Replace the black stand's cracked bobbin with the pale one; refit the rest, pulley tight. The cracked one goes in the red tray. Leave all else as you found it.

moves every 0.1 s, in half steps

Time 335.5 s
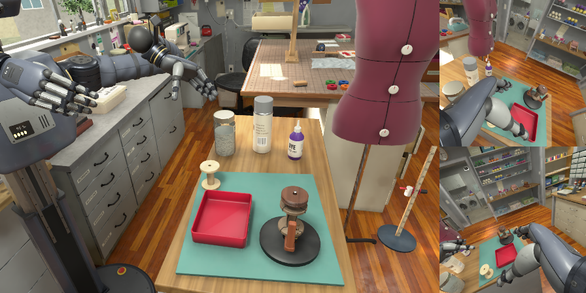C532 R425551393560561552568496427096t515488623i521606624m504606625r487607622l472604602e360546312 L482570432525566430412486455096t515512623i521394624m504394625r487393622l472396602e453569527

hold
B505500502
B517500508
B533500516
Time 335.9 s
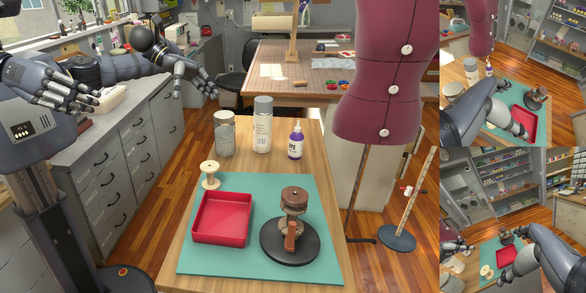C532 R428550393559561552569495428096t515488623i521606624m504606625r487607622l472604602e364546311 L484569433527566430412487454096t515512623i521394624m504394625r487393622l472396602e455569527

B545501522
L518508493 B551501525
B551501524
B545501521
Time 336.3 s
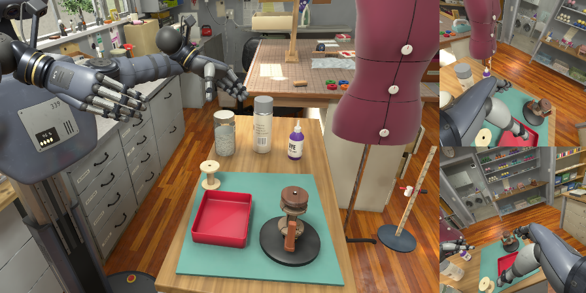C532 R454551386554562557574496433096t515488623i521606624m504606625r487607622l472604602e391546302 L506571430531567432416486447096t515512623i521394624m504394625r487393622l472396602e466569523

B533501516
B518500508
L486494504
L488494502
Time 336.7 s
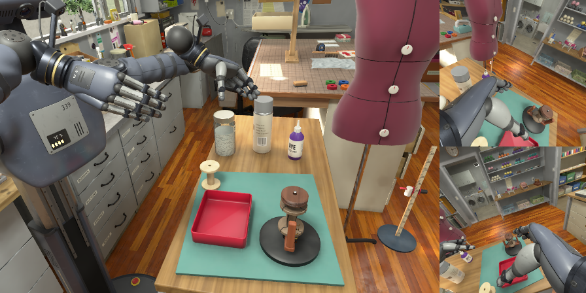C532 R459551386553561558576496435096t515488623i521606624m504606625r487607622l472604602e404546298 L511570431533566433417486446096t515512623i521394624m504394625r487393622l472396602e472569522

hold
hold
hold
hold
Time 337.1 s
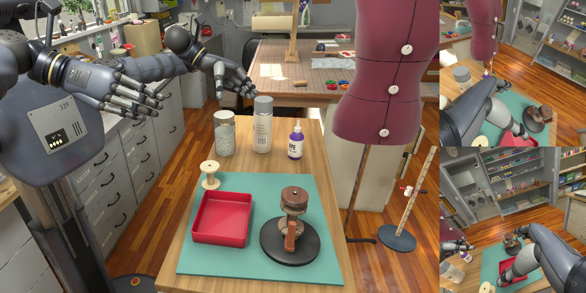C532 R459551386554561558576496435096t515488623i521606624m504606625r487607622l472604602e403546298 L511570431533566433417486446096t515512623i521394624m504394625r487393622l472396602e471569522

hold
hold
hold
hold
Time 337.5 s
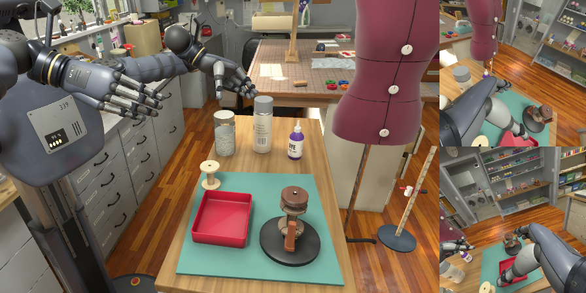C532 R458551386554561558576496435096t515488623i521606624m504606625r487607622l472604602e403546298 L510570431533566433417486446096t515512623i521394624m504394625r487393622l472396602e472569522

Lm500502500
Li498500500m500519499r500511501l500502501
Li496500500m500544485r500542494l502524507
Li495500500m501554462r502563467l506554496
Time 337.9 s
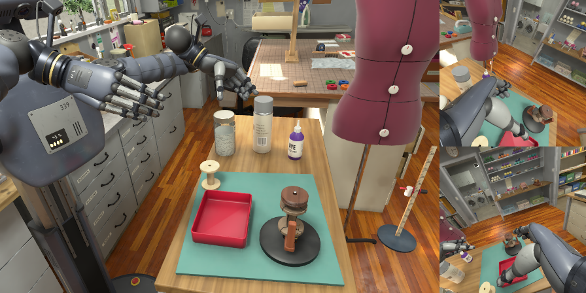C532 R459551386554561558576496435096t515488623i521606624m504606625r487607622l472604602e403546298 L511570431533566433417486446085t515512623i518395624m504430616r487425619l473413608e472569522

Lm502539457r503549448l507560468
Li498500500m502516470r502521458l505536455
Lm501504488l501510466
Lm500501494
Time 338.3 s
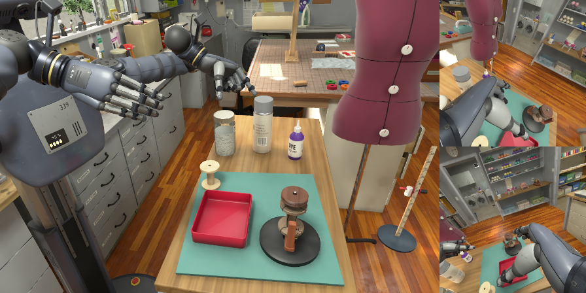C532 R459551386554561558576496435096t515488623i521606624m504606625r487607622l472604602e403546298 L511570431533566433417486446071t515512623i515395624m506456578r490461570l478462564e472569522

Lm500500496r500500498l500498495
Rm500498500 Lr500500498l500499497
Ri498500500m500481499r500489501l500498501 Lr500500498l501500498
Ri496500500m500456485r500458494l502476507 Lr500500498
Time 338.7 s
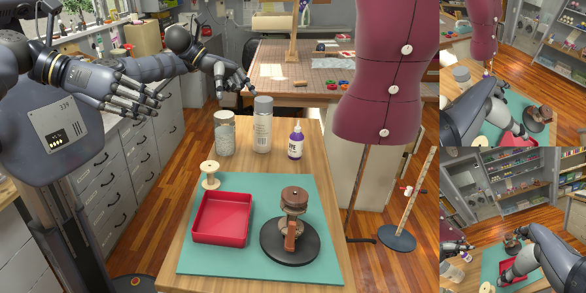C532 R459551386554561558576496435096t515488623i520606624m504593625r487598623l472602604e403546298 L511570431533566433417486446072t515512623i515394624m506456575r490461568l479461560e472569522

Ri495500500m502446462r502437467l506446496
Rm502461457r503451448l507440468
Ri498500500m502484470r502479458l505464455 Lr500499499
Rl501490466
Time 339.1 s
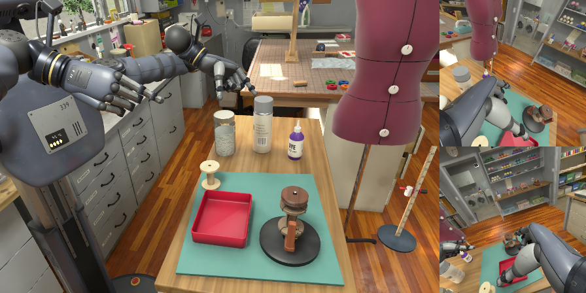C532 R459551386554561558576496435071t515488623i516605624m506544579r490539572l479538569e403546298 L511570431533566433417486446072t515512623i515394624m506456575r490460567l479461560e472569522

Rm500499494
Rt500501500i500499500m500500496r500501495l500501494 Lt500499500i500501500
R508508496500502500500t500509501i500491501 L506506490500502498500t500491502i500509502
R520524493500504500500t500514501i500488501 L517518477500506496500t500491501i500509501
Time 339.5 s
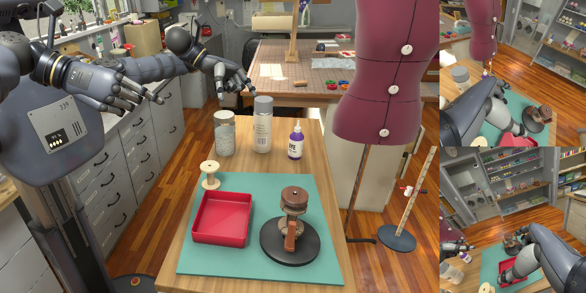C532 R460552385554561557575496434062t515494624i515599625m506544575r490540566l478539560e404546298 L511571430533566432416487447064t515507624i515400625m506456575r490460567l479461560e472569522

R536542487502506500500t500515501i500485501 L531530459498512496500t500493501i500508501
R549556480502510500500t500513500i500486500 L546542445496516494500t500495500
R559564476502512500500t500513500i500487500 L552550436498520492500t500496501i500505501m500500499r500500499
R561570476502512498500t500513500i500488500 L554552430498520490500t500488501i500513501m500500497r500500497l500500498
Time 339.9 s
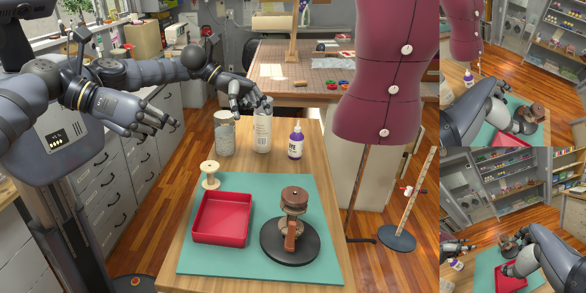C532 R471565381558561554570497429036t515511624i515581625m506544575r490540566l478539560e406555298 L521581417527564428410490458052t515500625i515408626m506456574r490460566l479461560e475575517

R561572476502512498500t500506500i500495500m500500499 L554552430496520490500t500497500i500503500m500500499r500500499l500500499
R561572476502512500500t501518497i501482497m500500497r500500498l501500498 L552554430496520490500t500492500i500506500m500500499r500500498l500499499e519532465
R561572476502512500500t500502500i500497500m500499500r501500500l501500500 L550552432496520490500t500506499i500492499m500500502r500500501l500500501
R563572476502514498500t500499500i500499500m500500501r500500501 L550546436496520490500
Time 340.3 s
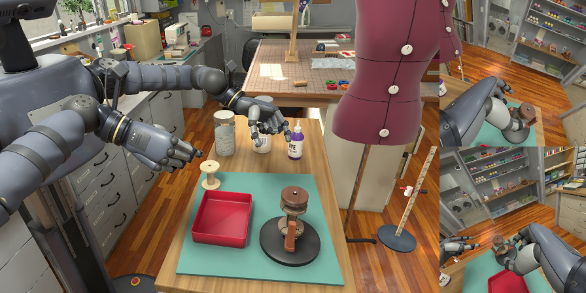C532 R485581375563560550563498422019t516522624i516570625m506543573r491540566l479539559e408566298 L532592401519560423404496473048t515496625i515410626m506456574r490460565l479461559e480582509

R563572476502514498500t499495501i499506501r500500501l500500501 L542538449498516492500
R563572476502512500500 L529526465498510494500r500500501
R561570476504512500500 L515514478498504496500
R559570478502512498500 L504506490498502498500
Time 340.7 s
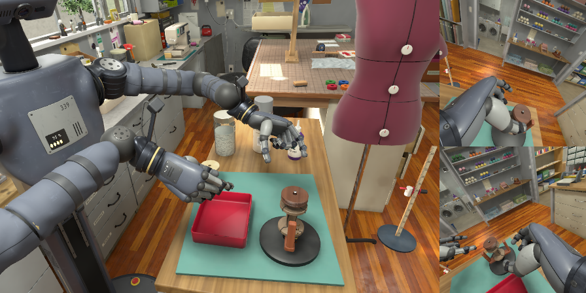C532 R500597370568558545556499417025t515519624i515574625m506544574r490540566l479539560e411576301 L538597394516559421402500480054t515500624i515406625m506456574r490460566l479461559e482587503

R557568478502512498500
R555562480502512498500
R545550481502510500500e513518516
R530536487502506500500e514492510
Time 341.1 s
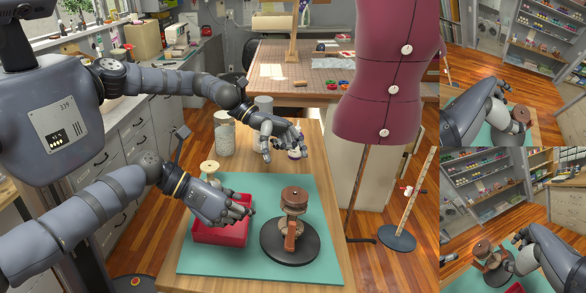C532 R511610365571558540549500413025t515519624i515574625m506544574r490540566l479539560e414584306 L538597394516559421402500480054t515500624i515406625m506456574r490460566l479461559e482587503

R516518493500504498500e512482506 L500500500
R506506498500502500500e506494504
R500500500e502500502
Re500500500
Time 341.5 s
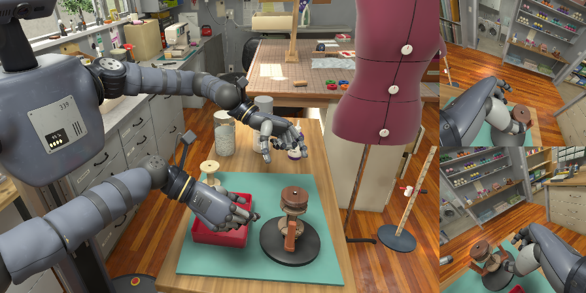C532 R512611365572557540548500412025t515519624i515574625m506544574r490540566l479539560e415582306 L538597394516559421402500480054t515500624i515406625m506456574r490460566l479461559e482587503

R500500500
hold
R500500500
hold
hold
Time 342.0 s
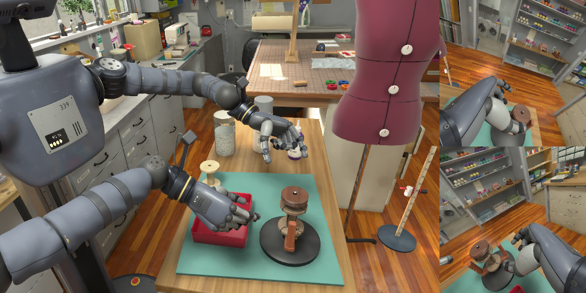C532 R513612365572557539548500412025t515519624i515574625m506544574r490540566l479539560e415582307 L538597394516559421402500480054t515500624i515406625m506456574r490460566l479461559e482587503

R506518504t500506500i500496500e510488506 L502502494512510496500t500499500i500501500
R516538509498500502500e522476515 L504506488522518495500t500492501i500509501m500500499r500500499l500500499
R526558511498500504500t500505500i500496500e533472527 L507510484526522495500t500497500i500503500m500500499r500499500l501500500
R532574515498500506500t500503500i500497500e539478537 L507512482528524493500t500491500i500509500r500500499l500500499
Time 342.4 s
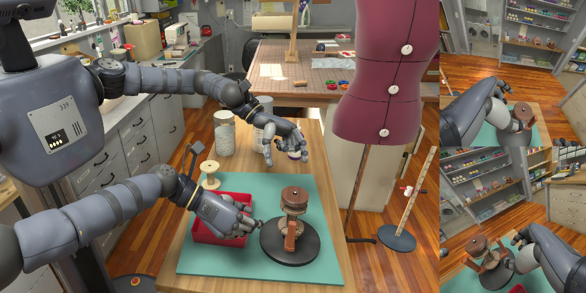C532 R517622367571559539548500412017t515525624i515570625m506544574r490540566l479539560e420578310 L539599392508570429400506494046t515495625i515412626m506456574r490460566l479461559e484585500

R533582517496500506500t501512497i501488497m500500498r500500498l500500498e542488547 L505510484528524493500t500501499i500498499m500500501r500500501l500500501
R533586519496500506500t500503499i500497499m500499500r500500499l500500499e542502555 L505508484528524493500
R533582519t501510498i501491498m500500498r500500498l500500499e540510559 L505508482528524493500t500504500
R533574519498502502500t499494502i499505502m500500501r500500501l500500501e536514561 L505510482528524493500
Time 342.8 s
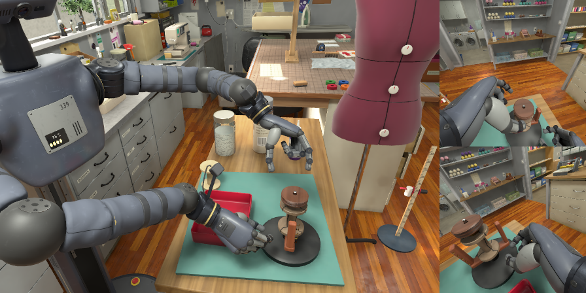C532 R524640371569562537548500412004t516533623i516562623m506543573r490540565l479539558e429577321 L540602389501584445402510514048t515496624i515410625m506456575r490460567l478461560e487580495

R528558515e528512553 L503512482528524493500
R520544513500500502500e521508541 L505510484528522493500
R512534506t500497500e513506528 L503508482528522493500
R506528502e509506522 L503508480528524493500
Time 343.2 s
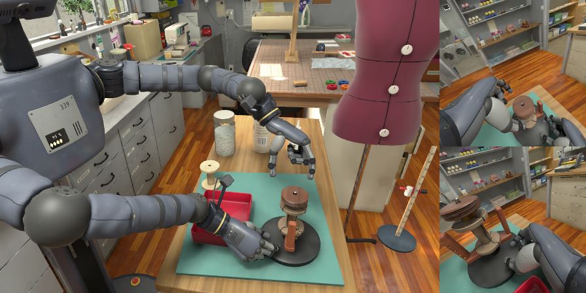C532 R529650373568563537548500412015t515526624i515568626m506543574r490540566l478539559e433580331 L540605386497594465406510534048t515497625i515410625m506456575r490460567l478461560e490577487

R502526500e509502520 L503510482528524493500
R500526500e507504516 L503512482528524493500
R498534502e507506518 L505512482528524493500
R500542502i498502500e507510520 L509516480528524493500
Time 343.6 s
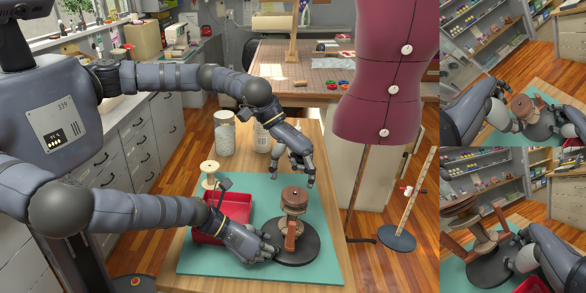C532 R529651373570561537547498412015t519525624i517566625m506543574r490540566l478539559e435579334 L540607383498599487415505553048t515497625i515410625m506456575r490460567l478461560e493573478

Rt495500500e504512514 L511520482526522495500
R500540504t493500500i497504501 L511524484522518495500
Rt495502500i498502501 L512526488514510496500
R500540504t495507499i498497500m500500499r500500499l500500499 L512530494
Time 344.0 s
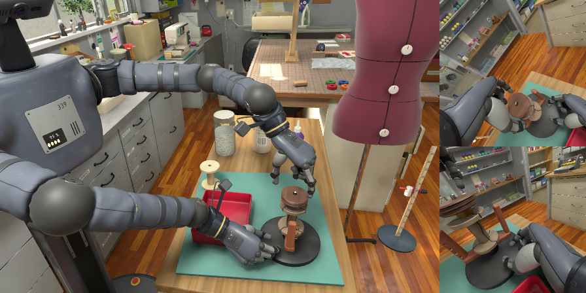C532 R529651373571561536547498412014t520525624i518566625m506543574r490540566l478539559e436579335 L540611381501600501422500562048t515497625i515410625m506456575r490460567l478461560e493572471

Rt496512497i499492498m500500497r500500497l501500497 L510530498
L510526498
Rt496504499i498496499m500500497r500500497l501501497 L510518498
Rt496498501i498499501m500500497r500500497 L508512498
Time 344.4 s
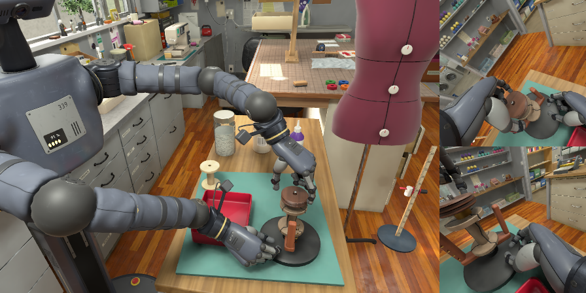C532 R529651372571561536547497412002t520535622i518562623m506543570r490540562l479540556e436579335 L541615381501600500421500562049t515497625i515409625m506456575r490460567l478461560e493574471

Rt496496501i498501501m500500497r500500497l500500498 Li500501501
Rt495494501i497502501m500500497r500501498l500501498
Ri497503501m500500499l500501499
Rt495493502i497504501m500500501r499501501l500500501
Rm500500502l500499502
Rt496493502i497504501m500500503r500500502l500499502
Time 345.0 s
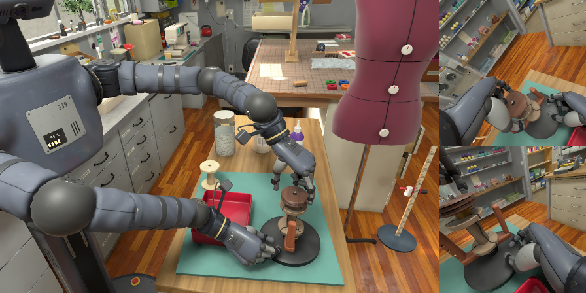C532 R529651372571561536547497412004t520534623i518563624m506543569r490541561l478540556e436579335 L541615381501600500421500562049t515497625i515409626m506456575r490460567l478461560e493574471

Rr500500502l500500502
Rm500500502r500500502
Rl501500502
Rt495493501i497504501m500500501r500500501 L512508498i499501500
Rm500500501 L514508498
Rm500500501r500500501
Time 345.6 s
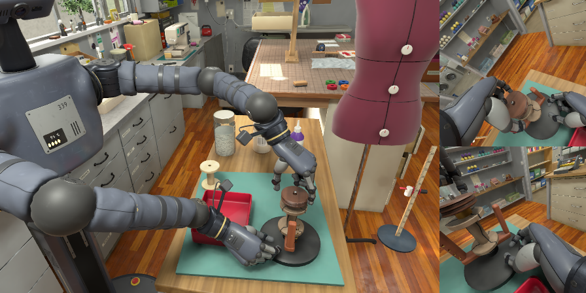C532 R529651372571561536547497412006t520533623i518563624m506543572r490541564l479540558e436579335 L541616381501600500421500562049t515497625i515410626m506456575r490460567l478461560e493574470

hold
Rt495495501i497502501 L508506498i501500500
Rt495497501i497501501m500500499r500500499l500500499
Rt496498501i498500501m500500497r500500497l500500498
L510506498
Rt495496501i497501501m500500498l500500498 L512508498
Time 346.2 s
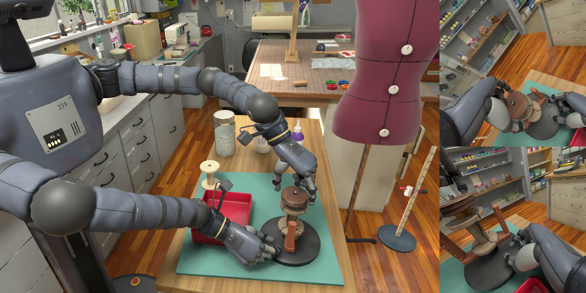C532 R529651372571561536547497412006t520533623i518563624m506543570r490541562l479540556e436579335 L542616381501600500421501562048t515497625i515410626m506456575r490460567l478461560e493574470

Ri497502501l500500499
Rt495495501i497503501 L508506498
Rm500500501r500500501l500500501
Rm500500502
Rt495494501i497504501r500500502l501500502 Lt500496500i500504500
Rm500500502
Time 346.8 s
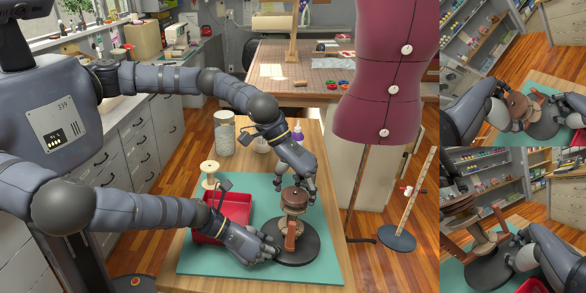C532 R529651372571561536547497412006t520532623i518563624m506543571r490541563l479540557e436579335 L542616380501600500421500562045t515495625i515412626m506456575r490460567l478461560e493575470

Lt500496500
Rr500500501 Lt500496500i500504500
Rm500500501
Rl500500501 Lt500497500i500499500
Lt500497500
Lt500499500i500502500r500500499
Rt495495501 Lt501486499i501516499m500500498r500500498l501499498
Ri497503501 Lt501473496i502529496m500500497r500500497l501500497
Rm500500499l500500499 L508506498500498502500t502466493i503535493m500500497r500500497l501500497
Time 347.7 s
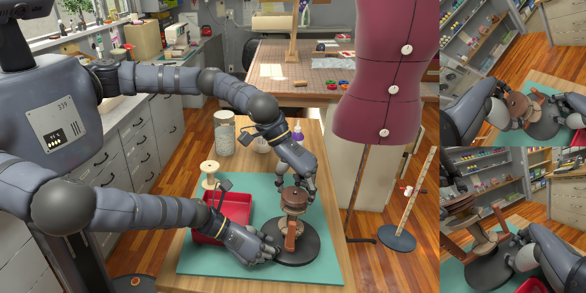C532 R529651372571561536547497412006t520532623i518563624m506543573r490541564l479540558e436579335 L542616381501600500421500562037t515488625i515416626m506456573r490460565l479461558e493575470

L508504498500490502500i503533493m500500497r500500497l501500497
Rr500500499 L508504498500482500500t502465492i503535492m500500497r500500497
L508504498500480500500i503535492m500500497r500500497l500500498
L510504500500480500500t506465491m500500497r500500497l500500498
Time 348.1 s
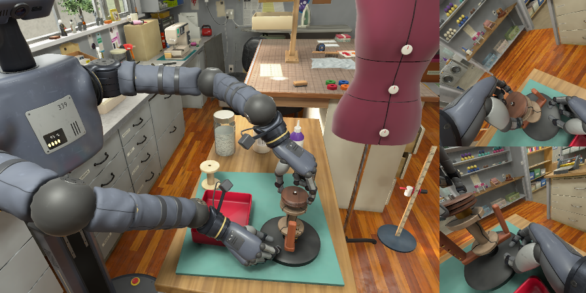C532 R529651372571561536547497412006t520532623i518563624m506543572r490541564l478540558e436579335 L542616380501600500415500553036t511488624i515417625m506456569r490460561l479461555e493575469

L510504502500480500500e502490490
L510504500500478500500t510465491m500500497r500499497l500499498
L510504500500478502500
L508504500500478502500m500500497l500499498
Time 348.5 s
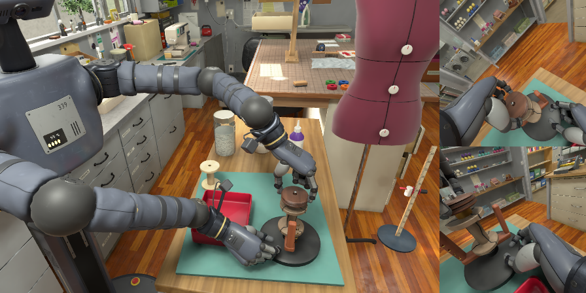C532 R529651372571561536547497412006t520532623i518563624m506543572r490541564l478540558e436579335 L542616380501600500408501540036t512488624i516417625m506456566r490459558l479460553e493573467

L508504498500478500500r499499499
L508504498502480500500
L508504498502486502500m500499499r500499499l500499499
L508504498500492502500
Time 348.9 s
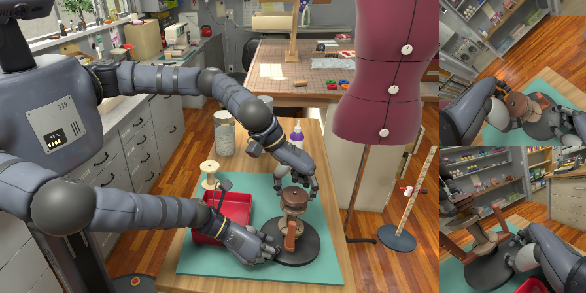C532 R529651372571561536547497412006t520532623i518563624m506543572r490541564l478540558e436579335 L542616381500600500404500527036t514488624i515417625m506456564r490459557l478459551e493573464

L508504498500494500500
Lr499498499
hold
Rt495496501
hold
Rm500500499
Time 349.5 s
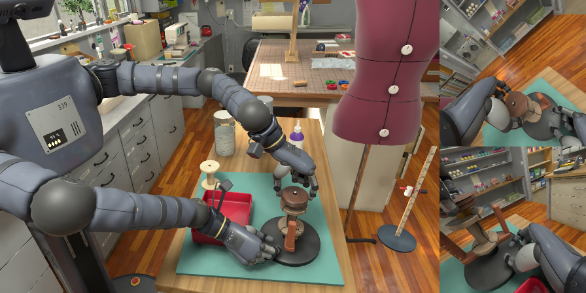C532 R529651372571561536547497412006t520532623i518563624m506543572r490541564l478540558e436579335 L542616381501600500403501525037t515488624i515417625m506455563r490457555l478458551e493573464

L508504498500484502500t505468493i503532494
Rt495495501 L508504498500444502500t505470494i503529495
L510506498500408500500t504472495i503527495e493490420
Rm500500501 L510504496500394500500t502473495i502526496
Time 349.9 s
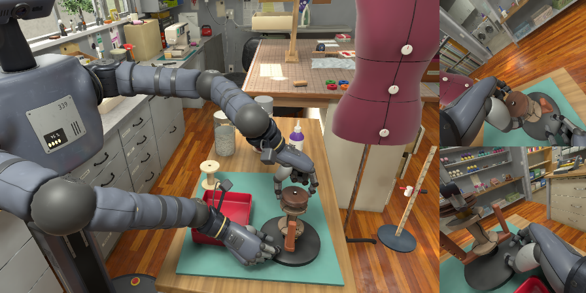C532 R529651372571561536547497412006t520532623i518564624m506543571r490541564l478540558e436579335 L542616381500600500401500487037t517489624i515417625m506455563r490457555l478458551e493572455

L508504496500404500500t502474495i502525496
L508504498500444500500t502474496i502524497
Rt495496501i497502501 L510504500500480500500
Rt495497501m500500499 L510504500t503475496i503524497
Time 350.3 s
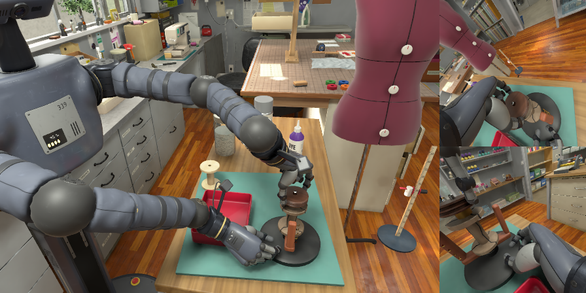C532 R529651372571561536547497412007t520532623i518563624m506543572r490541564l478540558e436579335 L542616380501600500417500445038t516489624i514417625m506455563r490457555l478458551e490572441

Rr500500499l500500499 Li503523497
Li502522497
Rt495496501 Lt502475496
Rt495495501i497503501 Lt501483498i501515498
Rr500500501l501500501 L506504498t501496500i501504500
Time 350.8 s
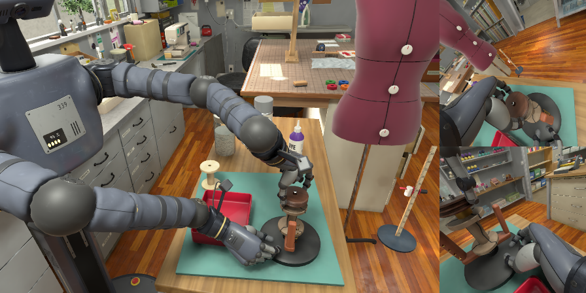C532 R529651372571561536547497412007t520532623i518564624m506543571r490541563l478540557e436579335 L542616380501600500417501445038t516489624i515417625m506455563r490457555l478458551e490572441

Rm500500501 L504504498t500501500i500499500
L500504498t500503500i500498500
L496506496t500504500i500498500
Ri497504501m500500501r500500501 L490506496t500507500i500497500m500500501r500501501l500500501
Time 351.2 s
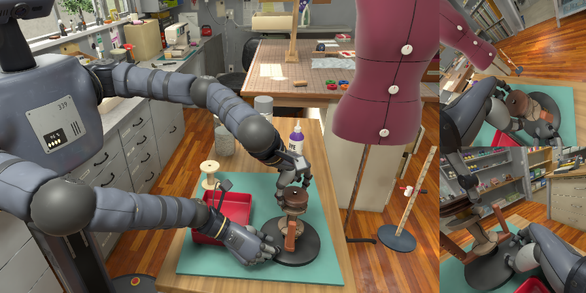C532 R529651372571561536547497412007t520532623i518564624m506543572r490541564l479540558e436579335 L540616380501600500417501445045t516493624i515410625m506455563r490457556l478458551e490572442

Rl500500501 L478506499t499506500i500495500m500501505r500502504l500501504
L462506509m500502507l501503504
L452506510t499501500m500501507r500501506l500501504
Rt495494501 L450506492i501506501m500500506l500500502e502496508
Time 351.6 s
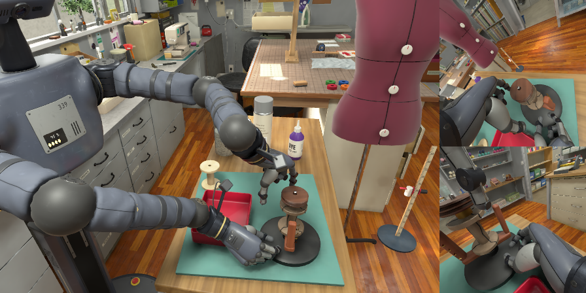C532 R529651372571561536547497412007t520532623i518564624m506543572r490541565l479540558e436579335 L530616382501600499417501445053t515498624i514403624m506457571r490459561l478460555e491574446

L459506469502500502500i501506501r500500504l501500502e497476478
L478504447502500502500i502507501l501500502e490472454
Rt495496501i497502501 L502504434i502506501m500500501r500500502e482474439
Rt496498500i498499500m500500499r500500499l500500499 L532506433i504503501l500500502e476478433
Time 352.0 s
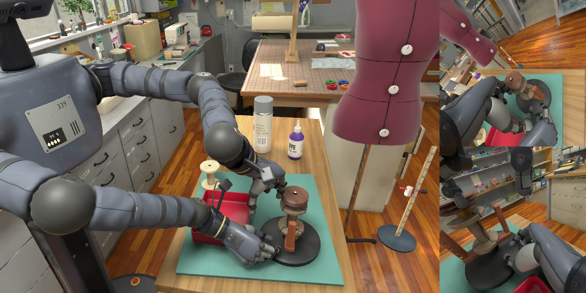C532 R529651373571561536547497412008t520531623i518565624m506543572r490541565l479540558e436579336 L525615372501600500417501444047t515498624i513415626m506457574r490459565l478460558e489569438

Rt496501500i498497500m500500497r500500497l500500498 L558508448i504497501
Rt496501500 L571508472i503493500r500501501
Rt496502500i498497500m500500497r500500497l501500498 L572506498i501490500
Rm500500497r500500497l501501498 L561504526i500489499
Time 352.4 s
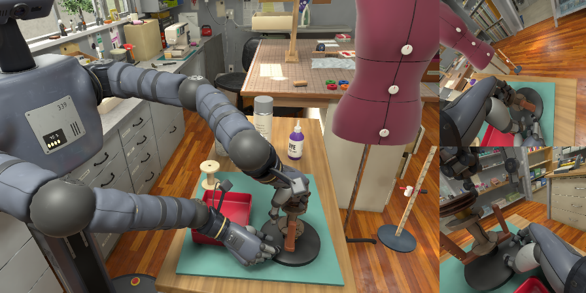C532 R529651372571561536547497412008t520530624i518563624m506543569r490541561l479540556e436579335 L537616367500600500417500445048t515498624i518412627m506457574r490460566l478460559e484568427

Rt495500500i497500500l500501498 L544504547i499491499l501501501
Rt495499500i497501501m500501499r499501499 L520506563i499493498
Rt495498500i497502501m500500501r499501501 L494506566
Ri497503501m500500502l500499501 L468504553e524500573
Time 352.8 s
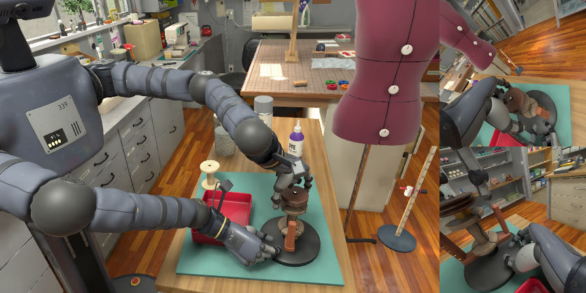C532 R529651372571561536547497412008t520530623i518563624m506544568r490541560l478541554e436579335 L538616379501600500417501445054t515498624i518400624m506457574r490460566l479461560e490568439

Rt495498501i497504501m500500502r500500502l501499502 L453504532i497505501e514500554
Rt495497501m500500502r500499502 L450504504i497508501e505502524
Rm500500502r500499502l501500502 L455506478i497509501e498500490
Rm500500502 L473506455i499507501
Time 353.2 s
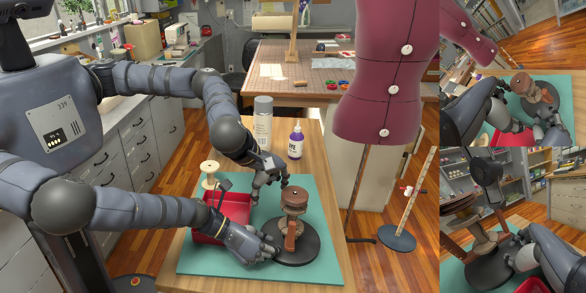C532 R529651372571561536547497412008t520531623i518564624m506544570r490540563l479540557e436579335 L526616380501600500417501444051t515498624i513407625m506457574r490460566l479461560e491568446

Rr500500501l500500501 L496504440i500505501
Rt495495501m500500501r500500501 L520504435i502503501
Rm500500501l500500501 L546506439i503498501
Ri497502501r500500501 L567508460i503494500
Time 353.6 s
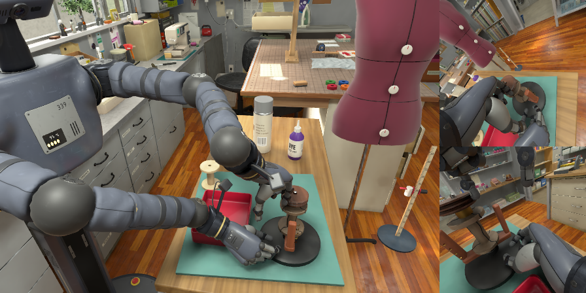C532 R529651373571561536547497412009t520530624i518565624m506544572r490540564l479540558e436579336 L529615367500600500417501444046t515498624i514417626m506457574r490460566l479461560e487568432

Rm500500501 L575508484i502491500
L569508516i501488499
L555508540i500488498
L532508559i499490498
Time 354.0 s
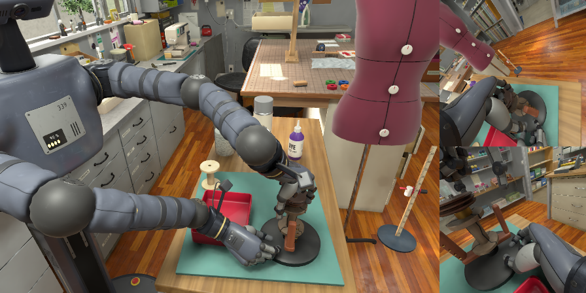C532 R529651372571561536547497412009t520529624i518563624m506544573r490540564l479540558e436579335 L540615370501600500416501445051t515498624i519406625m506457574r490460566l479461560e485568429

L516506565e530498571
L516506553i496500500e520496557
L521506531i497503500e509498530
L518508511i499506501
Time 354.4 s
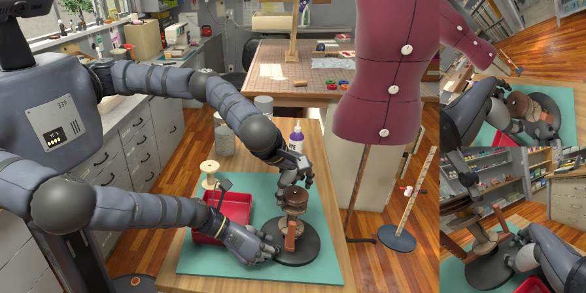C532 R529651373571561536547497412009t520530624i518564624m506544573r490540564l479540558e436579335 L541615381501600500417501444052t515498624i515404625m506457574r490460566l479461560e490567441

Li500506501
hold
hold
L494504498i500501500
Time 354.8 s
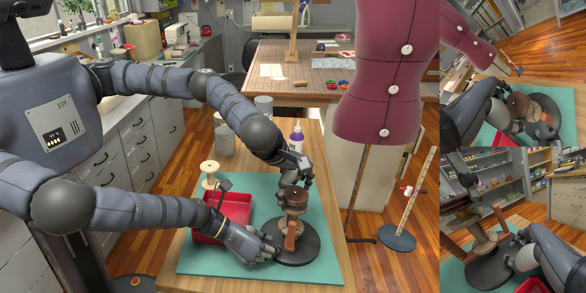C532 R529651372571561536547497412009t520530624i518564624m506544573r490540564l479540558e436579335 L541615380501600500417501444050t515498624i515409626m506457574r490460566l479461560e490567441

L474504497
L460506507
L452506512
L450504494i500508501
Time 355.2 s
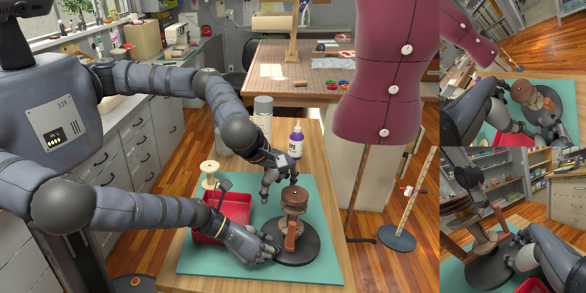C532 R529651372571561536547497412009t520530624i518564624m506544573r490540564l479540558e436578335 L531615383501600500417501444052t515498624i514405625m506457574r490460566l479461560e491568446

L457504473i501508501e497498484
L476506449i501508501e489492456
L500506434i502506501
L528506435
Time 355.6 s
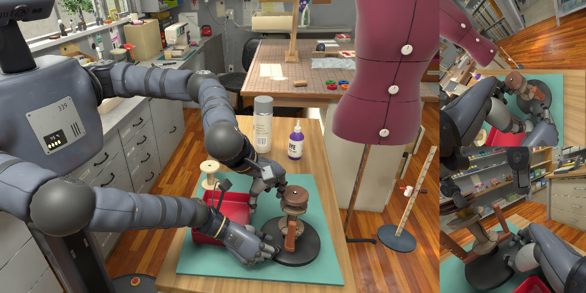C532 R529651373571561536547497412009t520530624i518565625m506544573r490540564l479540558e436579335 L525615372501600500417501444046t515498624i514416626m506457574r490460566l479461560e489568438

L552506446i503497500
L567506468i502493500
L572506492i501491500
L565506522i500490499
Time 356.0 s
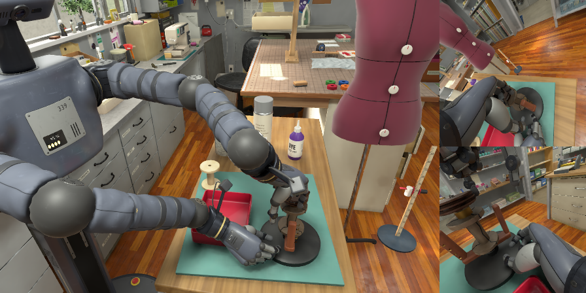C532 R529651372571561536547497412010t520529624i518564624m506544573r490540564l479540558e436579335 L536615366500600501417501445047t515498624i517414626m506457574r490460566l479461560e484567427

L549506546i499490499
L522504561i499491499
L496504568i498495499e531500581
Re500512510 L470504555i498503500e526498573
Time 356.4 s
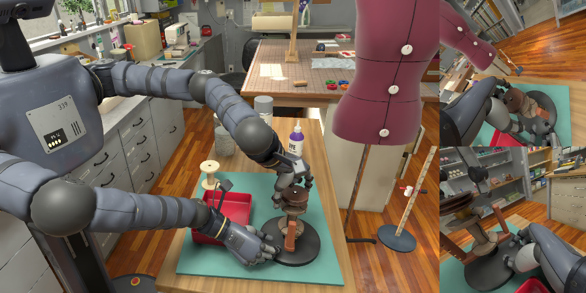C532 R529651372571561536547497412010t520529624i518563624m506544573r490540564l479540558e436578335 L538615379501600500417501445054t515498624i518400624m506457574r490460566l479461560e489568439

L453506534i497507500e516498553
L448508504i497509501
L455506478i497509501
L471504455i499509501
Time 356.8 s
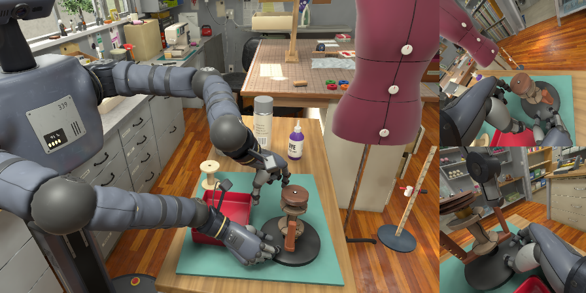C532 R529651372571561536547497412009t520529624i518564624m506544573r490540564l479540558e436579335 L526615380501600500417501444051t515498624i513407624m506457574r490460566l479461560e491568446

L492506440i501508501
L520506435
L546506437i503500501
L565508460i503495501
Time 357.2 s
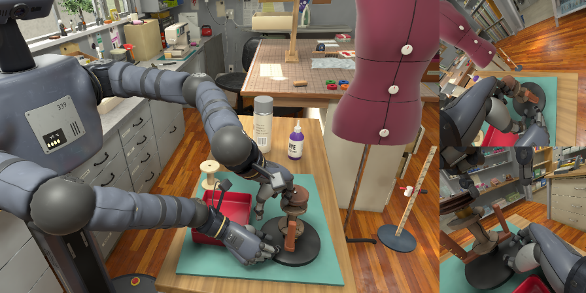C532 R529651373571561536547497412010t520529624i518565625m506544573r490540564l479540558e436579336 L529614367500600500417501444045t515498624i515418626m506457574r490460566l479461560e487568432

L573508484i502493500
L568506516i500491499
L553504540i499491499
L530504559i498493499e528494557
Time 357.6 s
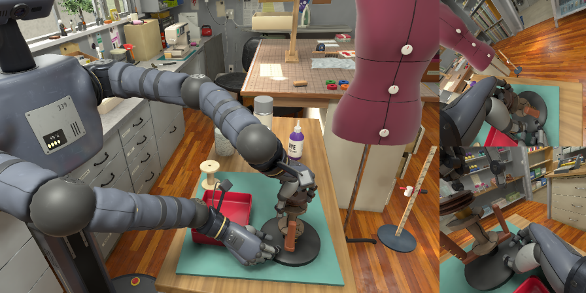C532 R529651372571561536547497412011t520528624i518564624m506544573r490540564l479540558e436578335 L540615371501600500417501445051t515498624i518406625m506457574r490460566l479461560e485567429

L502506564i498497500
L476506555i497503500
L457504539i497507501
L450504510i498509501
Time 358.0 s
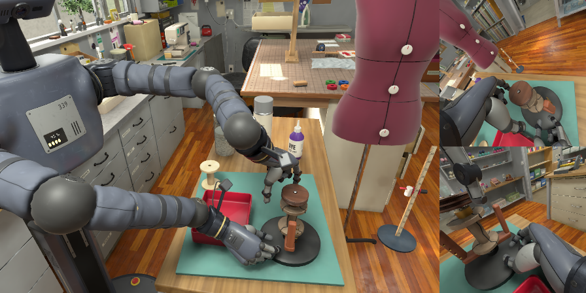C532 R529651373571561536547497412010t520529624i518565624m506544573r490540564l479540558e436578335 L532614383501600500417501444052t515498624i514404625m506457574r490460566l479461560e491567445

L452506486i500509501
L469506461i501507501
L488506444
L514506438i501501500
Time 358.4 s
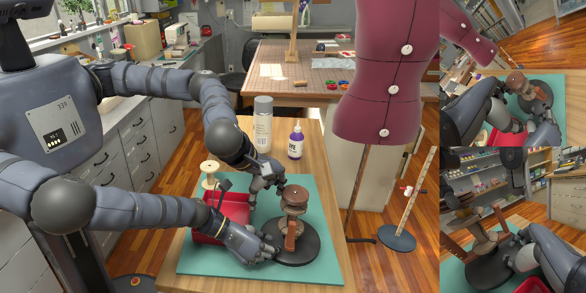C532 R529651373571561536547497412010t520529624i518565625m506544573r490540564l479540558e436579335 L525615374501600500417501444047t515498624i513415626m506457574r490460566l479461560e490568440

L540506441i502498500
L559504456i502494500e476486441
L571506478i501492500
L570506508i500490499
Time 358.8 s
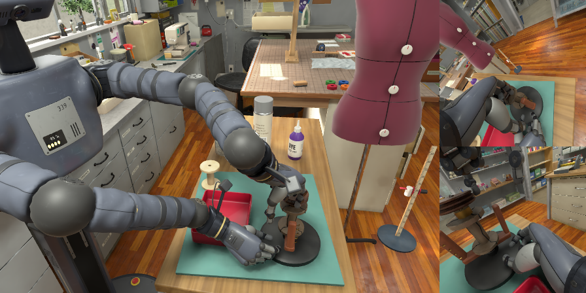C532 R529651372571560536547497412010t520528624i518564624m506544573r490540564l479540558e436579335 L535614366500600500417501445047t515498624i517414626m506457574r490460566l479461560e484567427

L559506534i499490499
L536506555i498493499
L516506563
L512506552
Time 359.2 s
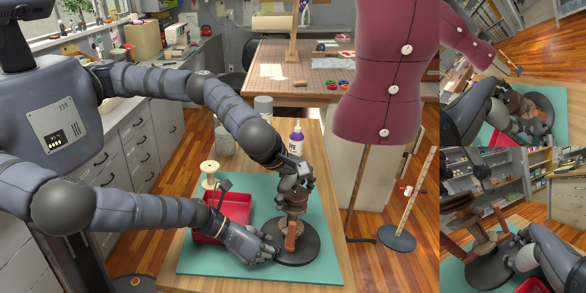C532 R529651372571561536547497412010t520528624i518564624m506544573r490540564l479540558e436579335 L540615377501600500417501445053t515498624i515403625m506457574r490460566l479461560e488567436

L519506535i498505501
L520506515i499505501
Li500504500
L510506498
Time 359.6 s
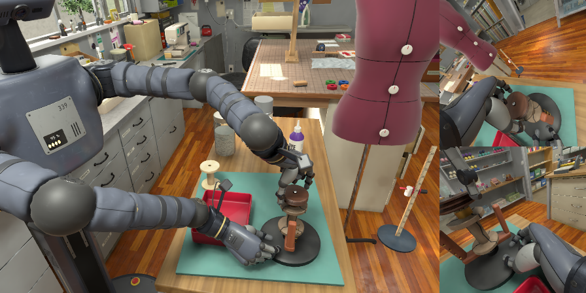C532 R529651372571561536547497412010t520529624i518564624m506544573r490540564l479540558e436579335 L542615380501600500417501444050t515498624i514409625m506457574r490460566l479461560e490567441

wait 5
L510506498
L510508496
hold
hold
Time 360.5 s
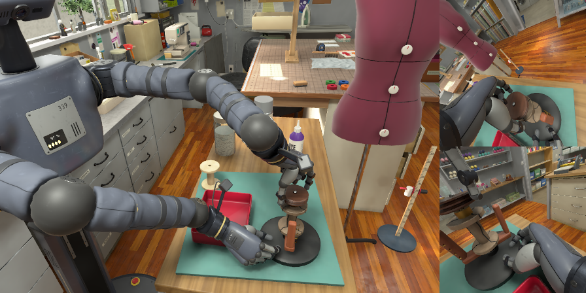C532 R529651373571561536547497412010t520529624i518564624m506544573r490540564l479540558e436579335 L542615380501600500417501444050t515498624i515409625m506457574r490460566l479461560e490568440

hold
Lt500496500i500507500
hold
Lt500496500i500506500
Lt500496500i500506500
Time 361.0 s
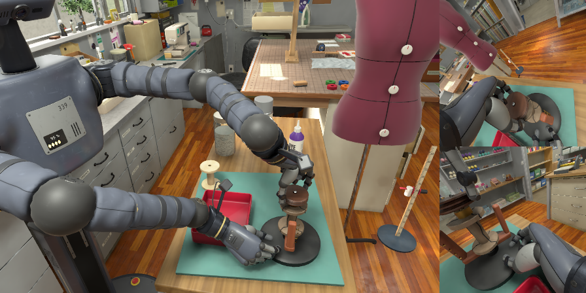C532 R529651373571561536547497412010t520529624i518564624m506544573r490540564l479540558e436579335 L542615380501600500417501444042t515494624i515415625m506457574r490460566l479461560e490568440

Lt500496500i500501500
Lt500496500
Lt500501500
Lt501496500i501508500m500500499l500500499
Lt501489500i501514500m500500497r500500497l500500498
Lt501484499i502518499l501500497
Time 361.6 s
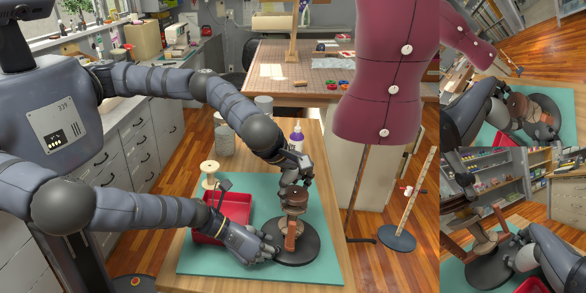C532 R529651373571561536547497412010t520529624i518564624m506544573r490540564l479540558e436579335 L542615380501600500417501444038t515490625i515417625m506457572r490460564l479461558e490568440

L508504498500492502500m500500497r500500497l501499497
L508504498500476502500t501484498i502517498m500500497r500500497
L508502496500466500500i501517498m500500497r500500497l501499498
L508498496500464500500m500500497r500500497l500500498
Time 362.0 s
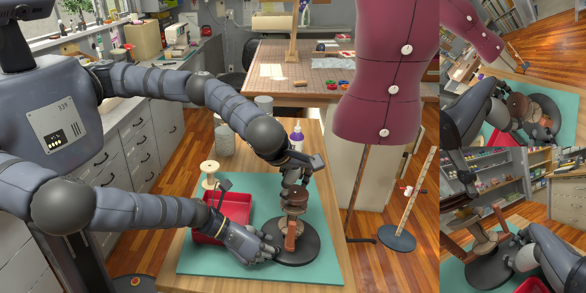C532 R529651373571561536547497412010t520529624i518564624m506544573r490540564l479540558e436579335 L542614380501600500429501430037t515490624i515418626m506457568r490460561l479460555e488568435

L508498498500472500500m500500497r500499497l500500498
hold
L510504498m500500497r500499497l500499498
L510504498500500502500
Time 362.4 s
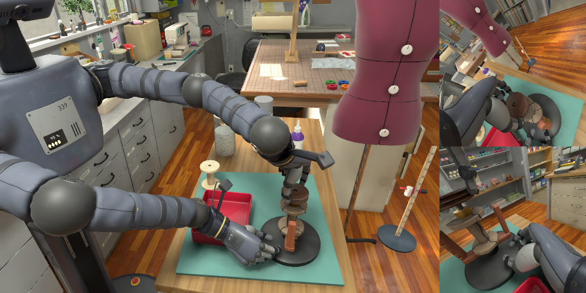C532 R529651373571561536547497412010t520529624i518564624m506544573r490540564l479540558e436579335 L542613380501600500435501424038t515490624i515418625m506456565r490459558l478460553e486567431

hold
Lm500499498r500499499l500499499
R498528506t495495500i498506501r500500501 L508498498e502488502
R500508506t495486501i498515502m500500501l500500501e494506490 L508480498
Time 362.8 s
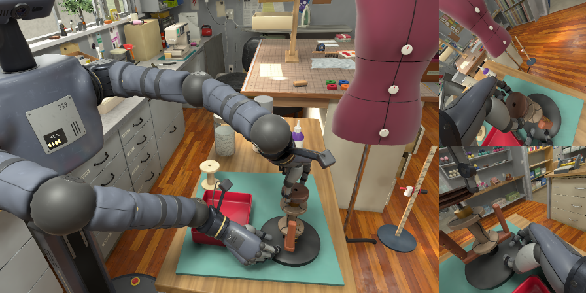C532 R529651373570561536548498412012t519527624i518566625m506544573r490540565l479540558e436578335 L542612380500600500435500424038t515490624i515418625m506456563r490458556l478459551e486566431

R494482500t495476501i497524501r500500501e487492470 L510472506496504498500m500499500r500498499
R480450487t496476500i498525500m500500501r500500501e485464457 L507474516488510492500
R474416485t498484499i499516499m500500501e485434457 L509478530480514487500
R474404491i500506499 L507484538474518487500
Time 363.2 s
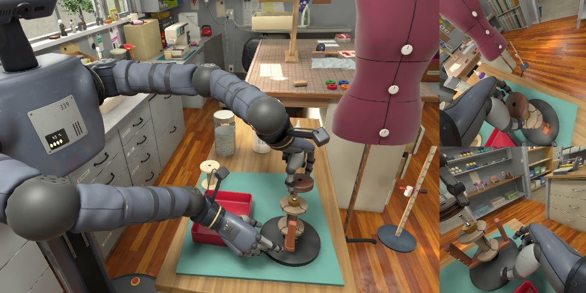C532 R525638370569563537548500412051t515502624i515592625m506543574r490540566l478540559e433571328 L545607384507599489429497429039t515490624i515418625m506455563r490457556l478458551e491564443

R488402500t500498500 L507492542474518487500
R504406506 L511496542474518485500
R526418515500502502500 L515500539474518485500
R545442526500508502500 L517500537474518485500
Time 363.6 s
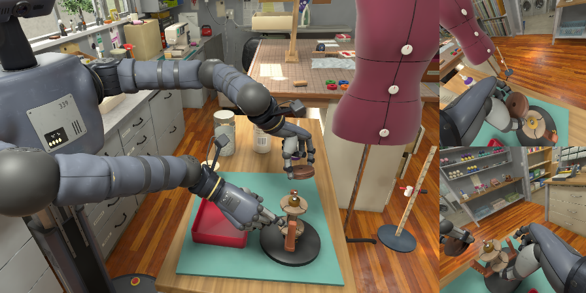C532 R528619372569563536546500411052t515501624i515593625m506544574r490540566l478540559e432557325 L547605392515594469420493441039t515490624i515418625m506455563r490457556l478458551e494567466

R549464532500510502500 L515502539476520487500
R539478527498508502500 L515500541476520487500
R523486517e511510524 L513500540474518485500
R510494506500502500500e504516506 L513500536474518485500e479516583
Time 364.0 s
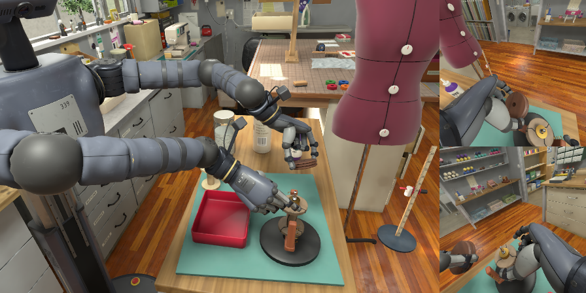C532 R535615378569565532542500409052t515501624i515593625m506544574r490540566l478540559e436557334 L551605400519584449411492455039t515490624i515418625m506455563r490457556l478458551e491571486

Re500514498 L513502534474518485500
L515504535474518485500
R500500498 L515508537474518485500
L517508539474520485500
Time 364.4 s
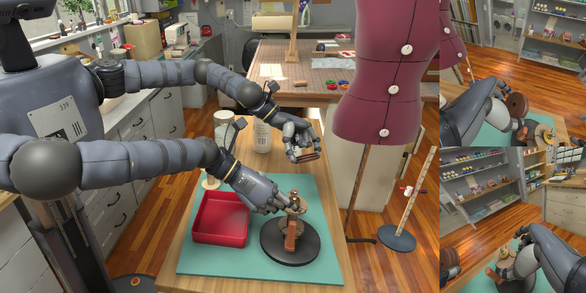C532 R535615377569564532542500409052t515501624i515593625m506544574r490540566l478540559e436559334 L554606407519571432405496469038t515490624i515418625m506455563r490457556l478458551e485575502

L515510537476518485500
L513514530478516487500
L507512518484512491500
L502504506492506496500
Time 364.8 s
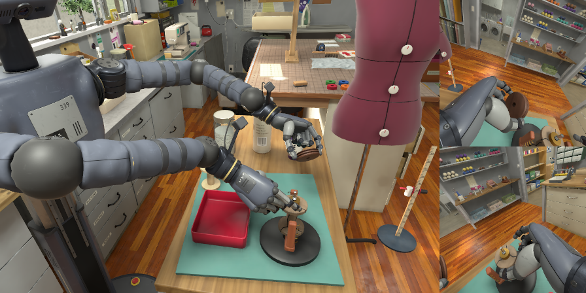C532 R535615377570564532542500409052t515501624i515593625m506544574r490540566l478540559e436559334 L557608413516559421402500480038t515490624i515418625m506455563r490457556l478458551e479578511

hold
hold
L500500500
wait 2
L496498500
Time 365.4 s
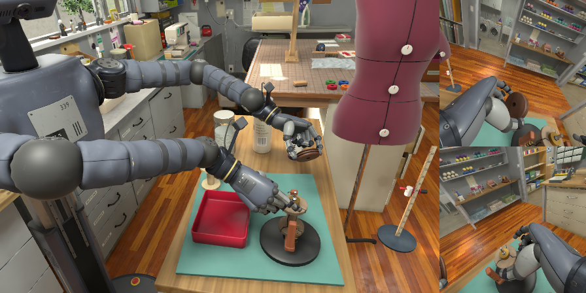C532 R535615377570564532542500409052t515501624i515593625m506544574r490540566l478540559e436559334 L557608412516559421402500480038t515490624i515418625m506455563r490457556l478458551e479578512

L494496502
L494496502
hold
hold
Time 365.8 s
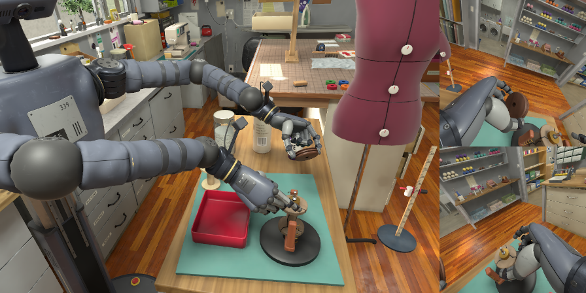C532 R535615377570564532542500409052t515501624i515593625m506544574r490540566l478540559e436559334 L556607413516559421402500480038t515490624i515418625m506455563r490457556l478458551e478578512

L498500500
hold
R504506502
R516518507e506530510
R524528511e508554512
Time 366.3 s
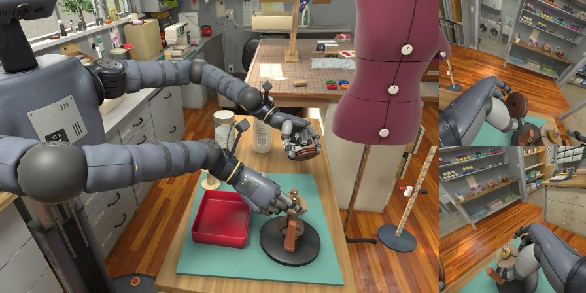C532 R538617378569565532542500409052t515501624i515593625m506544574r490540566l478540559e437561335 L555607413516559421402500480038t515490624i515418625m506455563r490457556l478458551e478578512

R522532511e506556514
R518528507e504544514
R510524504e502536510
R502518502e500526504
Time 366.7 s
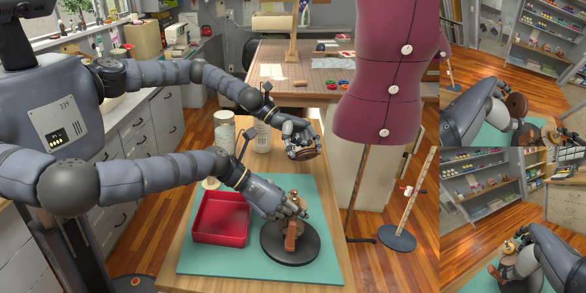C532 R541623380569565532542500409052t515501624i515593625m506544574r490540566l478540559e438572338 L556607413516559421402500480038t515490624i515418625m506455563r490457556l478458551e478577512

R500508500e498512500
hold
hold
hold
Rt500505500i500493501
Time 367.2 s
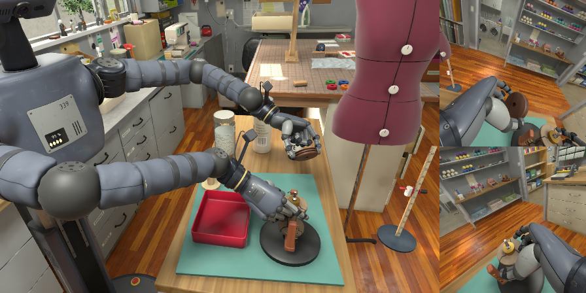C532 R541624380570564532542500409052t515501624i515593625m506544574r490540566l478540559e437573339 L556607413516559421402500480038t515490624i515418625m506455563r490457556l478458551e478577512

hold
Rt500505500i500494500
Rt500504500i500496500
Rt500504500i500496500
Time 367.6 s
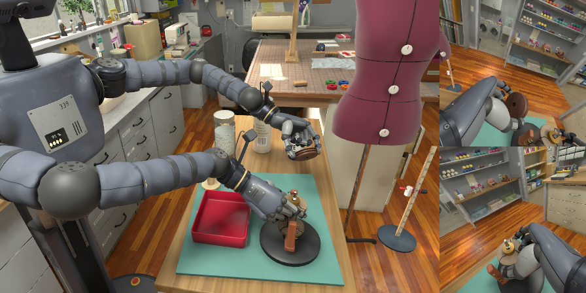C532 R541624380570564532542500409043t515507624i515585625m506544574r490540566l478540559e437573339 L556607413516559421402500480038t515490624i515418625m506455563r490457556l478458551e478577512

Rt500504500i500501500
Rt500502500i500498500
R498500500t500507500i500491500m500500498r500500498l501500499
Rt501512500i501485499m500500497r500500497l501500497
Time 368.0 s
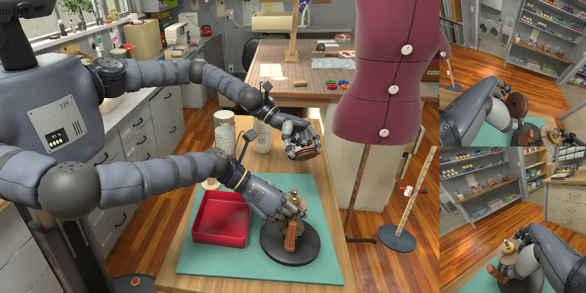C532 R541624380570564532542500409041t515508624i515585626m506544574r490540565l478540559e437573338 L556607413516559421402500480038t515490624i515418625m506455563r490457556l478458551e478577512

Rt501514499i501485499m500500497r500500497
R500496500t501515499i501485499m500500497r500500497l501500498
R500484500i501485499m500500497r500500497l501500498e498506494
R500470500m500500497l500500498e496504490
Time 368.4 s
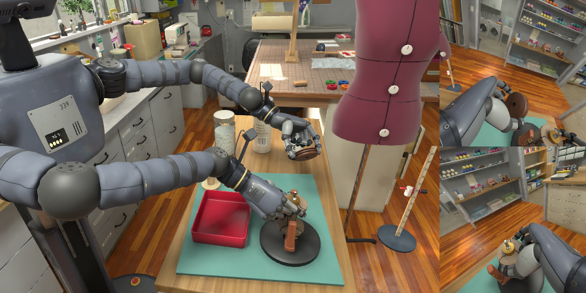C532 R541623380569565532542500409040t515509624i515584625m506544570r490540562l479540556e437574338 L556607413516559421402500480038t515490624i515418625m506455563r490457556l478458551e478578512

R498460500m500500497r500500497l500500498e498482492
R498448500
R498438500m500500497r500501497l500501498
R498432500
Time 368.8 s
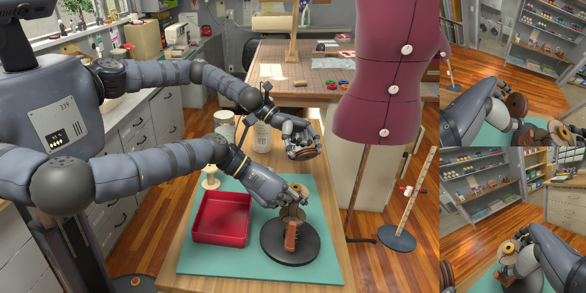C532 R541612380570564532542500409040t515509625i515584625m506544566r490540559l479540553e437568336 L556607413516559421402500480038t515490624i515418625m506455563r490457556l478458551e478578513

R500428500m500500497l500501498
R500430500
R498430500m500501498r500501499l500501499
R496438500
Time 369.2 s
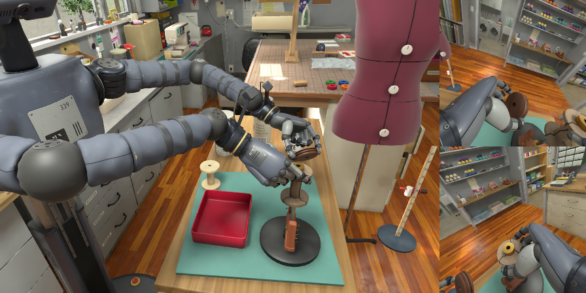C532 R541596380570564532542500409040t515509625i515584625m506544563r490541557l478541551e436560335 L556607413516559421402500480038t515490624i515418625m506455563r490457556l478458551e478578512

R490452504
R476468509500498500500r499501499
R455484519500496498500
R435502524500494498500
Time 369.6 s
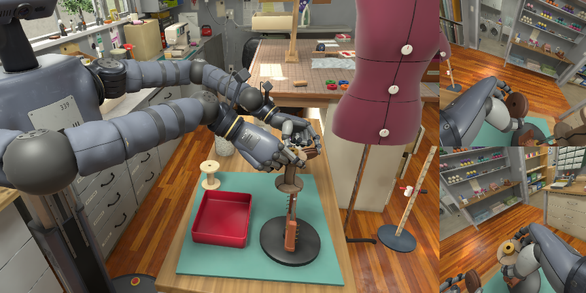C532 R536589382569564533543500410040t515509625i515584625m506545562r490542556l478542551e435555332 L556607413516559421402500480038t515490624i515418625m506455563r490457556l478458551e478578512

R421516531500494500500
R415528535500494500500
R415540537500492500500
R417550535500492502500
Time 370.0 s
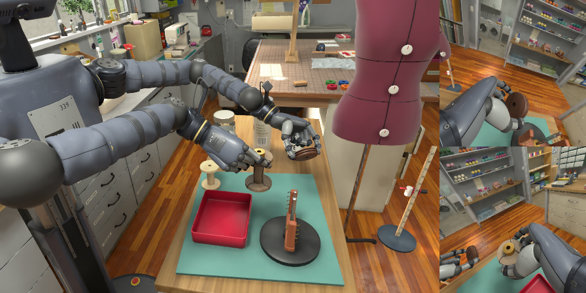C532 R517595390568564536548499412040t515509625i515584625m506545562r490542556l478542551e432556327 L555607413516559421402500480038t515490624i515418625m506455563r490457556l478458551e478578512

R421556531500494502500
R427564530502494500500
R435574528502494500500
R445578522500492500500
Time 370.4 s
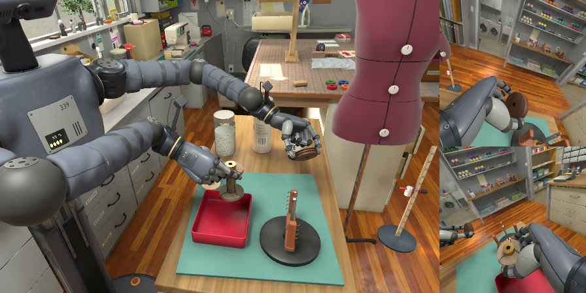C532 R501609396566564540551500414040t515509625i515584626m506545562r490542556l478542551e432563325 L555607413516559421402500480038t515490624i515418625m506455563r490457556l478458551e478578513

R461580517500492500500
R476574509
R488558506500498502500
R496538502
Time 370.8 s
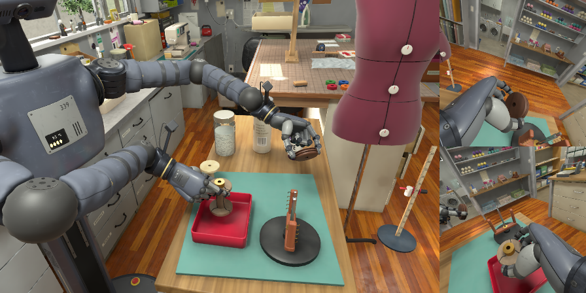C532 R495624399564564542555500416040t515509625i515584625m506545562r490542556l478542551e432573327 L556607413516559421402500480038t515490624i515418625m506455563r490457556l478458551e478578512

R500516500500498500500
hold
hold
hold
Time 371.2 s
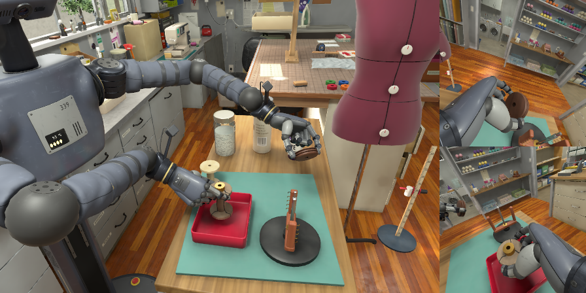C532 R495627399564564543555500417040t515509625i515584625m506545562r490542556l478542551e432574327 L556607413516559421402500480038t515490624i515418625m506455563r490457556l478458551e478578512

hold
R500520500
R498538500498502502500
R498540500e504514510
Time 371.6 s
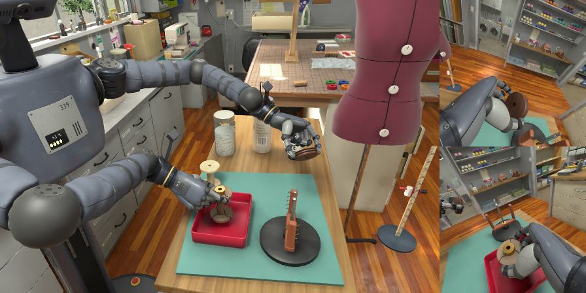C532 R495631399564564542555500416040t515509625i515584625m506545562r490542556l478542551e432576327 L555607413516559421402500480038t515490624i515418625m506455563r490457556l478458551e478578512

R500530498e506498510
R500522500e508490512
R498516500e506494510
R498508500e502496502
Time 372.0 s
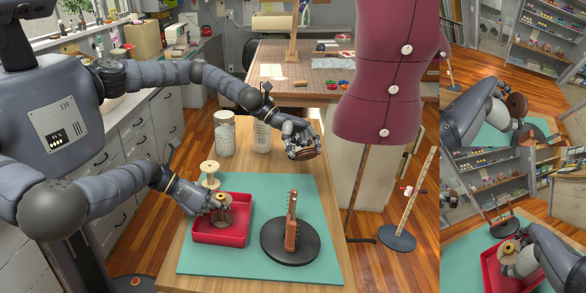C532 R495636399564564542555500416040t516509625i515584626m506545562r490542556l478542551e434575330 L556607413516559421402500480038t515490624i515418625m506455563r490457556l478458551e478578512

Rt499514499r500501500e502498504
hold
hold
R498506500
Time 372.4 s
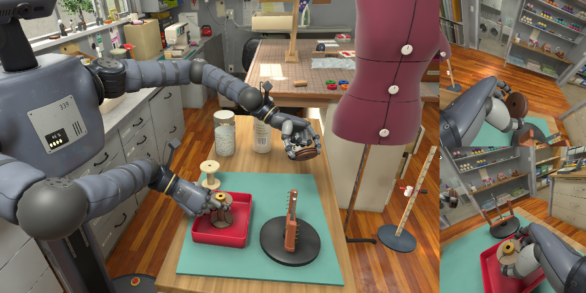C532 R495636399564564542555500416040t516509625i515584626m506545562r490543556l478542551e434575330 L555607413516559421402500480038t515490624i515418625m506455563r490457556l478458551e478578512

R498508500
Lt502484499
hold
hold
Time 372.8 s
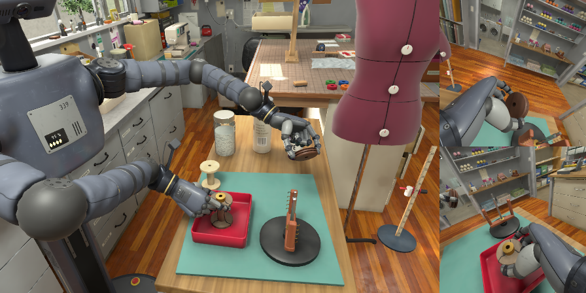C532 R495637399564564542555500416040t516509625i516584626m506545562r490543556l478542551e434575330 L555607413516559421402500480039t516490624i515418625m506455563r490457556l478458551e478578512

R500500500500500500500
hold
hold
hold
R500500500
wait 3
Rt499510499i501489499
Rt499503500i500497500
Rt500499500i500501500
Rt500498500i500502500
Rt500497500i500503500
Rt500496500i500505500m500500501
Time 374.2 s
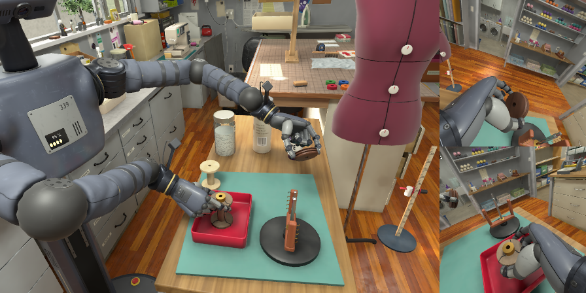C532 R495636399564564542555500416044t515506624i515586625m506545562r490543556l478542551e434575330 L555607413516559421402500480039t516490624i515418625m506455563r490457556l478458551e478578512

Rt500494500i500507500m500499505r500500503l500500503
Rm500498507r500498506l501498505
Rm500499507r500499504l500499503
Rm500500506r500498505l501498504
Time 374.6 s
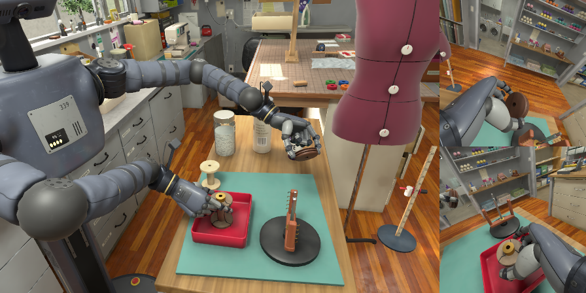C532 R495636399564564542555500416052t515501624i515593625m506543569r490542561l478540555e434575330 L556607413516559421402500480039t516490624i515418625m506455563r490457556l478458551e478578512

R498496500m500501504l501499504 Lt500484499
R498486500500498500500r500498503l501499503
R498474506500496500500m500500501r500500502l500500502
R493466522500490500500m500500501r500500502
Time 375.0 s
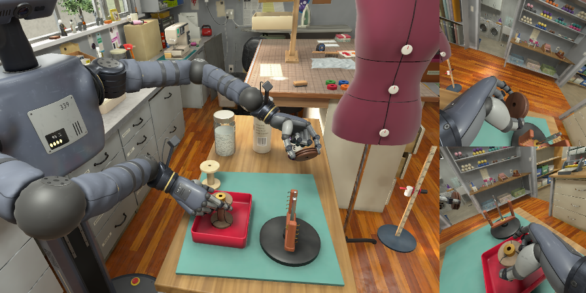C532 R495634399564564543556500417053t515500624i515593625m506544573r490540565l479539559e434573329 L556607413516559421402500480039t515490625i515418625m506455563r490457556l478458551e478578512

R485464544500486500500
R478468567500480500500
R473474585500476500500e513508532
R471484593500476500500e507546526
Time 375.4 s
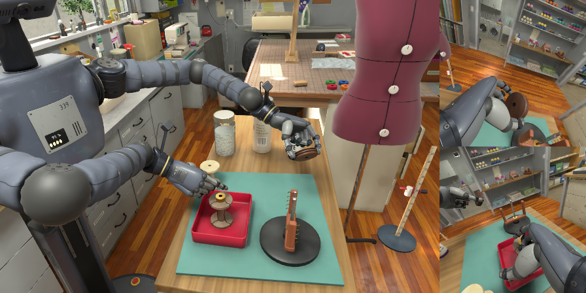C532 R491627413557564551567500426053t515500624i515593625m506544574r490540566l478539560e436571334 L555607413516559421402500480039t515490625i515418625m506455563r490457556l478458551e478578512

R471492591500476500500e505558528
R473498583500478500500
R476502573502480500500
R482508553502484500500e511492532
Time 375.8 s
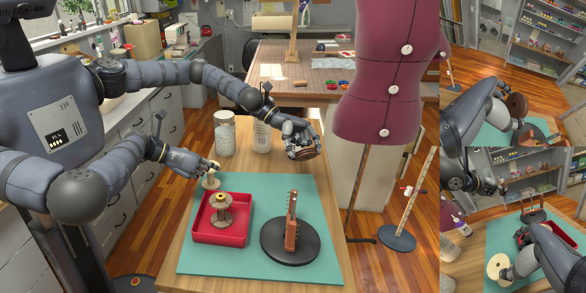C532 R484626432547564560579500438053t515500624i515593625m506544574r490540566l478539560e438579342 L556607413516559421402500480039t515490625i515418625m506455563r490457556l478458551e478578512

R489512532500490500500e509486524
R496508514
R498502504
hold
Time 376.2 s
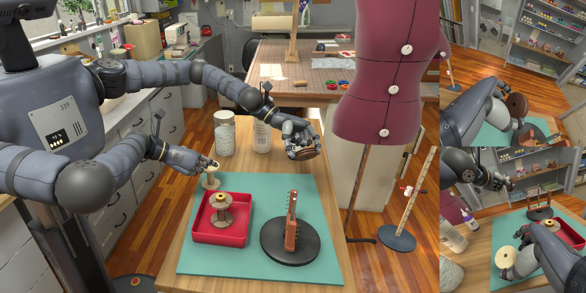C532 R483628437544565562581500442053t515500624i515593625m506544574r490540566l478539560e439577346 L556607413516559421402500480039t515490625i515418625m506455563r490457556l478458551e478578512

hold
hold
R500504502500498500500
R508516510e504494514
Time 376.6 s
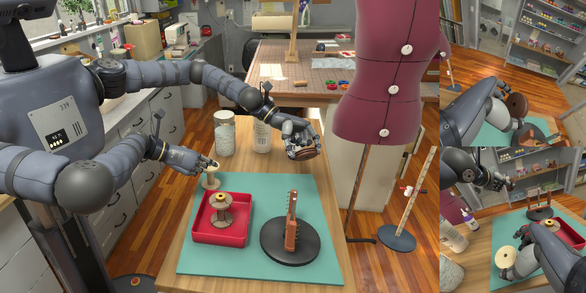C532 R483628437544564562582500442053t515500624i515593625m506544574r490540566l478539560e439577345 L555607413516559421402500480039t515490625i515418625m506455563r490457556l478458551e478578512

R515528517e509486532
R515530521e509488534 L500500500
R511528516e507490532
R506526510e505490524
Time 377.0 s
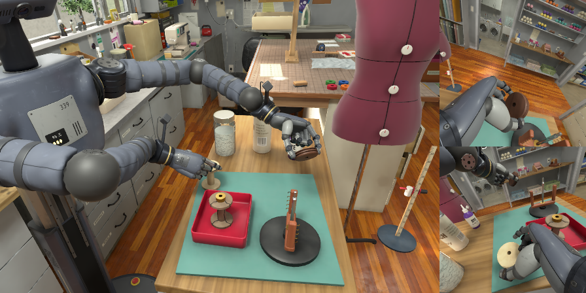C532 R486634441544564563582500442053t515500624i515593625m506544574r490540566l478539560e441575352 L556607413516559421402500480039t515490625i515418625m506455563r490457556l478458551e478577512

R502522504e503494518
R500510500e502496508
Re502492506
hold
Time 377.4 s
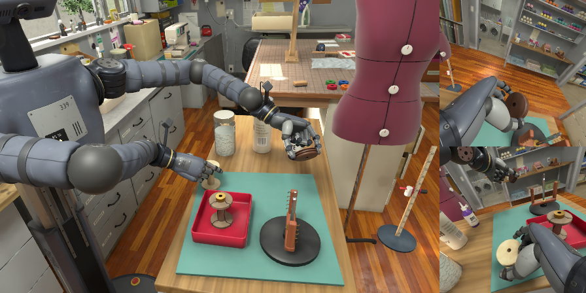C532 R486637442544564563582500442053t515500624i515593625m506544574r490540566l478539560e441574355 L556607413516559421402500480039t515490625i515418625m506455563r490457556l478458551e478578512

hold
Rt500504500i500496500
Rt500505500i500495500
Rt500505500i500495500
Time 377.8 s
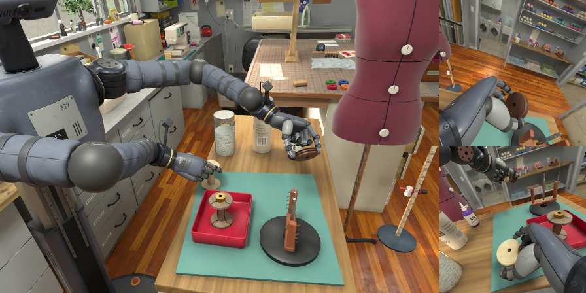C532 R486637442544565563582500442048t515503624i515590625m506544574r490540566l478539560e441573355 L556607413516559421402500480039t515490625i515418625m506455563r490457556l478458551e478578512

Rt500505500i500495500
Rt500504500i500495500
Rt500504500i500495500
R500500500t500502500i500498500
Rt500508500i500493500m500500498r500500498l501500499
Rt501513499i501487499m500500497r500500497l501500497
Rt501515499i501486499m500500497r500500497
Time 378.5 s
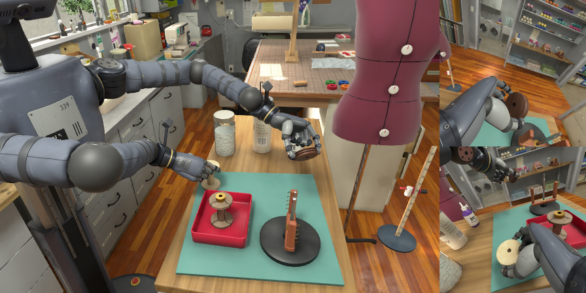C532 R486637442544564563582500442041t515508624i515584625m506544572r490540564l479539558e441573355 L556607413516559421402500480039t515490625i515418625m506455563r490457556l478458551e478578512

R500498500t501516499i501484499m500500497r500500497l501500497
R500484498500502500500m500500497r500500497e498506492
R502466496m500500497r500500497l500500498e495516478
R513450484502506500500m500500497r500500497l500500498e493514470
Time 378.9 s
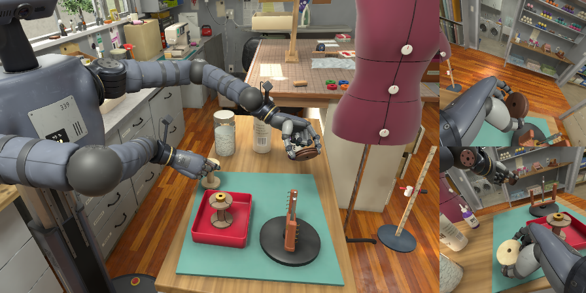C532 R487634442544565562581500442040t515509624i515584625m506544568r490540561l479539555e441575353 L556607413516559421402500480039t515490625i515418625m506455563r490457556l478458551e478578512

R525438469500512498500e491516464
R538432455500514498500m500500497r500501497l500501498e486530453
R548434444500516500500e488508454
R554438436500516500500m500500497l500501498e493474464
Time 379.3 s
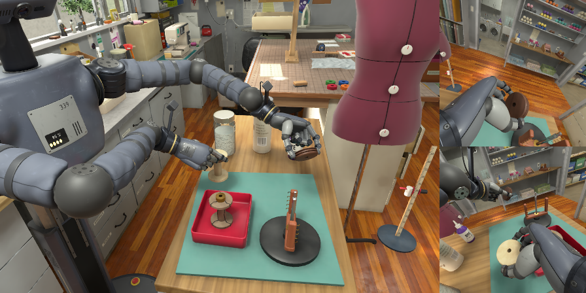C532 R495619432551564557575500434040t515509624i515584625m506544565r490540558l478540553e439578344 L556607413516559421402500480039t515490625i515418625m506455563r490457556l478458551e478578512

R556440436500516500500e495462468
R556444436502516500500m500501498r500501499l500501499e493464468
R558448434500516498500
R558450432500516498500
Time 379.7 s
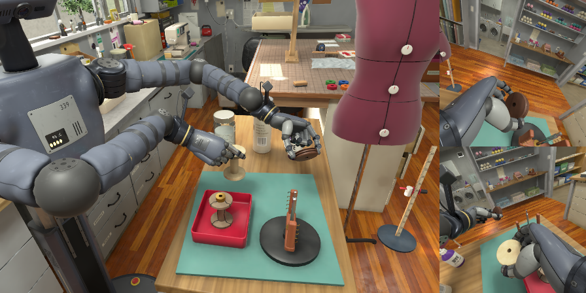C532 R508607417557564551566500425041t515509624i515584625m506545562r490541556l478541551e437570337 L556607413516559421402500480039t515490625i515418625m506455563r490457556l478458551e478578512

R558452432500516500500r499502499
R560454430500516500500
R562454430500516500500
R562458430500518500500
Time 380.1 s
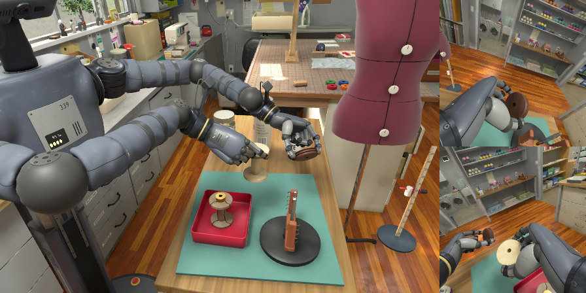C532 R522597402563564544557500418041t515509624i515584625m506545562r490543556l478541551e436564333 L556607413516559421402500480039t515490625i515418625m506455563r490457556l478458551e478578512

R560460430500518498500
R560466432500516498500
R558472434500514500500
R546482445500512500500
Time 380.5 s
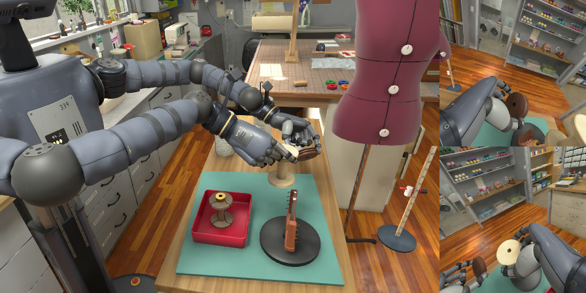C532 R535589386568564536546500411041t515509624i515584625m506545562r490543556l478541551e436561333 L556607413516559421402500480039t515490625i515418625m506455563r490457556l478458551e478578512

R533494457500510500500
R521506475
R510516488
R502512498500502498500
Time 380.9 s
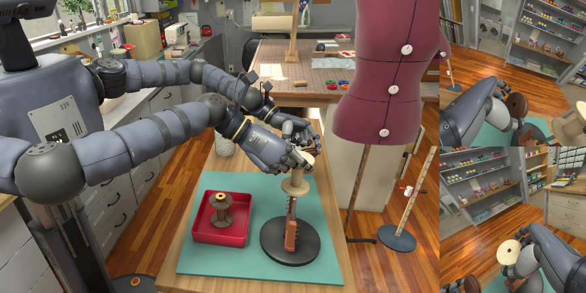C532 R541590380569564533543501409041t515509624i515584625m506545562r490543556l478541551e436561334 L556607413516559421402500480039t515490625i515418625m506455563r490457556l478458551e478578512

hold
hold
hold
hold
R500500500
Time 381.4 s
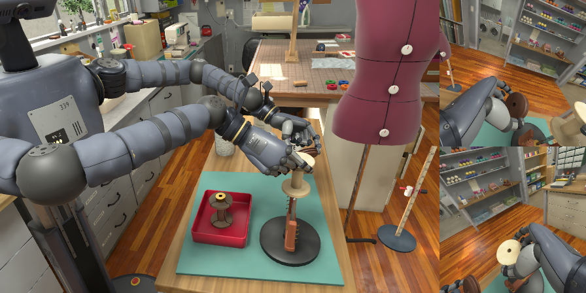C532 R541591380570564532542500409041t515509624i515584625m506545562r490543556l478541551e436562335 L556607413516559421402500480039t515490625i515418625m506455563r490457556l478458551e478578512

R500502498
R498504498
R498508498
R498510500
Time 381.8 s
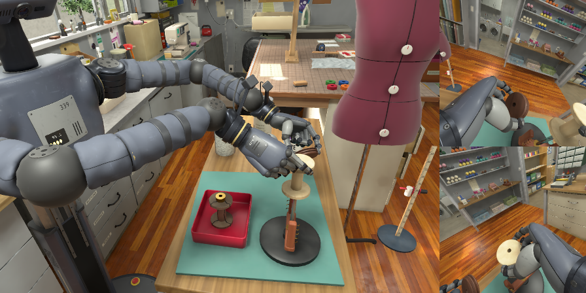C532 R541592379570564532542500409041t515509624i515584625m506545562r490543556l478541551e436562334 L556607413516559421402500480039t515490625i515418625m506455563r490457556l478458551e478578512

R500512500
R500512500
R498510500
R498506500
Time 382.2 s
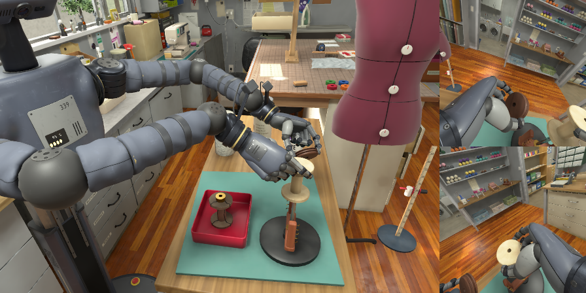C532 R541595380570564532542500409041t515509624i515584625m506545562r490543556l478541551e436564334 L556607413516559421402500480039t515490625i515418625m506455563r490457556l478458551e478578512

hold
hold
R498500500
R500510500
R500520500
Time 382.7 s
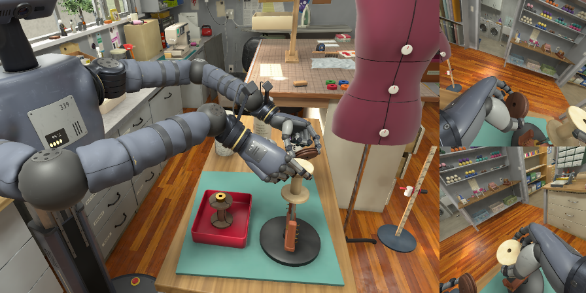C532 R541596379570564532542500409041t515509624i515584625m506545562r490543556l478541551e436564334 L556607413516559421402500480039t515490625i515418625m506455563r490457556l478458551e478578512

R500528500
R498532500
R498540500
R498548500
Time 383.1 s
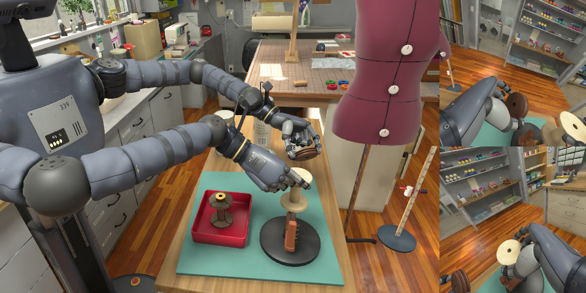C532 R541603379570564532542500409041t515509624i515584625m506545562r490543556l478541551e436568335 L556607413516559421402500480039t515490625i515418625m506455563r490457556l478458551e478578512

R500552500
R500552500
R498550500
R498548498
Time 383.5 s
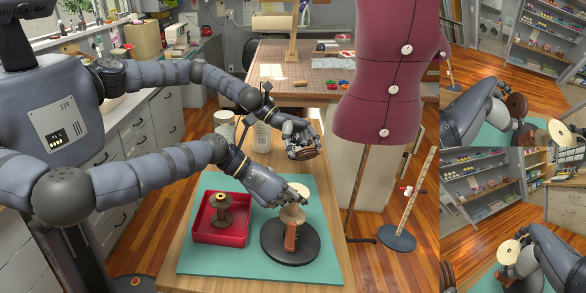C532 R541615380570564532542500409041t515509624i515584625m506545562r490543556l478541551e436574336 L556607413516559421402500480039t515490625i515418625m506455563r490457556l478458551e478578512

R498542498
R498532500
R498524500
R500518500
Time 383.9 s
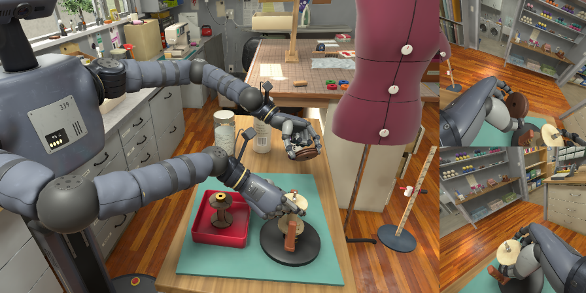C532 R541623379570564532542500409041t515509624i515584625m506545562r490543556l478541551e436579337 L556607413516559421402500480039t515490625i515418625m506455563r490457556l478458551e478578512

hold
R498502500
hold
hold
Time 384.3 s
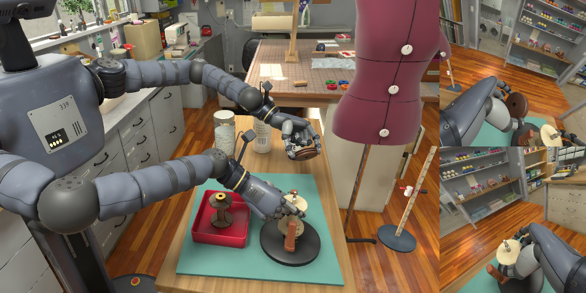C532 R541624379570564532542500409041t516509624i515584625m506545562r490543556l478541551e436579337 L555607413516559421402500480039t515490625i515418625m506455563r490457556l478458551e478578512

Rt501512499i501489499
Rt500504500i500496500
Rt500499500i500501500
Rt500498500i500502500
Rt500497500i500503500
Rt500496500i500504500
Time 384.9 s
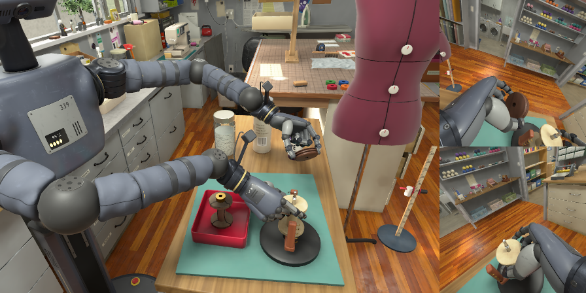C532 R541624379570564532542500409045t516506624i515587625m506545562r490543556l478541551e436579337 L556607413516559421402500480039t515490625i515418625m506455563r490457556l478458551e478578512

R500500500t500496500i500505500m500499505r500498504l500499501
Rm500499506r500499504l501498505
Rt499499500m500501507r500498507l501499504
Rm500500506
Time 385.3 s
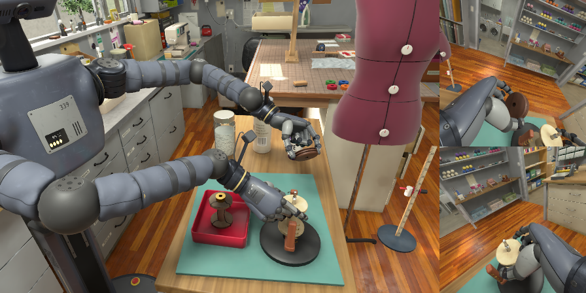C532 R541624379570564532542500409050t515503624i515591625m506545569r490541562l478540555e436579337 L556607413516559421402500480039t515490625i515418625m506455563r490457556l478458551e478578512

R500496500m500499505r500501503l500500502
R500480500m500499504r500500502
R500466500m500500502r500500502l500500502
R498474500
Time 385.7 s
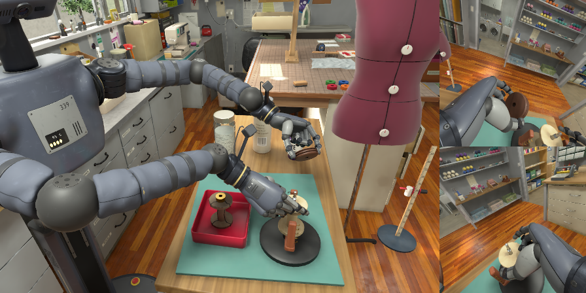C532 R541619379570564532542500409050t515503624i515591625m506544574r490541565l478540557e436577336 L556607413516559421402500480039t515490625i515418625m506455563r490457556l478458551e478578512

Rr500500502l500500502
hold
Rl501500501
R500496498t500504500i499496500l501499501
R498478498t500512500i499488500
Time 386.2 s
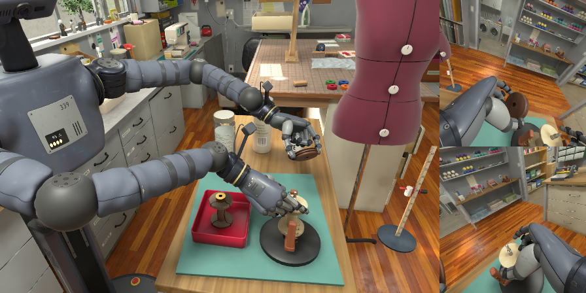C532 R541619379570564532542500409049t515503624i515590625m506544574r490541566l479539559e436577336 L556607413516559421402500480039t515490625i515418625m506455563r490457556l478458551e478578512

R490458498t500512500i500488500
R474464505500498500500t500511500i500489500
R457484515500496500500t500510500i500493500
R435502522500494500500t500508500i500495500
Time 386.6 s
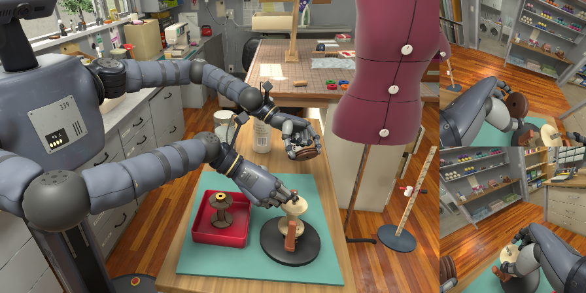C532 R535612381570564533543500410027t515518624i515576626m506544574r490541567l479539560e435573332 L556607413516559421402500480039t515490625i515418625m506455563r490457556l478458551e478578512

R419514529500492500500t500502500i500495500
R409522531500492498500t500498500i500498500
R405528533502490498500t501504499i501494499m500500499r500500499l500500499
R403532535502490498500t500502500i500498500m500500501l501500500
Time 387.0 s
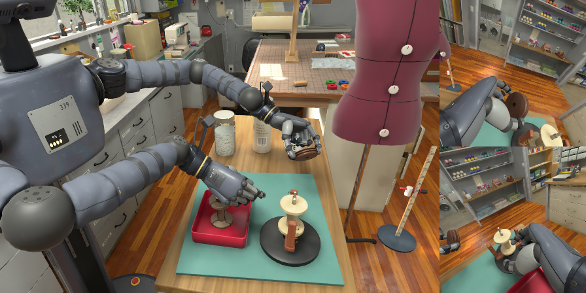C532 R516617388568563538549500413022t515521624i515572625m506544574r490541566l479539559e431575324 L556607413516559421402500480039t515490625i515418625m506455563r490457556l478458551e478578512

R405532535500492500500t500505499i500495499m500500499
R413532533500492500500t500499500i500501500m500500501e492516492
R423534529500492498500t500499500e502486498
R443530520500494500500e512464510
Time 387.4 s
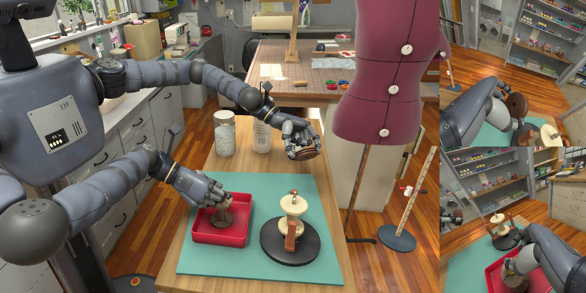C532 R497624395566562542554500416019t515523624i515570625m506543574r490541566l479539559e429577322 L556607413516559421402500480039t515490625i515418625m506455563r490457556l478458551e478578512

R466524513500496500500e512466510
R484514505e508482510
R494506502e504490504
R498502500e500498498
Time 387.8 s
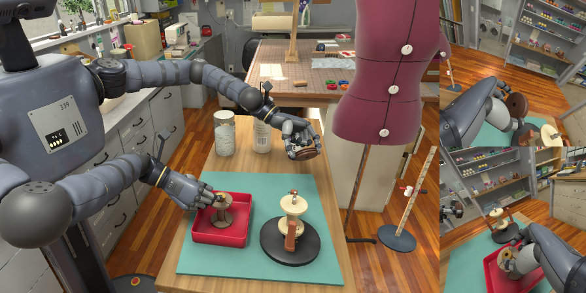C532 R492627396566562543555499417019t515523624i516571625m506543575r490541566l479539559e431572324 L556607413516559421402500480039t515490625i515418625m506455563r490457556l478458551e478578512

Re500500500
hold
hold
hold
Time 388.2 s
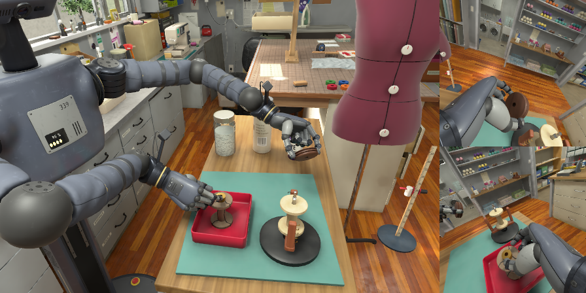C532 R492627396566562543555500417019t515523624i516571625m506543575r490541566l479539559e431572324 L556607413516559421402500480039t515490625i515418625m506455563r490457556l478458551e478578512

R510508506
R520518513502500500500e511504522
R518520515e511496518
R512518508e509494516
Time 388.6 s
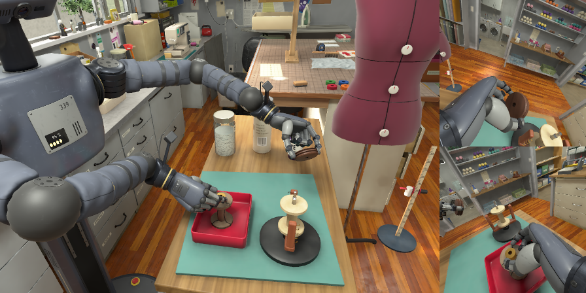C532 R495630399566561544555500417019t515523624i516571625m506543575r490541566l479539559e433572328 L556607413516559421402500480039t515490625i515418625m506455563r490457556l478458551e478578512

R506516504e508496514
R500514500e506498512
R498508498e504496508
Re502496504
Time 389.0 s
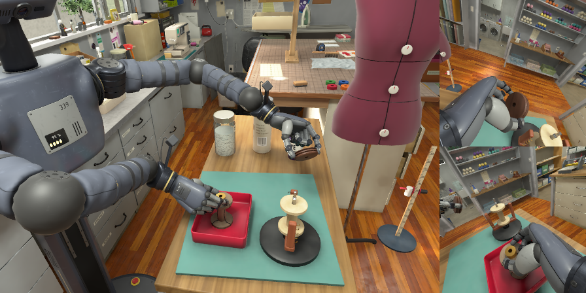C532 R496633399566561544555500417019t516523624i516571625m506543575r490541566l479539559e434571330 L555607413516559421402500480039t515490625i515418625m506455563r490457556l478458551e478578512

R500504500t499503500i500498500m500500499
Rt499507499i500494499m500500497r500500498l500501498
Rt500511498i501490498r500500497l500500497
Rt499511498i500491498m500500497r500500497
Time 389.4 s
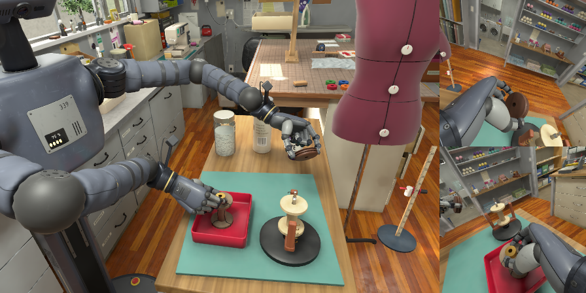C532 R496633399566561544555500417012t517527624i516566624m506543572r490540564l479539557e434571330 L555607413516559421402500480039t515490625i515418625m506455563r490457556l478458551e478578512

R500500500t499507499m500500497r500500497l501500498
R500490500t499507499m500500497r500500497l501501498
R504480498i500493499m500500497r500500497l501501498
R518468493500502500500t500504499i501496499m500500497r500500497l500500498
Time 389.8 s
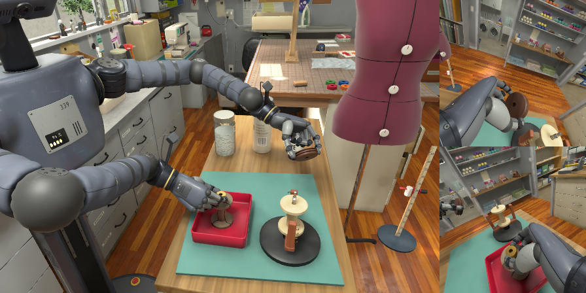C532 R497630399566562544555500417011t516528624i515566625m506544568r490540560l479540554e434570330 L556607413516559421402500480039t515490625i515418625m506455563r490457556l478458551e478578512

R535462485500504500500t500501500i500498500m500500497l500500498
R553458478500506500500m500501499r500501499l500501499
R567456472500506500500l500501500
R575454468500508500500t501504499i501496499m500500501r500501501l500500501
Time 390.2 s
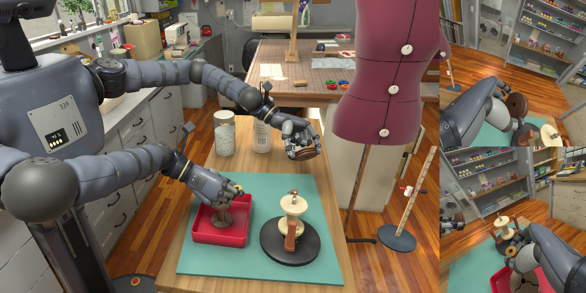C532 R509621393567562541551500414013t515527624i515566625m507544566r490541559l479541553e434564329 L556607413516559421402500480039t515490625i515418625m506455563r490457556l478458551e478577512

R577456465500508500500
R579458465500508500500m500500501
R579460467500508500500
R577462469500508500500t500505499i500495499
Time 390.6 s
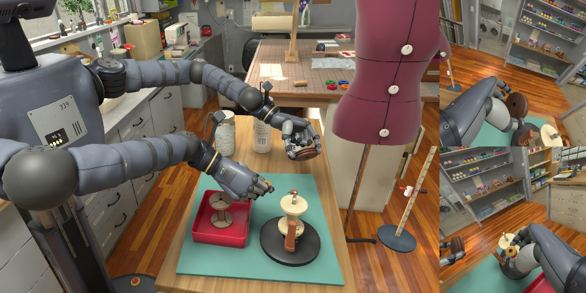C532 R527612386570562537546501411012t516528624i516566625m507544567r490541560l479540554e435560331 L556607413516559421402500480039t515490625i515418625m506455563r490457556l478458551e478577512

R575466468500508500500t500506499i500494499m500500499r500500499
R563474474t501507499i501493499m500500498r500501498l500501499e511506522
R547484480498504500500t501508498i501492498m500500497l500501498e508524514
R529500485t501508498i501491498m500501498r500501498e506528510
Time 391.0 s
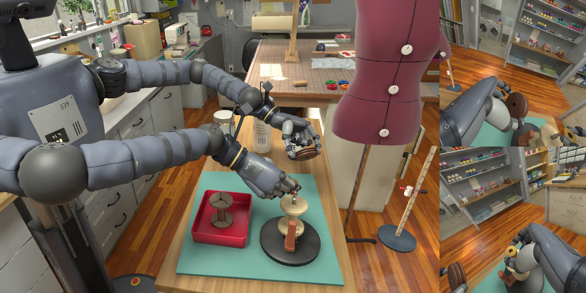C532 R540607380571562533543500409011t516528624i515565625m507544565r490542558l478541553e437562335 L556607413516559421402500480039t515490625i515418625m506455563r490457556l478458551e478577512

R512510492500502498500t500505499i500494499r499501498e504526504
R504508498t500502500i500497500m500500501r499500500
R500502498m500499502r500499501l501500501
Ri501496499m500499503r500499502l501499502
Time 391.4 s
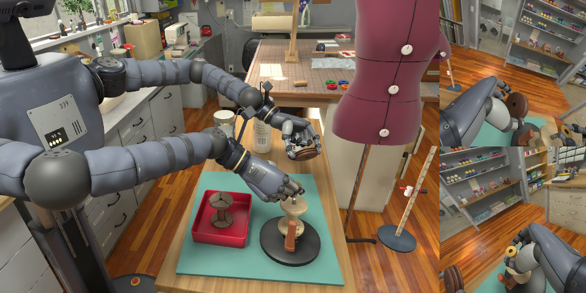C532 R541609380571562533542500409012t516527624i515566626m507544565r490542558l479541553e437565336 L556607413516559421402500480039t515490625i515418625m506455563r490457556l478458551e478577512

Rt501505499i501494499
hold
R500500500
R502504502e500512502
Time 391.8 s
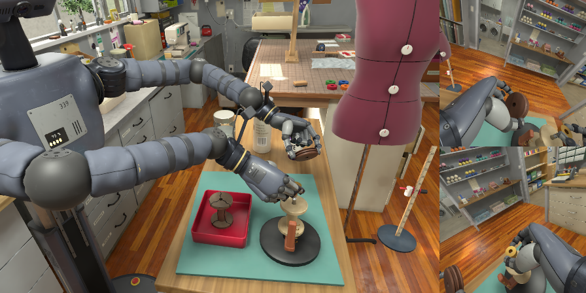C532 R542609380571562533542500409012t516528624i515565626m507544567r490542559l479540554e437565336 L556607413516559421402500480039t515490625i515418625m506455563r490457556l478458551e478577512

R502510502e500522502
R500514500e500526500
R500514500e500526500
R498516500e500526500
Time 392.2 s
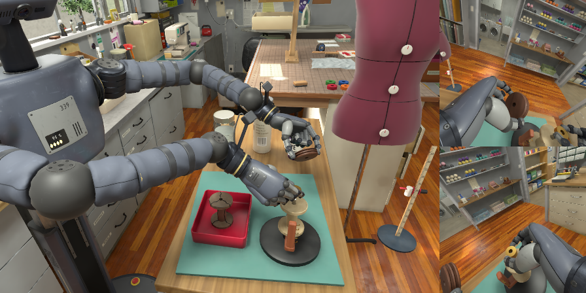C532 R542612380571562533542500409012t516528624i515565626m507544567r490542559l479540554e437571336 L556607413516559421402500480039t515490625i515418625m506455563r490457556l478458551e478578512

R500518500e496530500
R498526500
R498530500
R498528500
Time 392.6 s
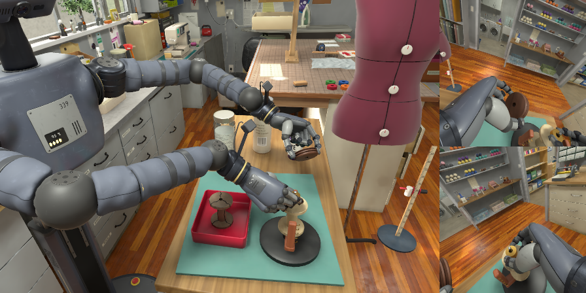C532 R542617380571562533542500409011t517528624i515565626m507544567r490542559l479540554e436576336 L555607413516559421402500480039t515490625i515418625m506455563r490457556l478458551e478577512

R500524500
R500520500t499506499i501494498r500500501
R498508500t498504499i500496498
Rt499503499i500498499
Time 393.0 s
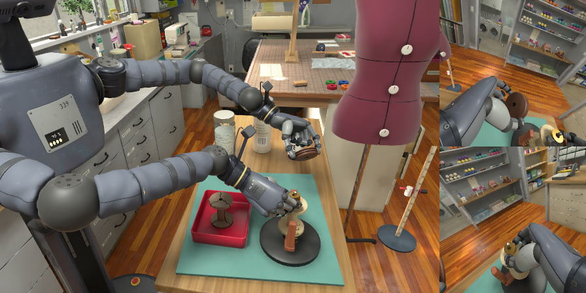C532 R542620380571562533542500409007t517531624i516562624m507544567r490542560l479540554e436578337 L556607413516559421402500480039t515490625i515418625m506455563r490457556l478458551e478577512

Ri500499500
Ri500498500
Rt499504499i500497499m500500499r500500499
Rt499506499i500495499m500501498r500501498l500501499
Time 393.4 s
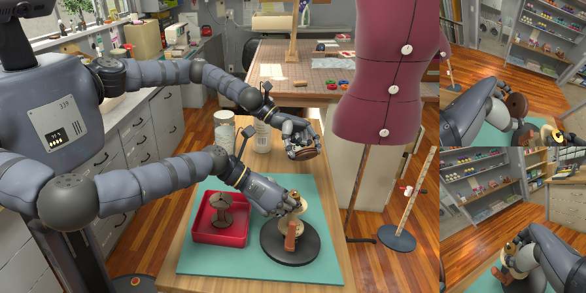C532 R542620380571562533542500409006t517531624i516561624m507544566r490542560l479540554e436578337 L556607413516559421402500480039t515490625i515418625m506455563r490457556l478458551e478577512

R500502498t499507499r500501497l500501498
R502500496t499508498i501494498m500501498
R502502496m500500498r500501498l500501498
Rt499509498i501494499m500500498
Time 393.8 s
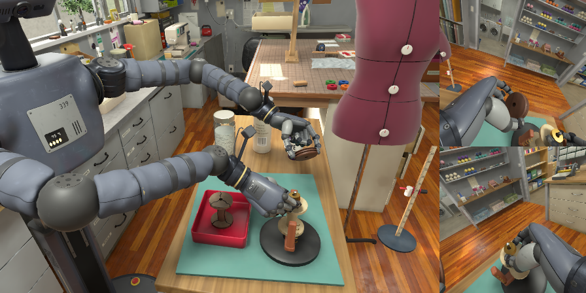C532 R542621380571562533542500409005t517532624i516559624m507545564r490543557l478542551e436578337 L555607413516559421402500480039t515490625i515418625m506455563r490457556l478458551e478577512

hold
hold
hold
hold
Rt499504499i500498499
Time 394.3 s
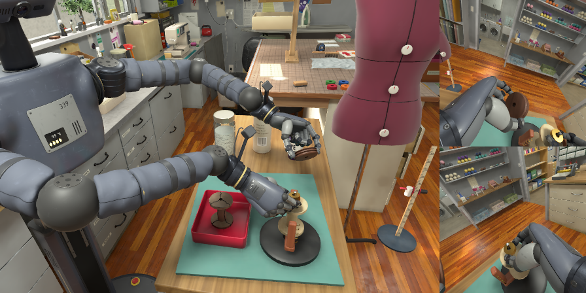C532 R542620380571562533542500409005t517532624i516559624m507545563r490543556l478542551e436578337 L555607413516559421402500480039t515490625i515418625m506455563r490457556l478458551e478577512

Rt500500499i500500501
Rt500498500i500502500
Rt500498500i500503500
Rt500497500i500505500
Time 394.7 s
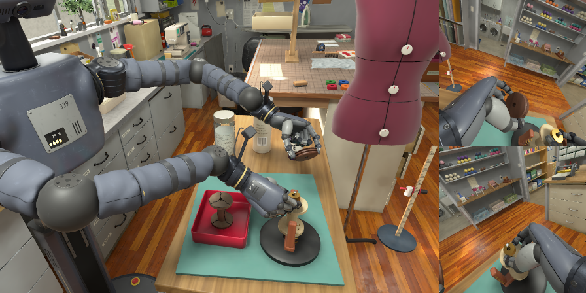C532 R542621380571562533542500409009t518528624i516560624m507545563r490543556l478542551e436578337 L555607413516559421402500480039t515490625i515418625m506455563r490457556l478458551e478577512

Rt499494500i499509501m500500502r500499502l500499501
Rt498493500i499511501m500499507r500500504l500500503
Rt497494500i499511501m500498507r500498505l500499503
Rt497495500i499510501m500499507r500499503l501498506
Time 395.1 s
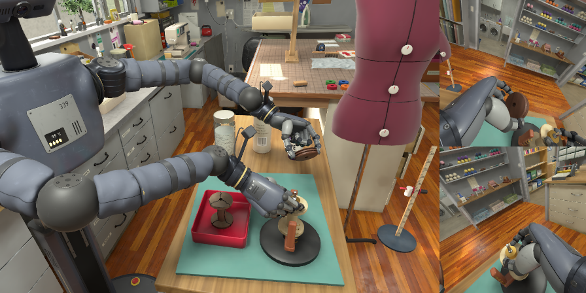C532 R542620380571562533542500409019t517522624i516571625m507543570r490542561l478541554e436578337 L555607413516559421402500480039t515490625i515418625m506455563r490457556l478458551e478577512

Rt496497500m499500505r500497504
Ri498505500l500500503
Rt498504500i499498500r500499504l500500502
Rt500509499i501492499m500500499r500501500l501500500
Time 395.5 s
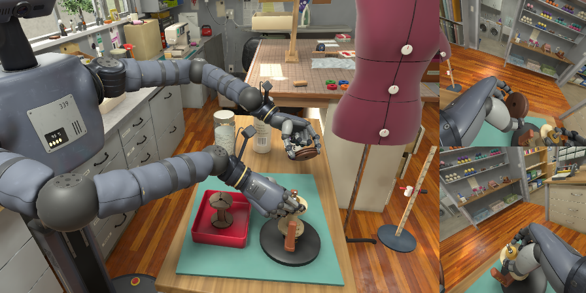C532 R542620380572562533542500409021t516523624i515574625m506543573r490540565l478540559e436578337 L555607413516559421402500480039t515490625i515418625m506455563r490457556l478458551e478577512

Rt500512498i501488498m500500497r500500497l501500498
Rr500500497
Rt499505499i500496499m500500497r500500497l500500498 L498498492506496502500
Rt498497501i499504501m500500497r500500497l500500498 L493496480518492507500
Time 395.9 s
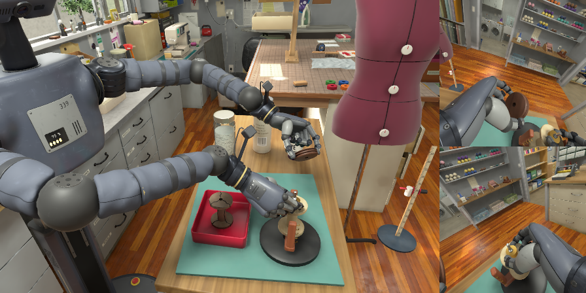C532 R542620380571562533542500409011t517529623i516566624m506543570r490540561l479540556e436578337 L555607412517562423403499478039t515490625i515418625m506455563r490457556l478458551e479577512

R492496496m500501498r500501499 L489492470526492509500
R480488489m500500501r500501502l500500501 L489492466528490511500
R463484479500498502500t499497500m500500503l500500502 L489492466530488513500
R443484468500494502500t500497500i500501500m500500506r499501504l500499504 L487492466532488513500
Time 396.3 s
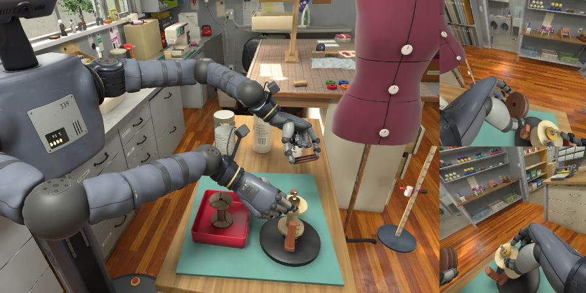C532 R536618377570563534543500410017t515525624i515570625m506543571r490541563l479540557e434576332 L553606405516578440405496470039t515490625i515418625m506455563r490457556l478458551e485574501

R435498466500492500500t500497500r500500502 L487490468530490511500
R459508479500494500500m500500502r500500502l500500502 L491494478518494507500
R486506494m500500501r500500502
hold
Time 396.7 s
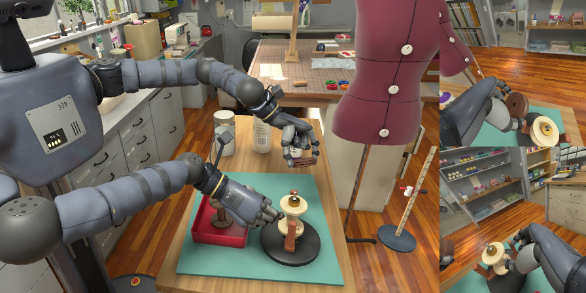C532 R528619372569562536546500411019t515523624i515571625m506543574r490541566l478539559e429576322 L551605401515585450406496466039t515490625i515418625m506455563r490457556l478458551e489572492

L504500508500500500500
hold
Rr500499500
hold
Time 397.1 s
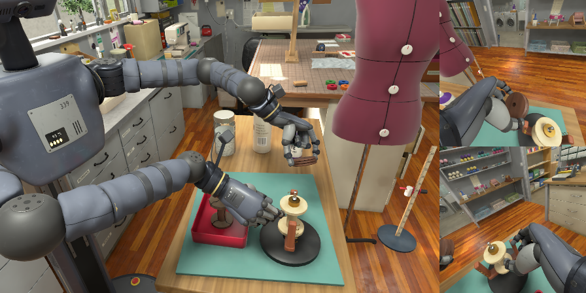C532 R529619373569563536546500411019t515523624i515571625m506543574r490540566l478539560e429576322 L551605402515585450406496466039t515490625i515418625m506455563r490457556l478458551e489572492

R494498496 L498498494504498502500
R484498491500498500500 L496498486514496504500
R478506487500496500500 L491496476522492509500
R478536485500496500500 L489494468528490511500
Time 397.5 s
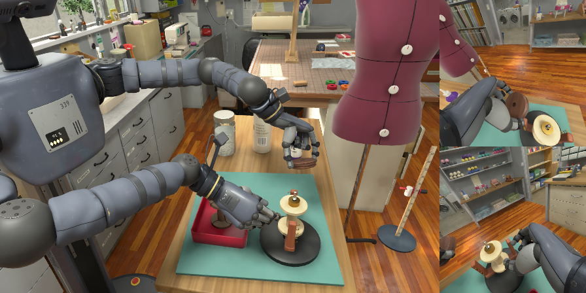C532 R525620371569563537548500412019t515523624i515571625m506543574r490540566l478539560e427576319 L550605399513591460408496461039t515490625i515418625m506455563r490457556l478458551e491570485

R484566489 L487492464530490511500
R492584494e504524512 L487494466530490511500
R500586502e521488527 L489494470530488511500
R512572508e531478539 L491494470528488511500
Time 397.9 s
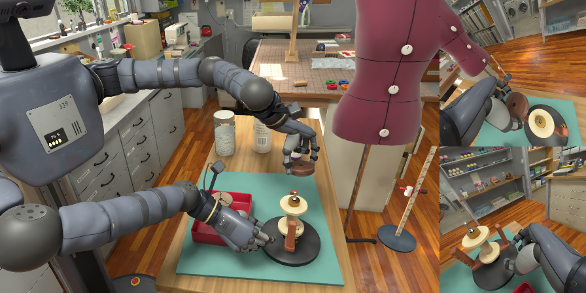C532 R524638370568562538548500412019t515523624i515571625m506543574r490540566l478539560e428579321 L547604392507598483412498453039t515490625i515418625m506455563r490457556l478458551e494565467

R520560511e529490545 L491496470528490511500
R520548511e525502545 L491494472524492509500
R516542511e519510539 L491494476520494507500
R512536506e515510533 L492498488512496504500
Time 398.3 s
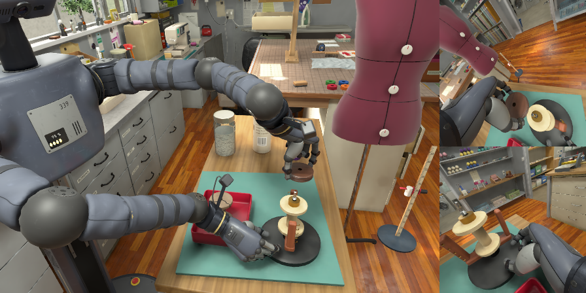C532 R528649373568562538548500412019t515523624i515571625m506543574r490540566l478539560e433579330 L545603387500600500415500448039t515490625i515418625m506455563r490457556l478458551e492561450

R508530504e511506526
R504524504e507500520
R498530506e507502520 L502500502500500500500
R498540504i499501500e507510520
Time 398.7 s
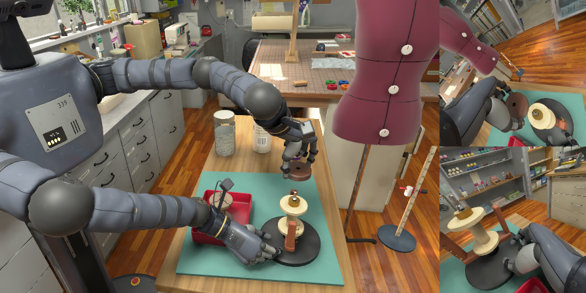C532 R529651372570561537548499412019t519523624i517571625m506543574r490540566l478539560e435578334 L544602388500600500415500447039t515490625i515418625m506455563r490457556l478458551e492561449

R500546504t497503500i499498500m500500499e505516518
Rt496508499i498494499m500500497r500500497l501500498e504516514
Rt495510498i498492499
Rm500500497r500500497l501500497
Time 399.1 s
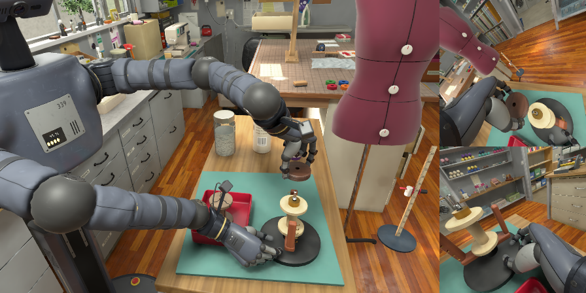C532 R529651372571560536547497412011t521529623i519567624m506543572r490540564l479539558e436578336 L544602388501600500415501447039t515490625i515418625m506455563r490457556l478458551e492561448

Rt495505499m500500497r500500497
Rt495500500i497497500m500500497r500500497l501500498
Rt495498500i497499500m500500497r500500497l500500498
Rt495496501i497500501m500500497r500501498l500500498 L512506500
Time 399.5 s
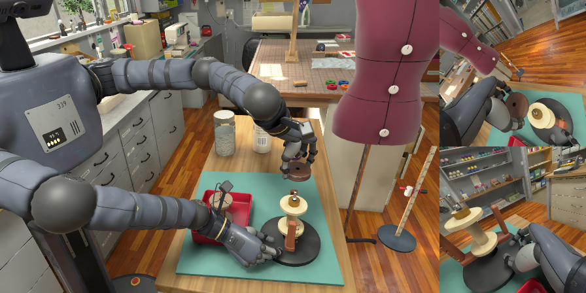C532 R530651371571560536547497412009t521531623i519566624m506543568r490540560l479540555e436578336 L544602388501600500415501447039t515490625i515418625m506455563r490457556l478458551e492561448

Rt495495501i497501501m500501498l500501499 L516508499
Ri497502501m500501501r500501500l500501500 L516508499
Rt495494501m500500503r500501502l500500502 L514508498
hold
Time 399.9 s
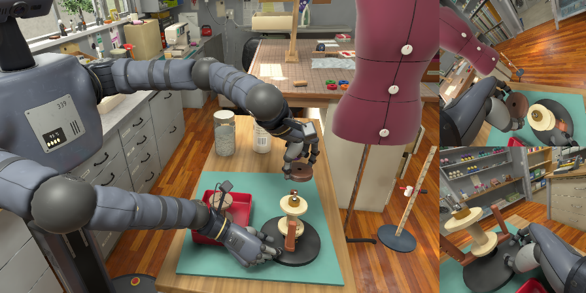C532 R529651372571560536547497412010t521530623i519567624m506544569r490541561l479540555e436578336 L545603388500600500415501447039t515490625i515418625m506455563r490457556l478458551e492561448

Ri496503501m500500503r500500503l500499502
Rm500500502
Rt495494501m500500502l501500502 L506506494
Rr500500501 L501508478
Rm500500501 L497512466
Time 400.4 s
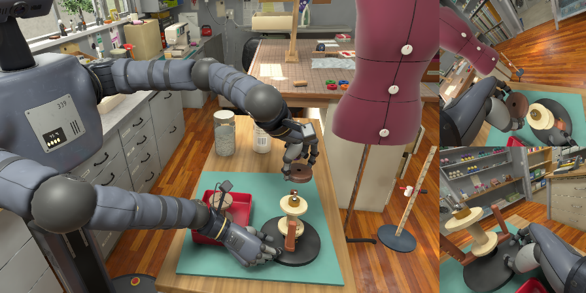C532 R529651372571560536547497412011t520529623i518567624m506544572r490541563l479540558e436578336 L544603386501600500415501448039t515490625i515418625m506455563r490457556l478458551e491562446

Rm500500501r500500501 L497518466
L501524474
L506528488
L508528498
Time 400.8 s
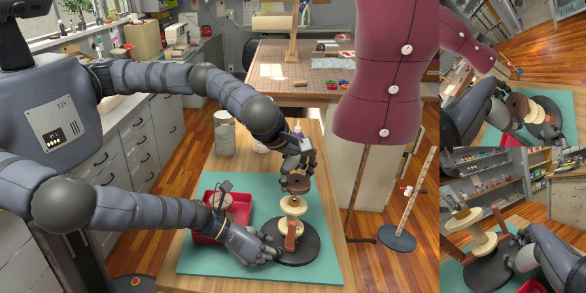C532 R529651372571560536547497412011t520529623i518567624m506544572r491541564l479540558e436578336 L542607380500600500415501447039t515490625i515418625m506455563r490457556l478458551e490564442

L510524500
L510522498
L510522498
L510520498
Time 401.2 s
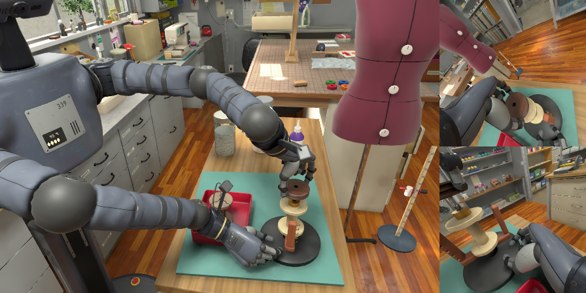C532 R529651372571560536547497412011t520529623i518567624m506544572r491541564l479540558e436578336 L542611380501600500415501447039t515490625i515418625m506455563r490457556l478458551e490566442

L510520500
L510520500e502498500
L510520498
L510516498
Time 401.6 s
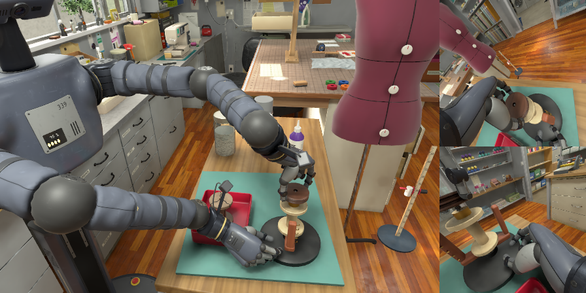C532 R529651372571560536547497412011t520529623i518567624m506544572r491541564l479540558e436578336 L542614381501600500415501447039t515490625i515418625m506455563r490457556l478458551e490566442

L508514498
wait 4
L510508498
hold
Lt502484499
hold
hold
L508508496t501489499i500511499
L506508494t500498500i500503500
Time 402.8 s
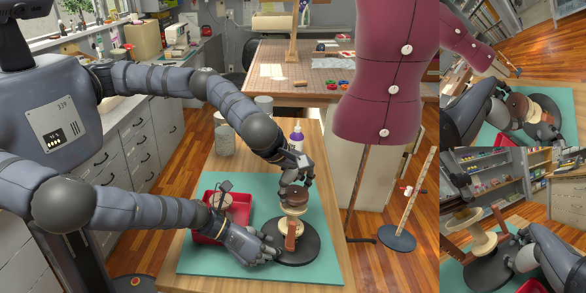C532 R529651372571560536547497412012t520529623i518567624m506544572r491541564l479540558e436578336 L542615380501600500415501447039t515490625i515418625m506455563r490457556l478458551e490567442

L504508490t500501500i500499500
L502508488t500503500i500499500
L499506482t500505500i500499500
L495506472t500506500i501497500m500500501r500501501l500500501
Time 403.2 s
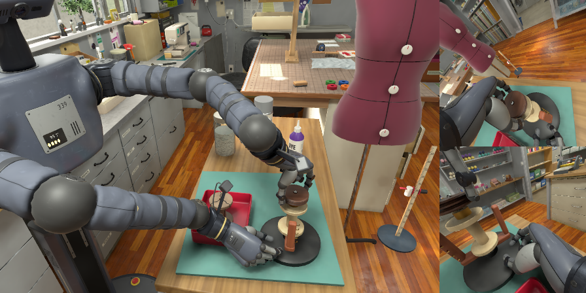C532 R529651372571560536547497412012t520529623i518567624m506544572r491541564l479540558e436578336 L541615379501600500415501447045t515493625i514410625m506455563r490457556l478458551e490567440

L498506452i501498501m500501505r500502504
L498506436i502503501m500502507r500501503l501502505
Rt495495501 L482506439i501507502m500502508r500502506l500501503
Ri497502501 L465506457500500502500i500510501m500500506r500501504l501502504
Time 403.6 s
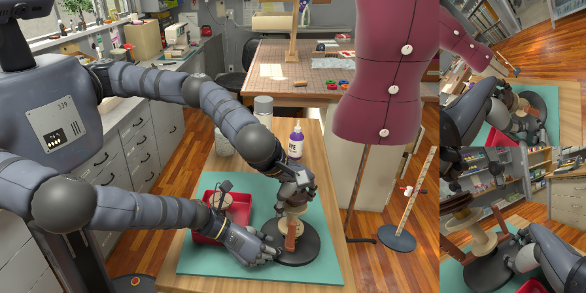C532 R529651372571560536547497412012t520528623i518567624m506544572r491541564l479540558e436578336 L538615368500600500415500448052t515497625i517403625m506457570r490459560l478460555e485567429

L456506491i499510501r499500504l501502503
Rt495497501 L453506518i498506500m500500502r500500502l501501503
Ri497502501m500500499 L464506545m500500501r500500502e524504561
Rr500500499l500500499 L480508559r500500502l500500501e526498567
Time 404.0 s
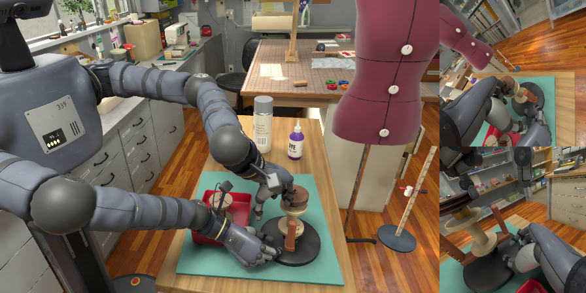C532 R529651372571560536547497412012t521528623i519567624m506544572r491541564l479540558e436578336 L526615370500600500415500448045t515497625i516417626m506457574r490459564l479461558e488568435

Ri497502501 L506508564i498495500r500500502l500500501
Rt495496501 L530508561i498492499
Ri496502500 L553508542i499489499
Rt494495501m500500501r499500501l500500501 L568508516i500489499
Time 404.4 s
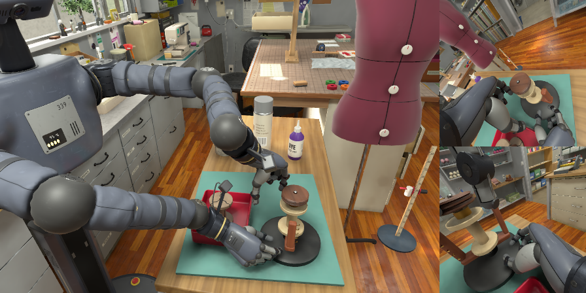C532 R529651372571560536547497412012t521529623i519568625m506544572r491541563l479540557e436578336 L529615382500600500415500447047t515497625i513413625m506456574r490459566l479461559e492568447

L568506486i502492499
L561506460i503496500
Rt495496501i497499501 L544506439
Rt495497500i497498500m500500499r500500499l500500499 L522504431i503505501
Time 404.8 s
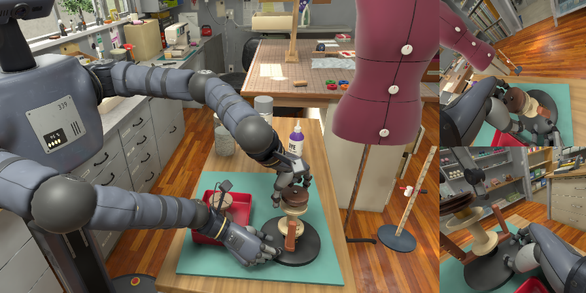C532 R529651372571560536547497412012t521529623i518568624m506544572r490541564l479540558e436578336 L539615376499600500415500447054t515497625i514400624m506456574r490459566l479461559e489568438

Rm500500498r500500498l500500498 L496504436i502509502
R500542510i497500500 L476506449i501511502e481492459
Ri497500501 L461506477i499511502e498494494
Rt495502500i497498500m500500498r500501499l501500499 L454506504i498509501e511504528
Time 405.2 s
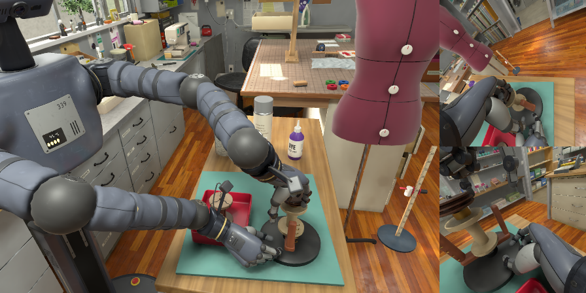C532 R530651372571560536547497412013t521527623i519567624m506544571r490541562l478540556e436578336 L533615366500600500415500448049t515497625i518408626m506456574r490459566l479461559e485567429

Rt495503500i497497500m500500497r500501498l501501498 L459506533e522506549
Rt495502500i497498500m500500497r500500497 L474506553i498501499e526504563
Rt495501500i497499500m500500498r500501498l500501498 L494508564i498497499
Rt495499500i497500500r500500499l500500499 L518506565i498494499
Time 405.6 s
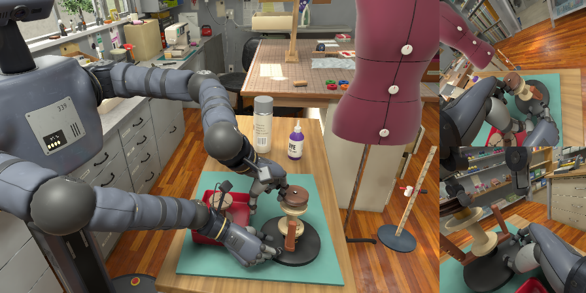C532 R529651372571560536547497412012t521528623i519568624m506544567r490541560l479541554e436579336 L525615375501600500415500448044t515497625i516419626m506456574r490459566l479461559e490568441

Rt495497501m500500501r500500501l500499501 L544508549i498490499
Ri497501501m500500502 L563508530i499488499
Rt495498501i497499501r500500502 L568508498i500489499
Ri497498500r500500501 L569506474i502493500
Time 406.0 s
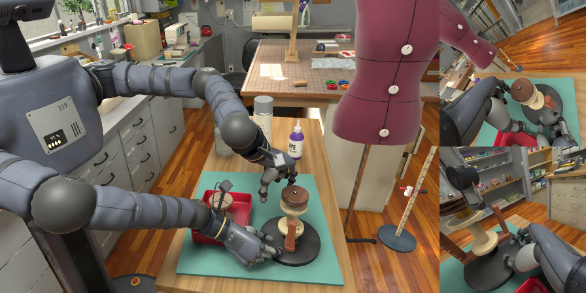C532 R529651372571560536547497412012t521530623i518569625m506544569r490541561l478540555e436579336 L534616383500600500415500447050t515497625i512407624m506456574r490459566l479461559e491569446

Rt495497500i497499500 L561506478
Rt494496500 L548506492i503502501
Ri496501501m500500501r500500501l501500501 L532506501i502504501
Rt494497501m500500502 Li501504501
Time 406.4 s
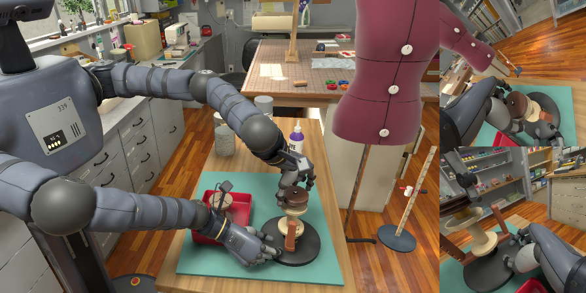C532 R529651372571560536547497412012t521528623i519567624m506544569r490541562l479540556e436578336 L542616380500600500415500447051t515497625i515405625m506456574r490459566l479461559e490568441

Rt495499501i497500501m500500501
Li500502500
Rt495497500i497501500
hold
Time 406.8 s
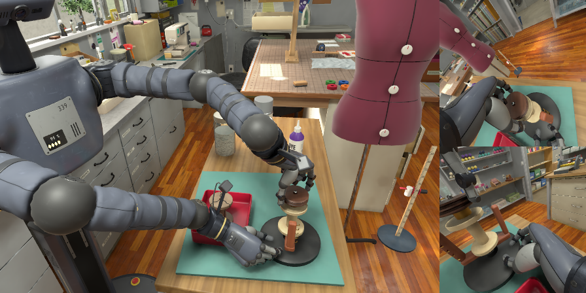C532 R529651372571560536547497412012t521529624i519567625m506544570r490541562l479540556e436578336 L542615380500600500415500447049t515497625i515409625m506456574r490459566l479461559e490568441

Rt495496501i497502501 L508506496
Rm500500501r500500501l500500501 L501506484
Rt495500500i497498500 L493506470
Rt495498500i497499500m500500499r500500499l500500499 L498508452
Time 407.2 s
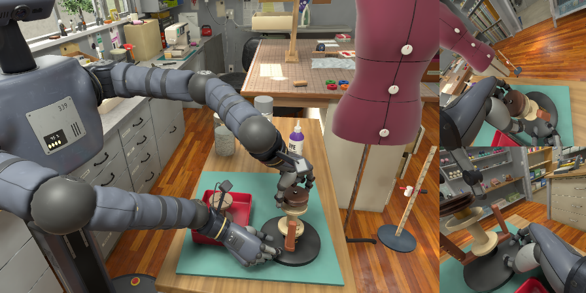C532 R529651372571560536547497412012t521529624i519568625m506544571r490541563l479540557e436578336 L540615377500600500415500447051t515497625i515405625m506456574r490459566l479461559e489568439

Ri497500500 L500508440i500505501
Rt495497501l500500499 L484506441i500509501
L467506457i499510501
Rt495499500i497499500 L456508487i498510501
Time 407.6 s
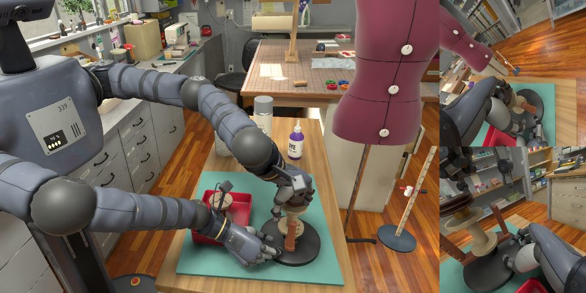C532 R529651372571560536547497412012t521528624i519567624m506544570r490541562l478540556e436578336 L536616366500600500415500448049t515497625i516408625m506456574r490459566l479461559e485569428

Ri497500501 L456506513i498506501
Rt494498500 L465506539e522502555
L476508555i498499500e526498563
L498508562i498495499
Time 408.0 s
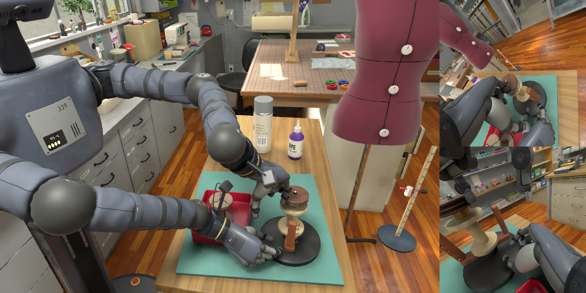C532 R529651372571560536547497412012t521528623i519567624m506544570r490541562l478540556e436579336 L525615372501600500415501448045t515497625i515418626m506456574r490459566l479461559e489569438

Ri497501501 L520508561i498492499
Rt494497501m500500501r500500501l501500501 L542508547i499490499
Ri496502500 L559508528i500489499
Rt494496501m500500502 L566508500i502491499
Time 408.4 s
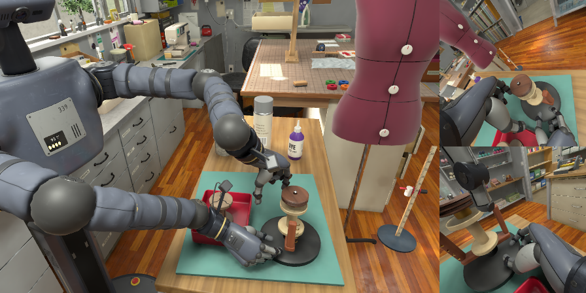C532 R529651372571560536547497412012t521529623i519568625m506544570r490541562l479540556e436579335 L530616383500600500415500447048t515497625i512411625m506456574r490459566l479461559e492570447

Rr500500501l500500501 L565506474i503494499
L552506452
Rt495498500i497498500 L536506437i503502501
Rt495500500i497496500m500500498r500500498l500500499 L512506434i503507502
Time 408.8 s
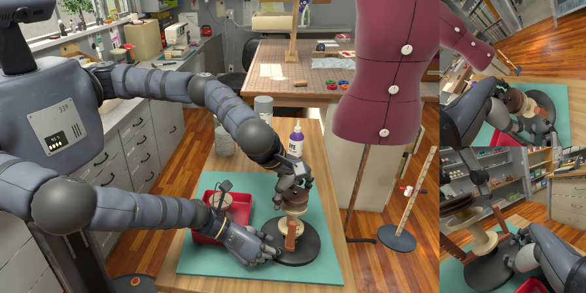C532 R529651372571560536547497412012t521529623i518568624m506544572r490541563l479540557e436579335 L540616375499600500415500447054t515497625i515399623m506456574r490459566l479461559e488569436

Rt495501500m500500497r500500497l500500498 L490506440i502510502
Rt495503500i498495500m500500497 L471506459i500512502e487494474
Rt495502500i498497500m500500497r500500497l501501498 L461506479i499511502
Rt495501500i497499500m500500497r500501498l501501498 L462506485
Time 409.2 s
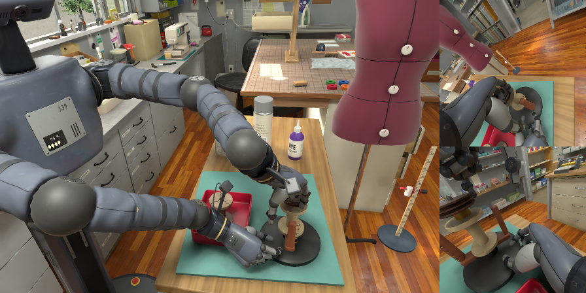C532 R529651372571560536547497412012t521528624i519567624m506544568r490541560l479540555e436578336 L533616366500600500415500448049t515497625i517410626m506456574r490459566l479461559e485568429

Rt495499500i497500500m500500499 L468506487i498504500
Rt495497500i497500500m500500501r500500501l500500501 L461506515i498499500
Ri496501501m500500502 L458506553i499496499e532496573
Rt494496501m500500503r500499503l500499502 L485506582e535482591
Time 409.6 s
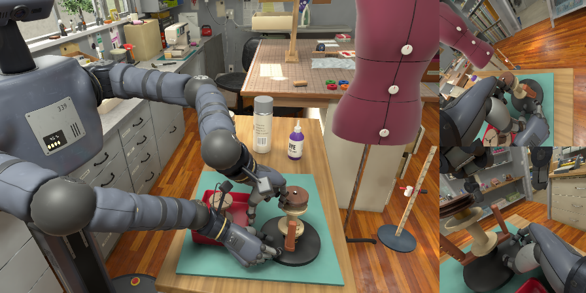C532 R530651372571560536547497412012t521528623i519567624m506544568r490541560l479540555e436578336 L522616369501600500415501447048t515497625i515411626m506456574r490459566l479461559e488569436

Rt495499501i497500501e500518506 L521504589e527474589
Rt495498501i497501501 L560506572e516472567
L587506541e507484528
Rt494496500i496501500 L596506497e495494482
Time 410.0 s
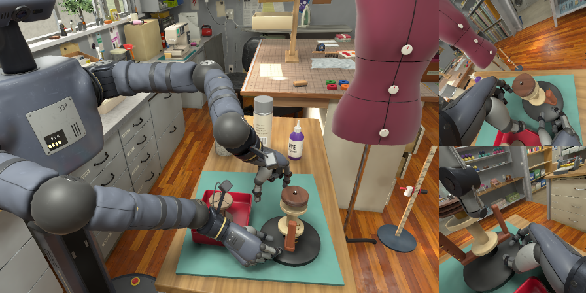C532 R529651372571560536547497412012t521529624i519568625m506544570r491541562l479540556e436579336 L531616385500600500415500447049t515497625i515409625m506456574r490459566l479461559e492564450

Rm500500501l500500501 L589508467500496500500
Rt494495501r499500501 L557506468500470500500
Rm500500502 L525504485500446500500
Rt495498501i497500501m500500501r500500501 L508506494500460500500
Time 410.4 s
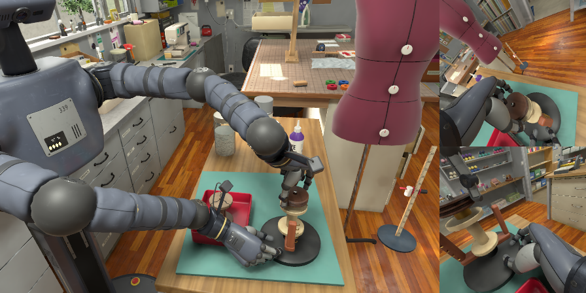C532 R529651372571560536547497412012t521528624i518567624m506544571r490541563l478540557e436579335 L542616380500600500428500430049t515497625i515409625m506456574r490459566l479461559e488566434

Rm500500499 L508506498500486500500
Rt495497501i497501501m500500499
hold
Rt494496500i497502500 Lt500497500i500505500
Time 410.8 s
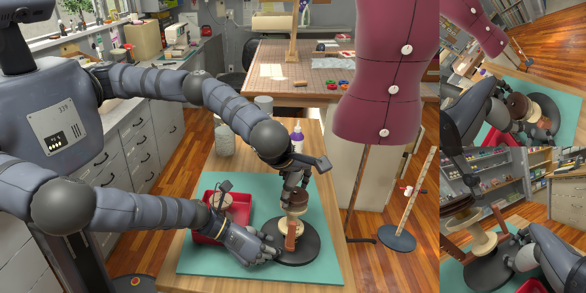C532 R529651372571560536547497412012t521529624i518567625m506544571r490541563l478540557e436579335 L542616380500600500433500426049t515497625i515409625m506456574r490459566l479461559e487566432

Rm500500501 Lt500496500i500506500
Rl501500501 Lt500496500i500506500
Ri497501501 Lt500496500i500506500
Rt495500500i497497500l501500500 Lt500497500i500501500
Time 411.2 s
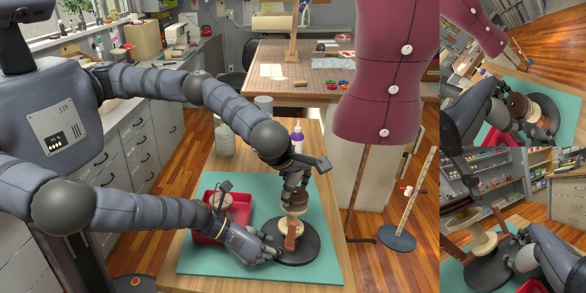C532 R529651372571560536547497412012t521528623i519568624m506544571r490541563l479539558e436579335 L542616380500600500433500426041t515493625i515416625m506456574r490459566l479461559e487566432

Rt495504500i498494500m500500497r500500497l500500498 Lt500497500
Rt495504499 Lt500497500
Rm500500497r500500497l500500498 Lt500498500i500504500
Rt495500500i497497500m500500497r500500497l501501498 Lt501490499i501514499m500500498r500500498l500499499
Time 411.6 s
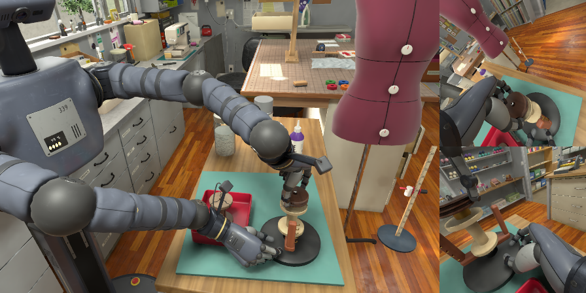C532 R530651372571560536547497412009t521531623i519566624m506544569r490541561l479540556e436579335 L542616380500600500432500426040t515490625i515415625m506456574r490459566l479461559e487566432

Rt495497501i497499500m500500497r500501498l501501498 Lt501481498i502522498m500500497r500500497l501500497
Rt495496501i497501500m500500499l500501499 L508506498500506500500t501478498i502524497m500500497l501500497
Rt495495501m500500501r499501501 L508506498500536500500t501477497i502526496m500500497r500500497l501499497
Rt495494501i497502501m500500503r499500502l500499502 L508508498500570502500m500500497r500500497l501500497
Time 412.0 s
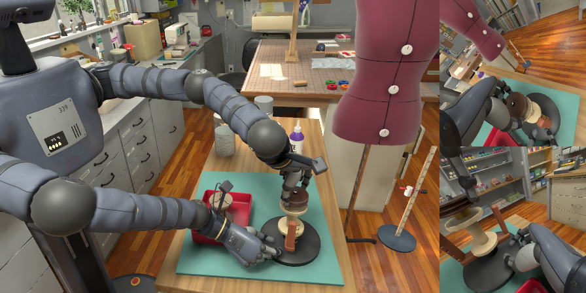C532 R529652372571560536547497412009t521531623i519567624m506544567r490541559l479541554e436579335 L542616380501600500424500435037t515489625i515417625m506456570r490459563l479461556e488566436

Rm500500503r500500503 L508508500500588502500m500500497r500500497l500500498
Rt495493501m500500503r500499503l500499502 L508508500500590502500m500500497r500500497l500500498e521492595
Rl500500502 L508508498500588500500e513492588
Ri496503501m500500502r500500502 L508508498500590500500m500500497r500499497l500499498
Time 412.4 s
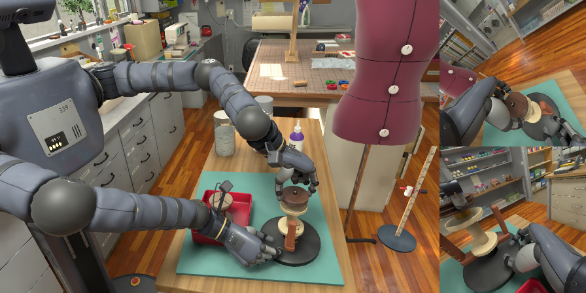C532 R529651372571560536547497412010t521530623i519567624m506544570r490540563l478540556e436579335 L542616380500600500400500496037t516489625i515417625m506456567r490460559l479460553e493564456

L508508498500590502500
Rr500500501l501500501 L510508500500584502500
Rm500500501 L510508500500562500500m500499498r499499499l500499499
L510508498500540500500e499500520
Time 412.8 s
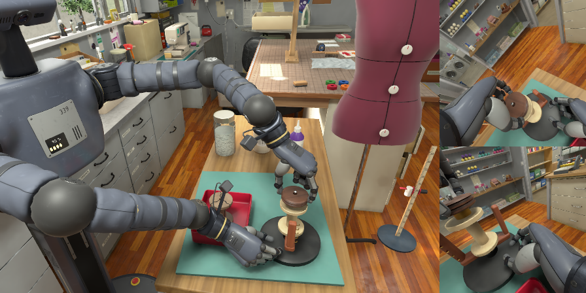C532 R530651372571560536547497412011t520529623i519567624m506544572r490541564l479540558e436579335 L542616380501600500415500553037t516489625i515417625m506456564r490458557l479459552e494567469

L510508498500528502500e500502512
L510508498498526502500r500499499l500499500e498506512
Ri497502501 L510508498498528502500
Rt495496501 L510508498500528500500
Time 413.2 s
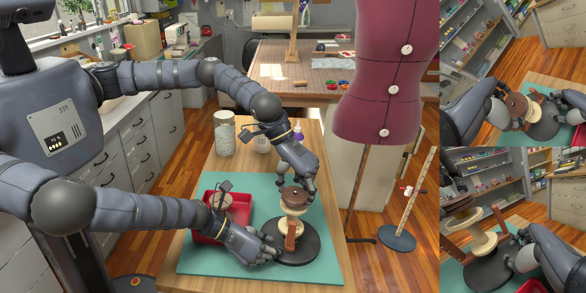C532 R529651372571560536547497412011t520529623i519567624m506544572r490541564l479540558e436579335 L542616380500600500429500570037t517489625i514418625m506455563r490457556l478458551e494568471

Rt495497501i497501500m500500499r500500499l500500499 L510508498500528500500t498477496
Rm500500498 L508508498500526502500
Ri497500501r500500498 L508506498500518502500t496477496
Rt495499501i497497501m500500498l500500499 L508506498500510500500
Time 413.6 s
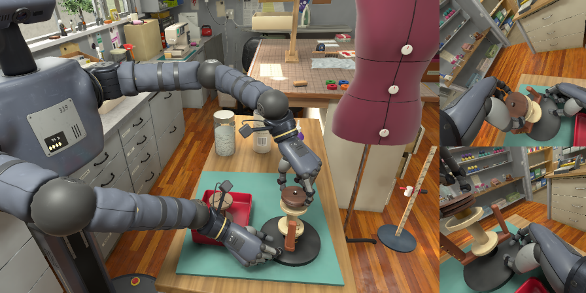C532 R529651372571560536547497412011t520530623i519568624m506544570r490541563l479540557e436579335 L542616380500600500441500581037t518489624i513418625m506455563r490457556l478458551e494569471

Rt495502500i497495500m500500497r500500497l500500498 L508508498500506500500
Rt495501500i497497500m500500497l501501498 L508508498500506502500t495477496
Rt495499500i497499500m500500497r500501497l501501498
Rt495498500i497500500m500500499r500501499
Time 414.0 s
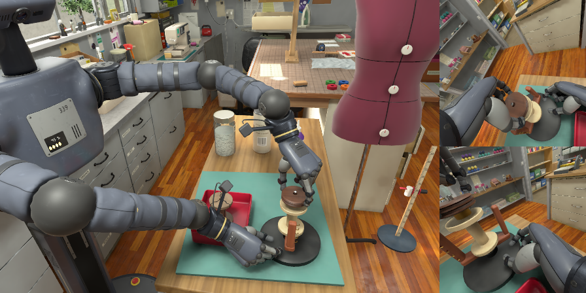C532 R529651372571560536547497412011t520529623i518567625m506544567r490541560l479540555e436579335 L542616380500600500444500583037t517489624i513418625m506455563r490457556l478458551e494570471

Rt495497500i497501500m500500501 L508506498500502500500t494477496i505526496
Rt495496501m500500502r500500502l500499501
Ri497502501m500500503l500499502 Lt495472495i505530494
Rt495495501m500500503r500499503l500499502 L510506498500508502500t498463491i505539489
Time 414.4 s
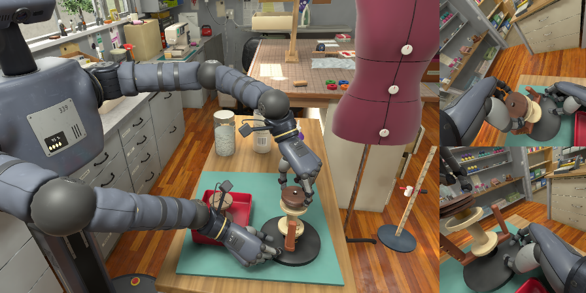C532 R529651372571560536547497412011t520529623i519567624m506544569r490541561l479540555e436579335 L542616380500600500444500583037t515489624i515418625m506455563r490457556l478458551e494569471

Rl500500502 L510506498500514502500t498462491i505540489
Ri497502501m500500502r500500502 L510506498500516500500t499460490i505541488
L508506498500516500500
Ri497503501l501500501 L508508498500516500500t497460489
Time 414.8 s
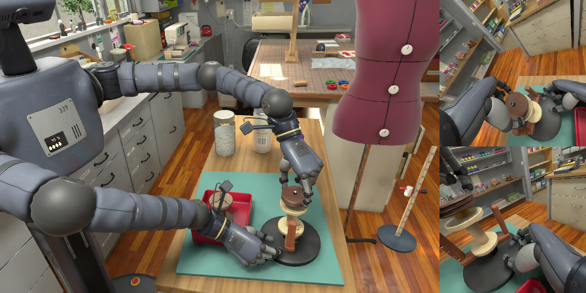C532 R529651372571560536547497412011t520529623i519567624m506544571r490541563l478540557e436579335 L542616380500600500452500588037t517489625i515418625m506455563r490457556l478458551e494571471

Rm500500501r500500501 L508508498500516502500
L508506498500514502500
L508508498500510500500
L508508498500508500500t493461489
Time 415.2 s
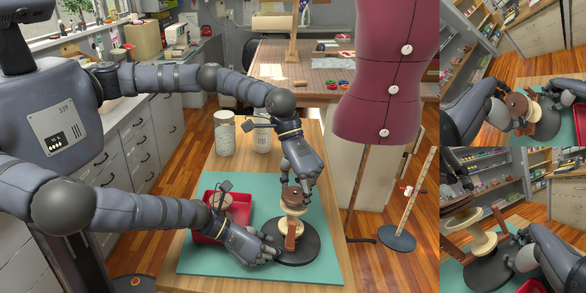C532 R529651372571560536547497412011t521529623i519567624m506544572r490541564l479540558e436579335 L542616380500600500458500591037t519489624i515418625m506455563r490457556l478458551e494571470

L508508498500508502500
hold
hold
L508508498500510500500t491460489
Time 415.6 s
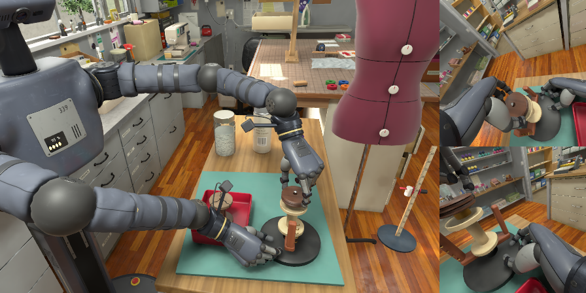C532 R529651372571560536547497412011t521529623i519567624m506544572r490541564l479540558e436579335 L542616380500600500460500591037t519489624i514418625m506455563r490457556l478458551e494572470

L508506498500514500500
L508506498500516500500
L510508500500516502500
L510508500500514502500t490460489
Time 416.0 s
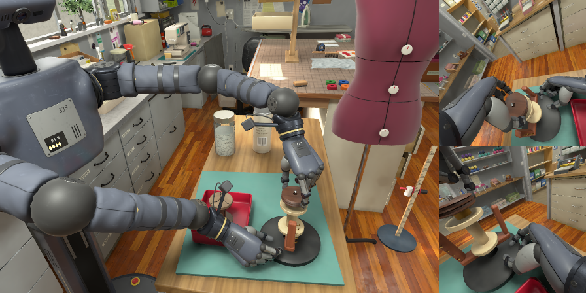C532 R529651372571560536547497412011t521529623i519567624m506544572r490541564l479540558e436579335 L542616380500600500466500594037t520489624i514418625m506455563r490457556l478458551e494572469

L510508500500512500500
L508508500500510500500t488460489
L508506498500510502500
Lt487460488i507542487
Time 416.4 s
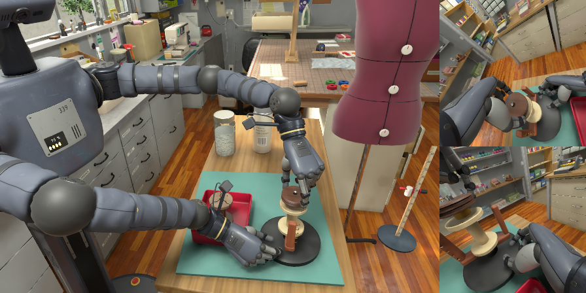C532 R529651372571560536547497412011t521529623i519567624m506544572r490541564l479540558e436579335 L542616380500600500470500595037t520489625i514418625m506455563r490457556l478458551e494573469

L508508498500508500500
L514506502i496536489
Lt509461489i484520493
L516510493500500502500t514462489i489520492
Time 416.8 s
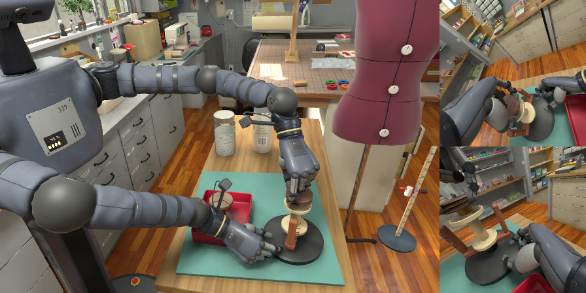C532 R529651374571560537548497412014t522527623i519569625m506544572r490541564l479540558e436579336 L539616381499600499474500596019t504480622i524435624m506455563r490457556l478458551e493573469

Lt513463489i496529488
Lt502472489i500526488
Lt498481492i500519491
L530506507t498479491i501519490
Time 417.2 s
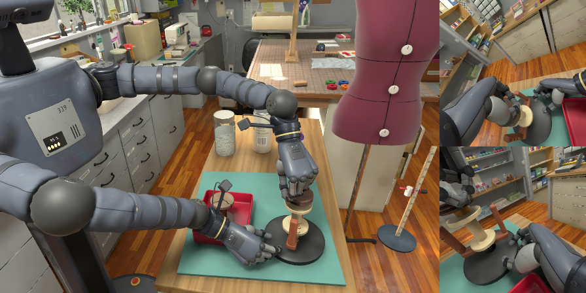C532 R529652373571560537548497412016t521525624i519567625m506544572r490541564l479540558e436579336 L538617379498600500474500597000t521459619i519450620m506455563r490457556l478458551e494574469

R502540500 L532506509t499478490i503520489
Lt499477489i503521488
Ri496502500 Lt499478489
R502540502t494501500i496500500m500500499 Lt498489495i502511495m500500502r500500501l501501501
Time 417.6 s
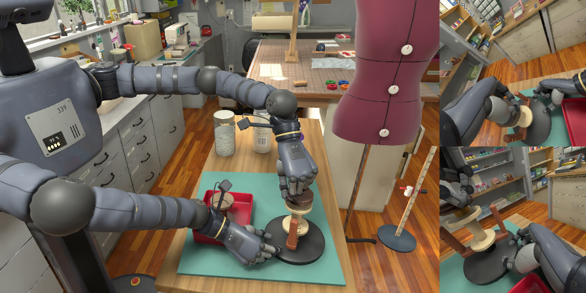C532 R529652373571560537548498412016t521525624i519567625m506544572r490541564l479540558e436579336 L538617379498600500474500597000t520458620i518450621m506455563r490457556l478458551e494574469

Rt494502500r500500499l500500499 Lt496517504i498482506m500500504r500503503l501502503
Rt494503500i496499500m500500497r500500498l500500498 Lt495538504i497457506m500500508r500503506l501503505
Rt494502500r500500497 Lt494542503i495452503m500500506r500501507l500502506
Rm500500498l500500498 Lt495535499i495461496m500500506
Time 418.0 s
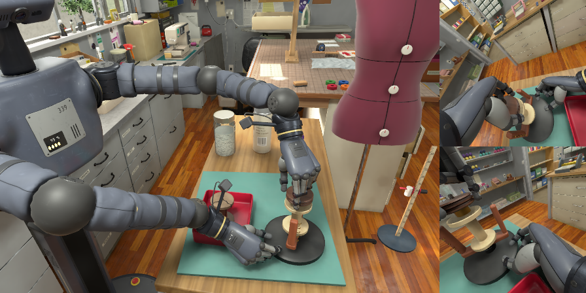C532 R529651373571560537548497412015t521526624i519567625m506544570r490541562l479540556e436579336 L540617381499600500473500596042t517491625i516411628m506456570r490460562l479461556e494573469

R500542500t494500500i497501501l500500499 L512508494t498515499i498488497m500501504r500499503l500499503
Lt500503500i500501500r500500502l501500502
Rt494500500i497503501m500500501r500500501l500500501 Li501506501
Rt494500500i497504501m500500502 Lt500497500
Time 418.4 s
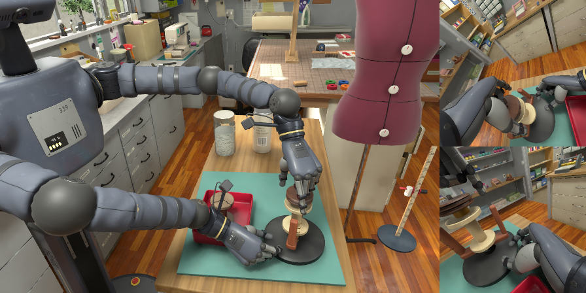C532 R530651373571560537548497412014t521525624i519565624m506544570r491541562l479540556e436579335 L541617380499600500473500596060t515504624i515403626m506457574r490460566l479461560e494573469

Rt494499500r500500502l500500502 Li500502500
Lt500499500
Rm500500501 Li500501500
Ri496505501r500500501
Rm500500501
Rm500500501l501500501
hold
Ri497505501
R498540504t494498500m500500501r500500501 L514490498500500500500
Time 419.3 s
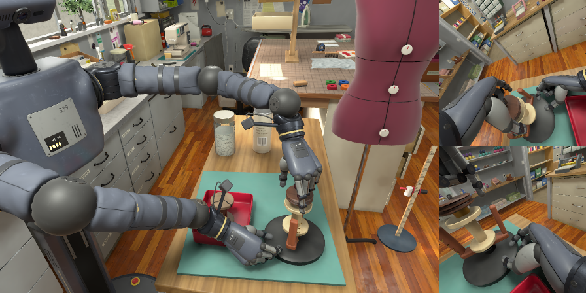C532 R529652373571560537548497412014t521525624i519566624m506544572r491541564l479540558e436579335 L541617380499600500473500596057t515503624i515404626m506457574r490460566l479461560e494573469

R498538502t494496500i497507501l500499501e496524498 L518468499
R498536502t494495500i497508501m500500502r499500502e494526496 L516460503498498500500
R498534502e496524498 L510464508496492504500
R498518502t492494501i496510502r500500501 L505472520490484508500
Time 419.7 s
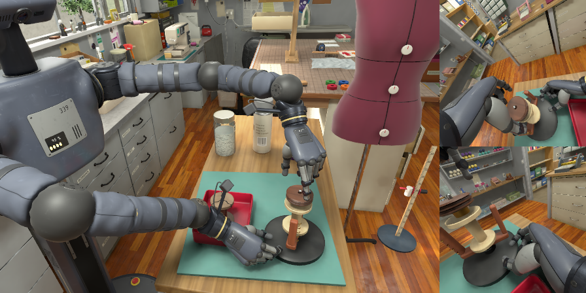C532 R529652373570561537548498412015t521525624i519566624m506543574r490540566l479539559e435581334 L542607382498600497469502595057t515503624i515404626m506457574r490460566l479461560e494570470

R496498504t491493501i495511502 L503480530484476509500
R488472496t490493501i495511502 L501486536482472511500
R474444487t492494500i495509501 L497486538482472511500
R461422479t499499500i499500500 L491482538482472511500
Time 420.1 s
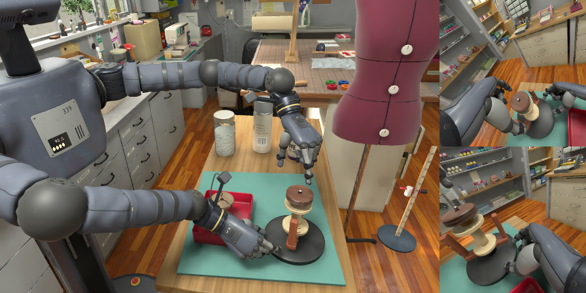C532 R526643371568563537548500412029t511517625i513579626m506543574r490540566l479539559e434574329 L542604389492598482449511585057t515503624i515404626m506457574r490460566l479461560e492571483

R451418474t503502500i501496500 L487480538482472511500
R451422474i502495499 L487482538482472511500e482494559
R457432477 L493486538484472511500
R469450483t501501500e469476459 L495486540484472511500
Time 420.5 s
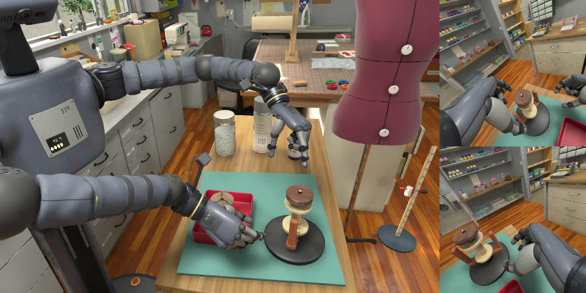C532 R516627366569563537548500412024t514519625i515574625m506543574r490540566l479539559e427561318 L539599397490594467431517570057t515503624i515404626m506457574r490460566l479461560e488570497

R478466487e475494467 L495486538482472511500
R486482492 L493486534482474511500
L491488532486476510500
L495492522492484506500
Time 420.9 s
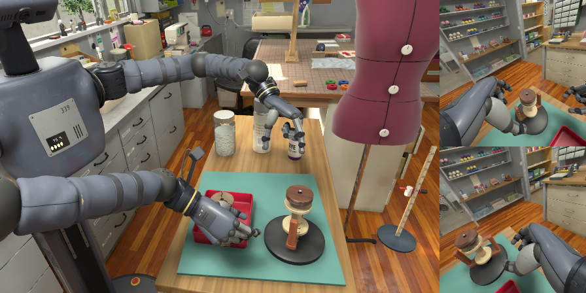C532 R513623365568563537548500412024t514520625i515574625m506543574r490540566l479539559e424559314 L538596404491588454417519553057t515503624i515404626m506457574r490460566l479461560e483570507

hold
hold
hold
hold
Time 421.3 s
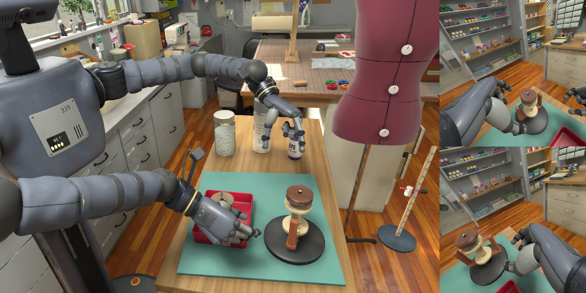C532 R513624365568563538548500412024t514520625i515574625m506543574r490540566l479539559e424559314 L538596404491588454417519552057t515503624i515404626m506457574r490460566l479461560e482570508

hold
hold
L496498502
L492496500
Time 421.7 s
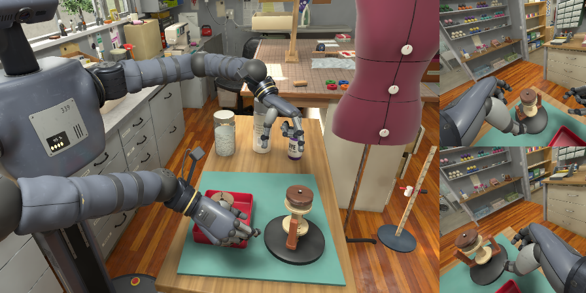C532 R513624365568563538548500412024t514520625i515574625m506543574r490540566l479539559e424559314 L538596405491588454417519552057t515503624i515404626m506457574r490460566l479461560e482570509

R500500500 L492496500
hold
L498498502
hold
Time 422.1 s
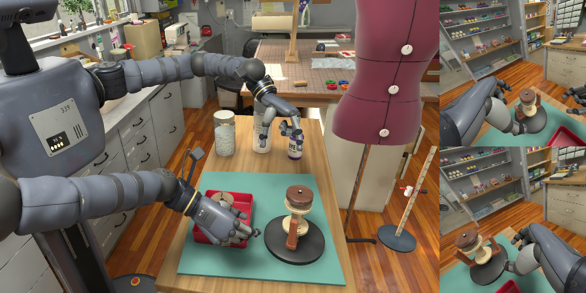C532 R513623365568563538548500412024t514520625i515574625m506543574r490540566l479539559e424559314 L537595405491588454417519552057t515503624i515404626m506457574r490460566l479461560e481570509

L500500500
hold
R498500500
hold
hold
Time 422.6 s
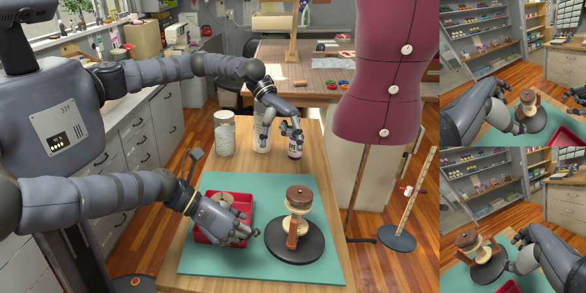C532 R513623365568563538548500412024t514520625i515574625m506543574r490540566l479539559e424559314 L537595405491588454417519552057t515503624i515404626m506457574r490460566l479461560e481570509

hold
R500500500
hold
hold
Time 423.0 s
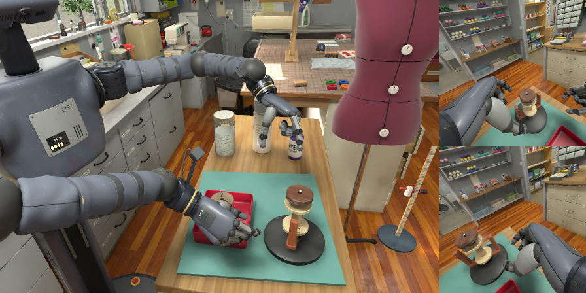C532 R513623365568563538548500412024t514520625i515574625m506543574r490540566l479539559e424559314 L537595405491588454417519552057t515503624i515404626m506457574r490460566l479461560e482570509

hold
hold
hold
hold
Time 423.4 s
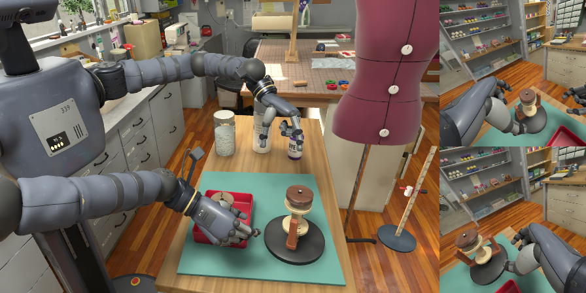C532 R513623365568563538548500412024t514520625i515574625m506543574r490540566l479539559e424559314 L537595405491588454417519552057t515503624i515404626m506457574r490460566l479461560e482570509

done
